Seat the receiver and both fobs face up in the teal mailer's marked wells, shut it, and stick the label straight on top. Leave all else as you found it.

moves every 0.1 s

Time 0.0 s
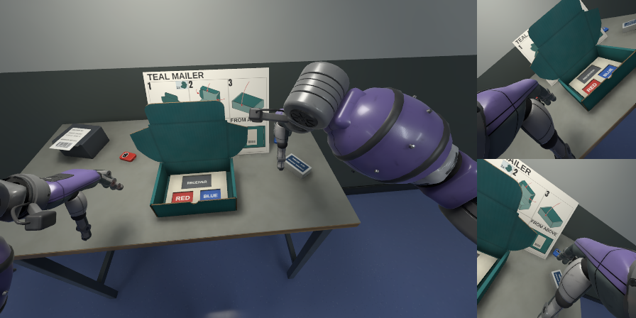C547 R525584339500600500510500600096t515488623i521606624m504606625r487607622e587559281 L425596304500600500490500400096t515512623i521394624m504394625r487393622e408595225

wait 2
Li501500500r500511501
Li502500500m501500500r500542494
Li502500500m502500500r502563467
Lr503550448
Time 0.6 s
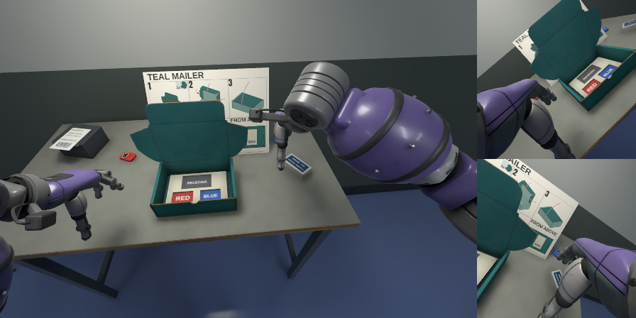C547 R525584339500600500510500600096t515488623i521606624m504606625r487607622e587559281 L425596304500600500490500400096t515512623i523395624m505394625r488438613e408595225

Lr502522457
Lr501502478
Lr500500492
Lr500500496
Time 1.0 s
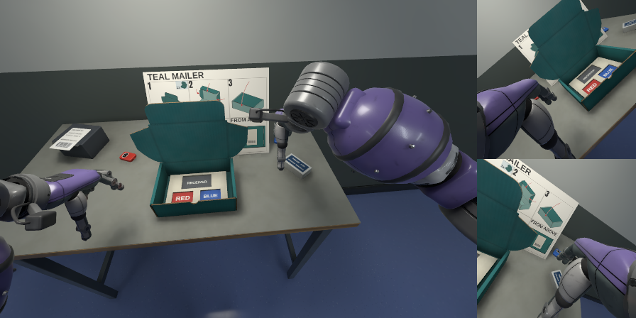C547 R525584339500600500510500600096t515488623i521606624m504606625r487607622e587559281 L425596304500600500490500400096t515512623i523394624m506394625r490460568e408595225

hold
Ri501500500r500489501
Ri502500500m501500500r500458494
Ri502500500m502500500r502437467
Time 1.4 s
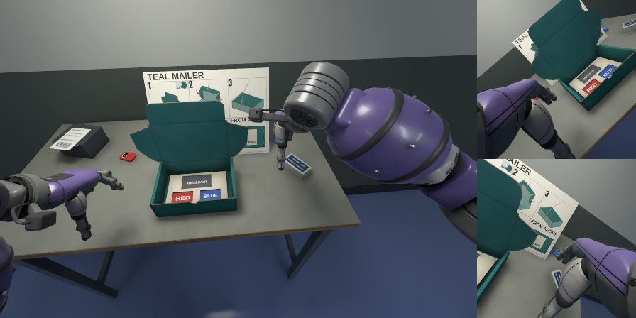C547 R525584339500600500510500600096t515488623i523605624m505606625r487576620e587559281 L425596304500600500490500400096t515512623i523394624m506394625r490460566e408595225

Rm502500500r503450448
Rr502479458
Rr501497480
Rr500499493
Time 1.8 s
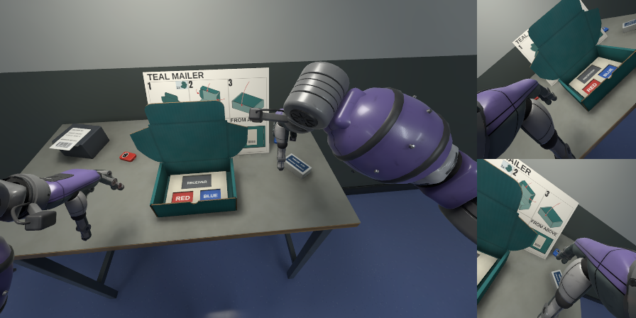C547 R525584339500600500510500600096t515488623i523606624m506606625r490540571e587559281 L425596304500600500490500400096t515512623i523394624m506394625r490460566e408595225

Ri500498501r500500495
R506497499500494500500t500506501i500491501m500494500
R515492499500486500500t500511501i500486501m500488500
R526491498500477500500t500512501i501488500m500488500
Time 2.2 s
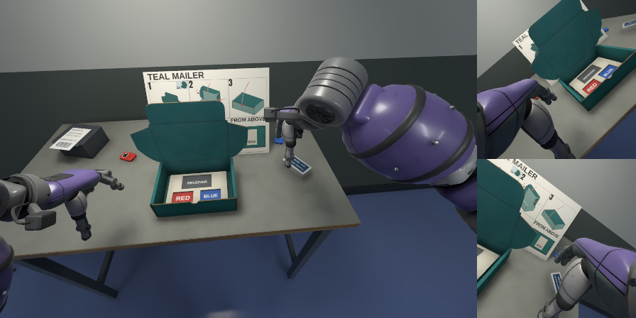C547 R529582338500600500496500600084t515496624i523593626m506597625r490540566e591558279 L425596304500600500490500400096t515512623i523394624m506394625r490460566e408595225

R532495497500471500500t500513500i501490500m500488500
R533502497500470500500t500512500i500489500m500488500
R528508497500475501500t500512500i500496500m500488500
R519509498500484501500t500506500i500496500m500495500
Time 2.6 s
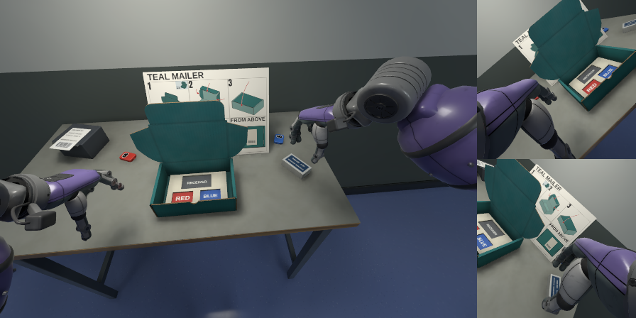C547 R541583337500600500458500591057t515511624i524584626m506583625r490540566e604556267 L425596304500600500490500400096t515512623i523394624m506394625r490460566e408595225

Rt500504500i500497500m500496500
Rt500508499i500494499m500496499r500500499
Rt500501500i500498500m500498500
hold
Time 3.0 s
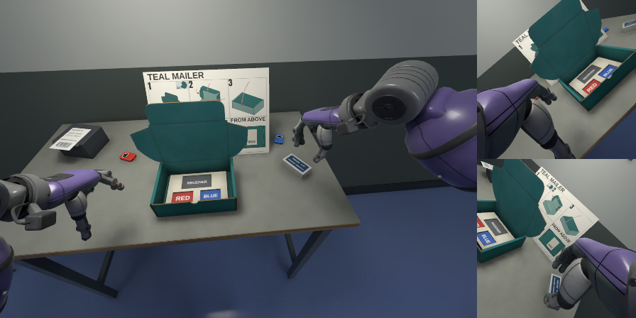C547 R542584337500600500456500590049t515515624i524579625m506580625r490540566e606556265 L425596304500600500490500400096t515512623i523394624m506394625r490460566e408595225

B504499505
Rr500500501 B513496518
B525492536
B537488552
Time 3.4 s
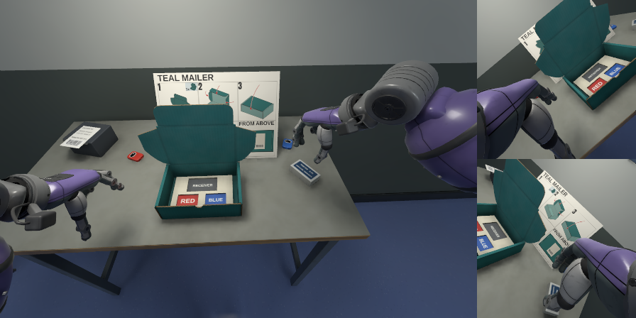C546 R543584337500600500456500590052t515513624i524580626m506580625r490540566e606556262 L425596304500600500490500400096t515512623i523394624m506394625r490460566e408596226

B545486562
B548485567
B547486566
B541488559
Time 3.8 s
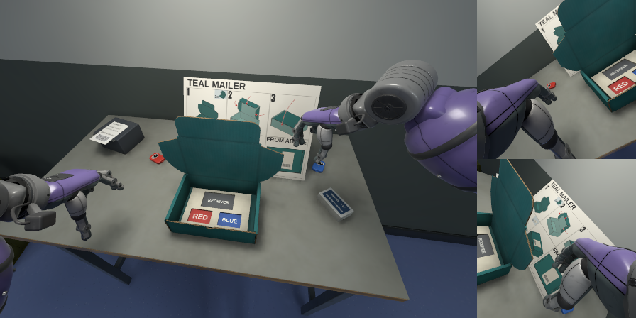C547 R542584337500600500456500590052t515513624i524580626m506580625r490540566e606556260 L425596304500600500490500400096t515512623i523394624m506394625r490460566e407595225

B532490546
B520494529
B508498511
R499498497
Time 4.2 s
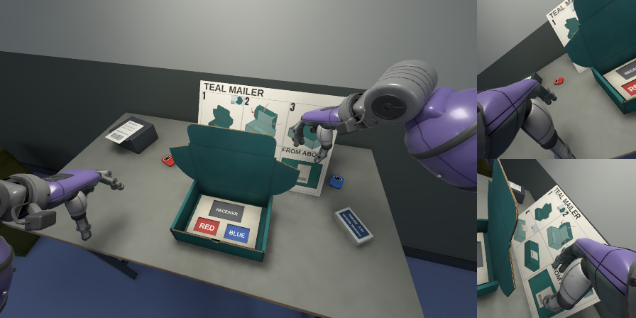C547 R542584337500600500456500590052t515513624i524580626m506580625r490540566e606556265 L425596304500600500490500400096t515512623i523394624m506394625r490460566e408595225

hold
hold
hold
hold
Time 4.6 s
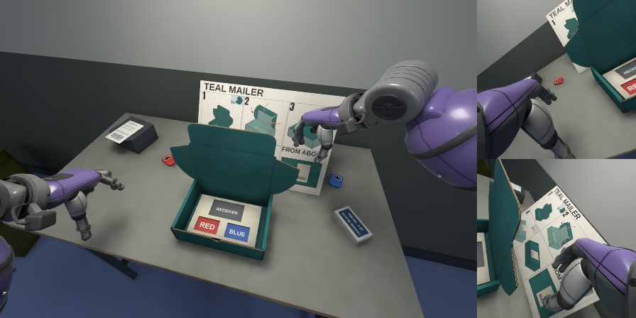C547 R542584337500600500456500590052t515513624i524580626m506580625r490540566e606556265 L425596304500600500490500400096t515512623i523394624m506394625r490460566e408595225

hold
R502500500 L500499502i500502501
R513500501500497500500 L502494512500503500500t500494501i500509501m500506500
R526500502500494500500 L504490524500506500500t500489501i500514501m500512500
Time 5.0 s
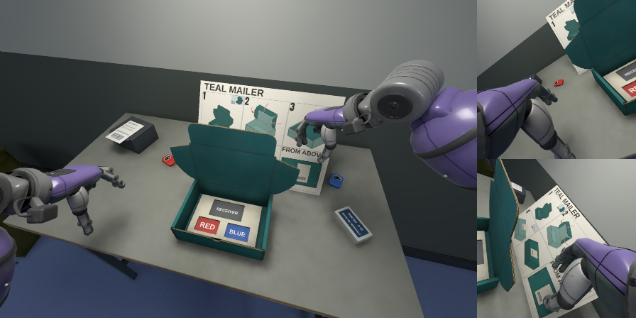C546 R546584337500600500453500588052t515513624i524580626m506580625r490540566e607555264 L426595307500600500488500401094t515509624i523401626m506397625r490460566e407595228

R542506500500490500500 L507491541500511500500t500488501i501512500m500512500
R553515498500487500500 L510497554500514500500t500487500i501510500m500512500
R557523497500486500500 L511504561500515500500t500488500i500511500m500512500e500488551
R554528500500486500500 L510510560501515500500t500488500i500504500m500512500e507491547
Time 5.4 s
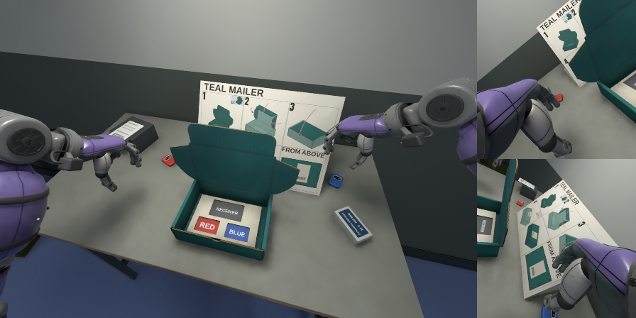C547 R568591337500600500438500578052t515513624i524580626m506580625r490540566e614553254 L429594330499600499468499405062t515492624i524416626m506414625r490460566e403590248

R550534505500485500500 L510515559501516499500t500494500i500504500m500505500e511491543
R544539509500485500500 L510520558501515499500t500496500i500503500m500504500e514491541
R535544515500486500500 L510524558502515500500t500493500i500505500m500503500r500500499e518490540
R524549518500487499500 L510529556502514500500t500499500i500501500m500502500r500499500
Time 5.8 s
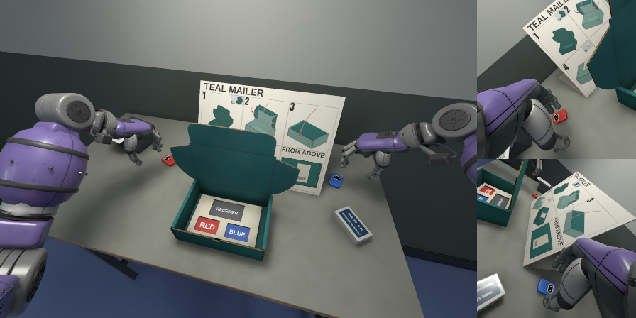C547 R585608341499600500423499564052t515513624i524580626m506580625r490540566e612557254 L433603354500600499448499414050t515485624i524420626m506420625r490460566e409585267

R510541517500490499500 L509532553502513500500t500493499i500504499m500504499r500500499
R501531513501493499500 L509536549501511500500t500502500i500499500m501500500r500500501
R498515507 L507532536501508500500i500499500
R499506502500499499500 L505526524501505500500
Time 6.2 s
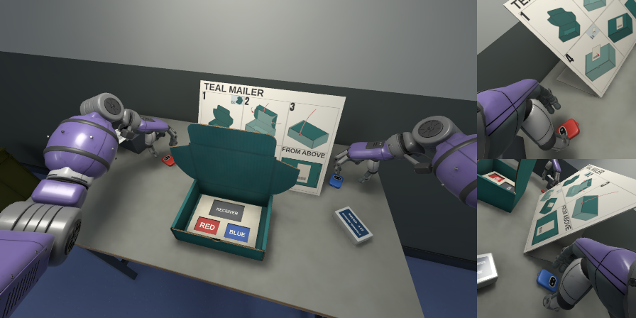C547 R586619346499600500418499557052t515513624i524580626m506580625r490540566e605563262 L436616372500600499437499423050t515485624i524420625m507420625r490460566e419579282

L503514511502502500500t500502500m500499500
hold
hold
L500501500
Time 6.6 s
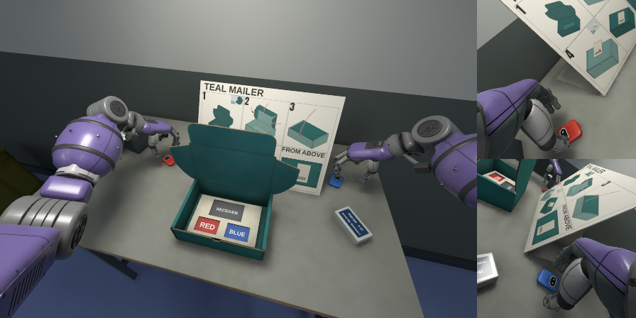C547 R586619346500600500418500557052t515513624i524580626m506580625r490540566e605563262 L437619374500600500436500423052t515487624i524420625m507420625r490460567e421578284

hold
R499501501
R495506506
R491511511t500502500i500498500m500498500
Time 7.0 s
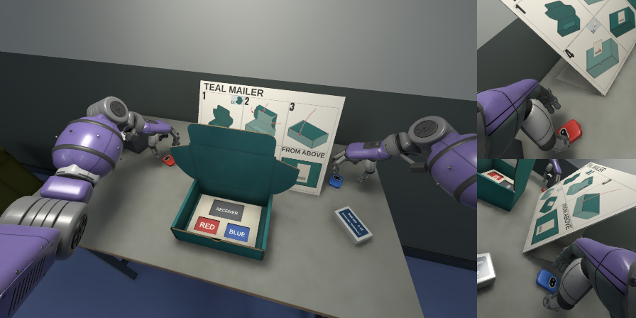C546 R584621347500600500418500557052t515513624i524580626m506580625r490540566e604563263 L437619374500600500436500423052t515487624i524420625m507420625r490460567e421578284

R490515511t500505500i500497500r500500499
R492516509t500502500i500499500
R495516505
R498514502
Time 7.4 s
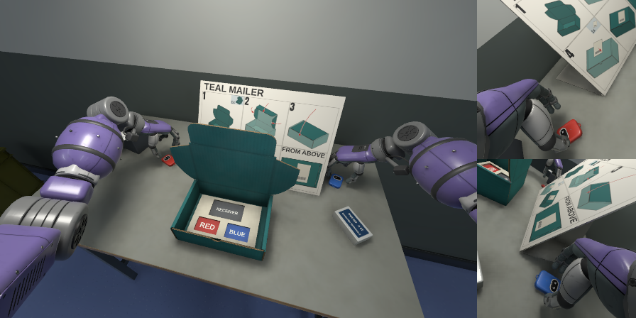C547 R582627350500600500418500557048t515516624i524578626m506578625r490540566e598566268 L437619374500600500436500423052t515487624i524420625m507420625r490460567e421578284

R500509500r500500501
hold
R500501500
hold
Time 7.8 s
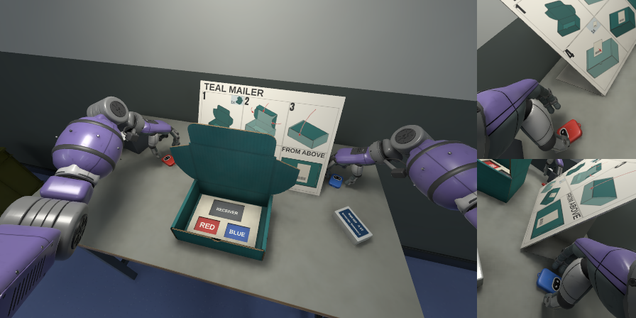C547 R582629350500600500418500557048t515515624i524579626m506578625r490540566e598566268 L437619374500600500436500423052t515487624i524420625m507420625r490460567e421578284

hold
R500501500
R500503500
R500505500
R500505500
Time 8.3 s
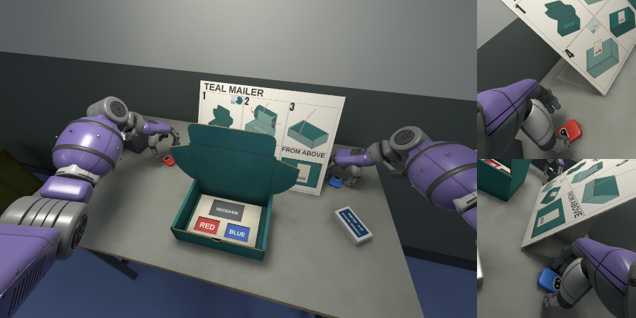C547 R582630350500600500418500557048t515515624i524579626m506578625r490540566e597567268 L437619374500600500436500423052t515487624i524420625m507420625r490460567e421578284

R500504500
R500504500
R500500500
hold
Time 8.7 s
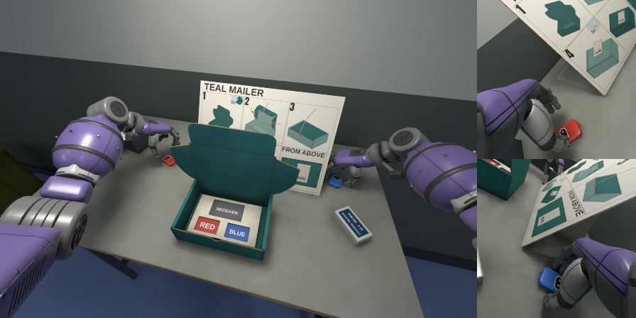C546 R582631351500600500418500557048t515515624i524578626m506578625r490540566e597567269 L437619374500600500436500423052t515487624i524420625m507420625r490460567e421578284

hold
hold
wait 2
Rt500505500i500494500m500495500
hold
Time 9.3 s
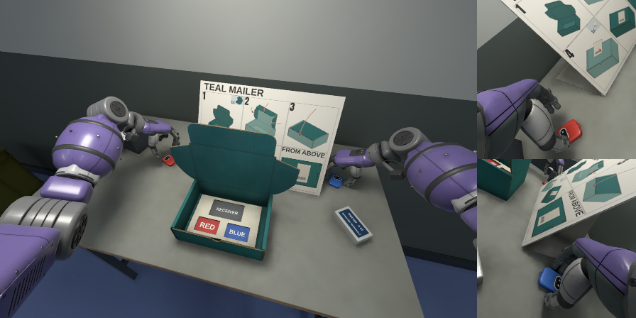C547 R582631350500600500418500557043t515518624i524576626m506576625r490540566e597567268 L437619374500600500436500423052t515487624i524420625m507420625r490460567e421578284

Rt500505500i500494500m500495500
Rt500504500i500494500m500495500
Rt500504500i500494500m500495500
Rt500499500i500494500m500495500
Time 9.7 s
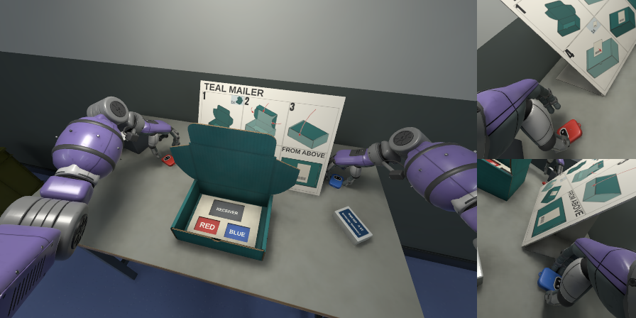C547 R582630350500600500418500557035t515520625i524570626m506571626r490540566e597567268 L437619374500600500436500423052t515487624i524420625m507420625r490460567e421578284

Rt500504499i499498499m500499499r500500499
Rt501509499i499497499m500498499r500500497
Rt501515497i499496498m500497498
Rt501513498r500500497
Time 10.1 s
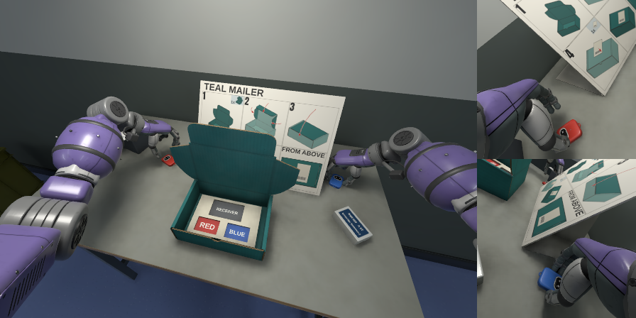C547 R582631350500600500418500557034t515522624i524570625m506571625r490540564e597567268 L437619374500600500436500423052t515487624i524420625m507420625r490460567e421578284

Rt501513498i500493499m500494499r500500497
Rt501512498m500494499r500500497
Rr500500497
hold
Rr500501497
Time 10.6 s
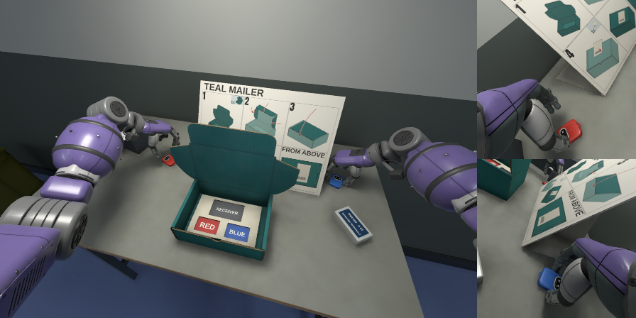C547 R582631350500600500418500557033t515521624i524570626m506570625r490540560e597567268 L437619374500600500436500423052t515487624i524420625m507420625r490460567e421578284

hold
hold
R503490496r500501498
R507480490
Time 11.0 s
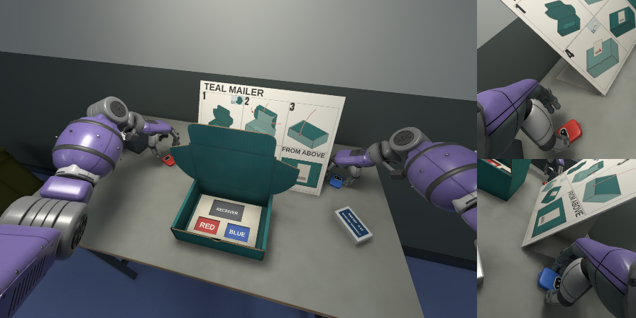C547 R582629350500600500418500557033t515521624i524570626m506570625r490541557e598567267 L437619374500600500436500423052t515487624i524420625m507420625r490460567e421578284

R508473477
R503471462500500500500
R491473453500502500500
R478477450500504501500
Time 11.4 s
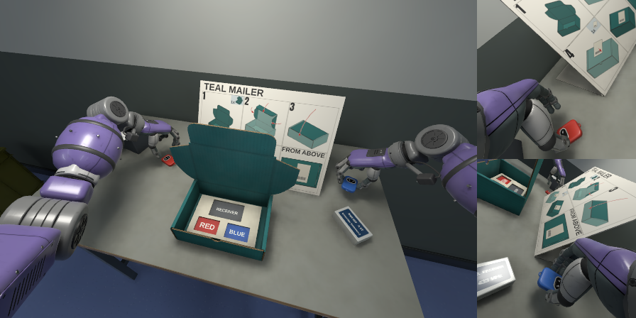C547 R582618336501600501419500558033t515521624i524570626m506570625r490542556e611563252 L437619374500600500436500423052t515487624i524420625m507420625r490460567e421578284

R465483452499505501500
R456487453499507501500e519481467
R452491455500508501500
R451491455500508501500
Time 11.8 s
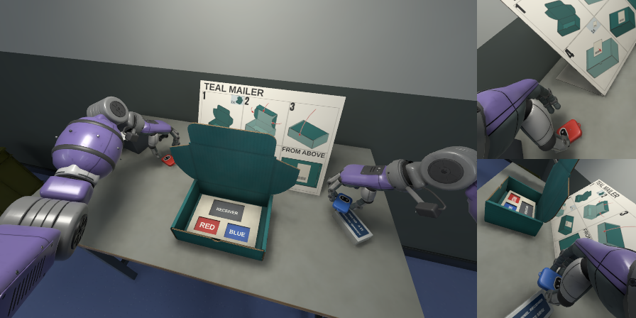C547 R566612316501600501425500566033t515522624i524570626m506570625r490542556e619555237 L437619374500600500436500423052t515487624i524420625m507420625r490460567e421578284

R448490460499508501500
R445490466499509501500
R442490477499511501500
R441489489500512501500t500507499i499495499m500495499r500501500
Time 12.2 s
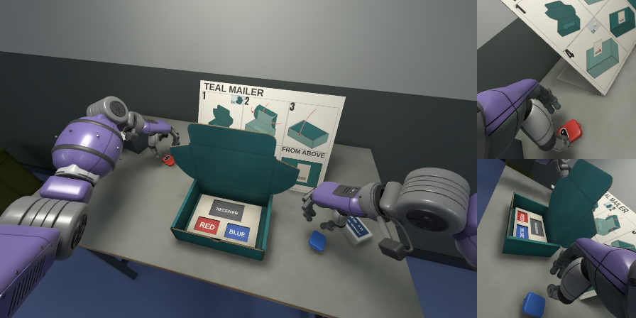C546 R543608302501600500434500575017t516532623i524563625m506565624r490542556e617560237 L437619374500600500436500423052t515487624i524420625m507420625r490460567e421578284

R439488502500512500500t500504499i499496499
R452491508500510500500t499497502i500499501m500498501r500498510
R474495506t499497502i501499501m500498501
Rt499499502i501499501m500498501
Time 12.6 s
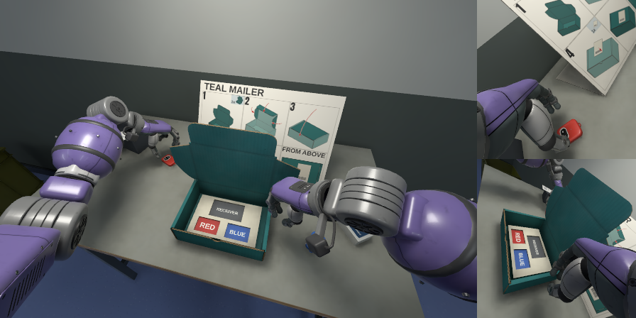C547 R524604303500600500445500583014t515532624i523561625m506562625r490540564e604574251 L437619374500600500436500423052t515487624i524420625m507420625r490460567e421578284

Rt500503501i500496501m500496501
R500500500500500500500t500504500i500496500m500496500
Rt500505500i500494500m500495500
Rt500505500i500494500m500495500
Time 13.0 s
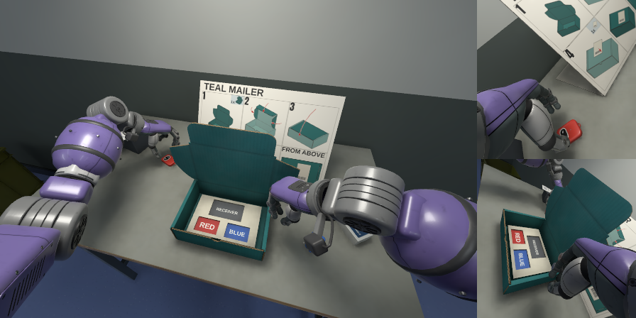C547 R524604303500600500445500583005t515536624i524556626m506557625r490540566e603575252 L437619374500600500436500423052t515487624i524420625m507420625r490460567e421578284

Rt500505500i500494500m500495500
R501500499t500499500i500500499m500502500 L500500499t500502500i500499500m500498500
R504500498500499500500t500492500i500513501m500509500 L495497489500500499500t500507500i500493500m500493500
R509500495500497500500t500486500i501516501m500515500 L490493476501501498500t500510500i500490500m500490500
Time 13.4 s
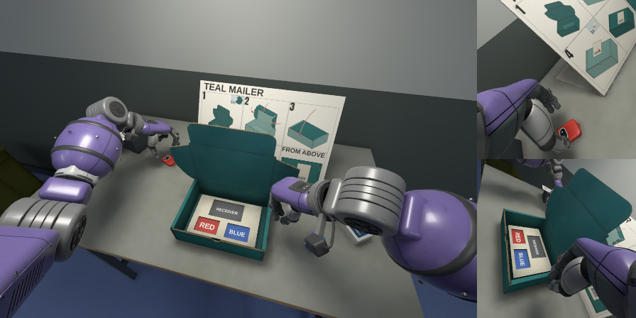C547 R524604303500600500444500583004t515537625i524555626m506557625r490540566e604574251 L436618372501600500436501423056t515489624i524418625m507417625r490460567e420579282

R517502494500495500500t500483500i500518500m500517500 L486487460502501495500
R523505494500492500500t500482500i499517499m500517500 L487482447502502491500
R529510495500491500500t500487500i499513499m500512500 L492479439503503488500
R532515496500490500500m500507500 L500478437504504486500
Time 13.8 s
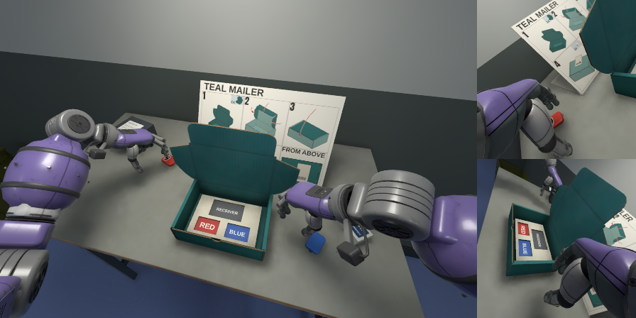C547 R534606300501600500436500577046t515517625i523578626m506578625r490540566e613567243 L432611352512599505435511425072t515497624i524410625m507410625r490460567e408587263

R530519495500490501500 L512479441504504484500e492519447
R529521495500491501500 L522479443504505481500e504521450
R527521497500493500500 L532481447505506479500
R523519499500494500500 L539483453506506479500
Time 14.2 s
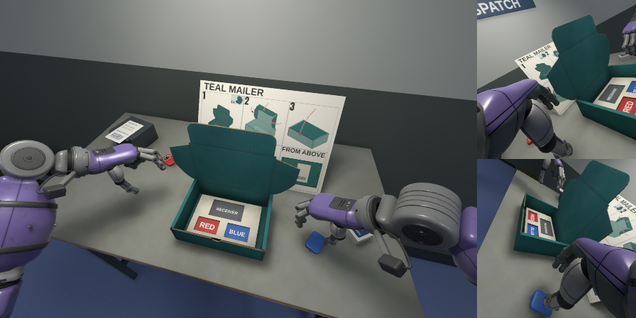C546 R546614299500600500427500568052t515514625i523580625m506580625r490540566e619558233 L441602328536593511435533431072t515497624i524410625m507409625r490460567e408595241

R517515501500496500500 L545486458506505479500
R512510503500498500500 L549488463505505479500
R507505503 L553490467505505479500
L557491470506506480500
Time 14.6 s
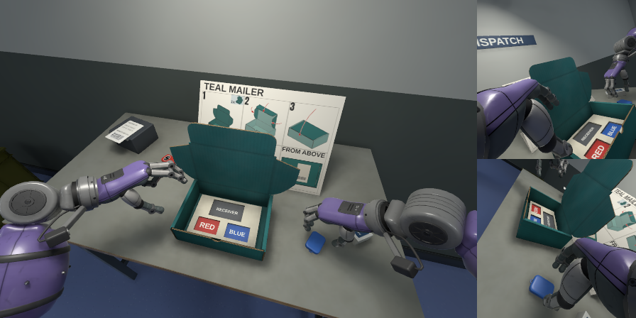C547 R551619299499600500424499565052t515514625i523580625m506580625r490540566e620556231 L463596312563576515444557440072t515497624i524410625m507409625r490460567e422603225

R500500500 L558492475505505482500e534508473
L559493478505505482500e520502474
L560494480505504483500e508499479
L562495482504503485500e505499485
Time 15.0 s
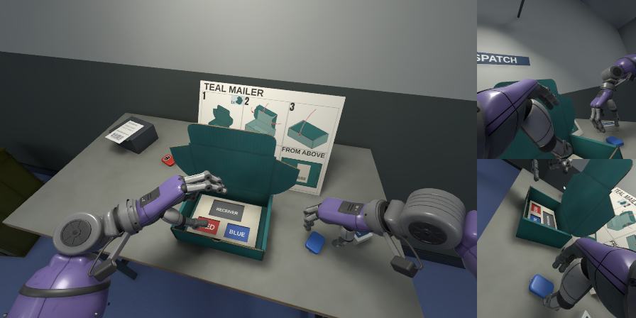C546 R551619299500600500424499565052t515514625i523580625m506580625r490540566e620556231 L488592302581557515457574448072t515497624i524410625m507409625r490460567e431605215

L563494486504503487500e507501495
L564494489504503489500e506502505
L563494492503502491500e506504514
L564494494502502493500e510506521
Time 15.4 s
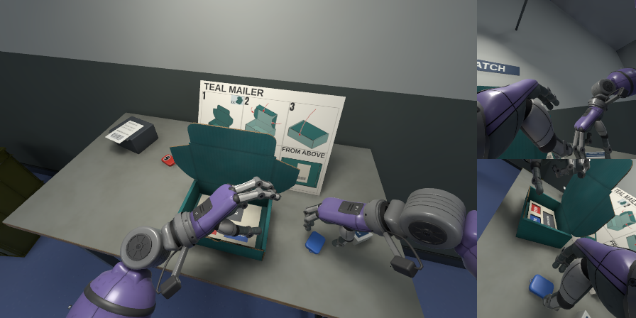C547 R551619299500600500424499565052t515514625i523580625m506580625r490540566e620556231 L515589297589542514468583454072t515497624i524410625m507409625r490460567e434606216

L554494496501501496500e510505523
L541495499e508504522
L523497500e504502515
hold
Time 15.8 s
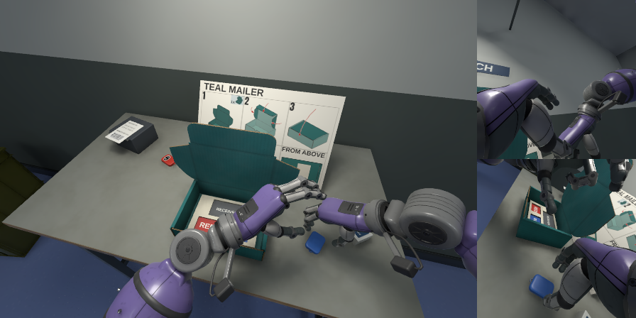C547 R551619299500600500424499565052t515514625i523580625m506580625r490540566e620556231 L533587296591539514471584455072t515497624i524410625m507409625r490460567e438607224

hold
hold
hold
hold
R500508500500499500500
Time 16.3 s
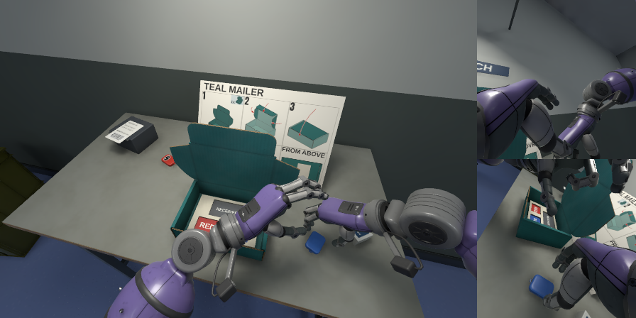C547 R551619299500600500424499565052t515514625i523580625m506580625r490540566e620556231 L533587296591539514471584455072t515497624i524410625m507409625r490460567e438607224

R499516500t500502500i500498500m500498500
R499519501499499500500t500506500
R499517501t500501500
R500515500
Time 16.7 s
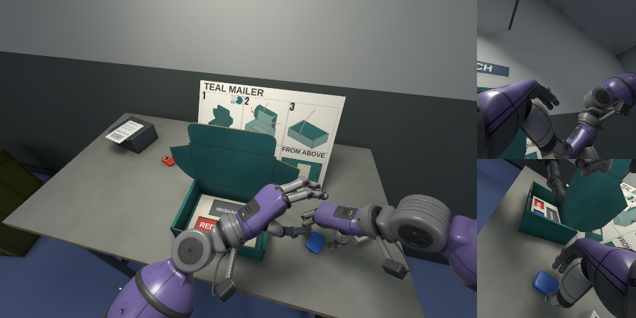C547 R551626300500600500423500564046t515517625i523579625m506579625r490540566e619560232 L533587296591539514471584455072t515497624i524410625m507409625r490460567e438607224

R500513499
R500508500
hold
hold
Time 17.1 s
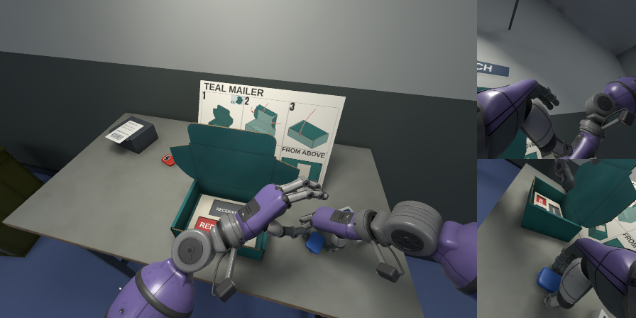C547 R551630300500600500423500564048t515515625i523578625m506578625r490540566e618562232 L533587296591539514471584455072t515497624i524410625m507409625r490460567e438607224

hold
R500501500
R500502500
R500503500
R500503500
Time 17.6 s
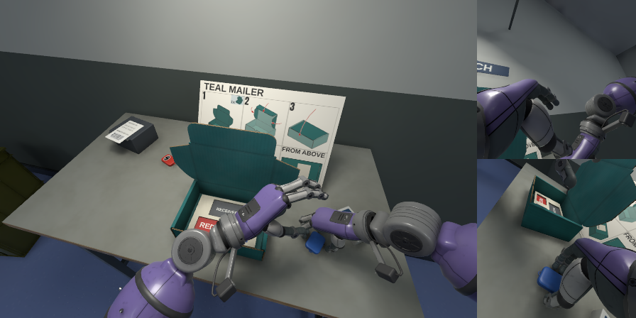C547 R551630300500600500423500564048t515515625i523578625m506578625r490540566e618562232 L533587296591539514471584455072t515497624i524410625m507409625r490460567e438607224

R500503500
R500500500
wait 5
Rt500503500i500497500m500497500
Rt500505500i500495500m500495500
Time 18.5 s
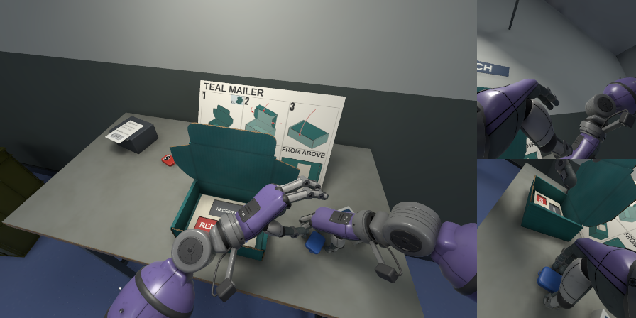C547 R551630300500600500423500564047t515515625i523578625m506578625r490540566e618562232 L533587296591539514471584455072t515497624i524410625m507409625r490460567e438607224

Ri500495500m500495500
Rt500505500i500495500m500495500
Rt500505500i500495500m500495500
Rt500505500i500495500m500495500
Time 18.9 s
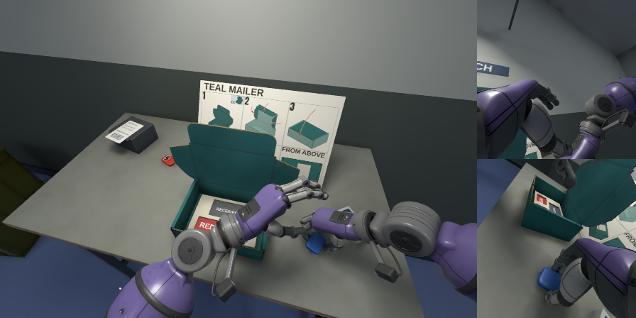C547 R551630300500600500423500564036t515520625i523571626m506571625r490540566e618562232 L533587296591539514471584455072t515497624i524410625m507409625r490460567e438607225

Rt500501500i500499500m500499500
Rt500506498i500498499m500499499
Rt500510498i500496499m500497499r500500497
Rt501513497i499494498m500495498
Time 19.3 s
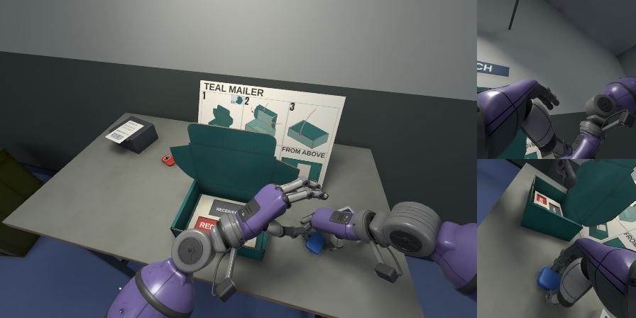C547 R551630300500600500423500564034t515521624i524571625m506571625r490540564e618562232 L533587296591539514471584455072t515497624i524410625m507409625r490460567e438607224

Ri499494499r500500497
Rm500494498r500500497
Rt501511498
Rr500500497
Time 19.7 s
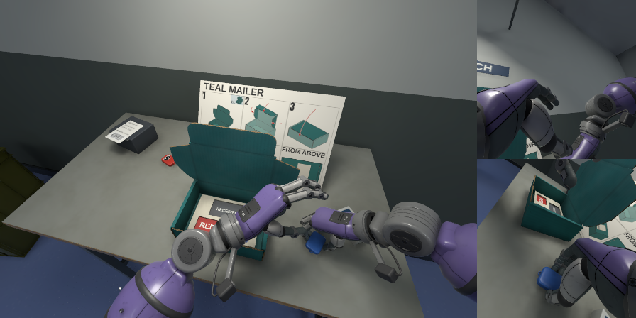C547 R551630300500600500423500564034t515522624i523570625m507570625r490540560e618562232 L533587296591539514471584455072t515497624i524410625m507409625r490460567e438607224

hold
Rr500501497
hold
R501498500
R501490500r500501498
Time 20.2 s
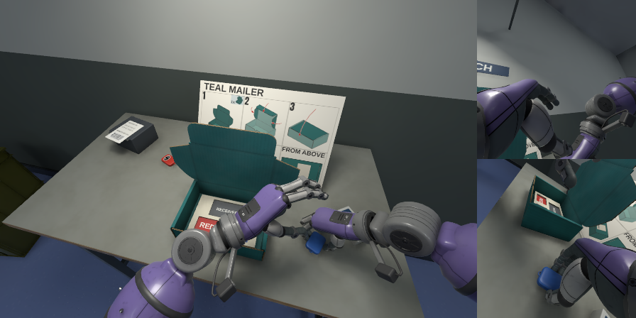C547 R551630300500600500423500564034t515522624i523570625m507570625r490541557e618562232 L533587296591539514471584455072t515497624i524410625m507409625r490460567e438607224

R500480500
R501475501496502505500
R502475501491505511500
R504478502486507516500
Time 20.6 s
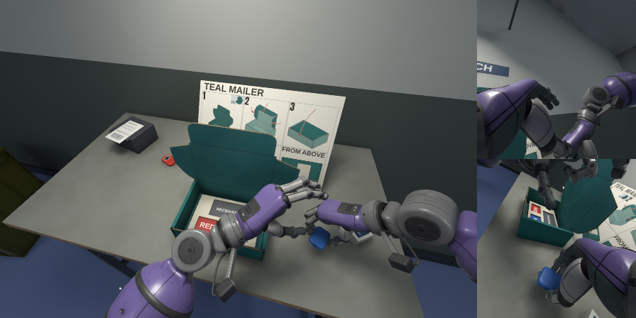C547 R551621300492600494425498566034t515522624i523570625m507570625r490542556e620557232 L533587296591539514471584455072t515497624i524410625m507409625r490460567e438607225

R505481502483509519500
R505484503482510520500
R505487502482510520500
R505489502482509521500
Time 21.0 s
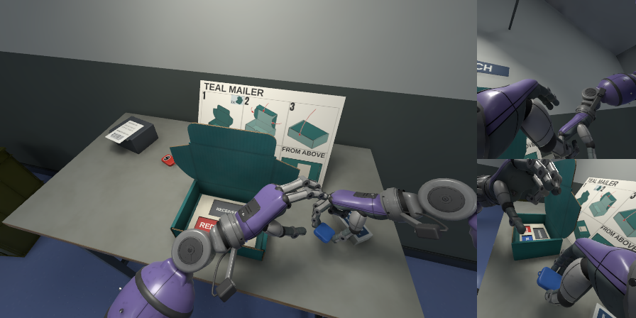C547 R552613300464589473436497577034t515522624i523570625m507570625r490542556e620556232 L533587296591539514471584455072t515497624i524410625m507409625r490460567e438607224

R505490501482509521500
R505491501483510520500
R505493501482510521500
R504494501482510521500
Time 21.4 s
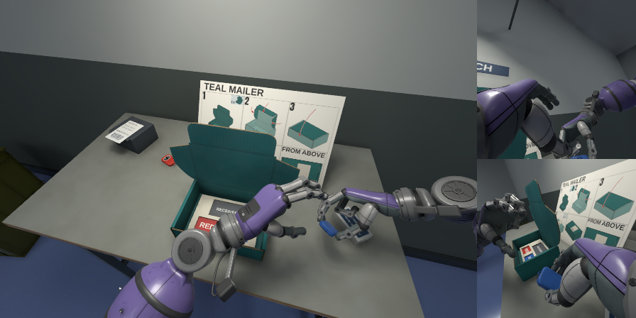C547 R553609300435564460448500585034t515522624i523570625m507570625r490542556e619559231 L533587296591539514471584455072t515497624i524410625m507409625r490460567e438607225

R504494500482509520500
R504494499482509520500
R503494499482510520500
R502494499482510520500
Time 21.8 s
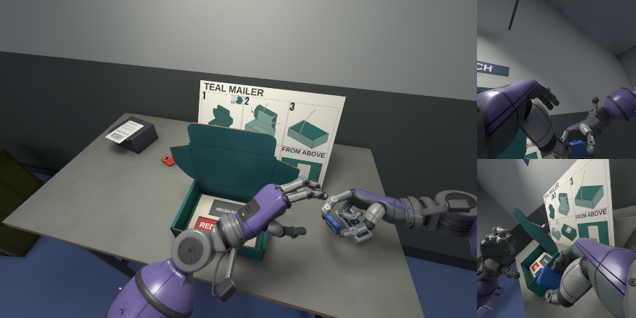C547 R554605300414531458459510591034t515522624i523570625m507570625r490542556e617564230 L533587296591539514471584455072t515497624i524410625m507409625r490460567e438607224

R501494499483509520500e492517490
R500494499483509520500e489522485
R499494497482510520500e489522482
R498492497482510521500e489520479
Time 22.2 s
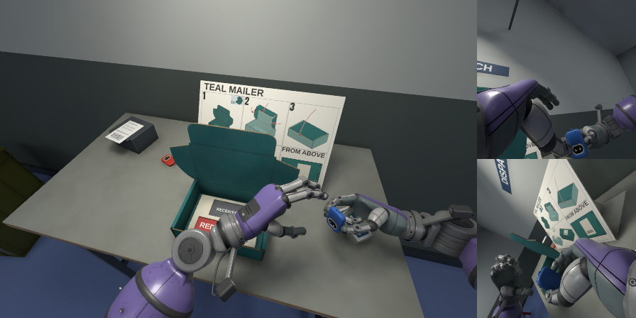C547 R554600299405494468467522592034t515522624i523570625m507570625r490542556e613572224 L533587296591539514471584455072t515497624i524410625m507409625r490460567e438607224

R495491497483509520500e487520478
R493490497484508518500e486518477
R492489496487507515500e487515478
R494493497493504509500e492510485
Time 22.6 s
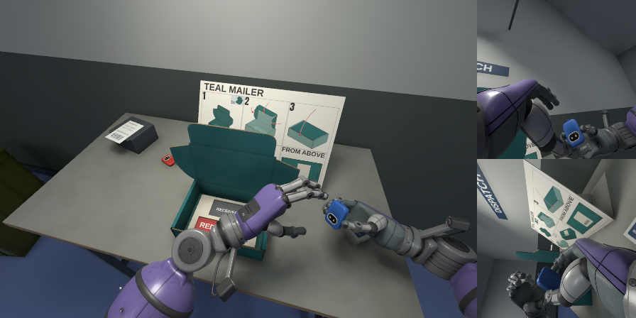C547 R552595299408465484471535589034t515522624i523570625m507570625r490542556e608579215 L533587296591539514471584455072t515497624i524410625m507409625r490460567e438607225

hold
hold
R500499501500500500500
hold
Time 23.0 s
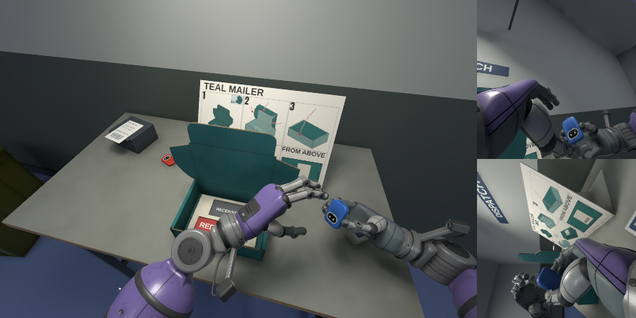C547 R551594298409462486471536589034t515522624i523570625m507570625r490542556e607580213 L533586296591539514471584455072t515497624i524410625m507409625r490460567e438607224

R500500500 L501501500t500497500i500503500m500503500
L509503501501500499500t500495500i500502500m500502500r500500499e502500504
L518506502502499497500t500498500e506500509
L523509502502499497500i500501500m500501500e510501509
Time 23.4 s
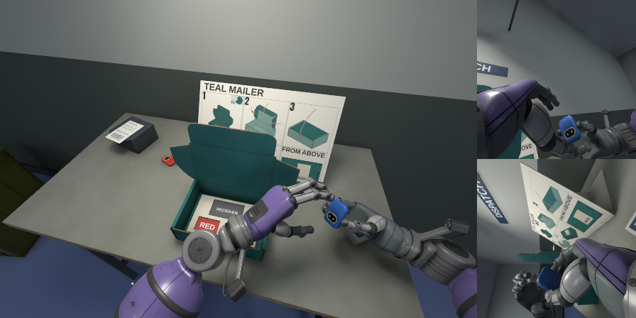C547 R551594299409462486471536589034t515522624i523570625m507570625r490542556e607580214 L538589296592536515473586456067t515494624i524412625m507411625r490460566e439608226

L523510502501499497500e513502507
L519507502501499498500e512502507
L514506502e507501507
L511504502e505501507
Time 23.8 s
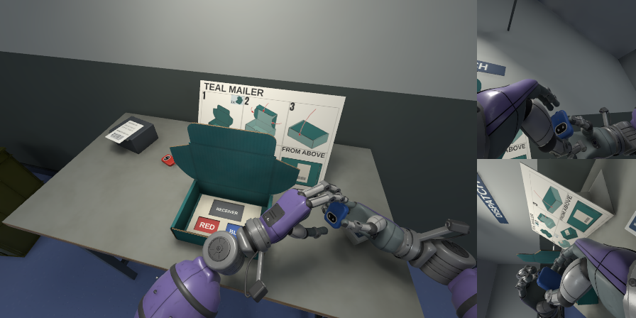C547 R551594299409462486471536589034t515522624i523570625m507570625r490542556e607580214 L546591297593534517476587457067t515494624i524412625m507412625r490460566e443608229

L509504502e504500507
L506502501e502500504
Le500500502
hold
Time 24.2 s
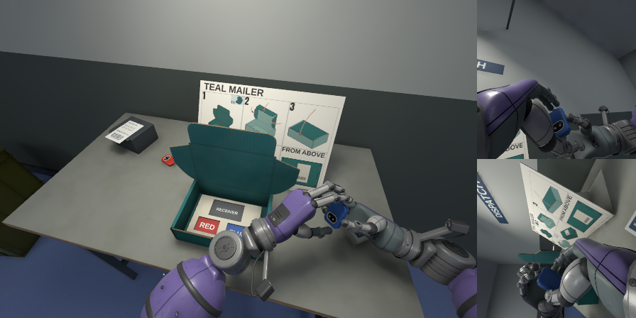C547 R551594299409462486471536589034t515522624i523570625m507570625r490542556e607580214 L548592298593534517476587457067t515494624i524412625m507412625r490460566e445608231

Lt500497500i500503500m500503500
Lt500495500i500505500m500505500
Lt500495500i500505500m500505500
Lt500495500i500505500m500505500
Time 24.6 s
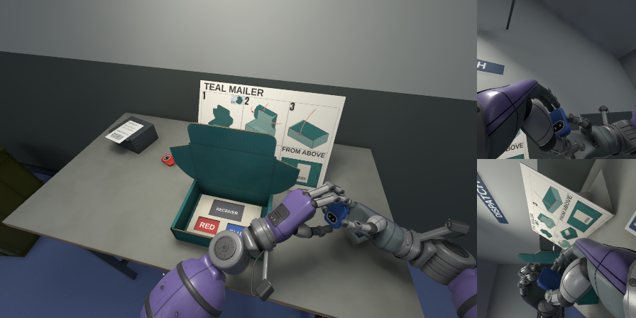C547 R551594298409462486471536589034t515522624i523570625m507570625r490542556e607580214 L548592298593534517476587457058t515489624i524417625m507416625r490460566e444608231

Lt500496500i500505500m499500500
Lt500496500i500505500m500499500
Lt500501500i500505500
Lt500498500i500501500m500502500
Lt500493500i499503500m500504500r500500499
Rt503511498i500493498m499494498r500501500 Lt501489499i499505499m500506499r500500497
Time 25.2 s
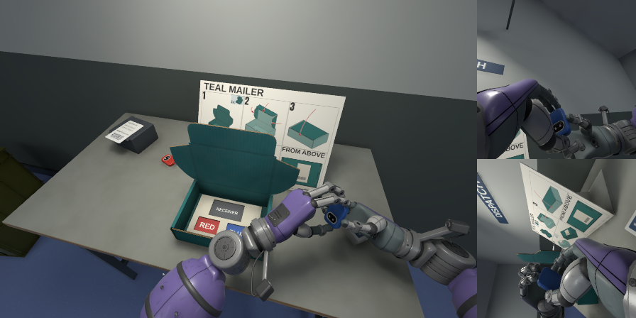C547 R551594298409462486471536589034t515522624i523570625m507570625r490542556e607580214 L548592298593534517476587457053t515486625i524421626m506417626r490460565e444608231

Lt501489499i499506499m500506499
Lt501489499i500508499m500507499r500500497
Lt500489499r500500497
hold
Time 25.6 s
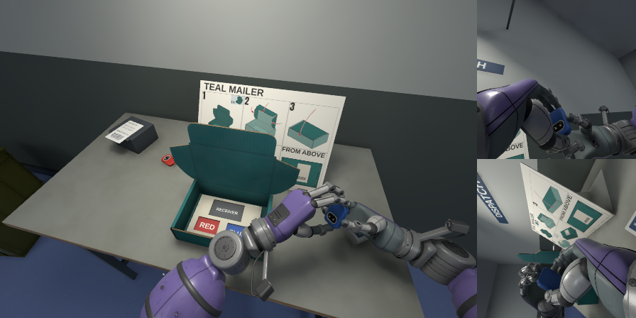C547 R551594298409462486471536589033t516521624i524570625m506570625r490543556e607580214 L548592298593534517476587457051t515486624i525421625m506418625r490460561e444608231

Lr500499497
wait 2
Rt501506499i500497499m500497499 Lr500499498
Rt501500500i500500501m500499500
Rt500499500i500501500m500501500
Rt500499500i500502500m500502500 Lr500499498
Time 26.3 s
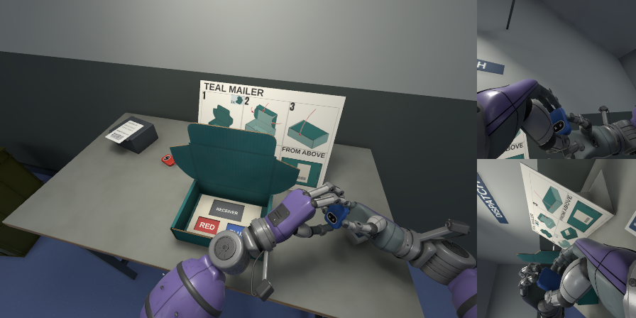C547 R551594299409462486471536589036t515520624i524571625m506571625r490543556e607580214 L548592298592534517476587457051t515486625i525421625m506418625r490458557e444608231

Rt500498500i500502500m500502500
Rt500498500i500503500m500503500
Rt500492500i500509500m500509500r500499504
Ri500509500m500509500r500499505
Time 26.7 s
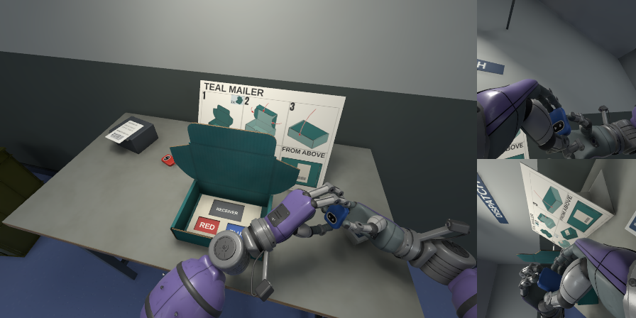C547 R551594299409462486471536589044t515517624i524575625m506576625r490543557e607580214 L548592298592534517476587457050t514486624i525421625m506419625r490457555e444608231

Rr500499505
Rr500499505
Rr500499505
Rr500499504
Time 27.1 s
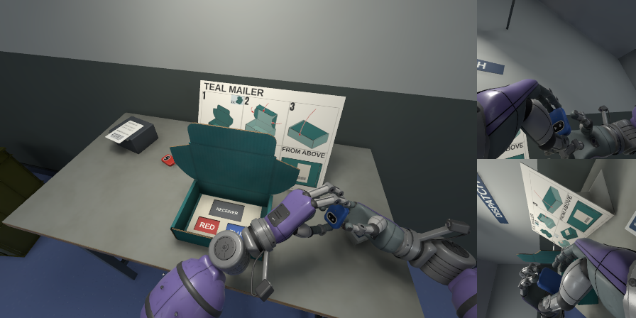C547 R551594299409462486471536589055t515511624i524582625m506582625r490541564e607580214 L548592298593534517476587457050t514486624i525421625m506419625r490457555e444608231

hold
Re497503498
hold
Re495505497 Lt502489498i497508499m501503499
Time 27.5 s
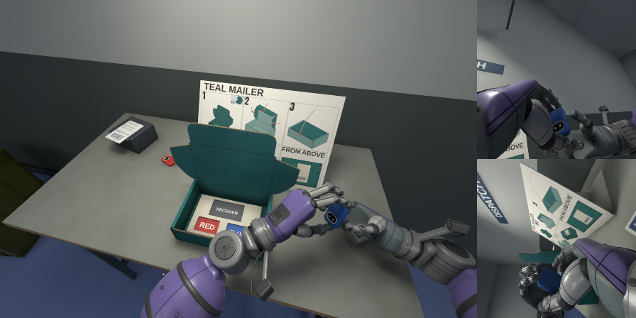C547 R551594299409462486471536589056t515511624i524582625m506582625r490540566e607580213 L548592298593534517476587457050t514486624i525421625m506419625r490457555e444608231

R505502501
R514506502e492509500
R520508503e490511502
R521509503e490511504
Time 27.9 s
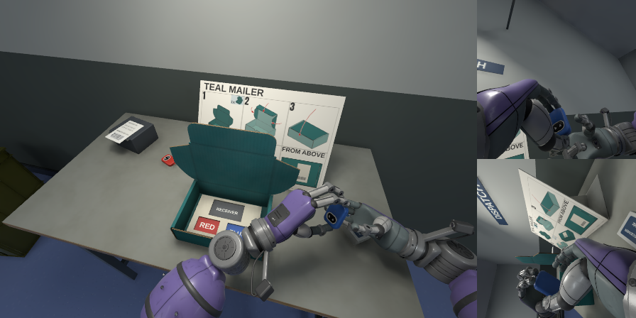C547 R556596299409462486471536589056t515511624i524582625m506582625r490540566e604584213 L548592298593534517476587457051t515486624i524421625m506419625r490457555e445608231

R516507503e493508504
R507504501
hold
hold
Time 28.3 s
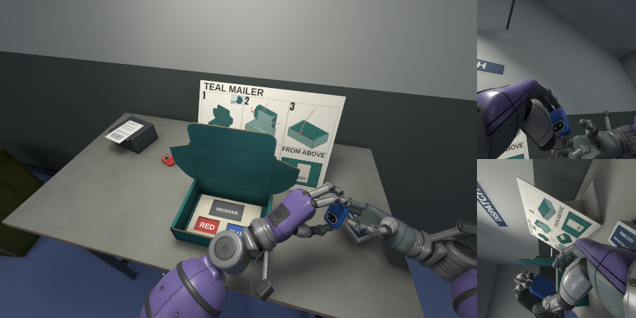C547 R560598300409462486471536589056t515511624i524582625m506582625r490540566e602586214 L548592298592534517476587457051t515486624i524421625m506419625r490457555e444608231

R513503506503499494500t500495500i500506500m500506500e499502510 L491499500500502503500
R527506513507497488500t500489500i500512500m500511500e502499522 L481499500501504507500
R537505521511495480500t500485500i499515500m500516500e509490537 L472499501503507512500e450486534
R541504525514493474500t500483499i499516499m500517500 L469499502504509515500e450481536
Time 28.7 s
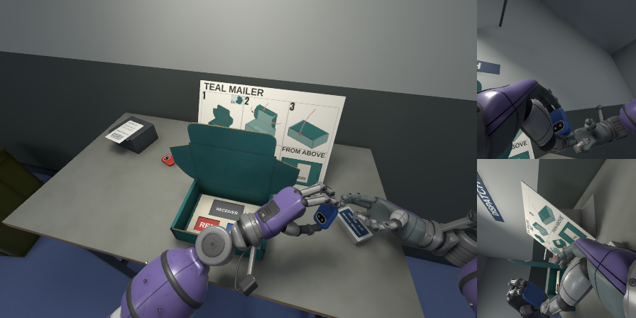C547 R569601304405478479473532591077t515501625i524593626m506593625r490540566e603585223 L541592298590543513465585460051t515486624i524421625m506419625r490457555e432605240

R543501527516492471500t500487498i500512499m500513500 L469498503504511518500e457478534
R540499526516492470500i500507499 L470500503504511519500
R535497525516493470500m500503500 L473500504504511519500
R531497523516493470500t500499500 L477501503504511519500
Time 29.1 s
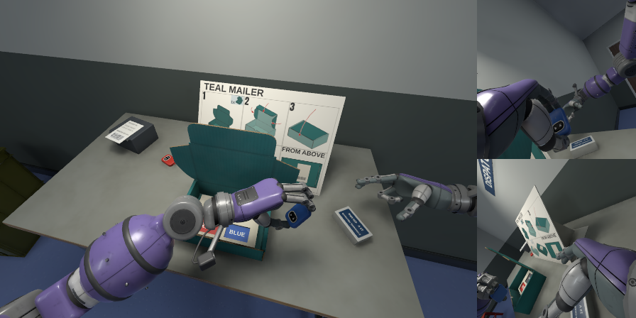C547 R586603315408525469474522594096t515488623i524606624m506606625r490540566e608575241 L528593299576565503438574473051t515486624i524421625m506419625r490457555e416596253

R529496523516492470500 L479502504504511519500
R527496523516492470500 L480503504504511518500
R526497523516493470500 L480504504504511518500
R525497522517493469500 L481505504504511519500
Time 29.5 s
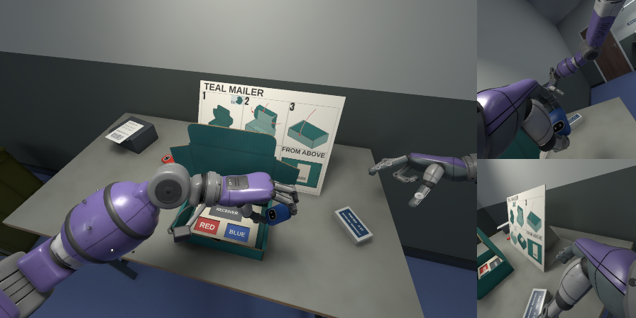C547 R599603325432568471471512595096t515488623i524605624m506606625r490540566e610566250 L518595300556583497418555488051t515486624i524421625m506419625r490457555e410588264

R524499522517492469500 L482506504504511520500
R523501521516492470500 L483508503504511519500
R524503522516492470500 L481510504504511519500
R524506521516493470500 L481513504504511519500
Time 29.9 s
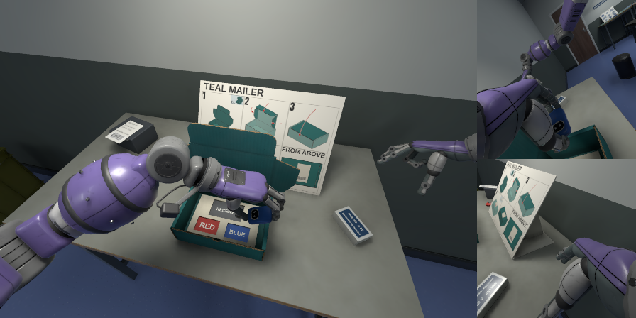C547 R611604334472595485463504593096t515488623i524605624m506606625r490540566e611562252 L509599302530595496405530505051t515486624i524421625m506419625r490457555e410580274

R525512522517492470500 L481517504504511519500
R525518521516492472500 L482520503504510517500
R522522519513494477500 L484520502503507514500
R518521514509496484500 L488517502502505509500
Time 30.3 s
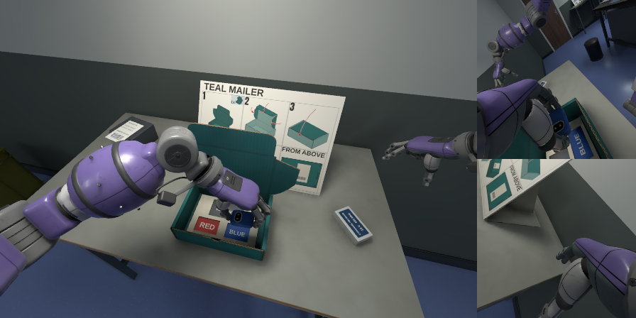C547 R623611344512599506454500589096t515488623i524605624m506606625r490540566e611564251 L501607303506600499402506520051t515486624i524421625m506419625r490457555e411576279

R509514507505498492500 L493510501501502504500
R503506502 L498504500501501502500
hold
L501499500500500500500
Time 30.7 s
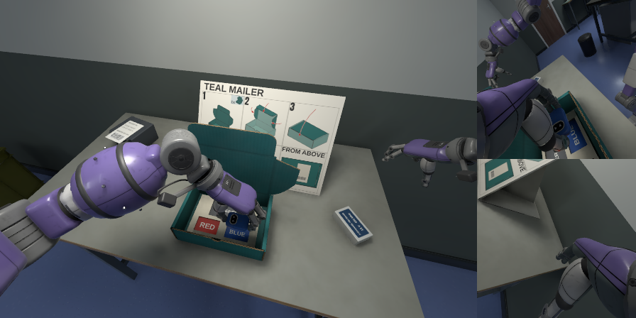C547 R626614346519598510452500588096t515488623i524605624m506606625r490540566e610565251 L499610303501600500402501522051t515486624i524421625m506419625r490457555e411576279

L500501500
L498508501
L496516501
L497522501
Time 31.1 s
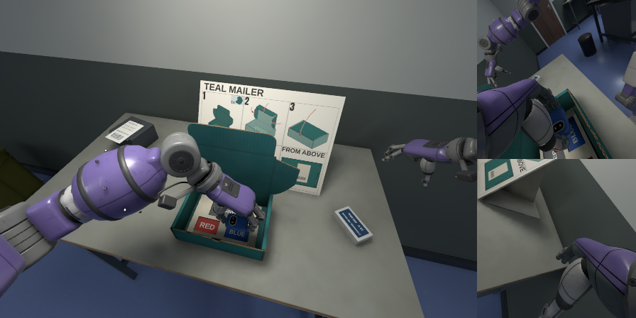C547 R626614346519598510452500588096t515488623i524605624m506606625r490540566e610565251 L498613304502600500402502522051t515486624i524421625m506419625r490457555e411577278

L499525500
L500522500
L500516499
L500511500
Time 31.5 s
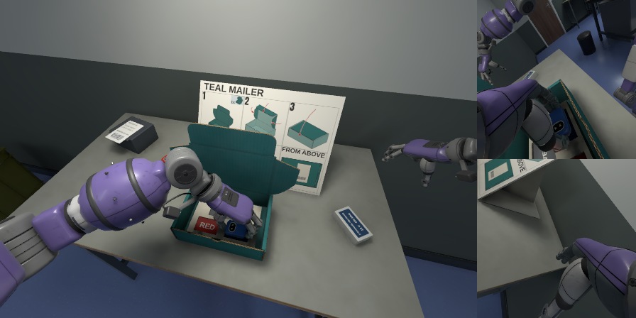C547 R626614346518598510452500588096t515488623i524605624m506606625r490540566e610565251 L498622304502600500402502522051t515486624i524421625m506419625r490457555e411580275

L500509500
Lt500489499
hold
L500500500
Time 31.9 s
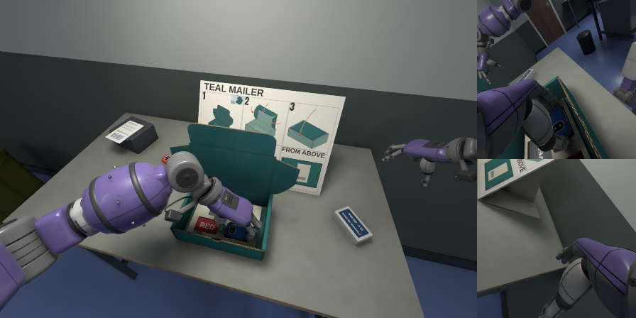C547 R626614346518598510452500588096t515488623i524605624m506606625r490540566e610565251 L498624304502600500402502522051t514486624i524422625m506419625r490457555e411580275

hold
hold
L500500501
Lt501491500i499505500m501503500
Lt500497500i500502500m500501500
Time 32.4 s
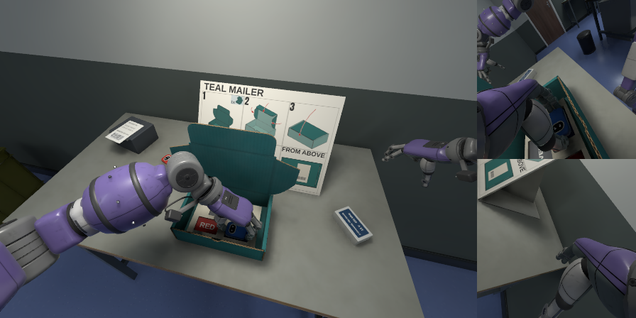C547 R626614346518598510452500588096t515488623i524605624m506606625r490540566e610565251 L498624304502600500402502522051t514486624i524421626m506418625r490457555e411580275

Lt500501500i500499500m500499500
Lt500502500m500499500
Lt500502500i499498500m500498500
Lt500502500i500498500m500498500
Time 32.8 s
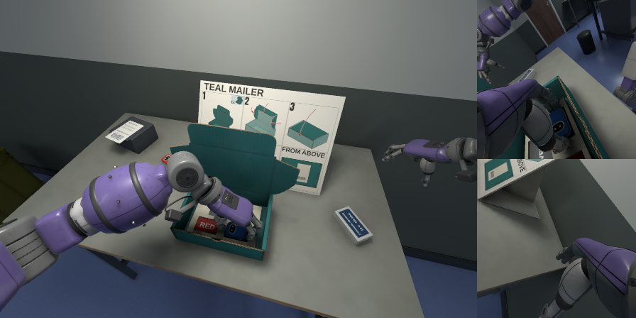C547 R626614346518598510452500588096t515488623i524605624m506606625r490540566e610565251 L498624304502600500402502522055t514488624i524419625m505416625r490457555e411580275

Lt500504500i500496500m500496500
Lm500497500
Lm500500499
Lm500502500
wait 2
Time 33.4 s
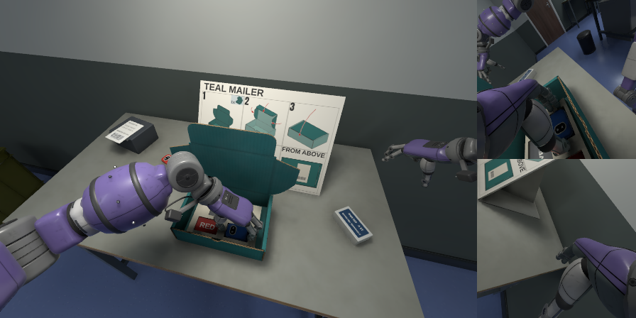C547 R626614346518598510452500588096t515488623i524605624m506606625r490540566e610565251 L498624304502600500402502522061t514492624i524416625m505415625r490457555e411580275

Lt500499500
hold
L500497500
L500487500
L500475500t501497500i500503500m501503500r500503511
L498466500500499500500i499501500m501501500
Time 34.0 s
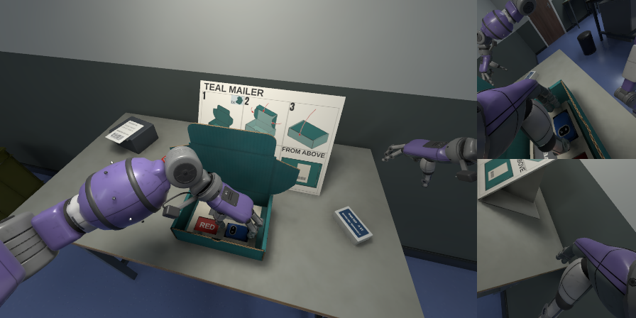C547 R626614346518598510452500588096t515488623i524605624m506606625r490540566e610565251 L498619304502600500402502522059t514490624i524417625m506416625r490458558e411579276

L493462500500497500500t501492500i499504500m500503500r500501507
L474469502500492500500t501499500i500501500m500501500r500500502
L454479505499486500500t501496500i500503500m500503500
L442486511499482500500t500501500i500501500m500502500r500500501
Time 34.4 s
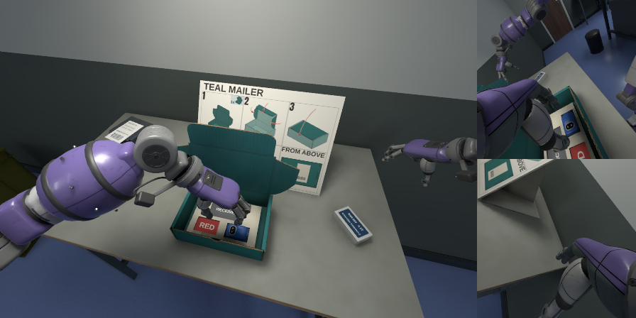C547 R626614346518598510452500588096t515488623i524605624m506606625r490540566e610565251 L487606305502600500401502510052t515486624i524419625m506418625r490460566e401572273

L440490517500480500500t500501500m500501500
L440494523500479501500
L442497525499480501500
L441501529499479501500
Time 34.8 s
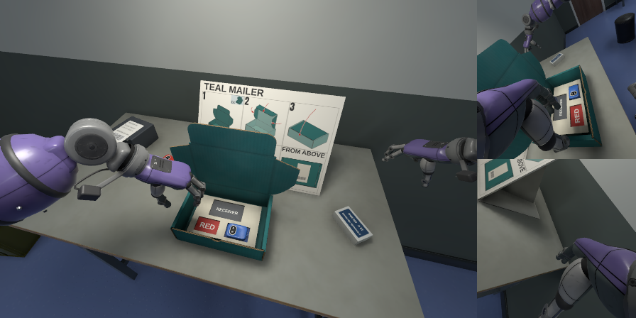C547 R626614346518598510452500588096t515488623i524605624m506606625r490540566e610565251 L462603314501600500402501480051t515486624i523420625m506420625r490460566e385559260

L444504531500478500500
L448507535500478501500
L450510540500477501500e496492497
L460514546500478501500e504504508
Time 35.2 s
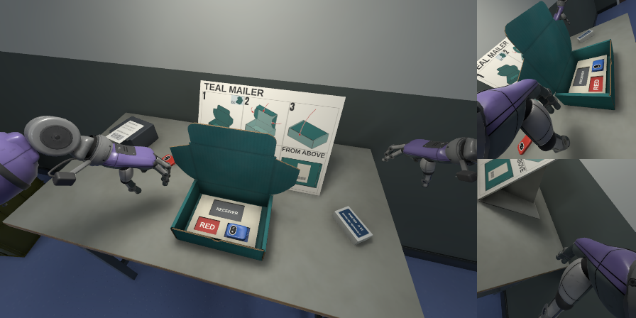C546 R626614346518598510452500588096t515488623i524605624m506606625r490540566e610565251 L440605328501600500413501450052t515487624i523420625m506420625r490460566e381553255

Re502497499 L468517552500478501500
L483520557500481501500
L495520561501483501500
L507520561501486501500
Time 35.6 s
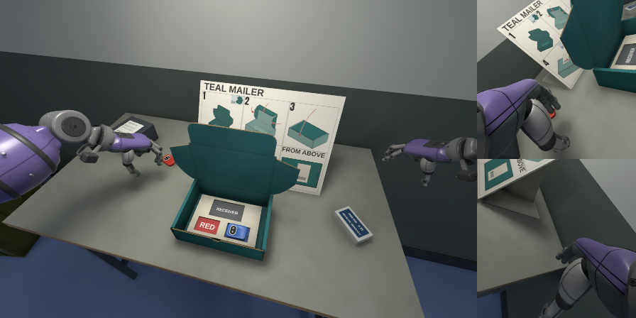C547 R626614346519598510452500588096t515488623i524605624m506606625r490540566e611564251 L430613351501600499431500428052t515487624i523420625m506420625r490460566e389562266

L514517559501489501500
L517514548501493502500
L515509535501496502500
L510504519501498501500
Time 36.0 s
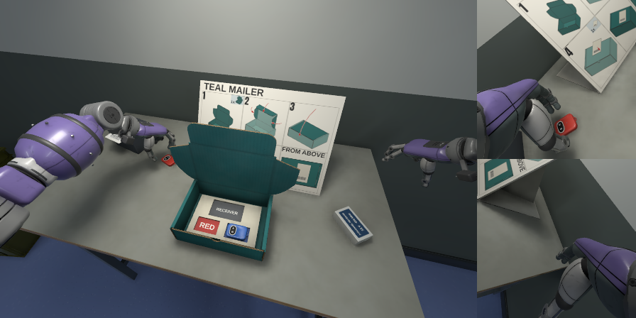C547 R626614346519598510452500588096t515488623i524605624m506606625r490540566e610564251 L435619371500600499440499420052t515487624i523420625m506420625r490460566e405567281

hold
hold
hold
R500500500 L499509500500501500500
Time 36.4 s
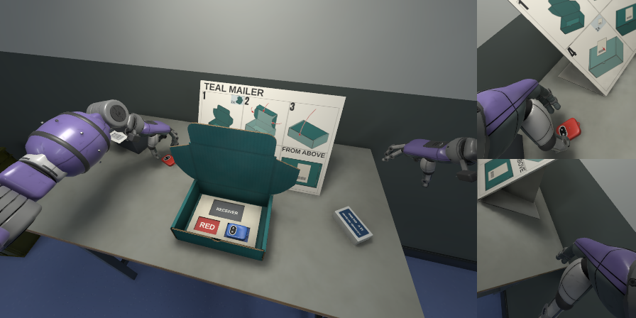C547 R626614346519598510452500588096t515488623i524605624m506606625r490540566e611564251 L436619373500600500441500419052t515487624i523420625m506420625r490460566e407567283

L498518501500503500500
L499521501
L500518501t500497500i500503500m500503500
L500516500t500495500i500505500m500505500
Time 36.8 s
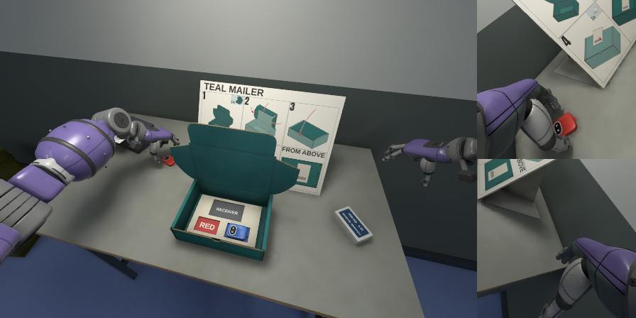C547 R626614346518598510452500588096t515488623i524605624m506606625r490540566e611564251 L436626373500600500439500421051t515486624i523421625m506420625r490460566e410569283

L500514500i500505500m500505500
L500509500t500496500i500505500m500505500
Lt500496500i500505500m500505500
Lt500496500i500505500m500505500
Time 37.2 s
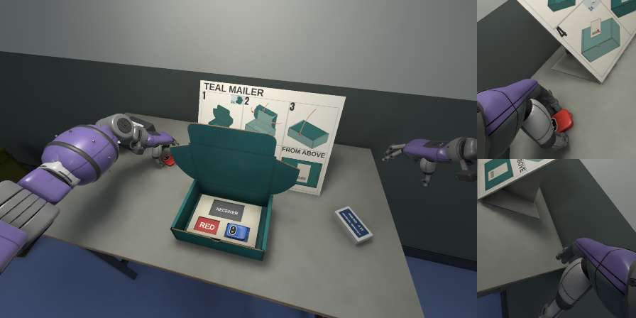C547 R626614346518598510452500588096t515488623i524605624m506606625r490540566e611564251 L436630373500600500439500421038t515481624i523427626m506427625r490460566e411570284

Lt500496500i500505500m500505500
Lt500501500i500501500m500505500
Lt500497499i500502499m500501499
Lt500491499i500503499m500502499r500500498
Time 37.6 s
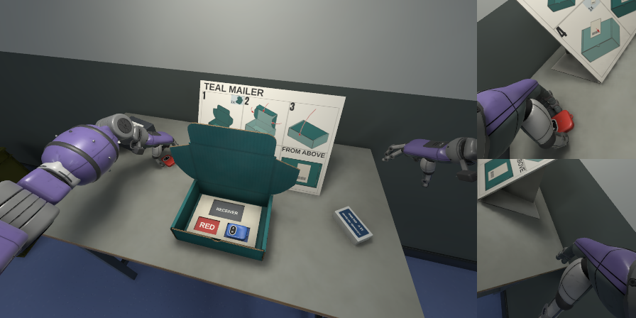C547 R626614346518598510452500588096t515488623i524605624m506606625r490540566e611564251 L436630373500600500439500421035t515481624i524430625m506430625r490460566e411570284

Lt501486498i500505499m500503499r500500497
Lt501488498m500504499r500500497
Lt501488498i499507499m500506498r500500497
L500498500m500507498r500500497
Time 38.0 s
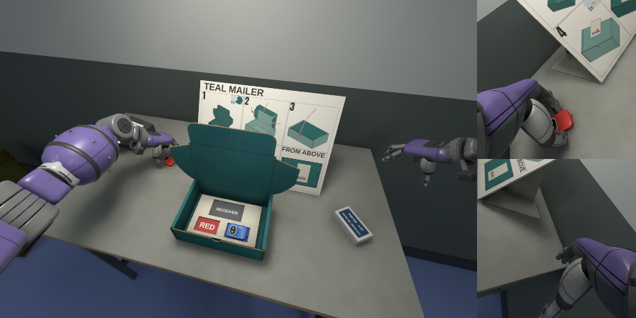C547 R626614346518598510452500588096t515488623i524605624m506606625r490540566e611564251 L436630373500600500439500421033t515478624i524430626m506430625r490460562e411570284

L500489499r500500497
L500479498500498500500
L501472490500489500500m500506498r500499497
L504471481500479500500
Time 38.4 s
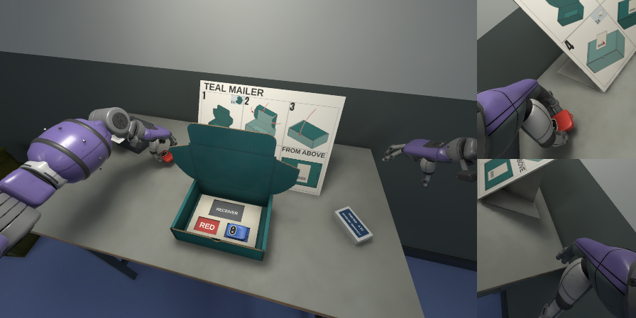C547 R626614346518598510452500588096t515488623i524605624m506606625r490540566e611564251 L436621370499600500447500415033t515479624i524430626m507430625r490459559e406569281

L506472474500473500500
L507474472500470499500r500499498e476493479
L506478475500473499500
L504483482499479499500
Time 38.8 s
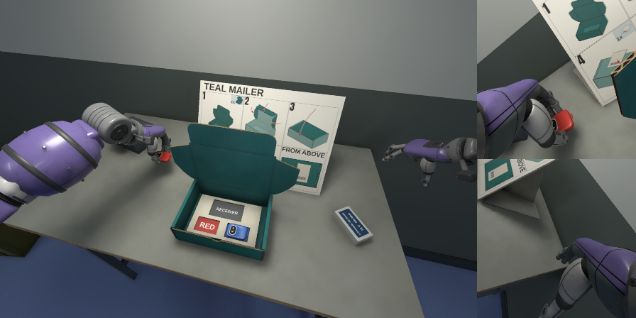C546 R626614346518598510452500588096t515488623i524605624m506606625r490540566e611564251 L438611360499600501484501401033t515479624i524431626m507430625r490458556e396566272

L502491490499488499500
L501497497500496500500
hold
hold
L500500500499500500500
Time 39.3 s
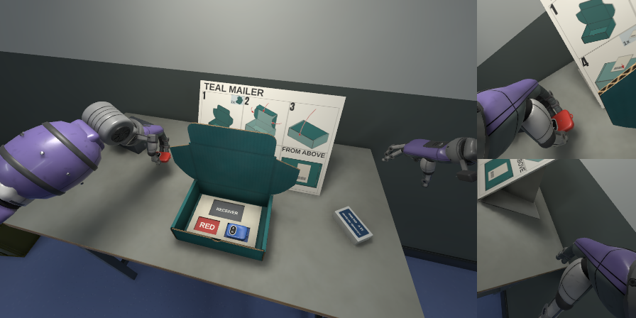C547 R626614346518598510452500588096t515488623i524605624m506606625r490540566e611564251 L439609358500600500491500400033t515479624i524431626m507430625r490458556e395566271

B499502499
B497507498
B495512496
L498500500 B493517494
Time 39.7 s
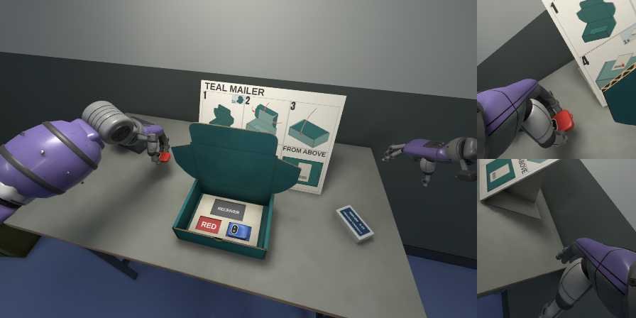C547 R626614346518598510452500588096t515488623i524605624m506606625r490540566e610564251 L438609358499600500491500400033t515479624i524431626m507430625r490458556e395566271

B491521493
B489525491
B488528490
B486532489
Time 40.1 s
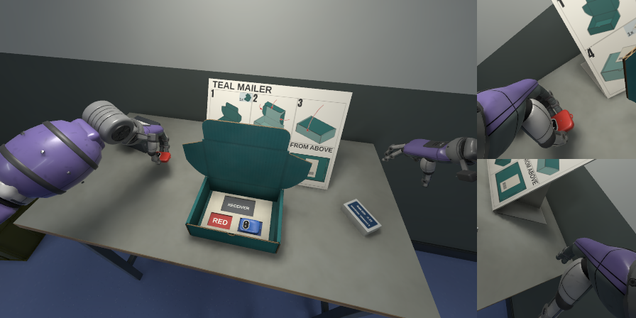C547 R626614346518598510452500588096t515488623i524605624m506606625r490540566e610564251 L438609358499600500491500400033t515479624i524431626m507430625r490458556e395566271

B485535488
B485537487
B485537487
B484538487
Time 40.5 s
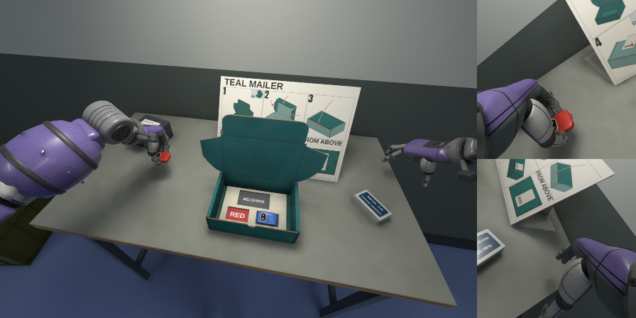C546 R626614346518598510452500588096t515488623i524605624m506606625r490540566e611564251 L439609358500600500491500400033t515479624i524431626m507430625r490458556e396566271

B483539486
Lt502488498r500499499 B484538487
B484537487
B485535488
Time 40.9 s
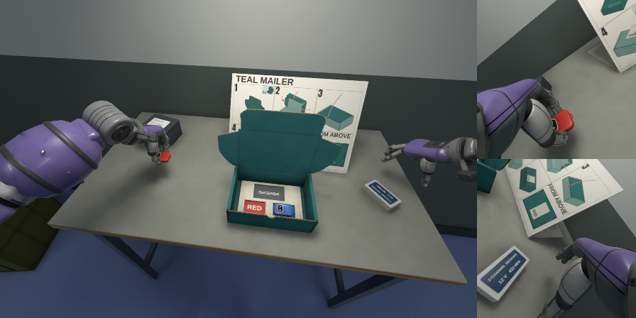C546 R626614346518598510452500588096t515488623i524605624m506606625r490540566e611564251 L439609358500600500491500400033t516479625i524430626m507430625r490457555e396566271

B487532489
B488529490
B489525491
B490522492
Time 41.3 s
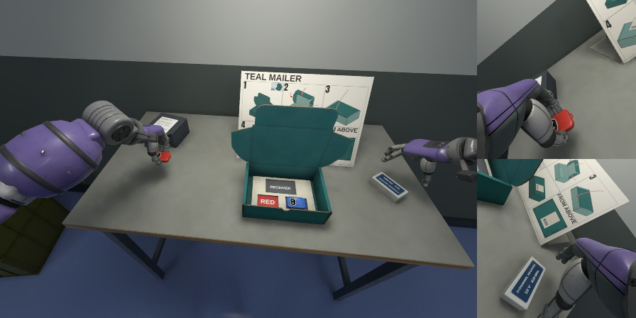C547 R626614346519598510452500588096t515488623i524605624m506606625r490540566e611564251 L439609358500600500491500400033t516479625i524430626m507430625r490457555e395566271

B493517494
B495513496
B497507498
hold
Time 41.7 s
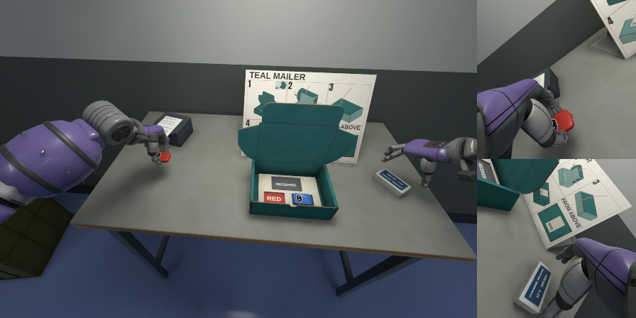C547 R626614346519598510452500588096t515488623i524605624m506606625r490540566e611564251 L439609358500600500491500400033t516479625i524430626m507430625r490457555e396566271

hold
hold
hold
Lm499505499
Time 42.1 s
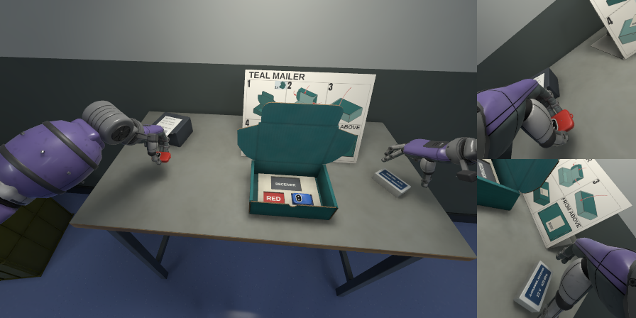C547 R626614346518598510452500588096t515488623i524605624m506606625r490540566e611564251 L438609358500600500491500400033t516479625i524430626m507430625r490457555e395566271

hold
hold
R497503503 L512495496
R495504506 L526489491
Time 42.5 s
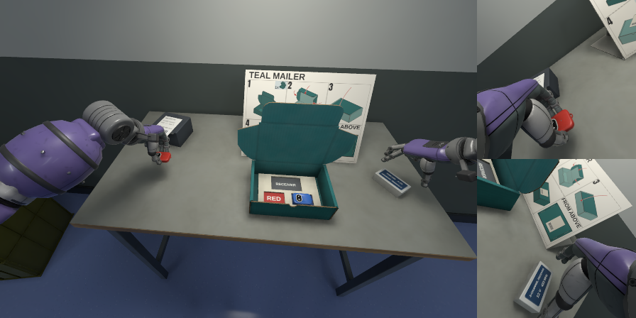C547 R625614347519598510452500588096t515488623i524605624m506606625r490540566e610564251 L440609358500600500491500400033t516479625i524430626m506430625r490457555e396566271

R496503505 L543486486
R498501502500499500500 L555486482t500487497
L561488480
L562490480
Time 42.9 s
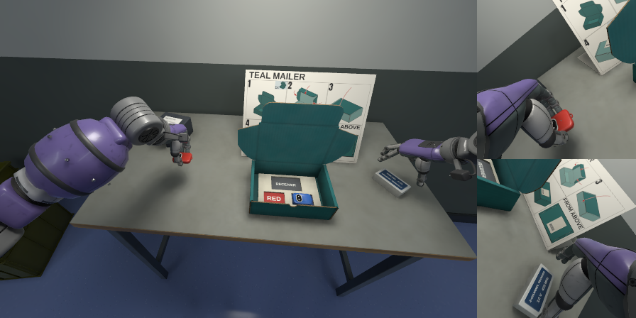C547 R624615348518598510452500587096t515488623i524605624m506606625r490540566e609565253 L461603351500600500491500400033t515479624i524430626m506430626r490457555e404571277

L562492480e536511521
L560495481e538510521
L562496480e544510520
L561499480e547511516
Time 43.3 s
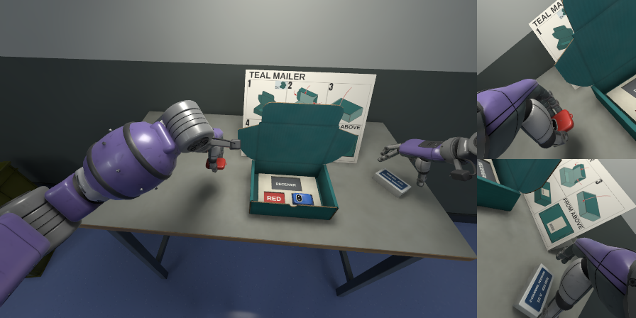C547 R624615348518598510452500587096t515488623i524605624m506606625r490540566e609565253 L487601342499600500491500400033t515479624i524430626m506430626r490457555e420575285

L563501480e551509513
L562506481e552509510
L560512482e550509505
L556519483e546509500
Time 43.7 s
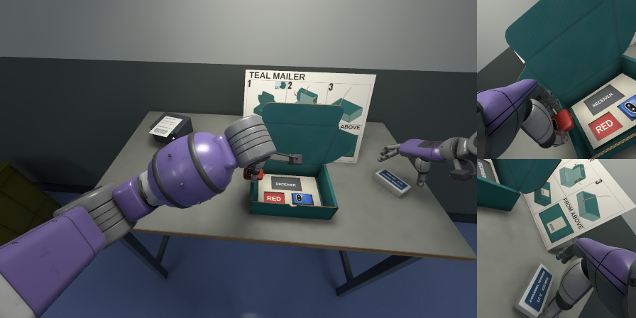C547 R624615348518598510452500587096t515488623i524605624m506606625r490540566e609565253 L513603334499600500491500400033t515479624i524430626m506430626r490457555e442579290

L542521488e534508496
L529521492e522507495
L513513497
hold
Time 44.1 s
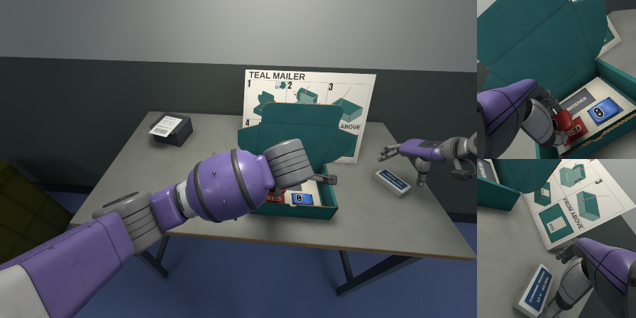C547 R624615348518598510452500587096t515488623i524605624m506606625r490540566e609565253 L526611331499600500491500400033t515479624i524430626m506430626r490457555e453582288

hold
L499500500500500499500
L500502500
L500511501
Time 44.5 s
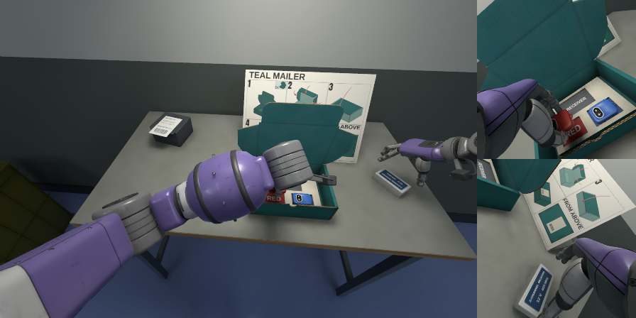C547 R624615348518598510452500587096t515488623i524605624m506606625r490540566e609565253 L526611331500600500491500400033t515479624i524430626m506430626r490457555e453582288

L500521501
L500526500
L500523500
L500518500
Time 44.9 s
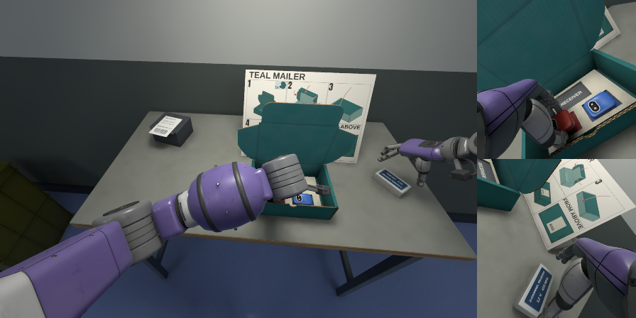C547 R624615348518598510452500588096t515488623i524605624m506606625r490540566e609565253 L526620331500600500491500400033t515479624i524430626m506430626r490457555e452585285

L499513500
L500506500
L500502500
hold
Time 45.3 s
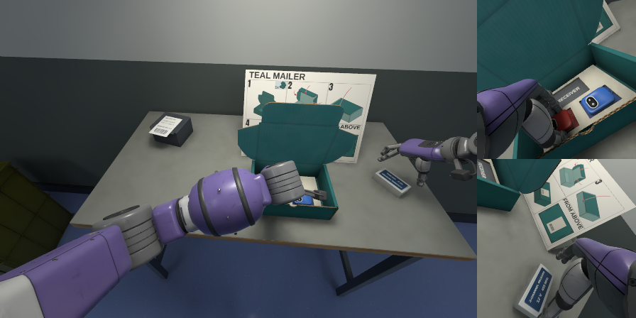C547 R624615348518598510452500587096t515488623i524605624m506606625r490540566e609565253 L526624331500600500491500400033t515479624i524430626m506430626r490457555e452586284

hold
R501511499 Lt500494499i500503499m500503499
R502521499 L500500501t500501500i500501500m500501500
R502523499 Li500499500m500499500
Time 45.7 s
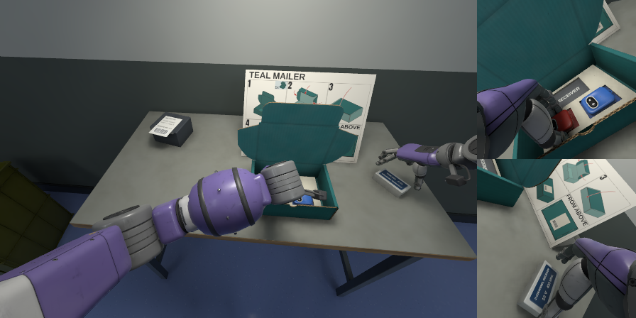C547 R625621347518598510452500588096t515488623i524605624m506606625r490540566e608566253 L526624331500600500491500400035t515480624i524430626m506430626r490457555e452586284

R502519500500501500500t500508501i500497501m500497500 L500498501t500501500i500498500m500498500
R501518500t500510501i500495501m500495500 L500485500t500501500i500497500m500497500
R500515500i500495501m500495500 L500471501t500502500i500497500m500497500e501489510
R499509500t500502500i500496500m500495500 L500465501i500497500m500497500r500501503
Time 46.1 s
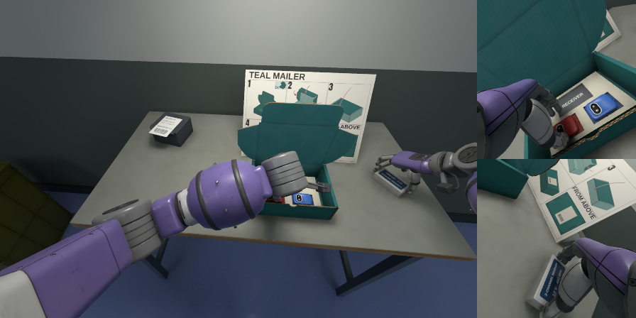C546 R625627347518598510452500588090t515496624i523601625m506601625r490540566e606569255 L526616332500600500492500400040t515482624i524427626m506426626r490457555e452584286

Ri500501500m500495500 L500468501t500500499r500501505
R500501500m500495500 L500480500t500499500r500501506
Rt500509502i500496501m500498501 Lr500501505
Rt501515502i500492502m500496501r500500497 Lr500501505
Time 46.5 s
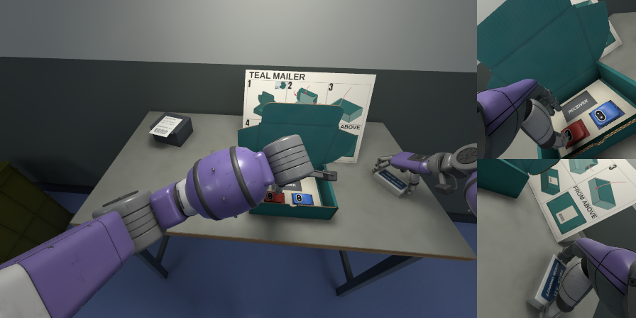C547 R625628347518598510452500588090t515495624i523601626m506600625r490540566e606569255 L526609332500600500491500400041t515481624i524425626m506425626r490459562e453581289

Rt501520502i500490502m500494501 Lr500501504
Ri500492501m500493500r500500497
Rt501518501r500500497
hold
Rm500492500r500500497
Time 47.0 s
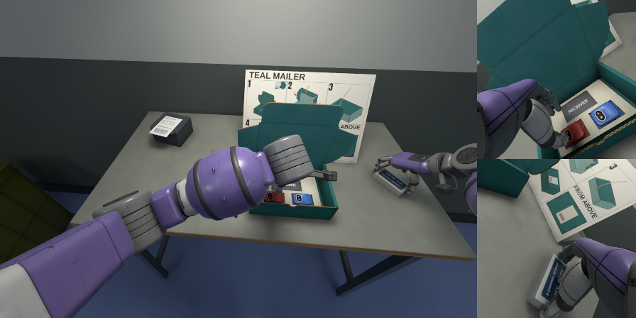C547 R625628347519598510452500588087t515497624i524600625m506600625r490541561e606569255 L526609332500600500491500400041t515481624i524425626m506425626r490459565e453581289

R500498500 L499499499t500497500i500504500m500504500
R500489500i499492502r500501497 L494492493t500492500i500506500m500506500
R498477499500499500500 L485484487500500498500t500490500i500506500
R488467493500497500500 L473474485500500496500t500496500i500506500m500506500
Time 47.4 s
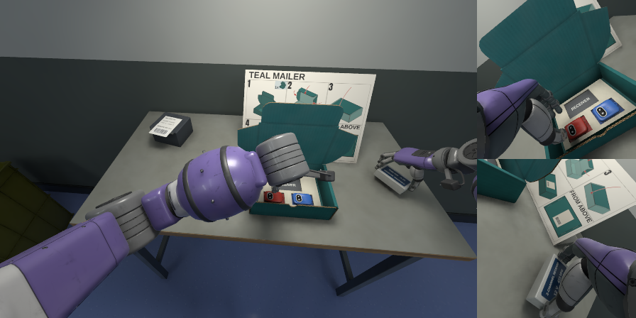C547 R624622347519598510451500587088t515497624i523600625m506600625r490541558e607568253 L522605328502600500491500400027t515473624i524431626m506431626r490459566e450582288

R475462486500493500500r500501498 L461467488499500494500t500496500i500505500m500505500e463497499
R463463480500489501500 L453466498499500492500t500497499i500503499m500503499e454494498
R454467479500486501500 L449470508499500490500t500499500i500502500m500502500e450493493
R446472480500483501500 L446475517498500488500t500498499i500502499m500502499e446493487
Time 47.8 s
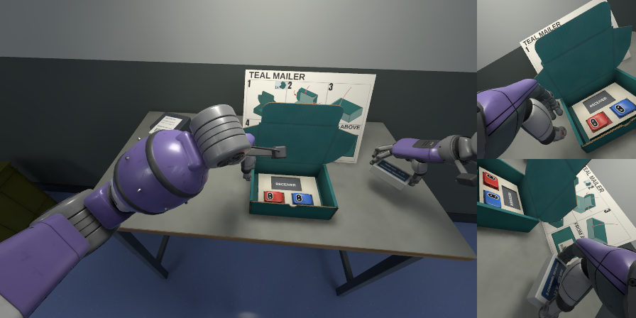C547 R608607339517598514437500578088t515497624i523601625m506600625r490542556e614564243 L503591328515599499491500400020t515471624i524435625m506435625r490459566e432580287

R442478483499480501500 L446480520498500488500t500494498i499505499m500504498r500500498
R439486487499478501500 L444489517499500488500t500500501i500499500m501500500r500500501
R438491492500477501500 L445495511499500488500t500502501i500498501m500499501
R435496497500476501500 L454502503499500491500m500498501
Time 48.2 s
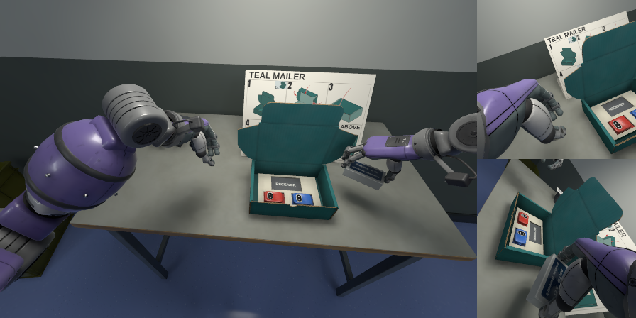C547 R582601334512598518416500555088t515497624i523601625m506600625r490542556e614564243 L480586334532595497491500400019t515470624i524436625m506436625r490459566e409577276

R435499501499476500500 L469506496500500495500
R437503506499477500500 L485506496
R438507510500478501500 L495503499
R440511514500480501500
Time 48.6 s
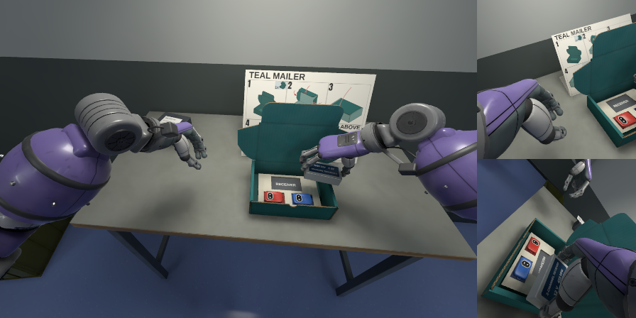C547 R555603338505598520403500524088t515497624i523601625m506600625r490542556e604570257 L475588333535594497491500400020t515471624i523435626m506436625r490459566e401577268

R444513517500483500500
R455513516500488500500e471504529
R468512512500493500500
R485507506
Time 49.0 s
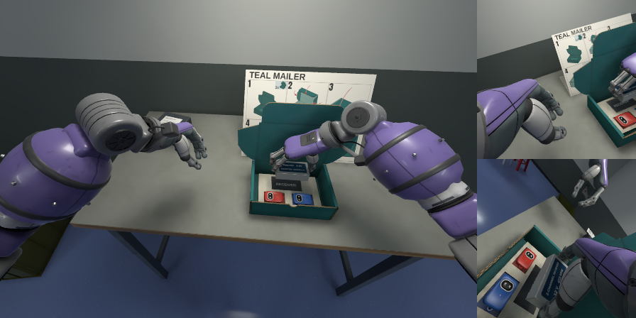C547 R538608343502598520400500509088t515497624i523601625m506600625r490542556e592572269 L475588333535594497491500400020t515471624i523435626m506436625r490459566e402577268

R495503502
hold
hold
Rt500516501r500501500
hold
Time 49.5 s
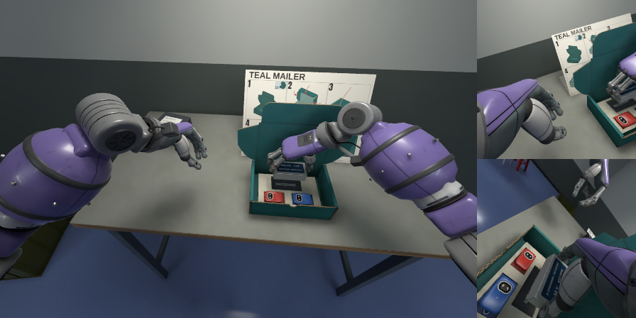C547 R537609344502598521400500509088t515497624i523600625m506600625r490543556e591573269 L475588333535594497491500400020t515471624i523435626m506436625r490459566e402577268

R501503500504500501500
R501510499509500503500
R502518498510500504500
R501523499506500502500
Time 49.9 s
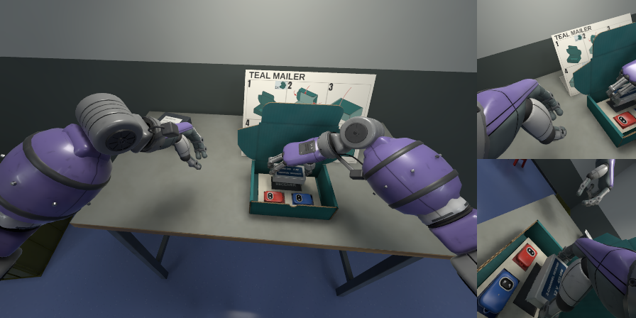C546 R538614344498595531400496509088t515497624i523600625m506600625r490543556e592576265 L475588333535594497491500400020t515471624i523435626m506436625r490459566e401577269

R500523500503500501500
R499517500
R500511500
R500506500
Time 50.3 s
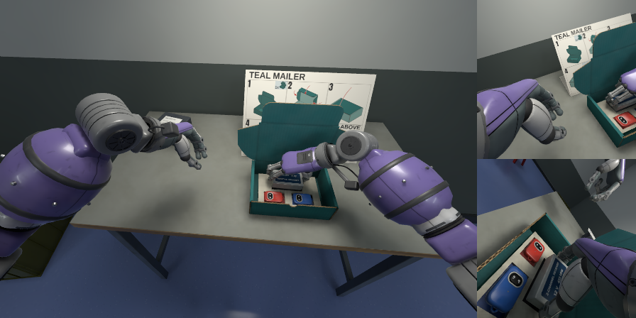C547 R538621344498595532401495509088t515497624i523600625m506600625r490543556e591579262 L475588333535594497491500400020t515471624i523435626m506436625r490459566e402577269

R501503500
R503501499500500499500
R502501498500500497500
R500502497499501495500
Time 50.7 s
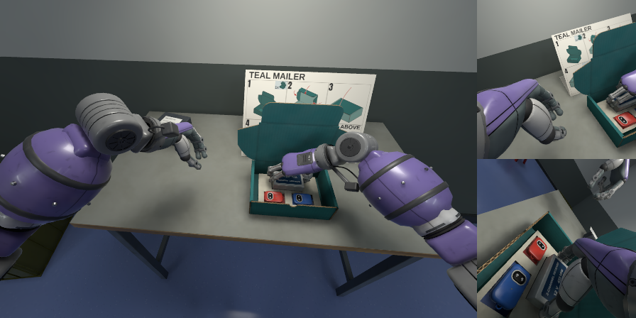C547 R538622343501595532400498509088t515497624i523600625m506600625r490543556e592579262 L475588333535594497491500400020t515471624i523435626m506436625r490459566e401577269

R499503499495501496500
R499504502490500499500
R499503503490500500500
R500501502495500500500
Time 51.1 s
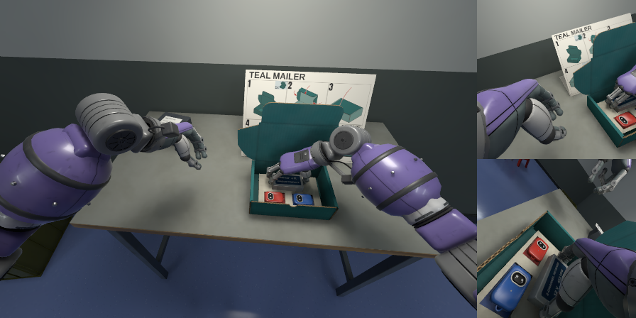C547 R538623343503598521400501509088t515497624i523600625m506600625r490543556e589578266 L475588333534594497491500400020t515471624i523435626m506436625r490459566e402577268

hold
hold
hold
Rt500508501i500496501m500496500 L507489503501500500500
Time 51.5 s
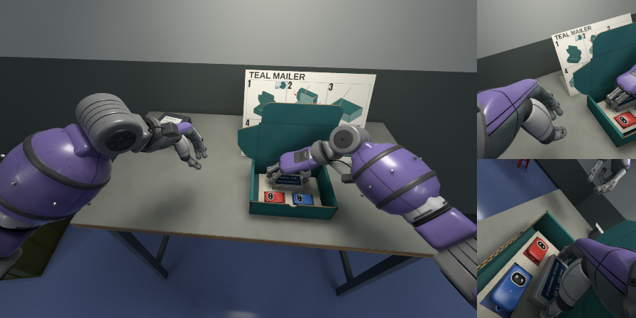C547 R538623344503598521400501509088t515497624i523600625m506600625r490543556e588578267 L475588333534594497491500400020t515471624i523435626m506436625r490459566e402577269

Rt500501500i500499500m500499500 L516477506
Rt500499500i500501500m500501500 L529466510503500501500
Rt500499500i500502500m500502500 L539461513505500502500
Rt500499500i500502500m500502500 L546460515506499502500
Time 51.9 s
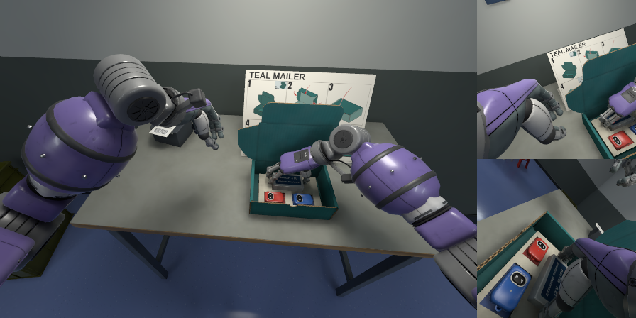C547 R538623344503598521400501509093t515495624i524603625m506601625r490543556e588578267 L488573338533594502491505401020t515471624i523435626m506436625r490459566e413574282

R500498500t500498500i500502499m500503500 L549463516506499501500
R500488500t500493499i500503499m500505500r500498504 L552466517506500501500
R500475500t500504501i500499500m500496500r500497510 L553469518506500502500
R502466499t500513501m500489500 L553474518507500502500e547475525
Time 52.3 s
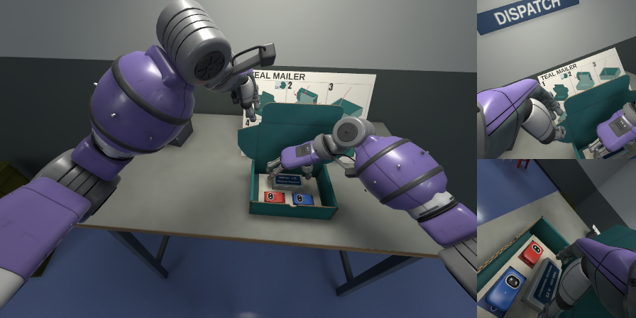C547 R538616344503598521400501509094t515494624i524604625m506602625r490540563e590576267 L510560345531595510492513401020t515471624i523435626m506436625r490459566e434566297

R506463496498503502500t500515501m500488500 L556477518507500502500e545473520
R521465488495511506500t500511500m500488500r500500502 L558483519507500501500e541469516
R536469480492519511500t500510499m500488500 L557490519507500501500e540473511
R543470477489524514500t500512499m500488500 L545500516506499501500e533486504
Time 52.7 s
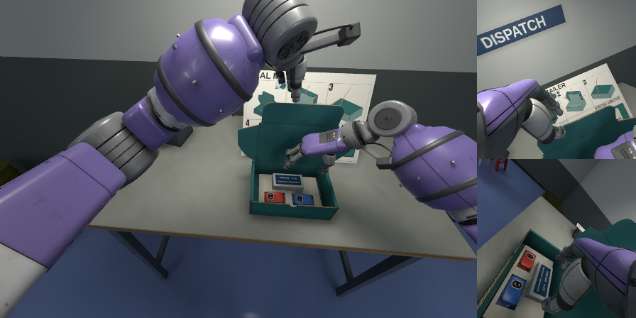C547 R549602337496599513404492528069t515510624i524603625m506585625r490540566e598572262 L533554354528594519491522403020t515471624i523435626m506436625r490459566e452553304

R540468480488527515500t500513500m500488500 L532506511504500500500
R536465485487529516500t500511500m500488500 L516506506503500499500
R532468489487528516500t500509500m500488500 L504504502
R531469494487528516500t500508500m500489500
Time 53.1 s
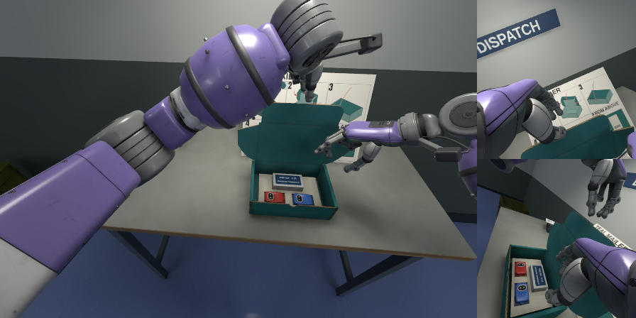C547 R563587331476597501428481566048t515524624i524603625m506570625r490540566e610567249 L539555356528594522492525404020t515471624i523435626m506436625r490459566e459553304

R530472497487528516500t500507500m500495500
R530474501488529516500t500501500m500496500
R529479505488528515500t500501500e512486485
R529485512488528515500t500499500i500497501m500499500e508488491
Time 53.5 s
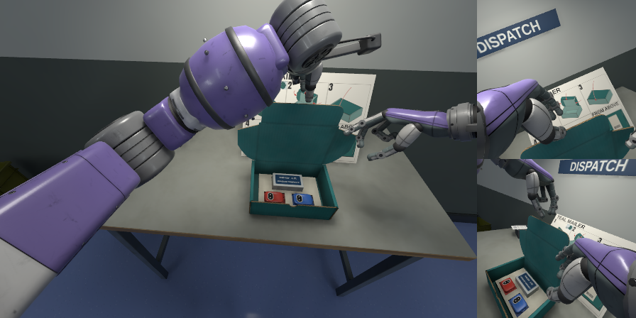C546 R575577332454589499466483592041t515527624i524603625m506565625r490540566e616562241 L539555356528593522492525404020t515471624i523435626m506436625r490459566e459553304

R528492519488528515500t501505499i500494502m500497499r500500498
R524503531488527515500t500502500i500494500m501500500r501500500
R519513540489525514500i500490499m501500500r500500501 L500501501
R512516539492520510500i500492499m500501501r500500501
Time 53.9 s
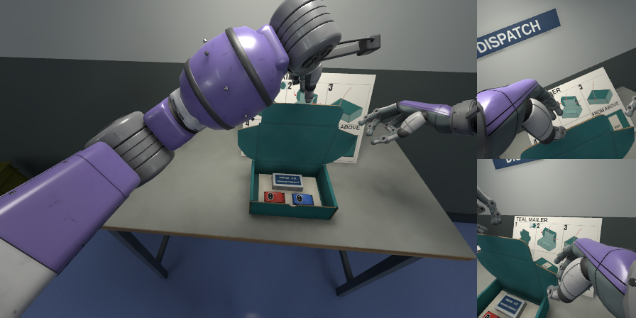C547 R584579346437577506505497600033t515529624i523592625m507564625r490540566e614562246 L539556356528593522492525404020t515471624i523435626m506436625r490459566e459553304

R506515530495513506500i500490499
R501509517i500488500
R499504506i500488500
Ri500488500
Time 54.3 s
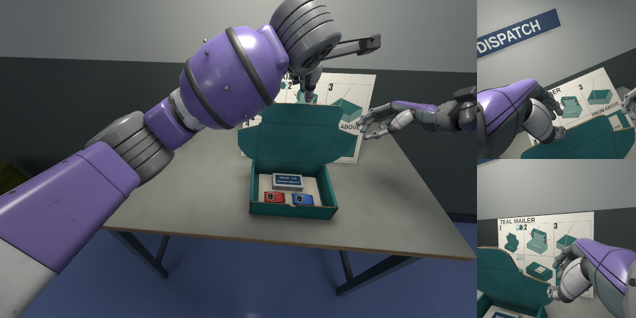C547 R584582352434575508513500599027t515529624i523578625m506564626r490540566e611564252 L539555356528593522492525404020t515471624i523435626m506436625r490459566e459553304

Ri500488500
Ri500488500
Rt501504499i500501500m500498499r500500499
Rt500500501i500499500m500500499r499500500 L500505500t500498500i500502500
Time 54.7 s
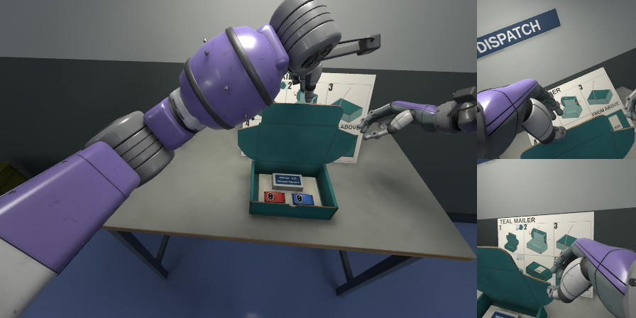C547 R584582352435575508513500599020t515531624i524569625m506563625r490540566e611564251 L539556356528593522492525404020t515471624i523435626m506436625r490459566e459553304

Rt500499500i500499500m500500499r499500500 L499513499499500500500t500492498i500504499m500503499r500500498
Rt500504499i500494499m500498499r500500499 L498519499t500498500i500502500m500501500r500500499
Rt500499500i500496500m500501501r501500500 L498520499t500494498i500504499m500503499r500500499
Rm500501501 L499516499t500502501i500501500m500501501r500500501
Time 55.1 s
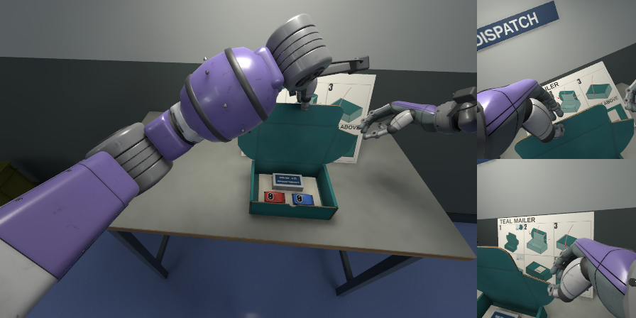C547 R584582352435575508513500599018t515531624i524565625m506563625r490540565e611564251 L539563356528594521492524403011t515465623i524440625m506438624r490459565e458557303

L500510500t500499501i500504500m500504501
L501505501
L501504501t500497500i500504500m500505500
L501503500t500495500i500505500m500506500
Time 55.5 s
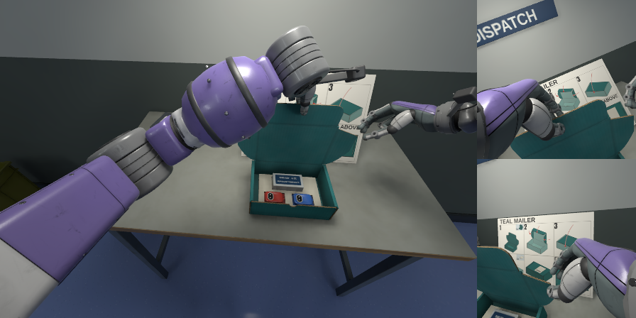C547 R584582352435575508513500599020t515529624i524564625m506564625r490540566e611564251 L539565356528594521492524403006t515464624i524443625m506443626r490459566e457559302

L501503500i500505500m500506500
L500504496505500500500t500496500i500505500m500506500
L499505488513500499500t500497499i500502499m500502499
L498507480522500498500t502482493i498509496m499508495r500500498e482521493
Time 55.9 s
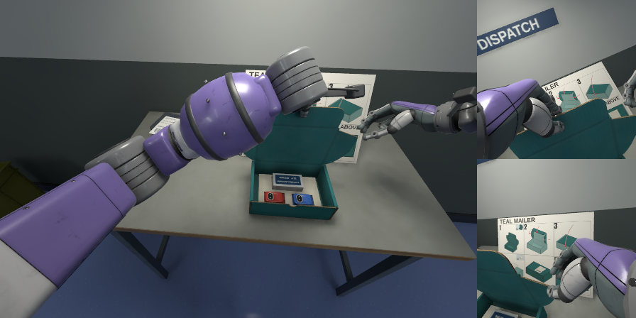C547 R584582352435575508513500599020t515529624i524564625m506564625r490540566e611564251 L539567353529590533492536407000t515461624i524446626m506447626r490459566e455562301

L498510475528500498500t504469484i496516492m499514491r500500497e480525489
L498514472531500498500t505464479i495520490m499518489e481529485
L498519473531500497500t504466481m500518489r500500497e483530481
L498525477531500497500i494522489m502518488r500500497e485530480
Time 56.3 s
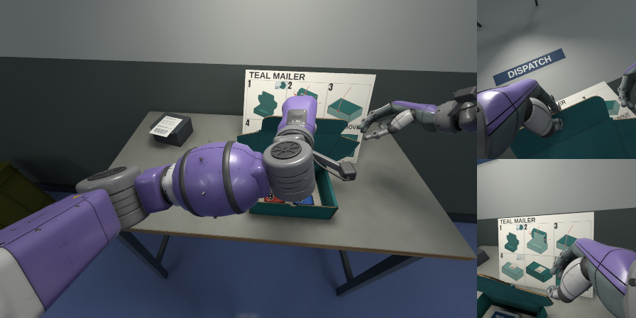C546 R584581352435575508513500599020t515529624i524564625m506564625r490540566e611564252 L538570344532566568495573432000t516456622i523444626m505446625r490459562e448573296

L498532483531500498500t503469483m500520488e489527480
L499538489532500498500t504469481i496522489m499520488r500500497e494525481
L500541498531499498500e502520484
L501539504528500498500e509514488
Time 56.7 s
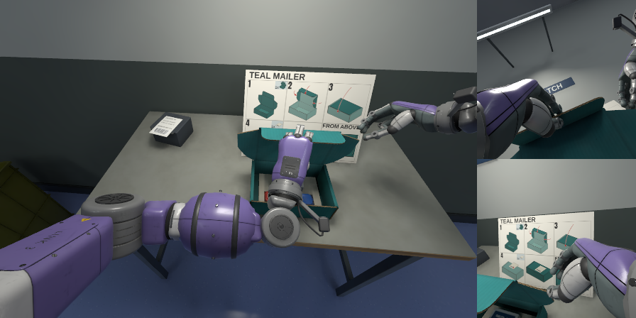C546 R584582352435575508513500599020t515529624i524564625m506564625r490540566e611564252 L538580340533526591499596473000t516457622i525445625m506443626r490459559e446582288

L501532507524501499500i494521490r500499498e514509492
L501523506516501500500t504466480i495519492r500499498e513505495
L501516504506501500500e508503498
L501506501494500501500t502481491i498510496m500513494
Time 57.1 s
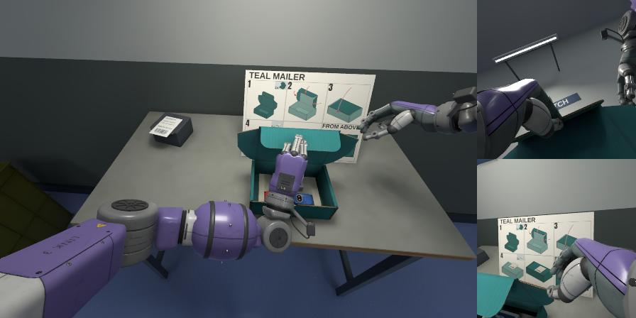C546 R584582352435575508513500599020t515529624i524564625m506564625r490540566e611564252 L538584341534504594500600495000t514458623i517444626m506441627r490458557e451584287

L499497499483500502500t502500500i507503499m500501500r500501501
L499486498472500503500t502501500i507500500m500499500
L500474498463500503500t501502500i502499500e487490508
L500466495461501503500t500501499i501498499m500499499e496484513
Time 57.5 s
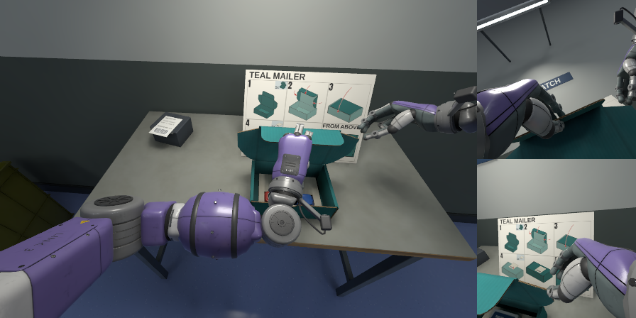C547 R584581352435575508512500599020t515529624i524564625m506564625r490540566e611564251 L538577340533544584497589455004t516460623i525442626m506440627r490459558e445583288

L499462489463501503500t500502499i501498499m500498499e506482515
L489464493469502501500t499509500i500493499m500494499r500500504e502482514
L473464505474503497500t499509501i499494500m500496499r500501505e484480513
L458474519477504493500i498496500r500501506e463482507
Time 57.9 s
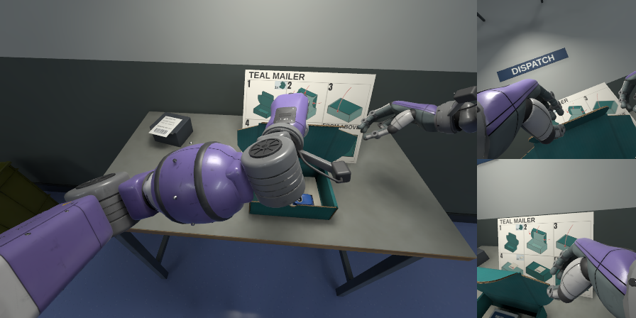C546 R584582352435575508512500599020t515529624i524564625m506564625r490540566e610564251 L530564338536574557496563422017t515468623i525436625m506435625r490460562e443575294

L448486528476505490500t500503501r500500504e448485499
L443500533473506488500t500502501e441487491
L444513534471506486500r500500502e445489485
L449525533471506486500r500500501
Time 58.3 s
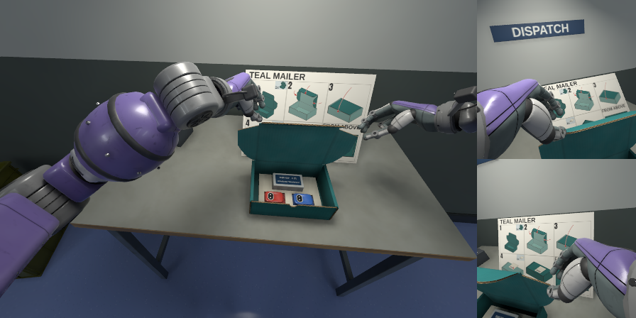C547 R584581352435575508513500599020t515529624i524564625m506564625r490540566e611564251 L508565351554581522497528404020t515471624i524436625m506435625r490460566e421569291

L454536531472505487500
L466538525478504489500
L479535516486502492500
L490526508492501496500
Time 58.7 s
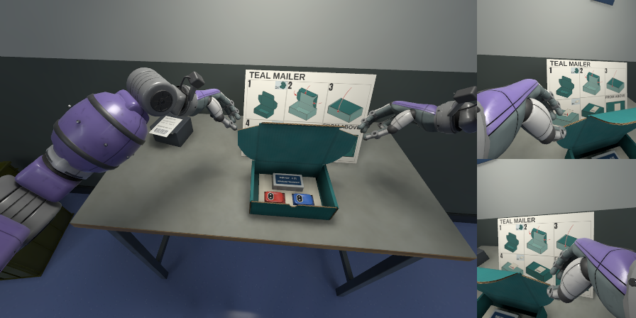C547 R584582352435575508513500599020t515529624i524564625m506564625r490540566e611564251 L495580359565576497493501400020t515471624i524436625m506435625r490460566e412569285

L497513502
hold
hold
L500501500500500500500
hold
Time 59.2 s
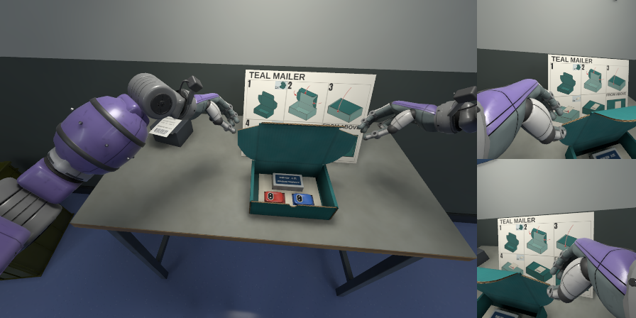C547 R584582352435575508513500599020t515529624i524564625m506564625r490540566e611564251 L495582359566575495493500400020t515471624i524436625m506435625r490460566e412570285

R498503500t500503500i500499500m500499500 L503503500t500498500i500499500
R493509500500501500500t501507498i500497499m500496499r500500499 L508508499500498500500t500493498i499502499m500503499r500500499
R489514500t500502500i500499500m500498500r499500500 L512513498500497500500t500498500i500501500m500502500r500499500
R487514500t500499500i500499500 L513514498500497500500t500496499i500501500m500502500
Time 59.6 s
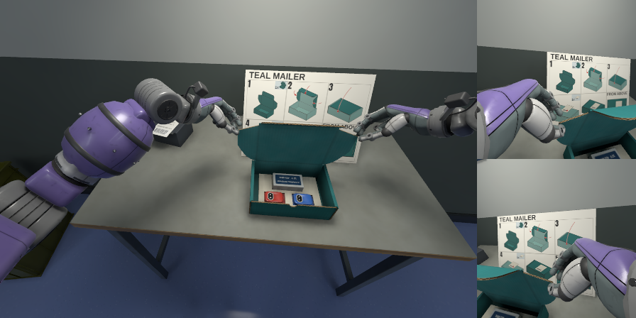C547 R582585352435575509513500599013t516534624i524562625m506561625r490540565e610565251 L498585359566575497495500400014t515467624i524437624m506437625r490460565e414572285

R490511500t499502501i500497501m500496501r500500501 L510511499500498500500t501488496i499505499m500505498r500500498
R494507500i500496500m500495500 L506508500t500498501i500502501m500504501r500501500
R497503501t500504500i500495500m500494500 L503504500t499501502i500502501m500503501
R498503501t500505500i500494500m500494500 L502503500t499503502i501502501m500503501
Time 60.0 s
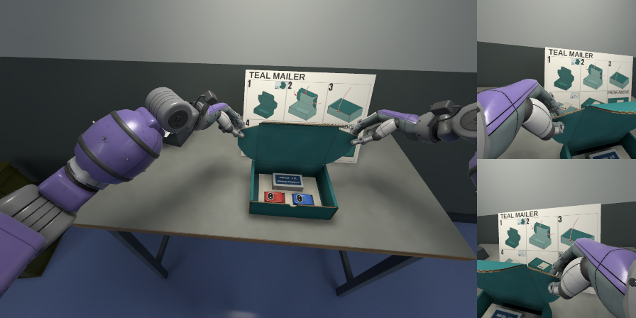C547 R579588352435575509513500599007t515536625i524559625m506557626r490540566e609567250 L501588359566575498497500400008t515463624i524439625m506441625r490460565e416574284

R498503500t500505500i500495500m500494500 L502503500t500497500i500505500m500505500
R498503500t500505500i500494500m500495499 L502503500t500495500i500506500m500505500
R498503499500503500500t501506498i499496499m500496498 L502502499500497500500i500506500m500505500
R498503497500509500500t503521491i498490496m499489494r500500497 L501501497500492500500t500501500i500506500m500500499
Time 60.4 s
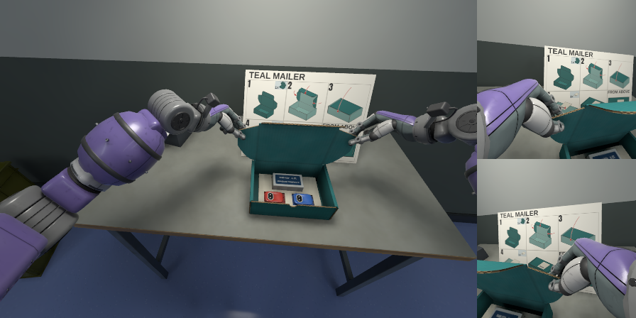C547 R578589352435575510515500599000t515538625i524553626m507553626r490540566e609568250 L502589359566575499499500400001t515461625i524445626m506445626r490460566e417575284

R498502494499517500500t505534481i496485492m498483490 L501501494500484500500t501488496i499505498m499506497
R497502490499524500500t505538478i496483491m498481488r500500497 L502501490500476500500t503473488i497511494m499513493r500499498
R495502488500531500500i496483491m497480487r500500497 L503501488500469500500t506462478i495516490m498519489r500500497e521520494
R493502486500535500500t507537479m498479487r500500497 L505500486500464500500i496517491m498520488r500500497e532520497
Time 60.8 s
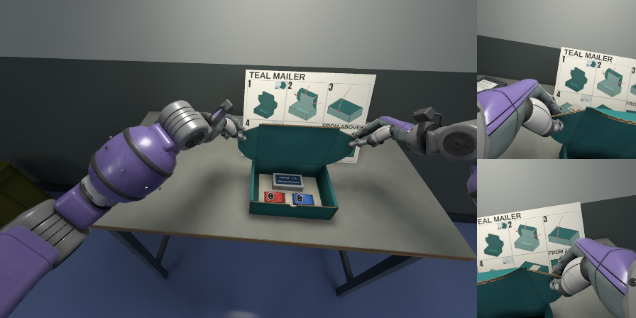C546 R577589349442576530546500589000t513541624i522551625m506554626r490540562e612568241 L502589356563575520530500405000t515458624i526448624m507445625r490460564e422581281

R491502487500536501500r500500497 L507500486500464500500t506464479m497521487r500500497e541519500
R489501489501534501500i496485492m497477486r500500497 L509499487500466500500i493515493m496523487r500500497e546515502
R488501490500530501500 L510500487500471500500t510466481i498517492m497524486r500500497e545511503
R486501491500523501500r500501497 L512500488500477500500e539506503
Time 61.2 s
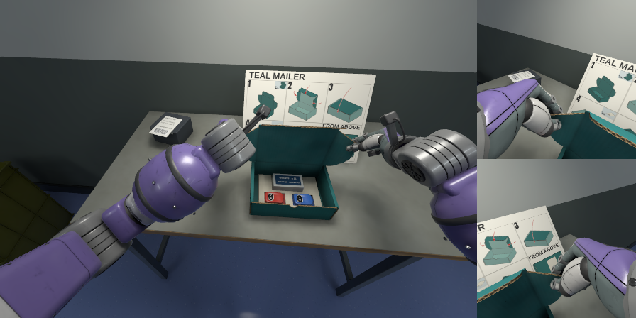C546 R575589345462575554582500557000t513541623i522551625m507554626r490540559e606578241 L503589352546575547571500430000t512457623i526449624m507443626r490460560e439587282

R485501492500515500500 L513501489500485500500i493515493m497525485r500499497
R486501494500507500500t508535480i497483492 L514500491
R487503495500501501500t503519492i499490496m498488494 L514504491499500500500t504482492i495509496m499513494r500500499
R488508494500497501500t498500500i499499500m500501501r500499501 L513509491499504500500t499499499i499501499m500499500r500501502
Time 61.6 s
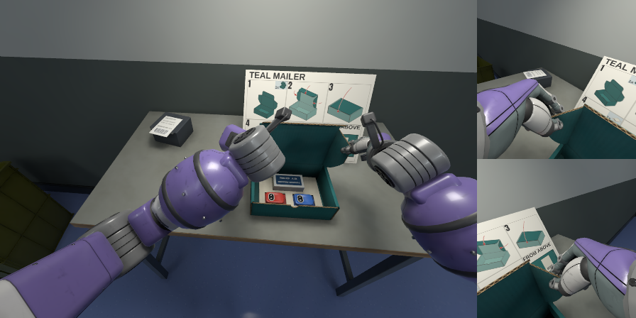C547 R570589342470575559589499545000t516541624i524553625m506552625r490541557e601583244 L507589348539575553580500440000t514458624i528446626m507446625r490459557e447589282

R487510494499493500500t497500500i498499500m501503501 L513510491500507500500t498500499i499501499m500497501
R487509496499490500500t498500499i499500499m501504501 L513508494500510501500t498500499i500502499m500495501
R488504499500488501500t499499499i499499498m501504500 L514504497499513500500t498500499i499503498m500496500
R488503499499487501500t499499499i499498498m500503500 L514503497499514500500t498499499i499503498m500496500
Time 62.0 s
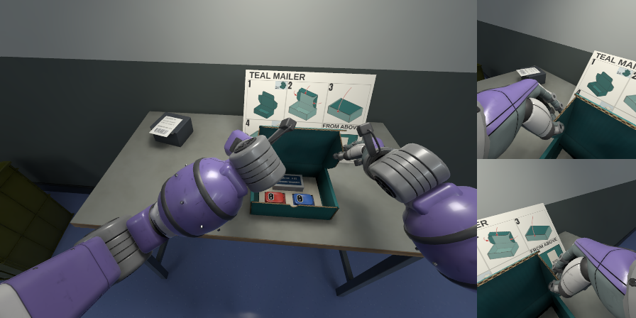C546 R566591340464575555583499555006t515537624i523560626m507556626r490540557e602582240 L511591345545575549573500432008t514463624i530438627m507442626r490460559e446590280

R489502499499488500500t499493499i499503498m500509499r500500503 L513503496499513500500t498506500i497500498m500493500r500500502
R492502499500490500500t499487499i500508498m500513499r500500505 L512502496499512500500t499513500i496497498m500489500r500500504
R501501498500489501500t499495500i501498498m500504500r500500505 L503501497499513500500t499507500i494508497m500497500r500500505e483496501
R515496496499486501500t499493500i502501498m499505500r500500505 L487497499500515501500t501508500i494506497m500496500
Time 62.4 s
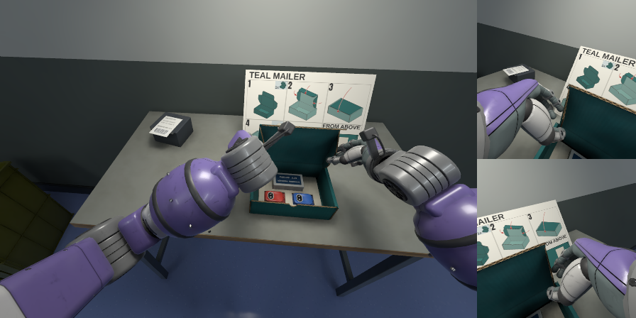C547 R563592339456575549574500567027t514526624i522570625m507567625r490540562e605579238 L514591343552575541562500422027t513473624i526430626m507433626r490460563e441589280

R526492498501481500500t500492501i502505499m499508500 L474492503502520500500t501509500i495498497m500492499r500500502
R531491503506474499500t501491500i501511499m500510500 L468492508506526500500t501509500i496491498m500490499r500500501
R530493508508472500500i500509500m500507500r500500501 L471494513508528499500i499491500r500500501
R525494513509476500500i500502501r500500501 L478496517508525499500i501495502e451477492
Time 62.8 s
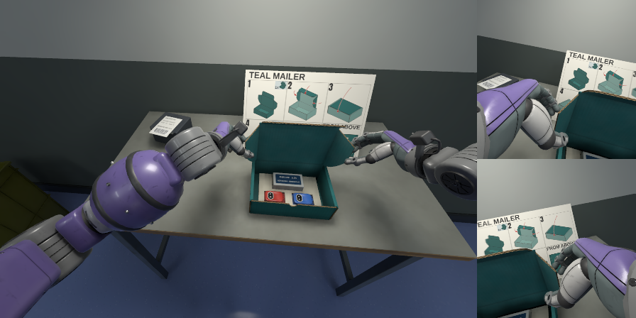C546 R574589339442573536547495588044t515518624i524578624m506575626r490540565e617563230 L503589346563573526532506406042t514482624i521426623m507424625r490460565e418584277

R519496516509480500500 L486497518508521499500i502498502e465477497
R517498517508480500500i500498501 L489497519508521499500i502500501
R512497521509479499500 L494497521508522498500
R505496524510476499500e476530537 L498497524509524498500
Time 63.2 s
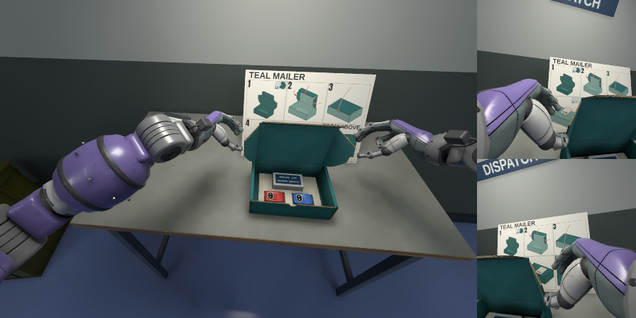C546 R581587346433570525520483597044t515517624i524577625m506576625r490540566e617562237 L499587353570570513502517401044t515483624i524424625m507424625r490460566e407574277

R497497523510477500500 L504497524509523498500
R491497519508480500500 L509497521508520499500
R491497512506486499500 L508497514506513499500
R495499505 L504498506
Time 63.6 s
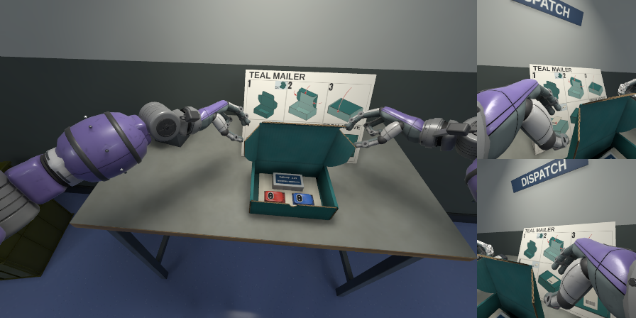C547 R578586354427567513491472596044t515517624i524576625m506576625r490540566e607569252 L502586360574568500475528407044t515483624i524424625m507424625r490460566e407564285

hold
hold
R499500499500499500500 L501500500501501500500
R493500495502495500500 L507500496502506500500
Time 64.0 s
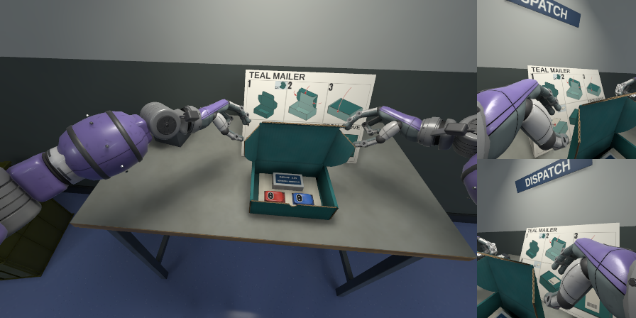C546 R578586354427567512490471595044t515517624i524576625m506576625r490540566e606570253 L502586360574568500473529408044t515483624i524424625m507424625r490460566e407563285

R487499491504491500500 L513499492504510500500
R482499491505488500500 L518499490505513499500
R479499493505488500500 L520500489505513499500e512505506
R479502492503492500500 L520501488503508499500t501500500
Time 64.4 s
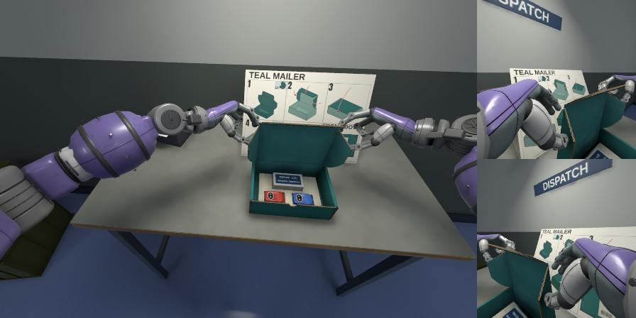C546 R571585350426567506476465591045t515517624i524576625m506576625r490540566e604571254 L509585356574567492459535416044t514483624i524424625m507424625r490460566e411565287

R480504489 L517503486501503500500
R485508485t500501501 L512507482500501500500
R490511481500500500500 L506511479
R495514480t501501501 L502515479
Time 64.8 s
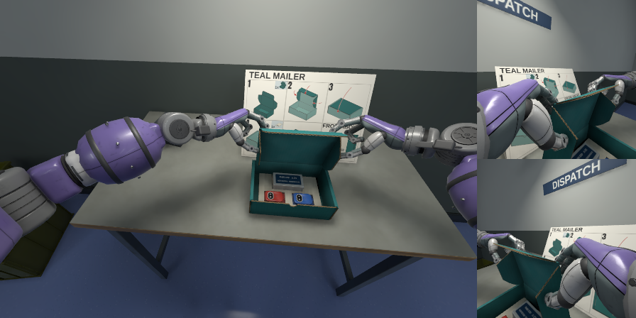C547 R564588344426567504473464589044t514517625i524577625m506576625r490540566e605574249 L514588349573567490456536417044t514483624i524424625m507424625r490460566e411566287

R496516481 L500517480t502499500
R498518483t502500500 L499518482
R498521483 L499520483t503499501
R498522485i499499500 L499522485i500501501
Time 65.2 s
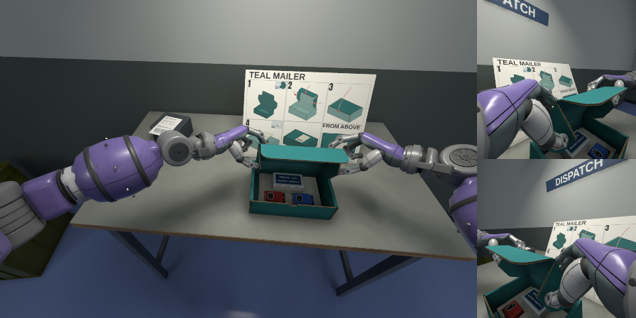C547 R563595337426567504473464589044t514518625i524577625m506576625r490540566e606577241 L514595342573567490456536417044t515483624i524423625m507424625r490460566e408569282

R498523487t502500500e500505487 L499523487
R498523491i499498500 L500523491
R499521494t502501499 L500521494e501504497
R499513497 L500513497m499502500
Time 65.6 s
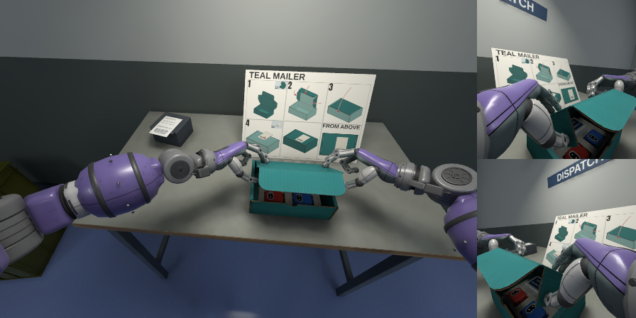C546 R563604333426567505473464589047t514516625i523576625m507579626r490540566e605580237 L513604338574567490456536418047t515484625i524424626m507421625r490460566e407572280

Rm500497500
R500502500m499498500 Li500500499m499504500
Rt501506500i500497500m499496499r500500499 Lt502497499m499505500
Rt501508500r500500497
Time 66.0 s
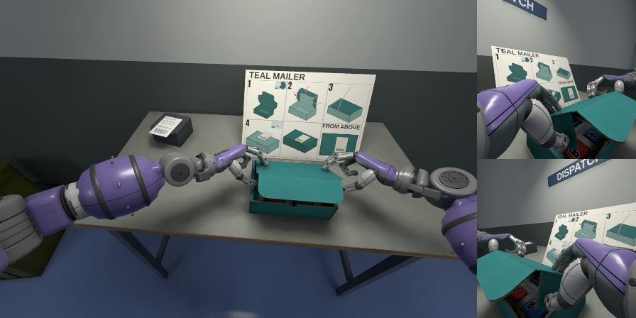C546 R563606332426567505473464589046t514516624i523575625m507579626r490540566e605581236 L513605337574567490456536418046t515484625i524424625m507421626r490460566e407572279

L498500500t501500499i500496500m499502499
Rr500500497 L488493499t501505499i500493500m499497499
Rr500500497 L480484497499499501500t501506500m499497499
Rt501502500 L484474492499498503500t502506500i500496500m500496500e482489492
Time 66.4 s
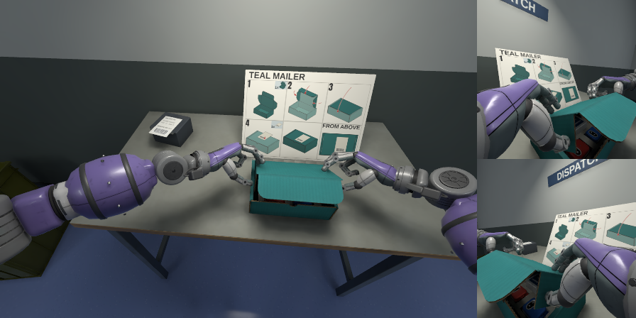C547 R563606332426567504473464589041t514520624i523573625m507579625r490540562e605580236 L509603336573567490456535417054t516488624i524418625m506419625r490460566e403569278

Rt501501500i500500499m500497500r500501498 L492470487498497505500t500502500e488496491
Rt501499500i500501500m500498500 L499470485497496506500t499500500
Rr500501501 L518474483495494508500m500499500
Rt501499500r500500502 L539478481492492511500
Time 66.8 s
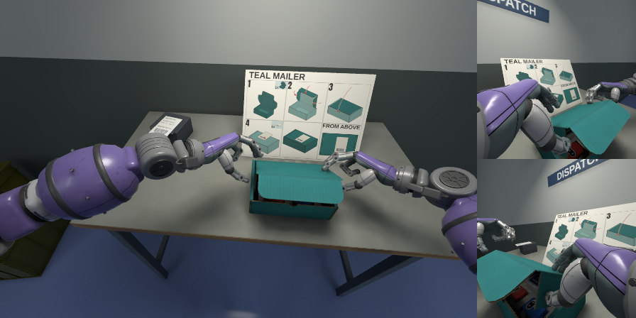C546 R563606332426567504473464589043t514519624i523574625m507579626r490541560e605580237 L509591330567574491458528413058t515490624i524417625m506417625r490460566e402570276

Rt501499500m500499500 L556486484491491513500
Rt501499500r500499502 L562495488492491512500e569513535
Rt501499500i500501500 L565501488492492512500e576507533
Rr500500502 L560503488493493511500e573501525
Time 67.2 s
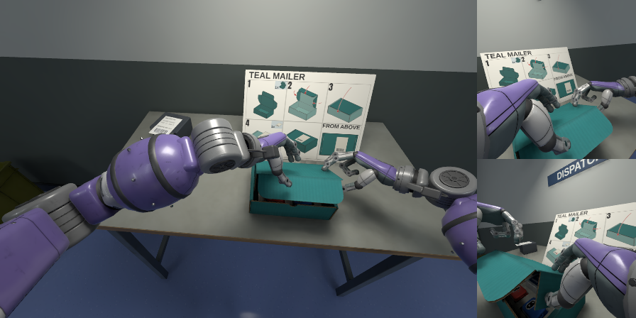C547 R563606332426567504473464589044t514518624i523575625m507579626r490540563e605580236 L533588324555583489467510406058t515490624i524417625m506417625r490460566e429576289

L549508490495495508500e559501514
L537514493e538499507
Rt501501500i500499500m499498499 L526518496500499502500e522500502
R500500500r500500499 L520517498
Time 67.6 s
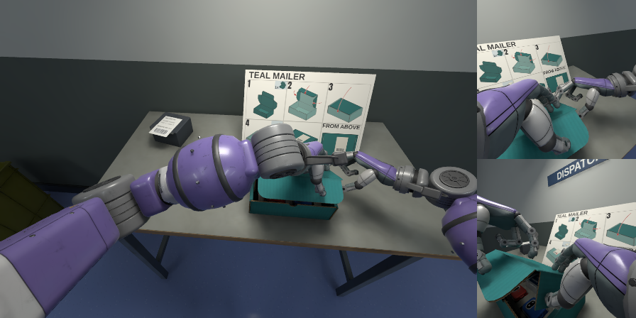C547 R563606332426567504473464589045t514517624i523575625m507579626r490541564e605580237 L550593321549586488471503404058t515490624i524417625m506417625r490460566e447576293

R509496501i501500500r500499500 L512511498
R519493505500500499500t501498500i500503500m500499500r500500501 L504505499
R522494516501500494500t501497500i500504500m500501500r500500502
R519501527502500487500i500504500r500500502
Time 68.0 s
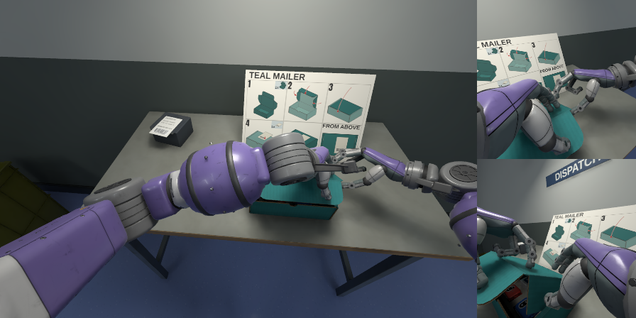C546 R569604335428570504471465589046t515516624i523577625m506578625r490541565e606578240 L553596321549587489471504404058t515490624i524417625m506416625r490460566e450577292

R512508536503500481500
R507513539503500478500
R500522532502500482500 Lm501502500
R495528520502500488500 Lm501502501
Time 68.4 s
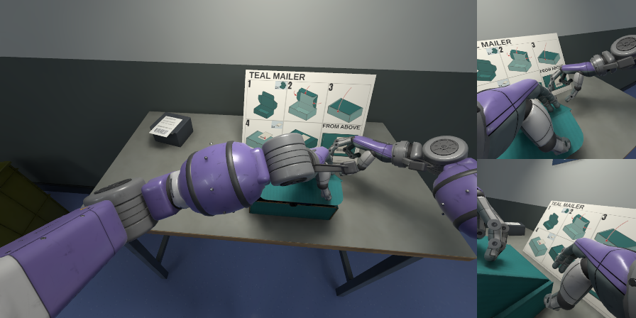C547 R573610350449586506462471588049t515515624i524579625m506579625r490540566e602575254 L553596321549587489471504404058t515490624i524417625m506416625r490460566e450577292

R492530508
R491526500
R491517496
R490508493
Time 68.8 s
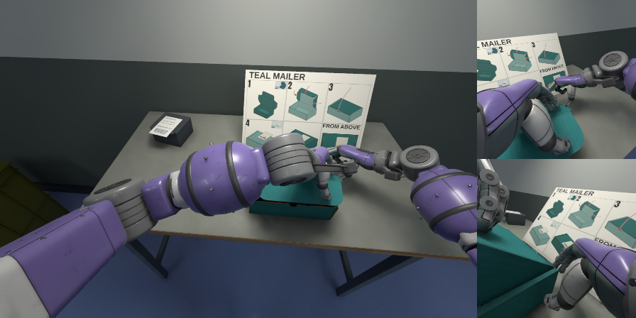C547 R570621351453588507461472587049t515515624i524579625m506579625r490540566e598579255 L553596321549587489471504404058t515490624i524417625m507416626r490460566e450577292

R493503495 Lm499502500
hold
R500500500
hold
L500501499501500500500
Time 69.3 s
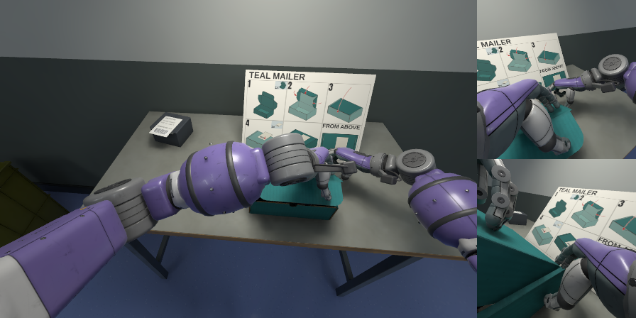C547 R568622350453588508461472587049t515515624i524579625m506579625r490540566e598580253 L553596321549586489471504404058t515490624i524417625m506416626r490460566e450577292

L500503498508500499500
L499506497516500498500m499502499
L499509498521500498500
L499511502522500498500m500501499
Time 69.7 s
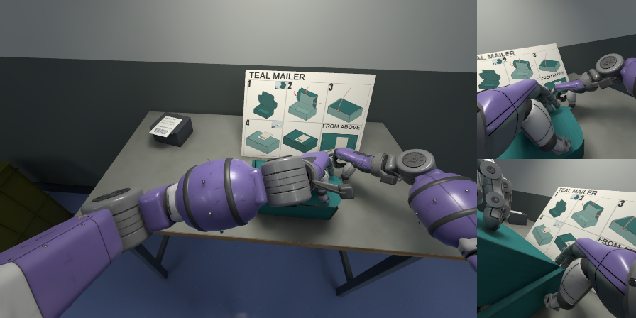C546 R568622350453588508461472587049t515515624i524579625m506579625r490540566e598580254 L553598321550586505471522407057t516489624i524417625m506418625r490460566e448581289

L500512507516500498500
L501511511t498500500m501499500e497502498
L501509515499500500500
L501507519494500501500t498497501m500498501
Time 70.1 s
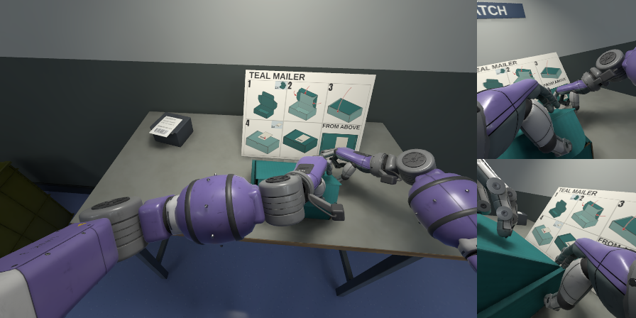C546 R568622350453588508461472587050t515515624i524580626m506579625r490540566e598580254 L553602325552584516471534410061t516493624i524417625m506418625r490460565e446583287

Ri500499500 L501507518492500501500r500499502
L501506517491500500500t497494500
L500504512494500500500t497492500r500500501
Lt497491500r500500499
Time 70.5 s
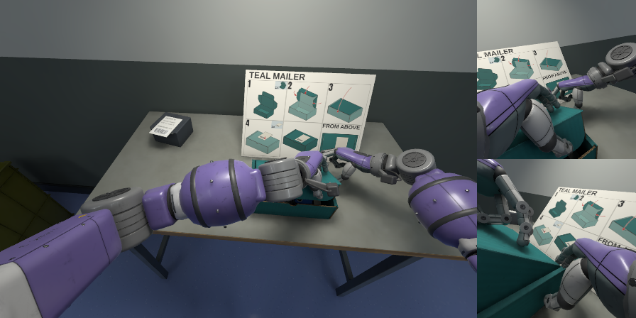C546 R568622350453588508461472588050t515515624i524581626m506579625r490540566e598580254 L554605329551586505471523407063t516494625i524417625m506416626r490459567e448580290

Lt496490500
Ri500497499
Lt496490499
Lt496490499
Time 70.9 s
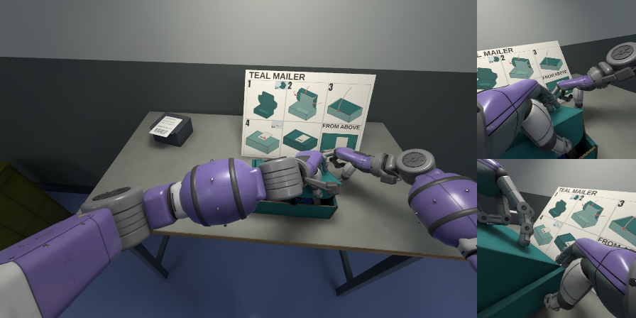C546 R568622350453588508461472588050t515514624i523581625m506579625r490540566e598580254 L554605330551586505471523407060t516491625i524417625m506416626r490459566e448580290

Ri500496500
hold
Lr500501501
Ri501495500
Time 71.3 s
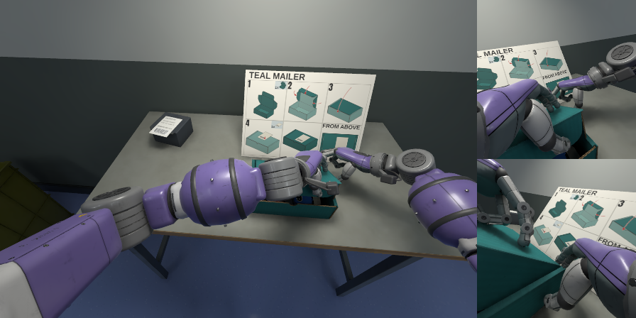C546 R568622350453588508461472588050t515514624i523581625m506579625r490540566e598580254 L554605330551586505471523407058t515490624i524417625m506416626r490460566e448580290

L499503501502500500500
L499507498504500500500
Ri500495500 L499510494505499500500t497496500i500497500m500497500
L498510491504499499500t497497500
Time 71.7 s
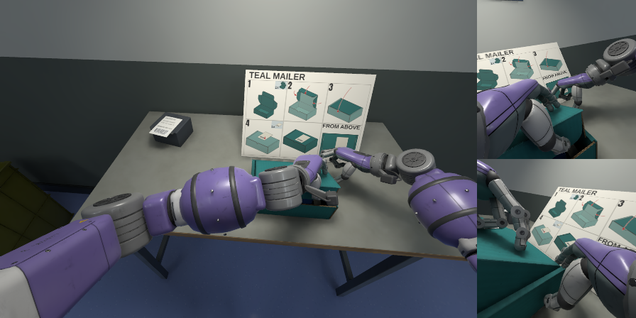C547 R568622350453588508461472588050t515514624i524580625m506579625r490540566e598580254 L553607328551586510471528408060t514490624i524415625m506414625r490460566e448582288

L498509488503500499500t497498500
L498507485t498497500
L499507485498499500500e498505495
L499510486492499501500t501500500m500504499
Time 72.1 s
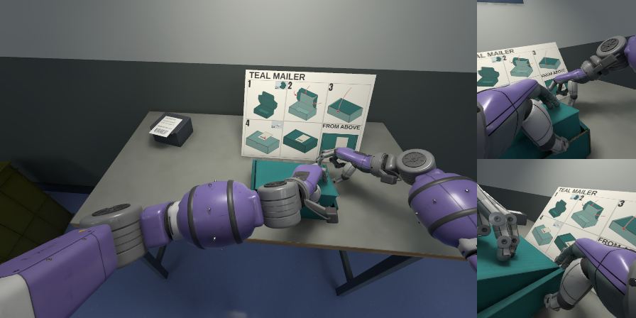C547 R568622350453588508461472588049t515514624i524577626m506579625r490540566e598580254 L553610322551585510472528408063t512488624i524414625m507407626r490460567e446585285

L500513489491500501500t502503500m500507499
L500516492494500501500t503504500m499509499
Ri499499499 L500513496m499508500
L500507498t501502500m499507500
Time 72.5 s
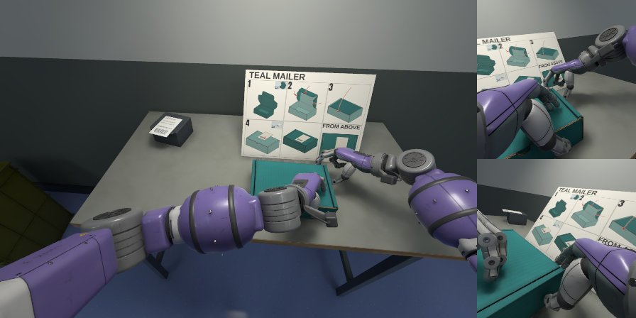C547 R568622350453588508461472588049t515514624i523578625m506579625r490540566e598580254 L553615320550586504472521407063t515492625i524414625m507413625r490460567e446587283

L500503500499500500500
Ri500500501
hold
R503496503 L500495499m499504501
R509490509i501500500 L500482499
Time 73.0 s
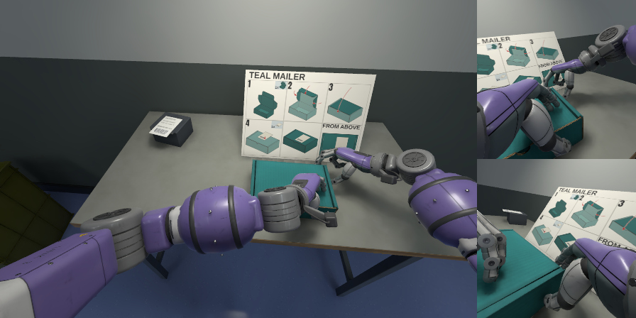C547 R568621350453588507461472588049t515514624i523578626m506579625r490540566e598579254 L552614319550586504472521406062t515492625i524414625m506416625r490460567e446587283

R511477510t500505500i500494499m500496500 L495470503500500500500t500495500i500506500m500505500e496488512
R508463505 L485466508502500501500t500489500i500512500m501508500e488484514
R501457490496504500500t500505500i500495500m500496500 L470469513504499502500t500489500i500513500m501512500e476484512
R490460472488510503500t500504500i500496500m500496500e531480473 L457475518506498503500t500489500i500512500m500512500e463484506
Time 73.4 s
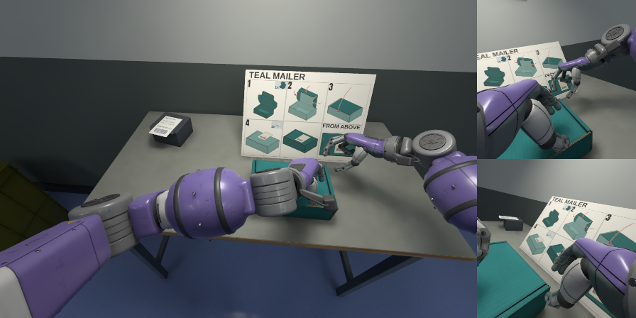C547 R571607351454588507463473589040t515519624i523572625m506575625r490540566e603574254 L546601322549587507472523407044t515484625i524425625m507425625r490460567e441581288

R483473463485513504500t500503500i500496500m500496500 L448481522507498503500t500490500i500510500m500505500e455484501
R484486466486512504500t500503500i500495500m500496500 L443485525508498503500t500491500i500505500m500505500e450483496
R489499477491507504500t500504500i500496500m500496500 L444490525508498503500t500496500i500503500e451483492
R495501491496503502500t500504500i500496500m500496500 L445492525508497503500m500501500e454482489
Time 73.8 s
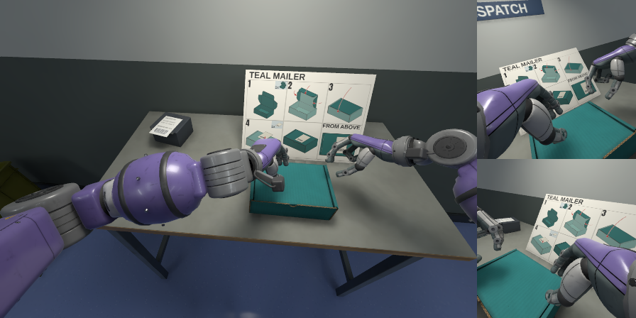C546 R566600338450586499478489597031t515523624i523567625m506570625r490540566e612567243 L523595332545587518474532409025t515473625i524433625m507433625r490460567e421574287

R499501498t500504500i500496500m500496500 L443494525508497504500t500494498i499505499m500503499r500499498
Rt500504500i500496500m500496500 L443496524508497504500t500498500i500501500m500501500r500500499
Rt500504500i500496500m500496500 L444497524508498503500t500496499i500501500m500503499
Rt500504500i500496500m500496500 L444498525508498503500t500502501i500498501m500499501r500500501e464480479
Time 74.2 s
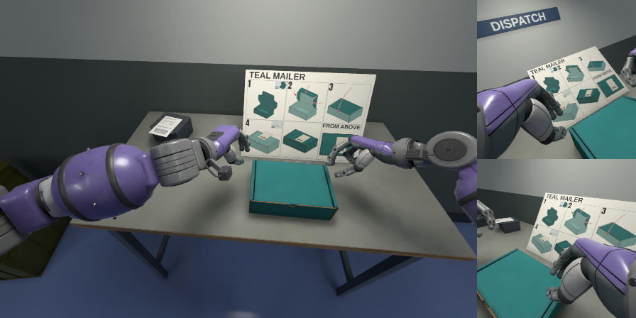C547 R565600337449586498479490597021t515528624i523562625m506565625r490540566e612567243 L499592343540587530475542413020t515470624i524436625m507435625r490460565e403567279

Rt500504500i500496500m500496500 L443499525508497504500m500499500e467479479
Rt500504500i500495500m500496500 L444500524508497503500
Rt500504500i500495500m500496500 L443502525508497503500
Rt500504500i500495500m500496500 L443503525508497504500
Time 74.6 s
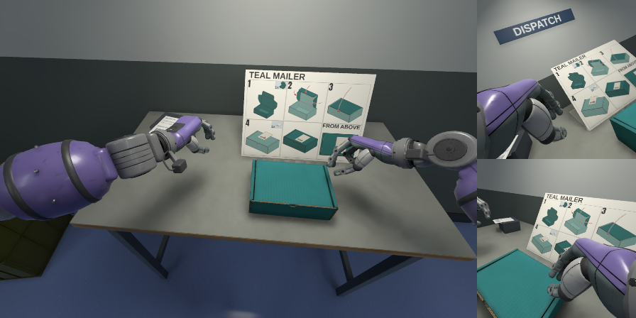C547 R565600337449586498479490597011t515532624i524556625m506560625r490540566e612567243 L474592354534584542476551417022t515472625i523434626m507434625r490460566e391559270

Rt500504500i500495500m500496500 L443503525508497504500
Rt500504500i500495500m500496500 L442505525508498503500
Rt500504500m500496500 L443507525508498503500
Rt500504500m500496500 L443509525508497503500
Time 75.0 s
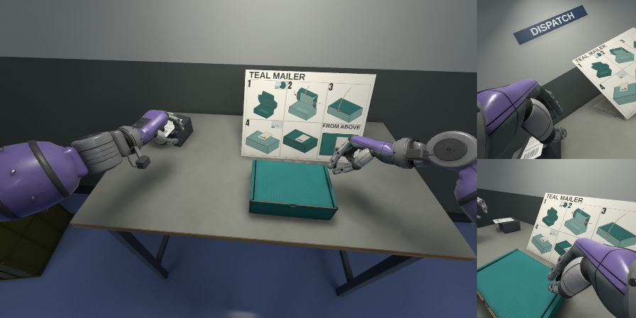C547 R565600337449586498479490597001t515537624i524551626m506555625r490540566e612567243 L450594365529580552476559423022t515472625i523434626m507434625r490460566e385557263

Rt500504500m500496500 L444512525508497503500
Rt500505500m500497500 L446515524508497503500
Rt500505498i499497499m500498499 L451517521506498503500
Rt502517493i498491496m499493496r500500498 L464516516504498502500
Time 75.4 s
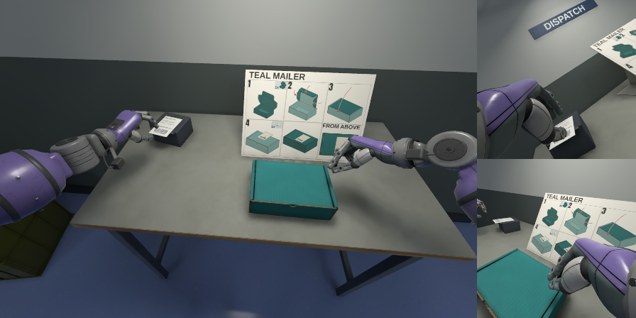C547 R565600337449586498479490597000t515541625i524551626m506551625r490540566e612567243 L427599375523576561476565428022t515472625i523434626m507434625r490460566e387562260

Rt502521491i497489495m499490495r500500497 L478511510
Rt501511496i498494498m500495498r500500497 L491506504
Rt501501500i499499500m501500501r500500497
Ri500499499m500501500r500500497
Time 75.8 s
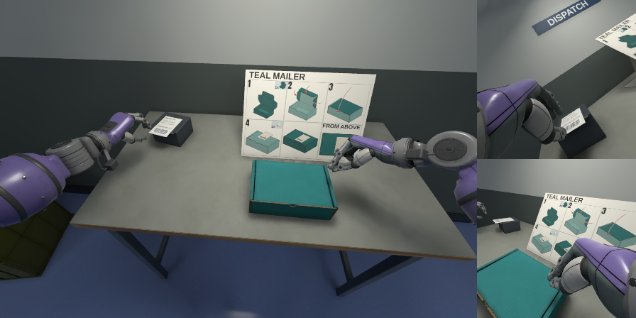C547 R565600337449586498479490597000t515543624i524550626m506550625r490540562e612567243 L421602378522575563476567429022t515472625i523434626m507434625r490460566e389565261

Rt500501499r500500497
Rr500501498
Rm500499500 L501501501502500500500
Rr500501500 L503508506508500498500
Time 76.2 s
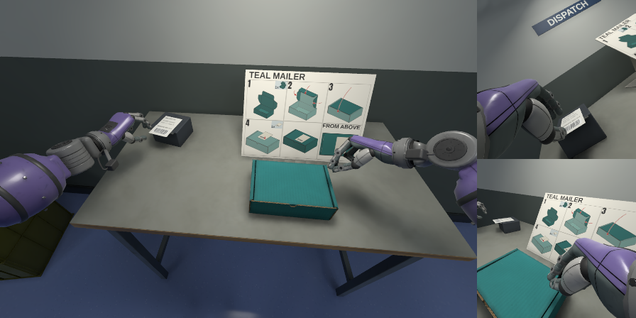C547 R565600337449586498479490597000t515542623i524550625m505551625r490541559e612567243 L422602378522574564476567430022t515472625i523434626m507434625r490460566e389566261

Rt500503500i499498500 L503519510513500496500
Rr500500501 L502528513516500494500e553556505
L503529514516499494500
L506523514511499496500
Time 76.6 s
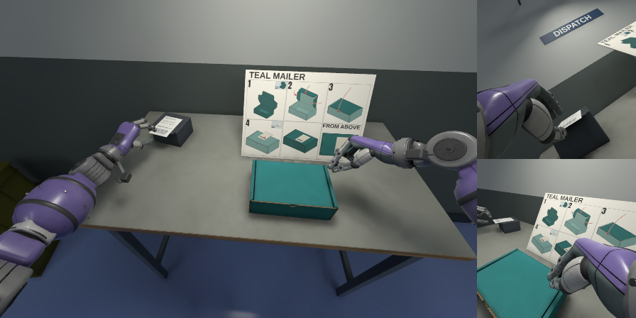C547 R565600337449586498479490597000t515542624i524550626m506551625r490541560e612567243 L423611383527558577481582446022t515472625i523434626m507434625r490460566e408586263

L507510516506499498500t500496500i500504500m500502501
L506503516t500494500i500506500m500504501
L505502514t500494500i500507500m500505500
L503500509t500494499i500507499m500506499
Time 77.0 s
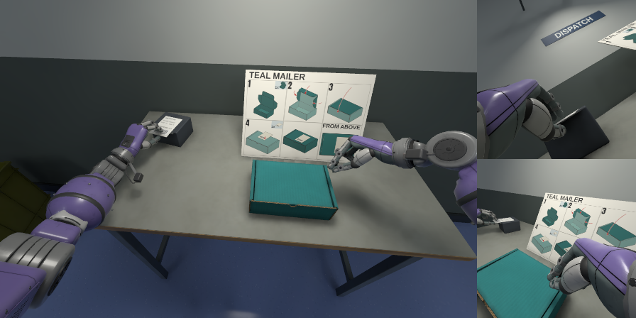C547 R565600337449586498479490597000t515542624i524550626m506551625r490541560e612567243 L426614390528553580483585450013t515467625i523440626m507438626r490460566e417586272

Lt500495500i500507500m500506500
Lt500495500i500506500m500505500
Lt500496500i500506500m500505500
Lt500494499i500502499m500506499
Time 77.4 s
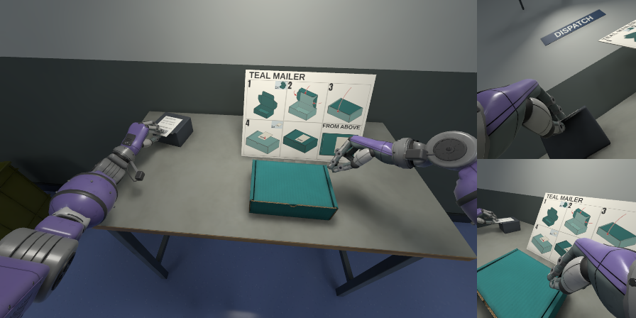C546 R565600337449586498479490597000t515542624i524550626m506551625r490541560e612567243 L426614391527553580483585450002t515463625i524446627m507445626r490460566e417586273

Lt500496498i499504498m500501499
Lt500491497i498506497m499503498r500500498
Lt501487495i498509497m499505497r500500497
L500501500t501486495i498510497m499507497r500500497
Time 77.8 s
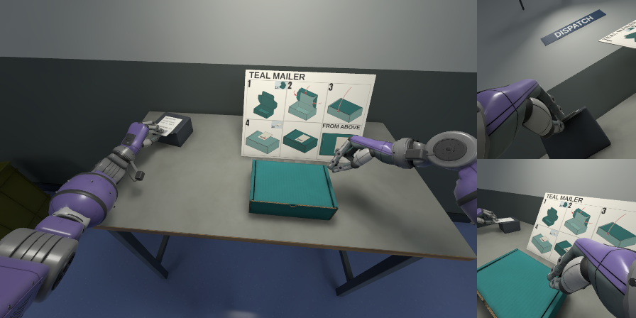C547 R565601337449586498479490597000t515542624i524550626m506551625r490541560e612567243 L426614391528553580483585450000t515460624i524446626m506445625r490460564e417586273

Lr500500497
Li497510496r500500497
Lr500500497
L500501500r500500497
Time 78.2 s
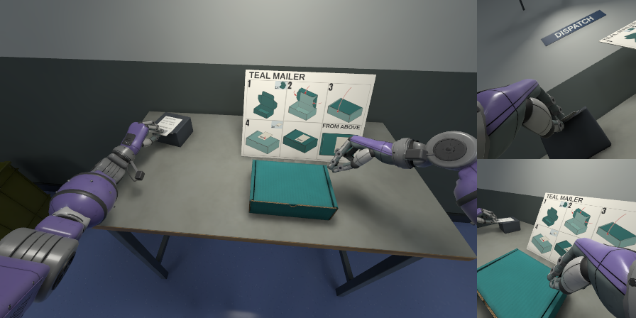C546 R565601337449586498479490597000t515542624i524550626m506551625r490541560e612567243 L426614391528553580483585450000t515460624i524447626m506446625r490460561e417586273

L500497502r500499497
L501492503
L501485503
L500482502t502489496r500499498
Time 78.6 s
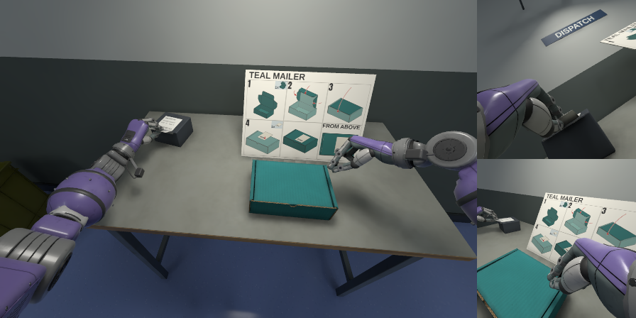C547 R565601337449586498479490597000t515542624i524550626m506551625r490541560e612567243 L426610392527553580483585450000t515459623i523448626m506447625r490459558e416585272

L499479501
L499479500
L500478500
L500478499
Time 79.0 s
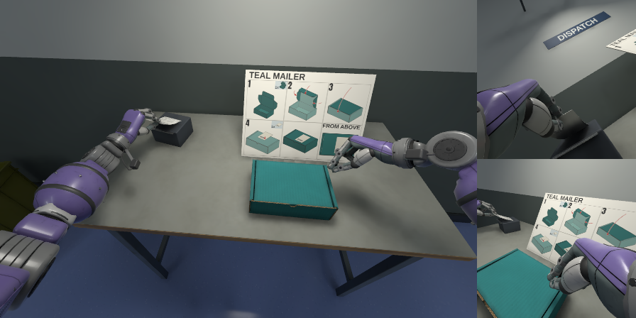C547 R565600337449586498479490597000t515542624i524550626m506551625r490541560e612567243 L426602392527553580483585450000t515459623i523448625m506447625r490458556e411583270

L499476498
L500476495
L505474491
L513476486
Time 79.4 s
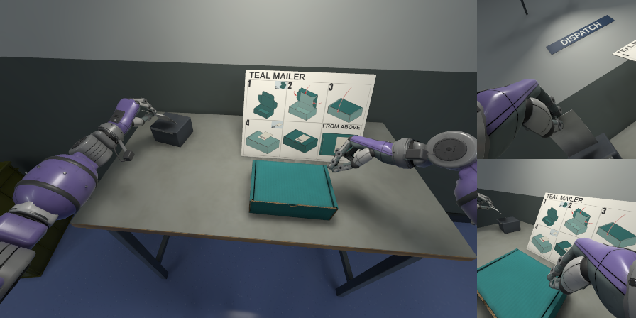C547 R565601337449586498479490597000t515542624i524550626m506551625r490541560e612567243 L427591390527553580483585450000t515459623i523448625m506447625r490458556e404580267

L530478480500498500500
L546481476500497500500
L556484474501497500500
L559488473501497500500
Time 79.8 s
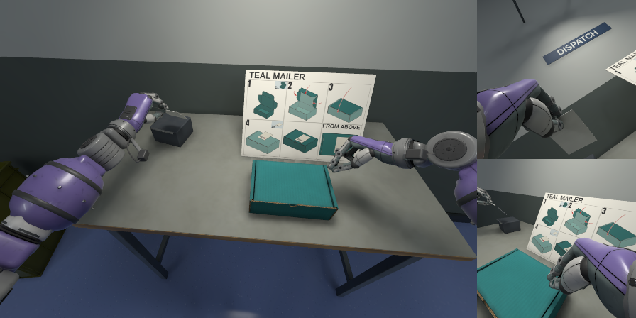C547 R565601337449586498479490597000t515542624i524550626m506551625r490541560e612567243 L444583381524553581485585449000t515459623i523448625m506447625r490458556e403584260

L558492473500497500500e518519493
L559494473500497500500e523520496
L558496473500497500500e530522497
L558498473500497500500e537524496
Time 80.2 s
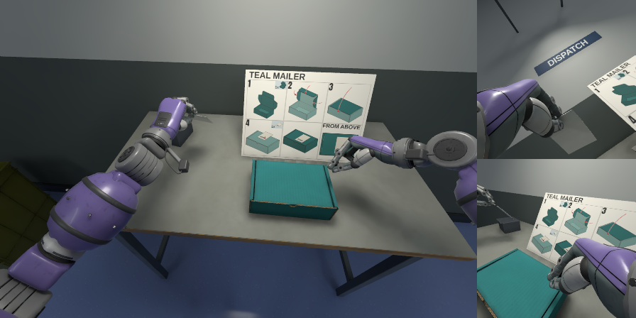C547 R565600337449586498479490597000t515542624i524550626m506551625r490541560e612567243 L468580369520553582487585448000t515459623i523448625m506447625r490458556e413592257

L558499473500497500500e543523495
L560501473500497500500e549523493
L560502473500497500500e553521490
L560504473500497500500e553517489
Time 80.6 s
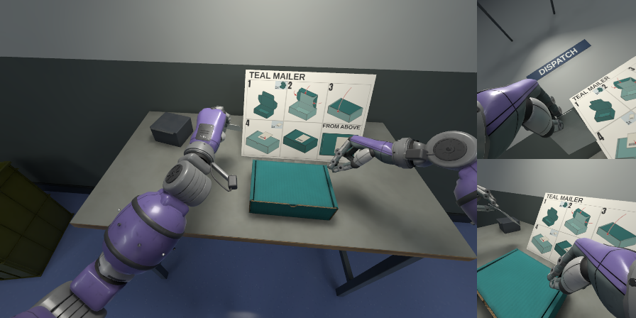C547 R565601337449586498479490597000t515542624i524550626m506551625r490541560e612567243 L493580357516553583490585448000t515459623i523448625m506447625r490458556e433602254

L559505473500497500500e541509497
L559507472500497500500t501490496m500506496r500499500e530501509
L557509474500497500500e530499509
L557511474500497500500e541501499
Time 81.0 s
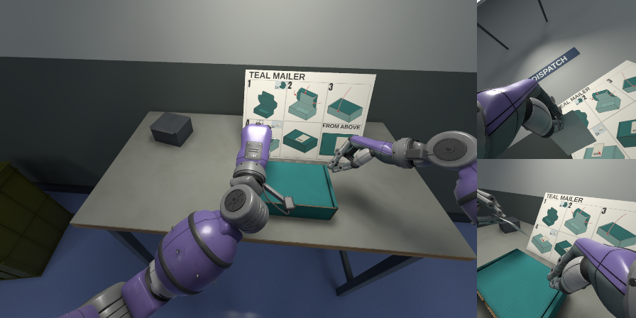C547 R565600337449586498479490597000t515542624i524550626m506551625r490541560e612567243 L517583346512553584492585448000t515459623i523448625m506447624r490457556e448604255

L558515473500497500500e546501491
L554518474e538497499
L542517480500499500500e524492512
L530515487500499500500e515491517
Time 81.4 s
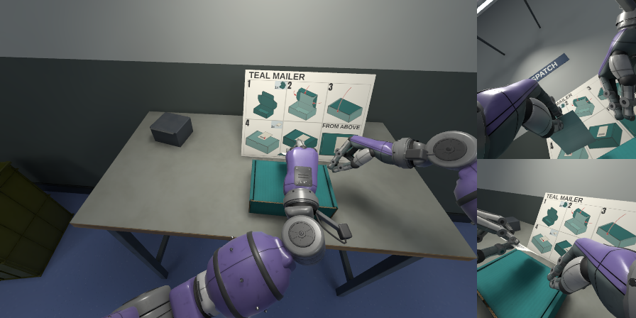C546 R565600337449586498479490597000t515542624i524550626m506551625r490541560e612567243 L539590336509552585494585448000t515459623i523448625m506447624r490457556e464603256

L515509494e507494511
L505504497499500500500e502498504
hold
hold
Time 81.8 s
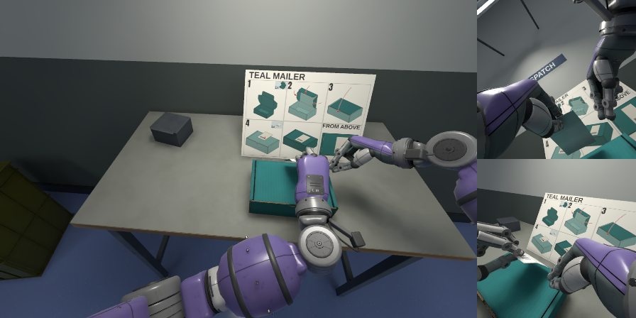C547 R565601337449586498479490597000t515542624i524550626m506551625r490541560e612567243 L543592334508553585495585448000t515459623i523448625m506447624r490457556e466602259

L500504500499500498500
L500509500499499496500e499499503
L500510499500499496500e498498506
L500510500500499497500e498498506
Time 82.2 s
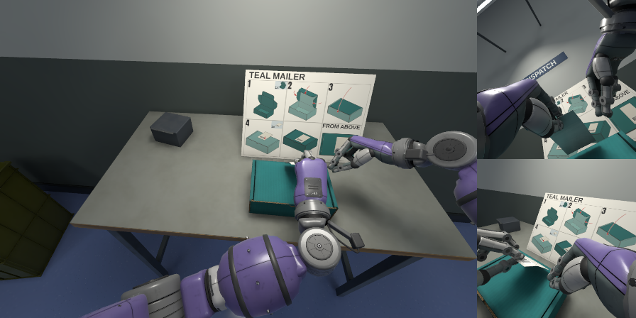C547 R565601337449586498479490597000t515542624i524550626m506551625r490541560e612567243 L543595334510553584499585447000t515459623i523448625m506447624r490457556e465601260

L501509500e499498506
R499500501 L500509500e498498506
R492501506 L500509498e497499505
R484502511 L499510495e497499503
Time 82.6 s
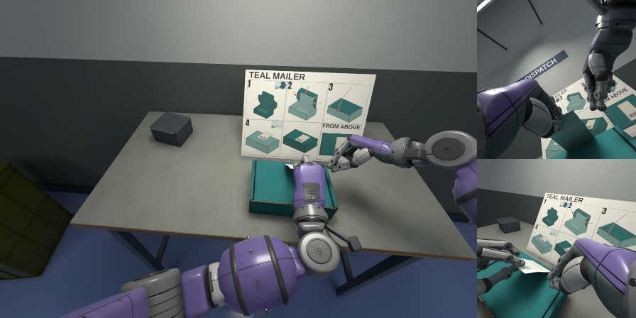C546 R564601338449586498479490597000t515542624i524550626m506551625r490541560e611568244 L543599333510553584501585447000t515459623i523448625m506447624r490457556e464600262

R478504515i499498499 L499511493498500500500e497500502
R477503517500501500500 L499510493497500500500e497499502
R475505517 L499511494495500501500e498500502
R476504516 L500511495493500501500e498499501
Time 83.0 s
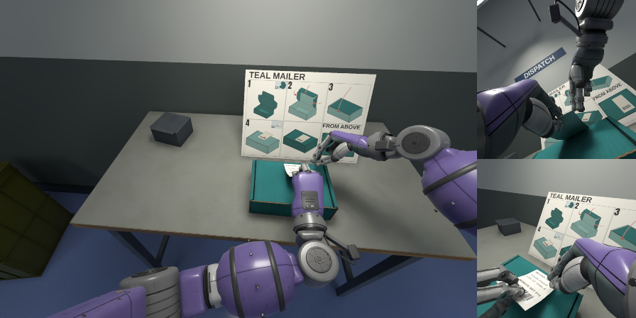C547 R554602345449586498479490597000t515542624i524550625m506551625r490541560e606571252 L543603330510556582500583444000t515459623i523448625m506447624r490457556e463600263

R478508512 L500511495491500501500e500501499
R480510508 L500510496490500501500e500501497
R484513504 L499509497490500501500e501501497
R487513502 L500506498491500501500e500498502
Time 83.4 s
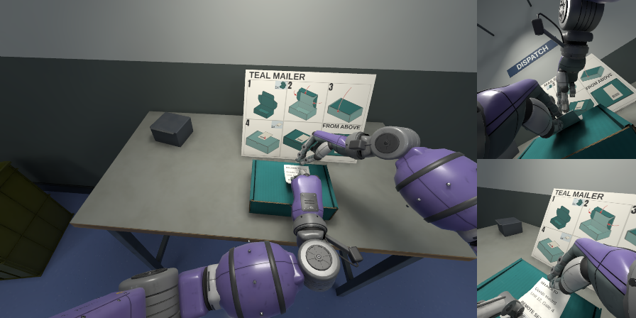C547 R546606349449586498480490597000t515542624i524551625m506551625r490541560e601575256 L543608329509567574499574433000t515459623i523448625m506447624r490457556e463600262

R492514500 L500504498494500501500e500498504
R498513500
R500513500
R500512500
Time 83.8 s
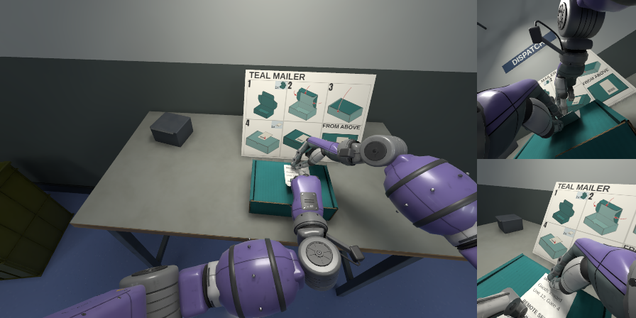C547 R544612349449586498480490597000t515542624i524551625m506550625r490541560e599577256 L542610328509571570498571429000t515459623i523448625m506447624r490457556e463600263

R500508499
hold
hold
Lt500495499i499504499m500503499
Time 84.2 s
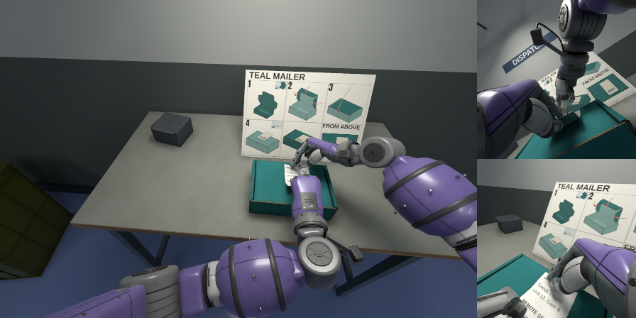C546 R544612349449586499480489597000t515542624i524550625m506549624r490541560e598577256 L543610328509571570498571429000t515459623i523448625m506447624r490457556e463600263

Lt501500500i500500501m500501500
Lt500501500i500499500m500499500
Lt500501500i500498500m500498500
Lt500502499i500495500m500497499
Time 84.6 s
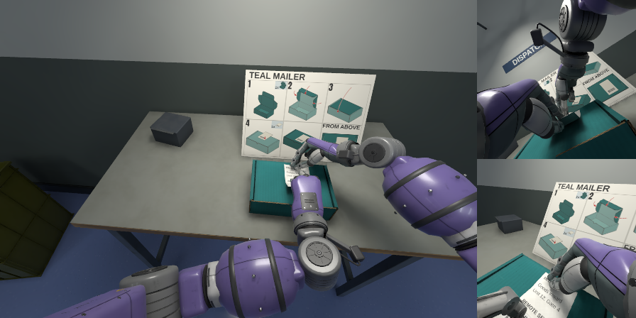C546 R544612350449586499480489597000t515542624i524550625m506550624r490541560e598577256 L543609328509571570498571429000t515461624i523447626m507446624r490457556e463600263

Lt500503500i500497500m500497500
Lt500511500i500489500m500491501r500502504
Rt501502499 Lt500518500i500486499m500487501r500501505
Lt501518500r500501505
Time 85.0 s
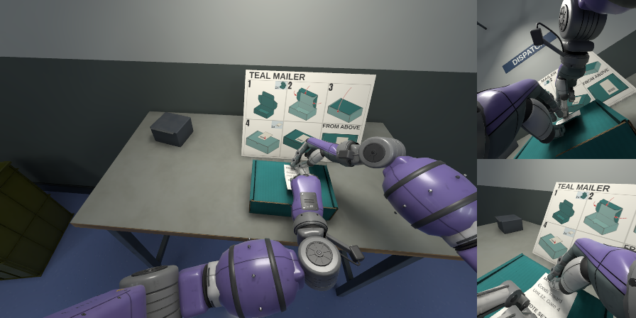C546 R544612349449586499480489597000t515542624i524550625m506549623r490541560e598577256 L542610328509571570499571429018t515470624i523437626m507437625r490458559e463600263

Lt501515500r500501505
Lt500510500r500501505
Lr500501504
hold
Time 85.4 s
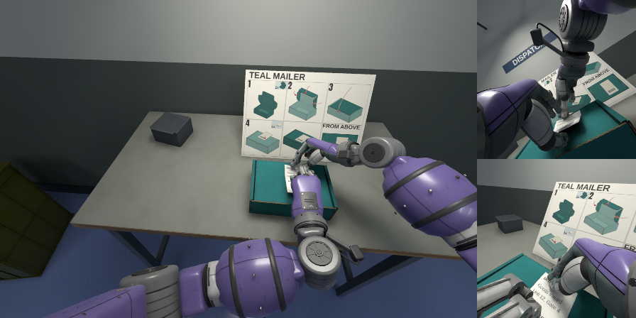C546 R544612349449586499480489597000t515541624i524550625m506549623r490541560e598577256 L543609328509570570499571429036t516482623i523430625m507431625r490459565e463600263

Lt499502501
L500501500t499501501
L500501499t499500501
L500501497t499499501
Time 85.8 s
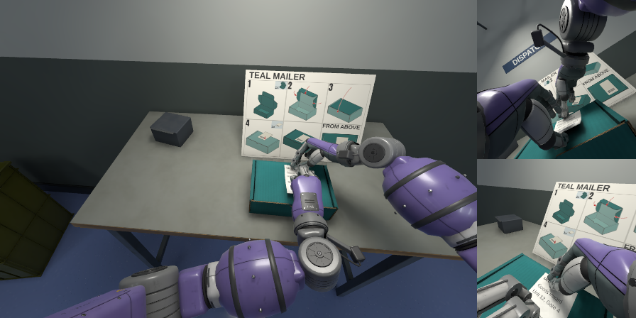C546 R544612349449586499480489597000t515541624i524550625m506548623r490541560e598577256 L543609328509571570499571429035t515481624i523430625m507431625r490460566e463600263

L499500495t499499501
L499499493t500499501
L499498492t500498500
L500499492t500496499
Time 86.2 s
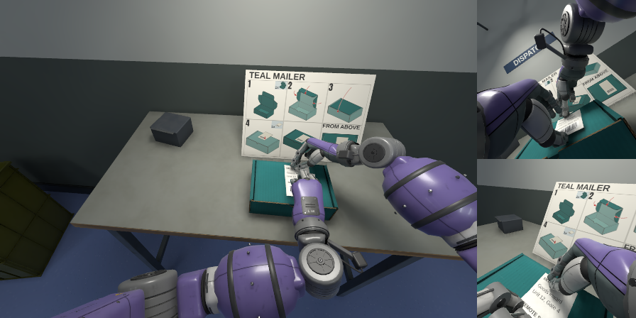C546 R544612349449586499480489597000t515541624i524550625m506548623r490541560e598577256 L542609325509571570499571429034t515480625i523430625m507431625r490460566e463601261

L500500493t500496499
L500500495
hold
L500500500
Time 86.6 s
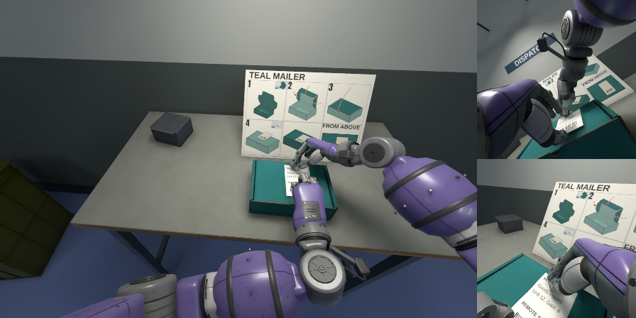C546 R544612349449586499480489597000t515541624i524550625m506548623r490541560e598577256 L542609322509571570498571429030t515476624i523430625m507431625r490460566e463602260

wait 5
L501501501
hold
hold
L500500501
L500500499
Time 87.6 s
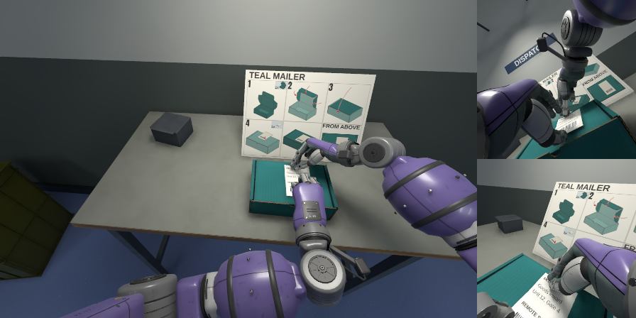C546 R544612349449586499480489597000t515541624i524550625m506548623r490541560e598577256 L542609322509571570498571429030t515476624i523430625m507431625r490460566e463602260

L499499492
L497499484
Rm500502502 L489503483500501501500e487505494
R501505498 L480508489500501502500e477504497
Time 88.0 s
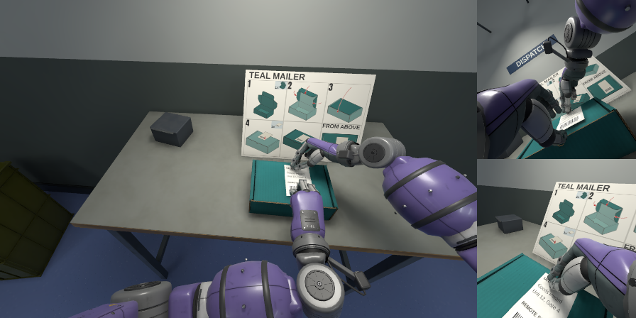C546 R544612349449586499480489597000t515541624i524550625m506549623r490541560e598577256 L539609316509571570497571429030t515476624i523430625m507431625r490460566e460603258

L472513497500501502500e470503498
L470515502500502503500e467501499
R500505498499501500500 L475514506500502503500e472499501
L483511509e481498503
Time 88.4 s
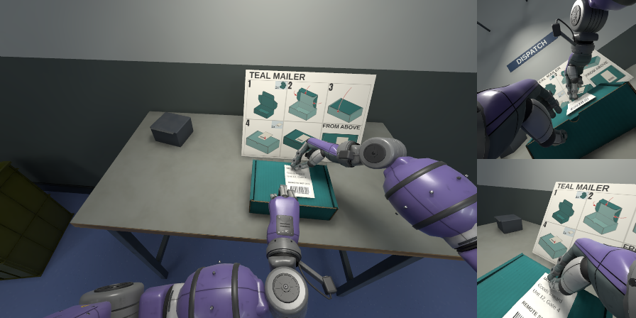C546 R544612349449586499481489598000t515542624i524550625m506550624r490541560e599577256 L528615317508571570493571430030t515476624i523430625m507431625r490460566e448603257

R500504498m500501501 L492507511500500501500
R500504497 L498505511
R499504492 L501502507
R499505486 L500501503
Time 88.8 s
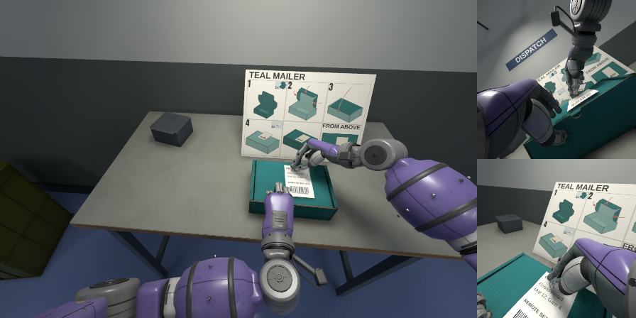C547 R544612347449586499481489598000t515542624i524550625m506551624r490541560e599577255 L526616320507571570493571430031t515477624i523430625m507431625r490460566e446603259

R498505481
R498505479m500499500
R498505480 Lt500499500
R498505480 Lt500498500
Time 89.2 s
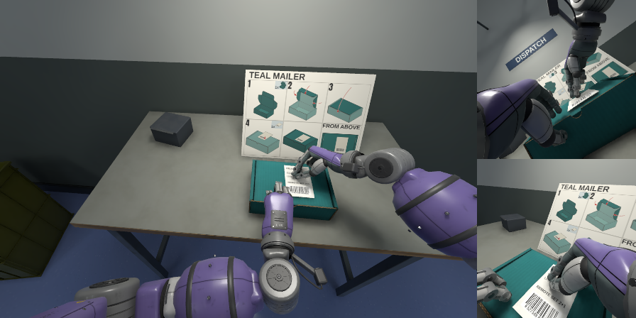C546 R543612340449586500481489598000t515542624i524550625m506551624r490541560e603577249 L526616321507571570493571430031t515477624i523430625m507431625r490460566e446603259

R497505478
R497506478
R498506479
R498505479
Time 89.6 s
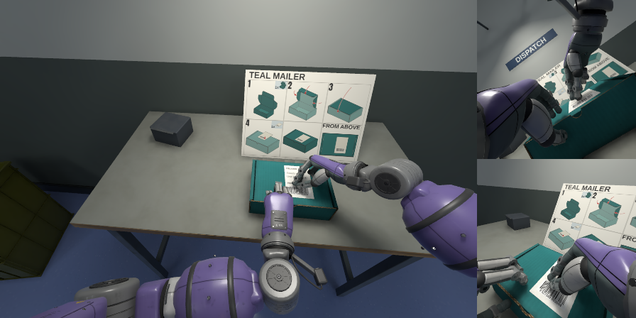C546 R542613332449586500481489598000t515542624i524550625m506551624r490541560e606577243 L526616321507571570493571429030t515476624i523430625m507431625r490460566e446603259

R498505479
R497505479 Lt500498500
R498505481t501503499
R498504483 Lt500497500
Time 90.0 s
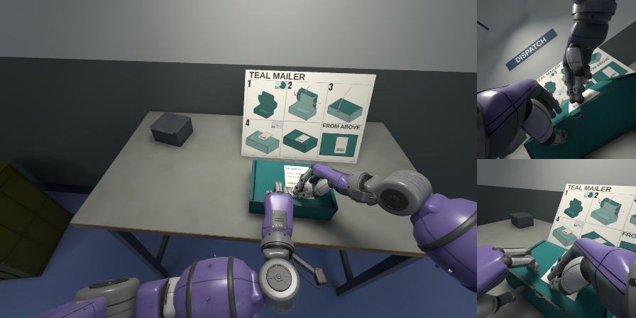C546 R541613324449586500481489598000t515542624i524550625m506551624r490541560e609575237 L526616321507571570493571429030t515476624i523430625m507431625r490460566e446603259

R499504489
hold
hold
R500492498 L500497495
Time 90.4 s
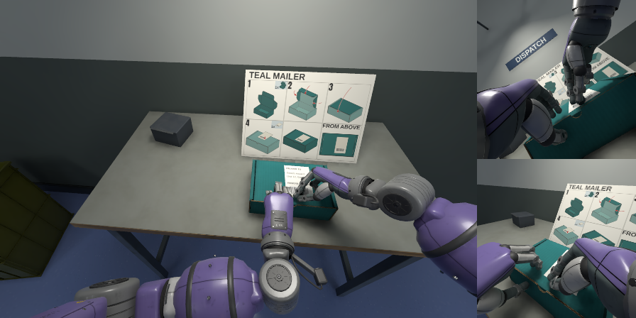C546 R541613322449586499481490598000t515542624i524550625m506551624r490541560e610575235 L526616320507571570493570429030t515476625i523430625m507431625r490460566e446603259

R503481497t501502499 L499492489t501501500i501497500m500496500
R515472496t501497500i500503500m501504501r500500501 L499485486t500508500i501492500m500491500
R528470493t500489500i501512501m501512501r500499504 L499478488t500513500i500488500m500488500
R538469490t500483501i500513500m500518501r500499505 L499469492t500511500e502498504
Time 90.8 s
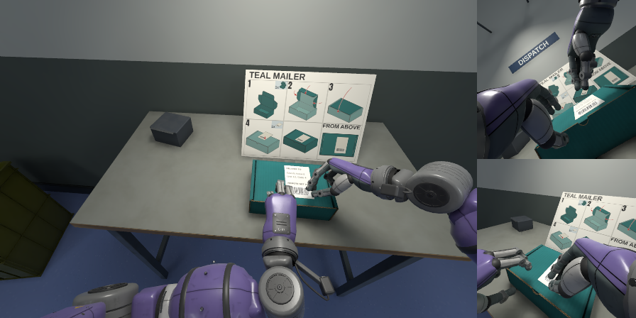C547 R549601320449586499481490598007t516536624i524557626m507558625r490541563e615567233 L526608315507571570493570429048t515484625i524421625m507421625r490460566e445603257

R543470488i500516500m500514500r500499504 L500463495e505497508
R545471488i499509500 L500461496e508497508
R545472489i500505500 L500463496e510498507
R537476491 L500471497
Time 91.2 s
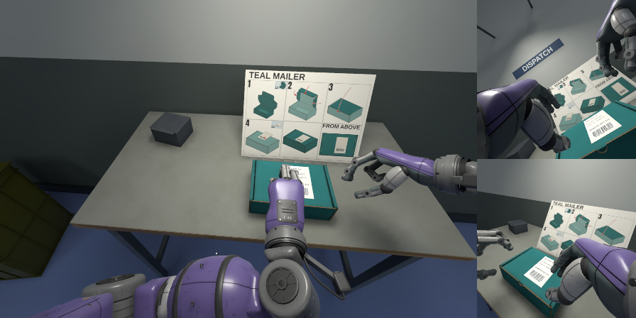C546 R568589315449586499481490598029t515525625i524569626m506569625r490540566e623547224 L526593314508571570492570429055t515488625i523418625m507418625r490460566e448602260

R527482493 L500479498
R514490496 L500489499
L499497500
hold
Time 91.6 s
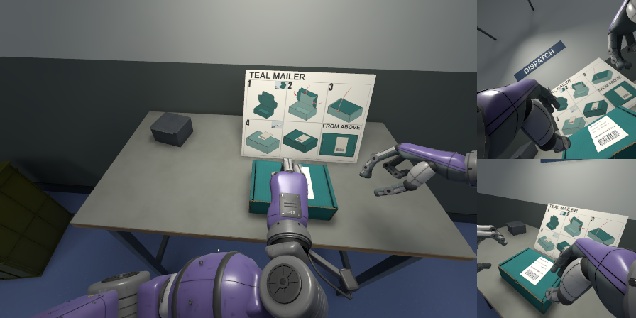C547 R573585313449586499481490598029t515524625i524569626m506569625r490540566e625536220 L526589313507571570492570429055t515488625i523418625m507418625r490460566e450602261

R500501500
hold
hold
hold
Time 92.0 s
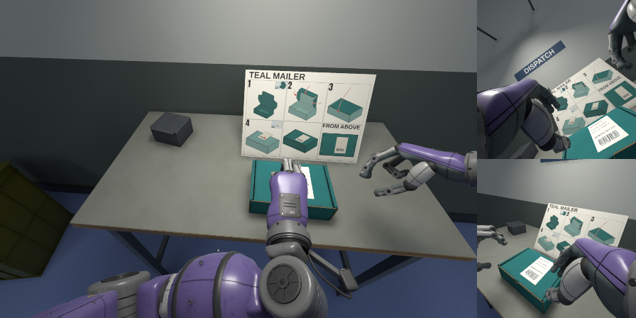C547 R573586313449586499481490598029t515524625i524569626m506569625r490540566e625537221 L526589313507571570493571430055t515488625i523418625m507418625r490460566e450602261

hold
hold
hold
hold
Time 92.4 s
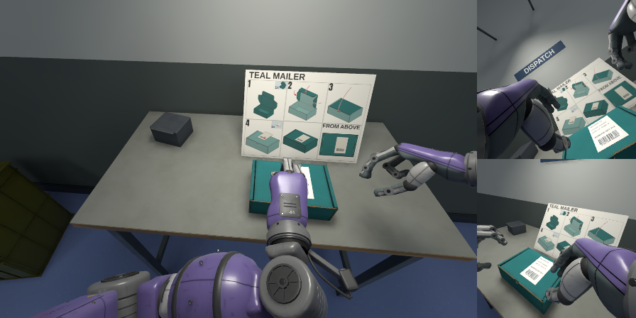C547 R573586313449586499481490598029t515524625i524569626m506569625r490540566e625537221 L526589313507571570493571430055t515488625i523418625m507418625r490460566e450602261

done
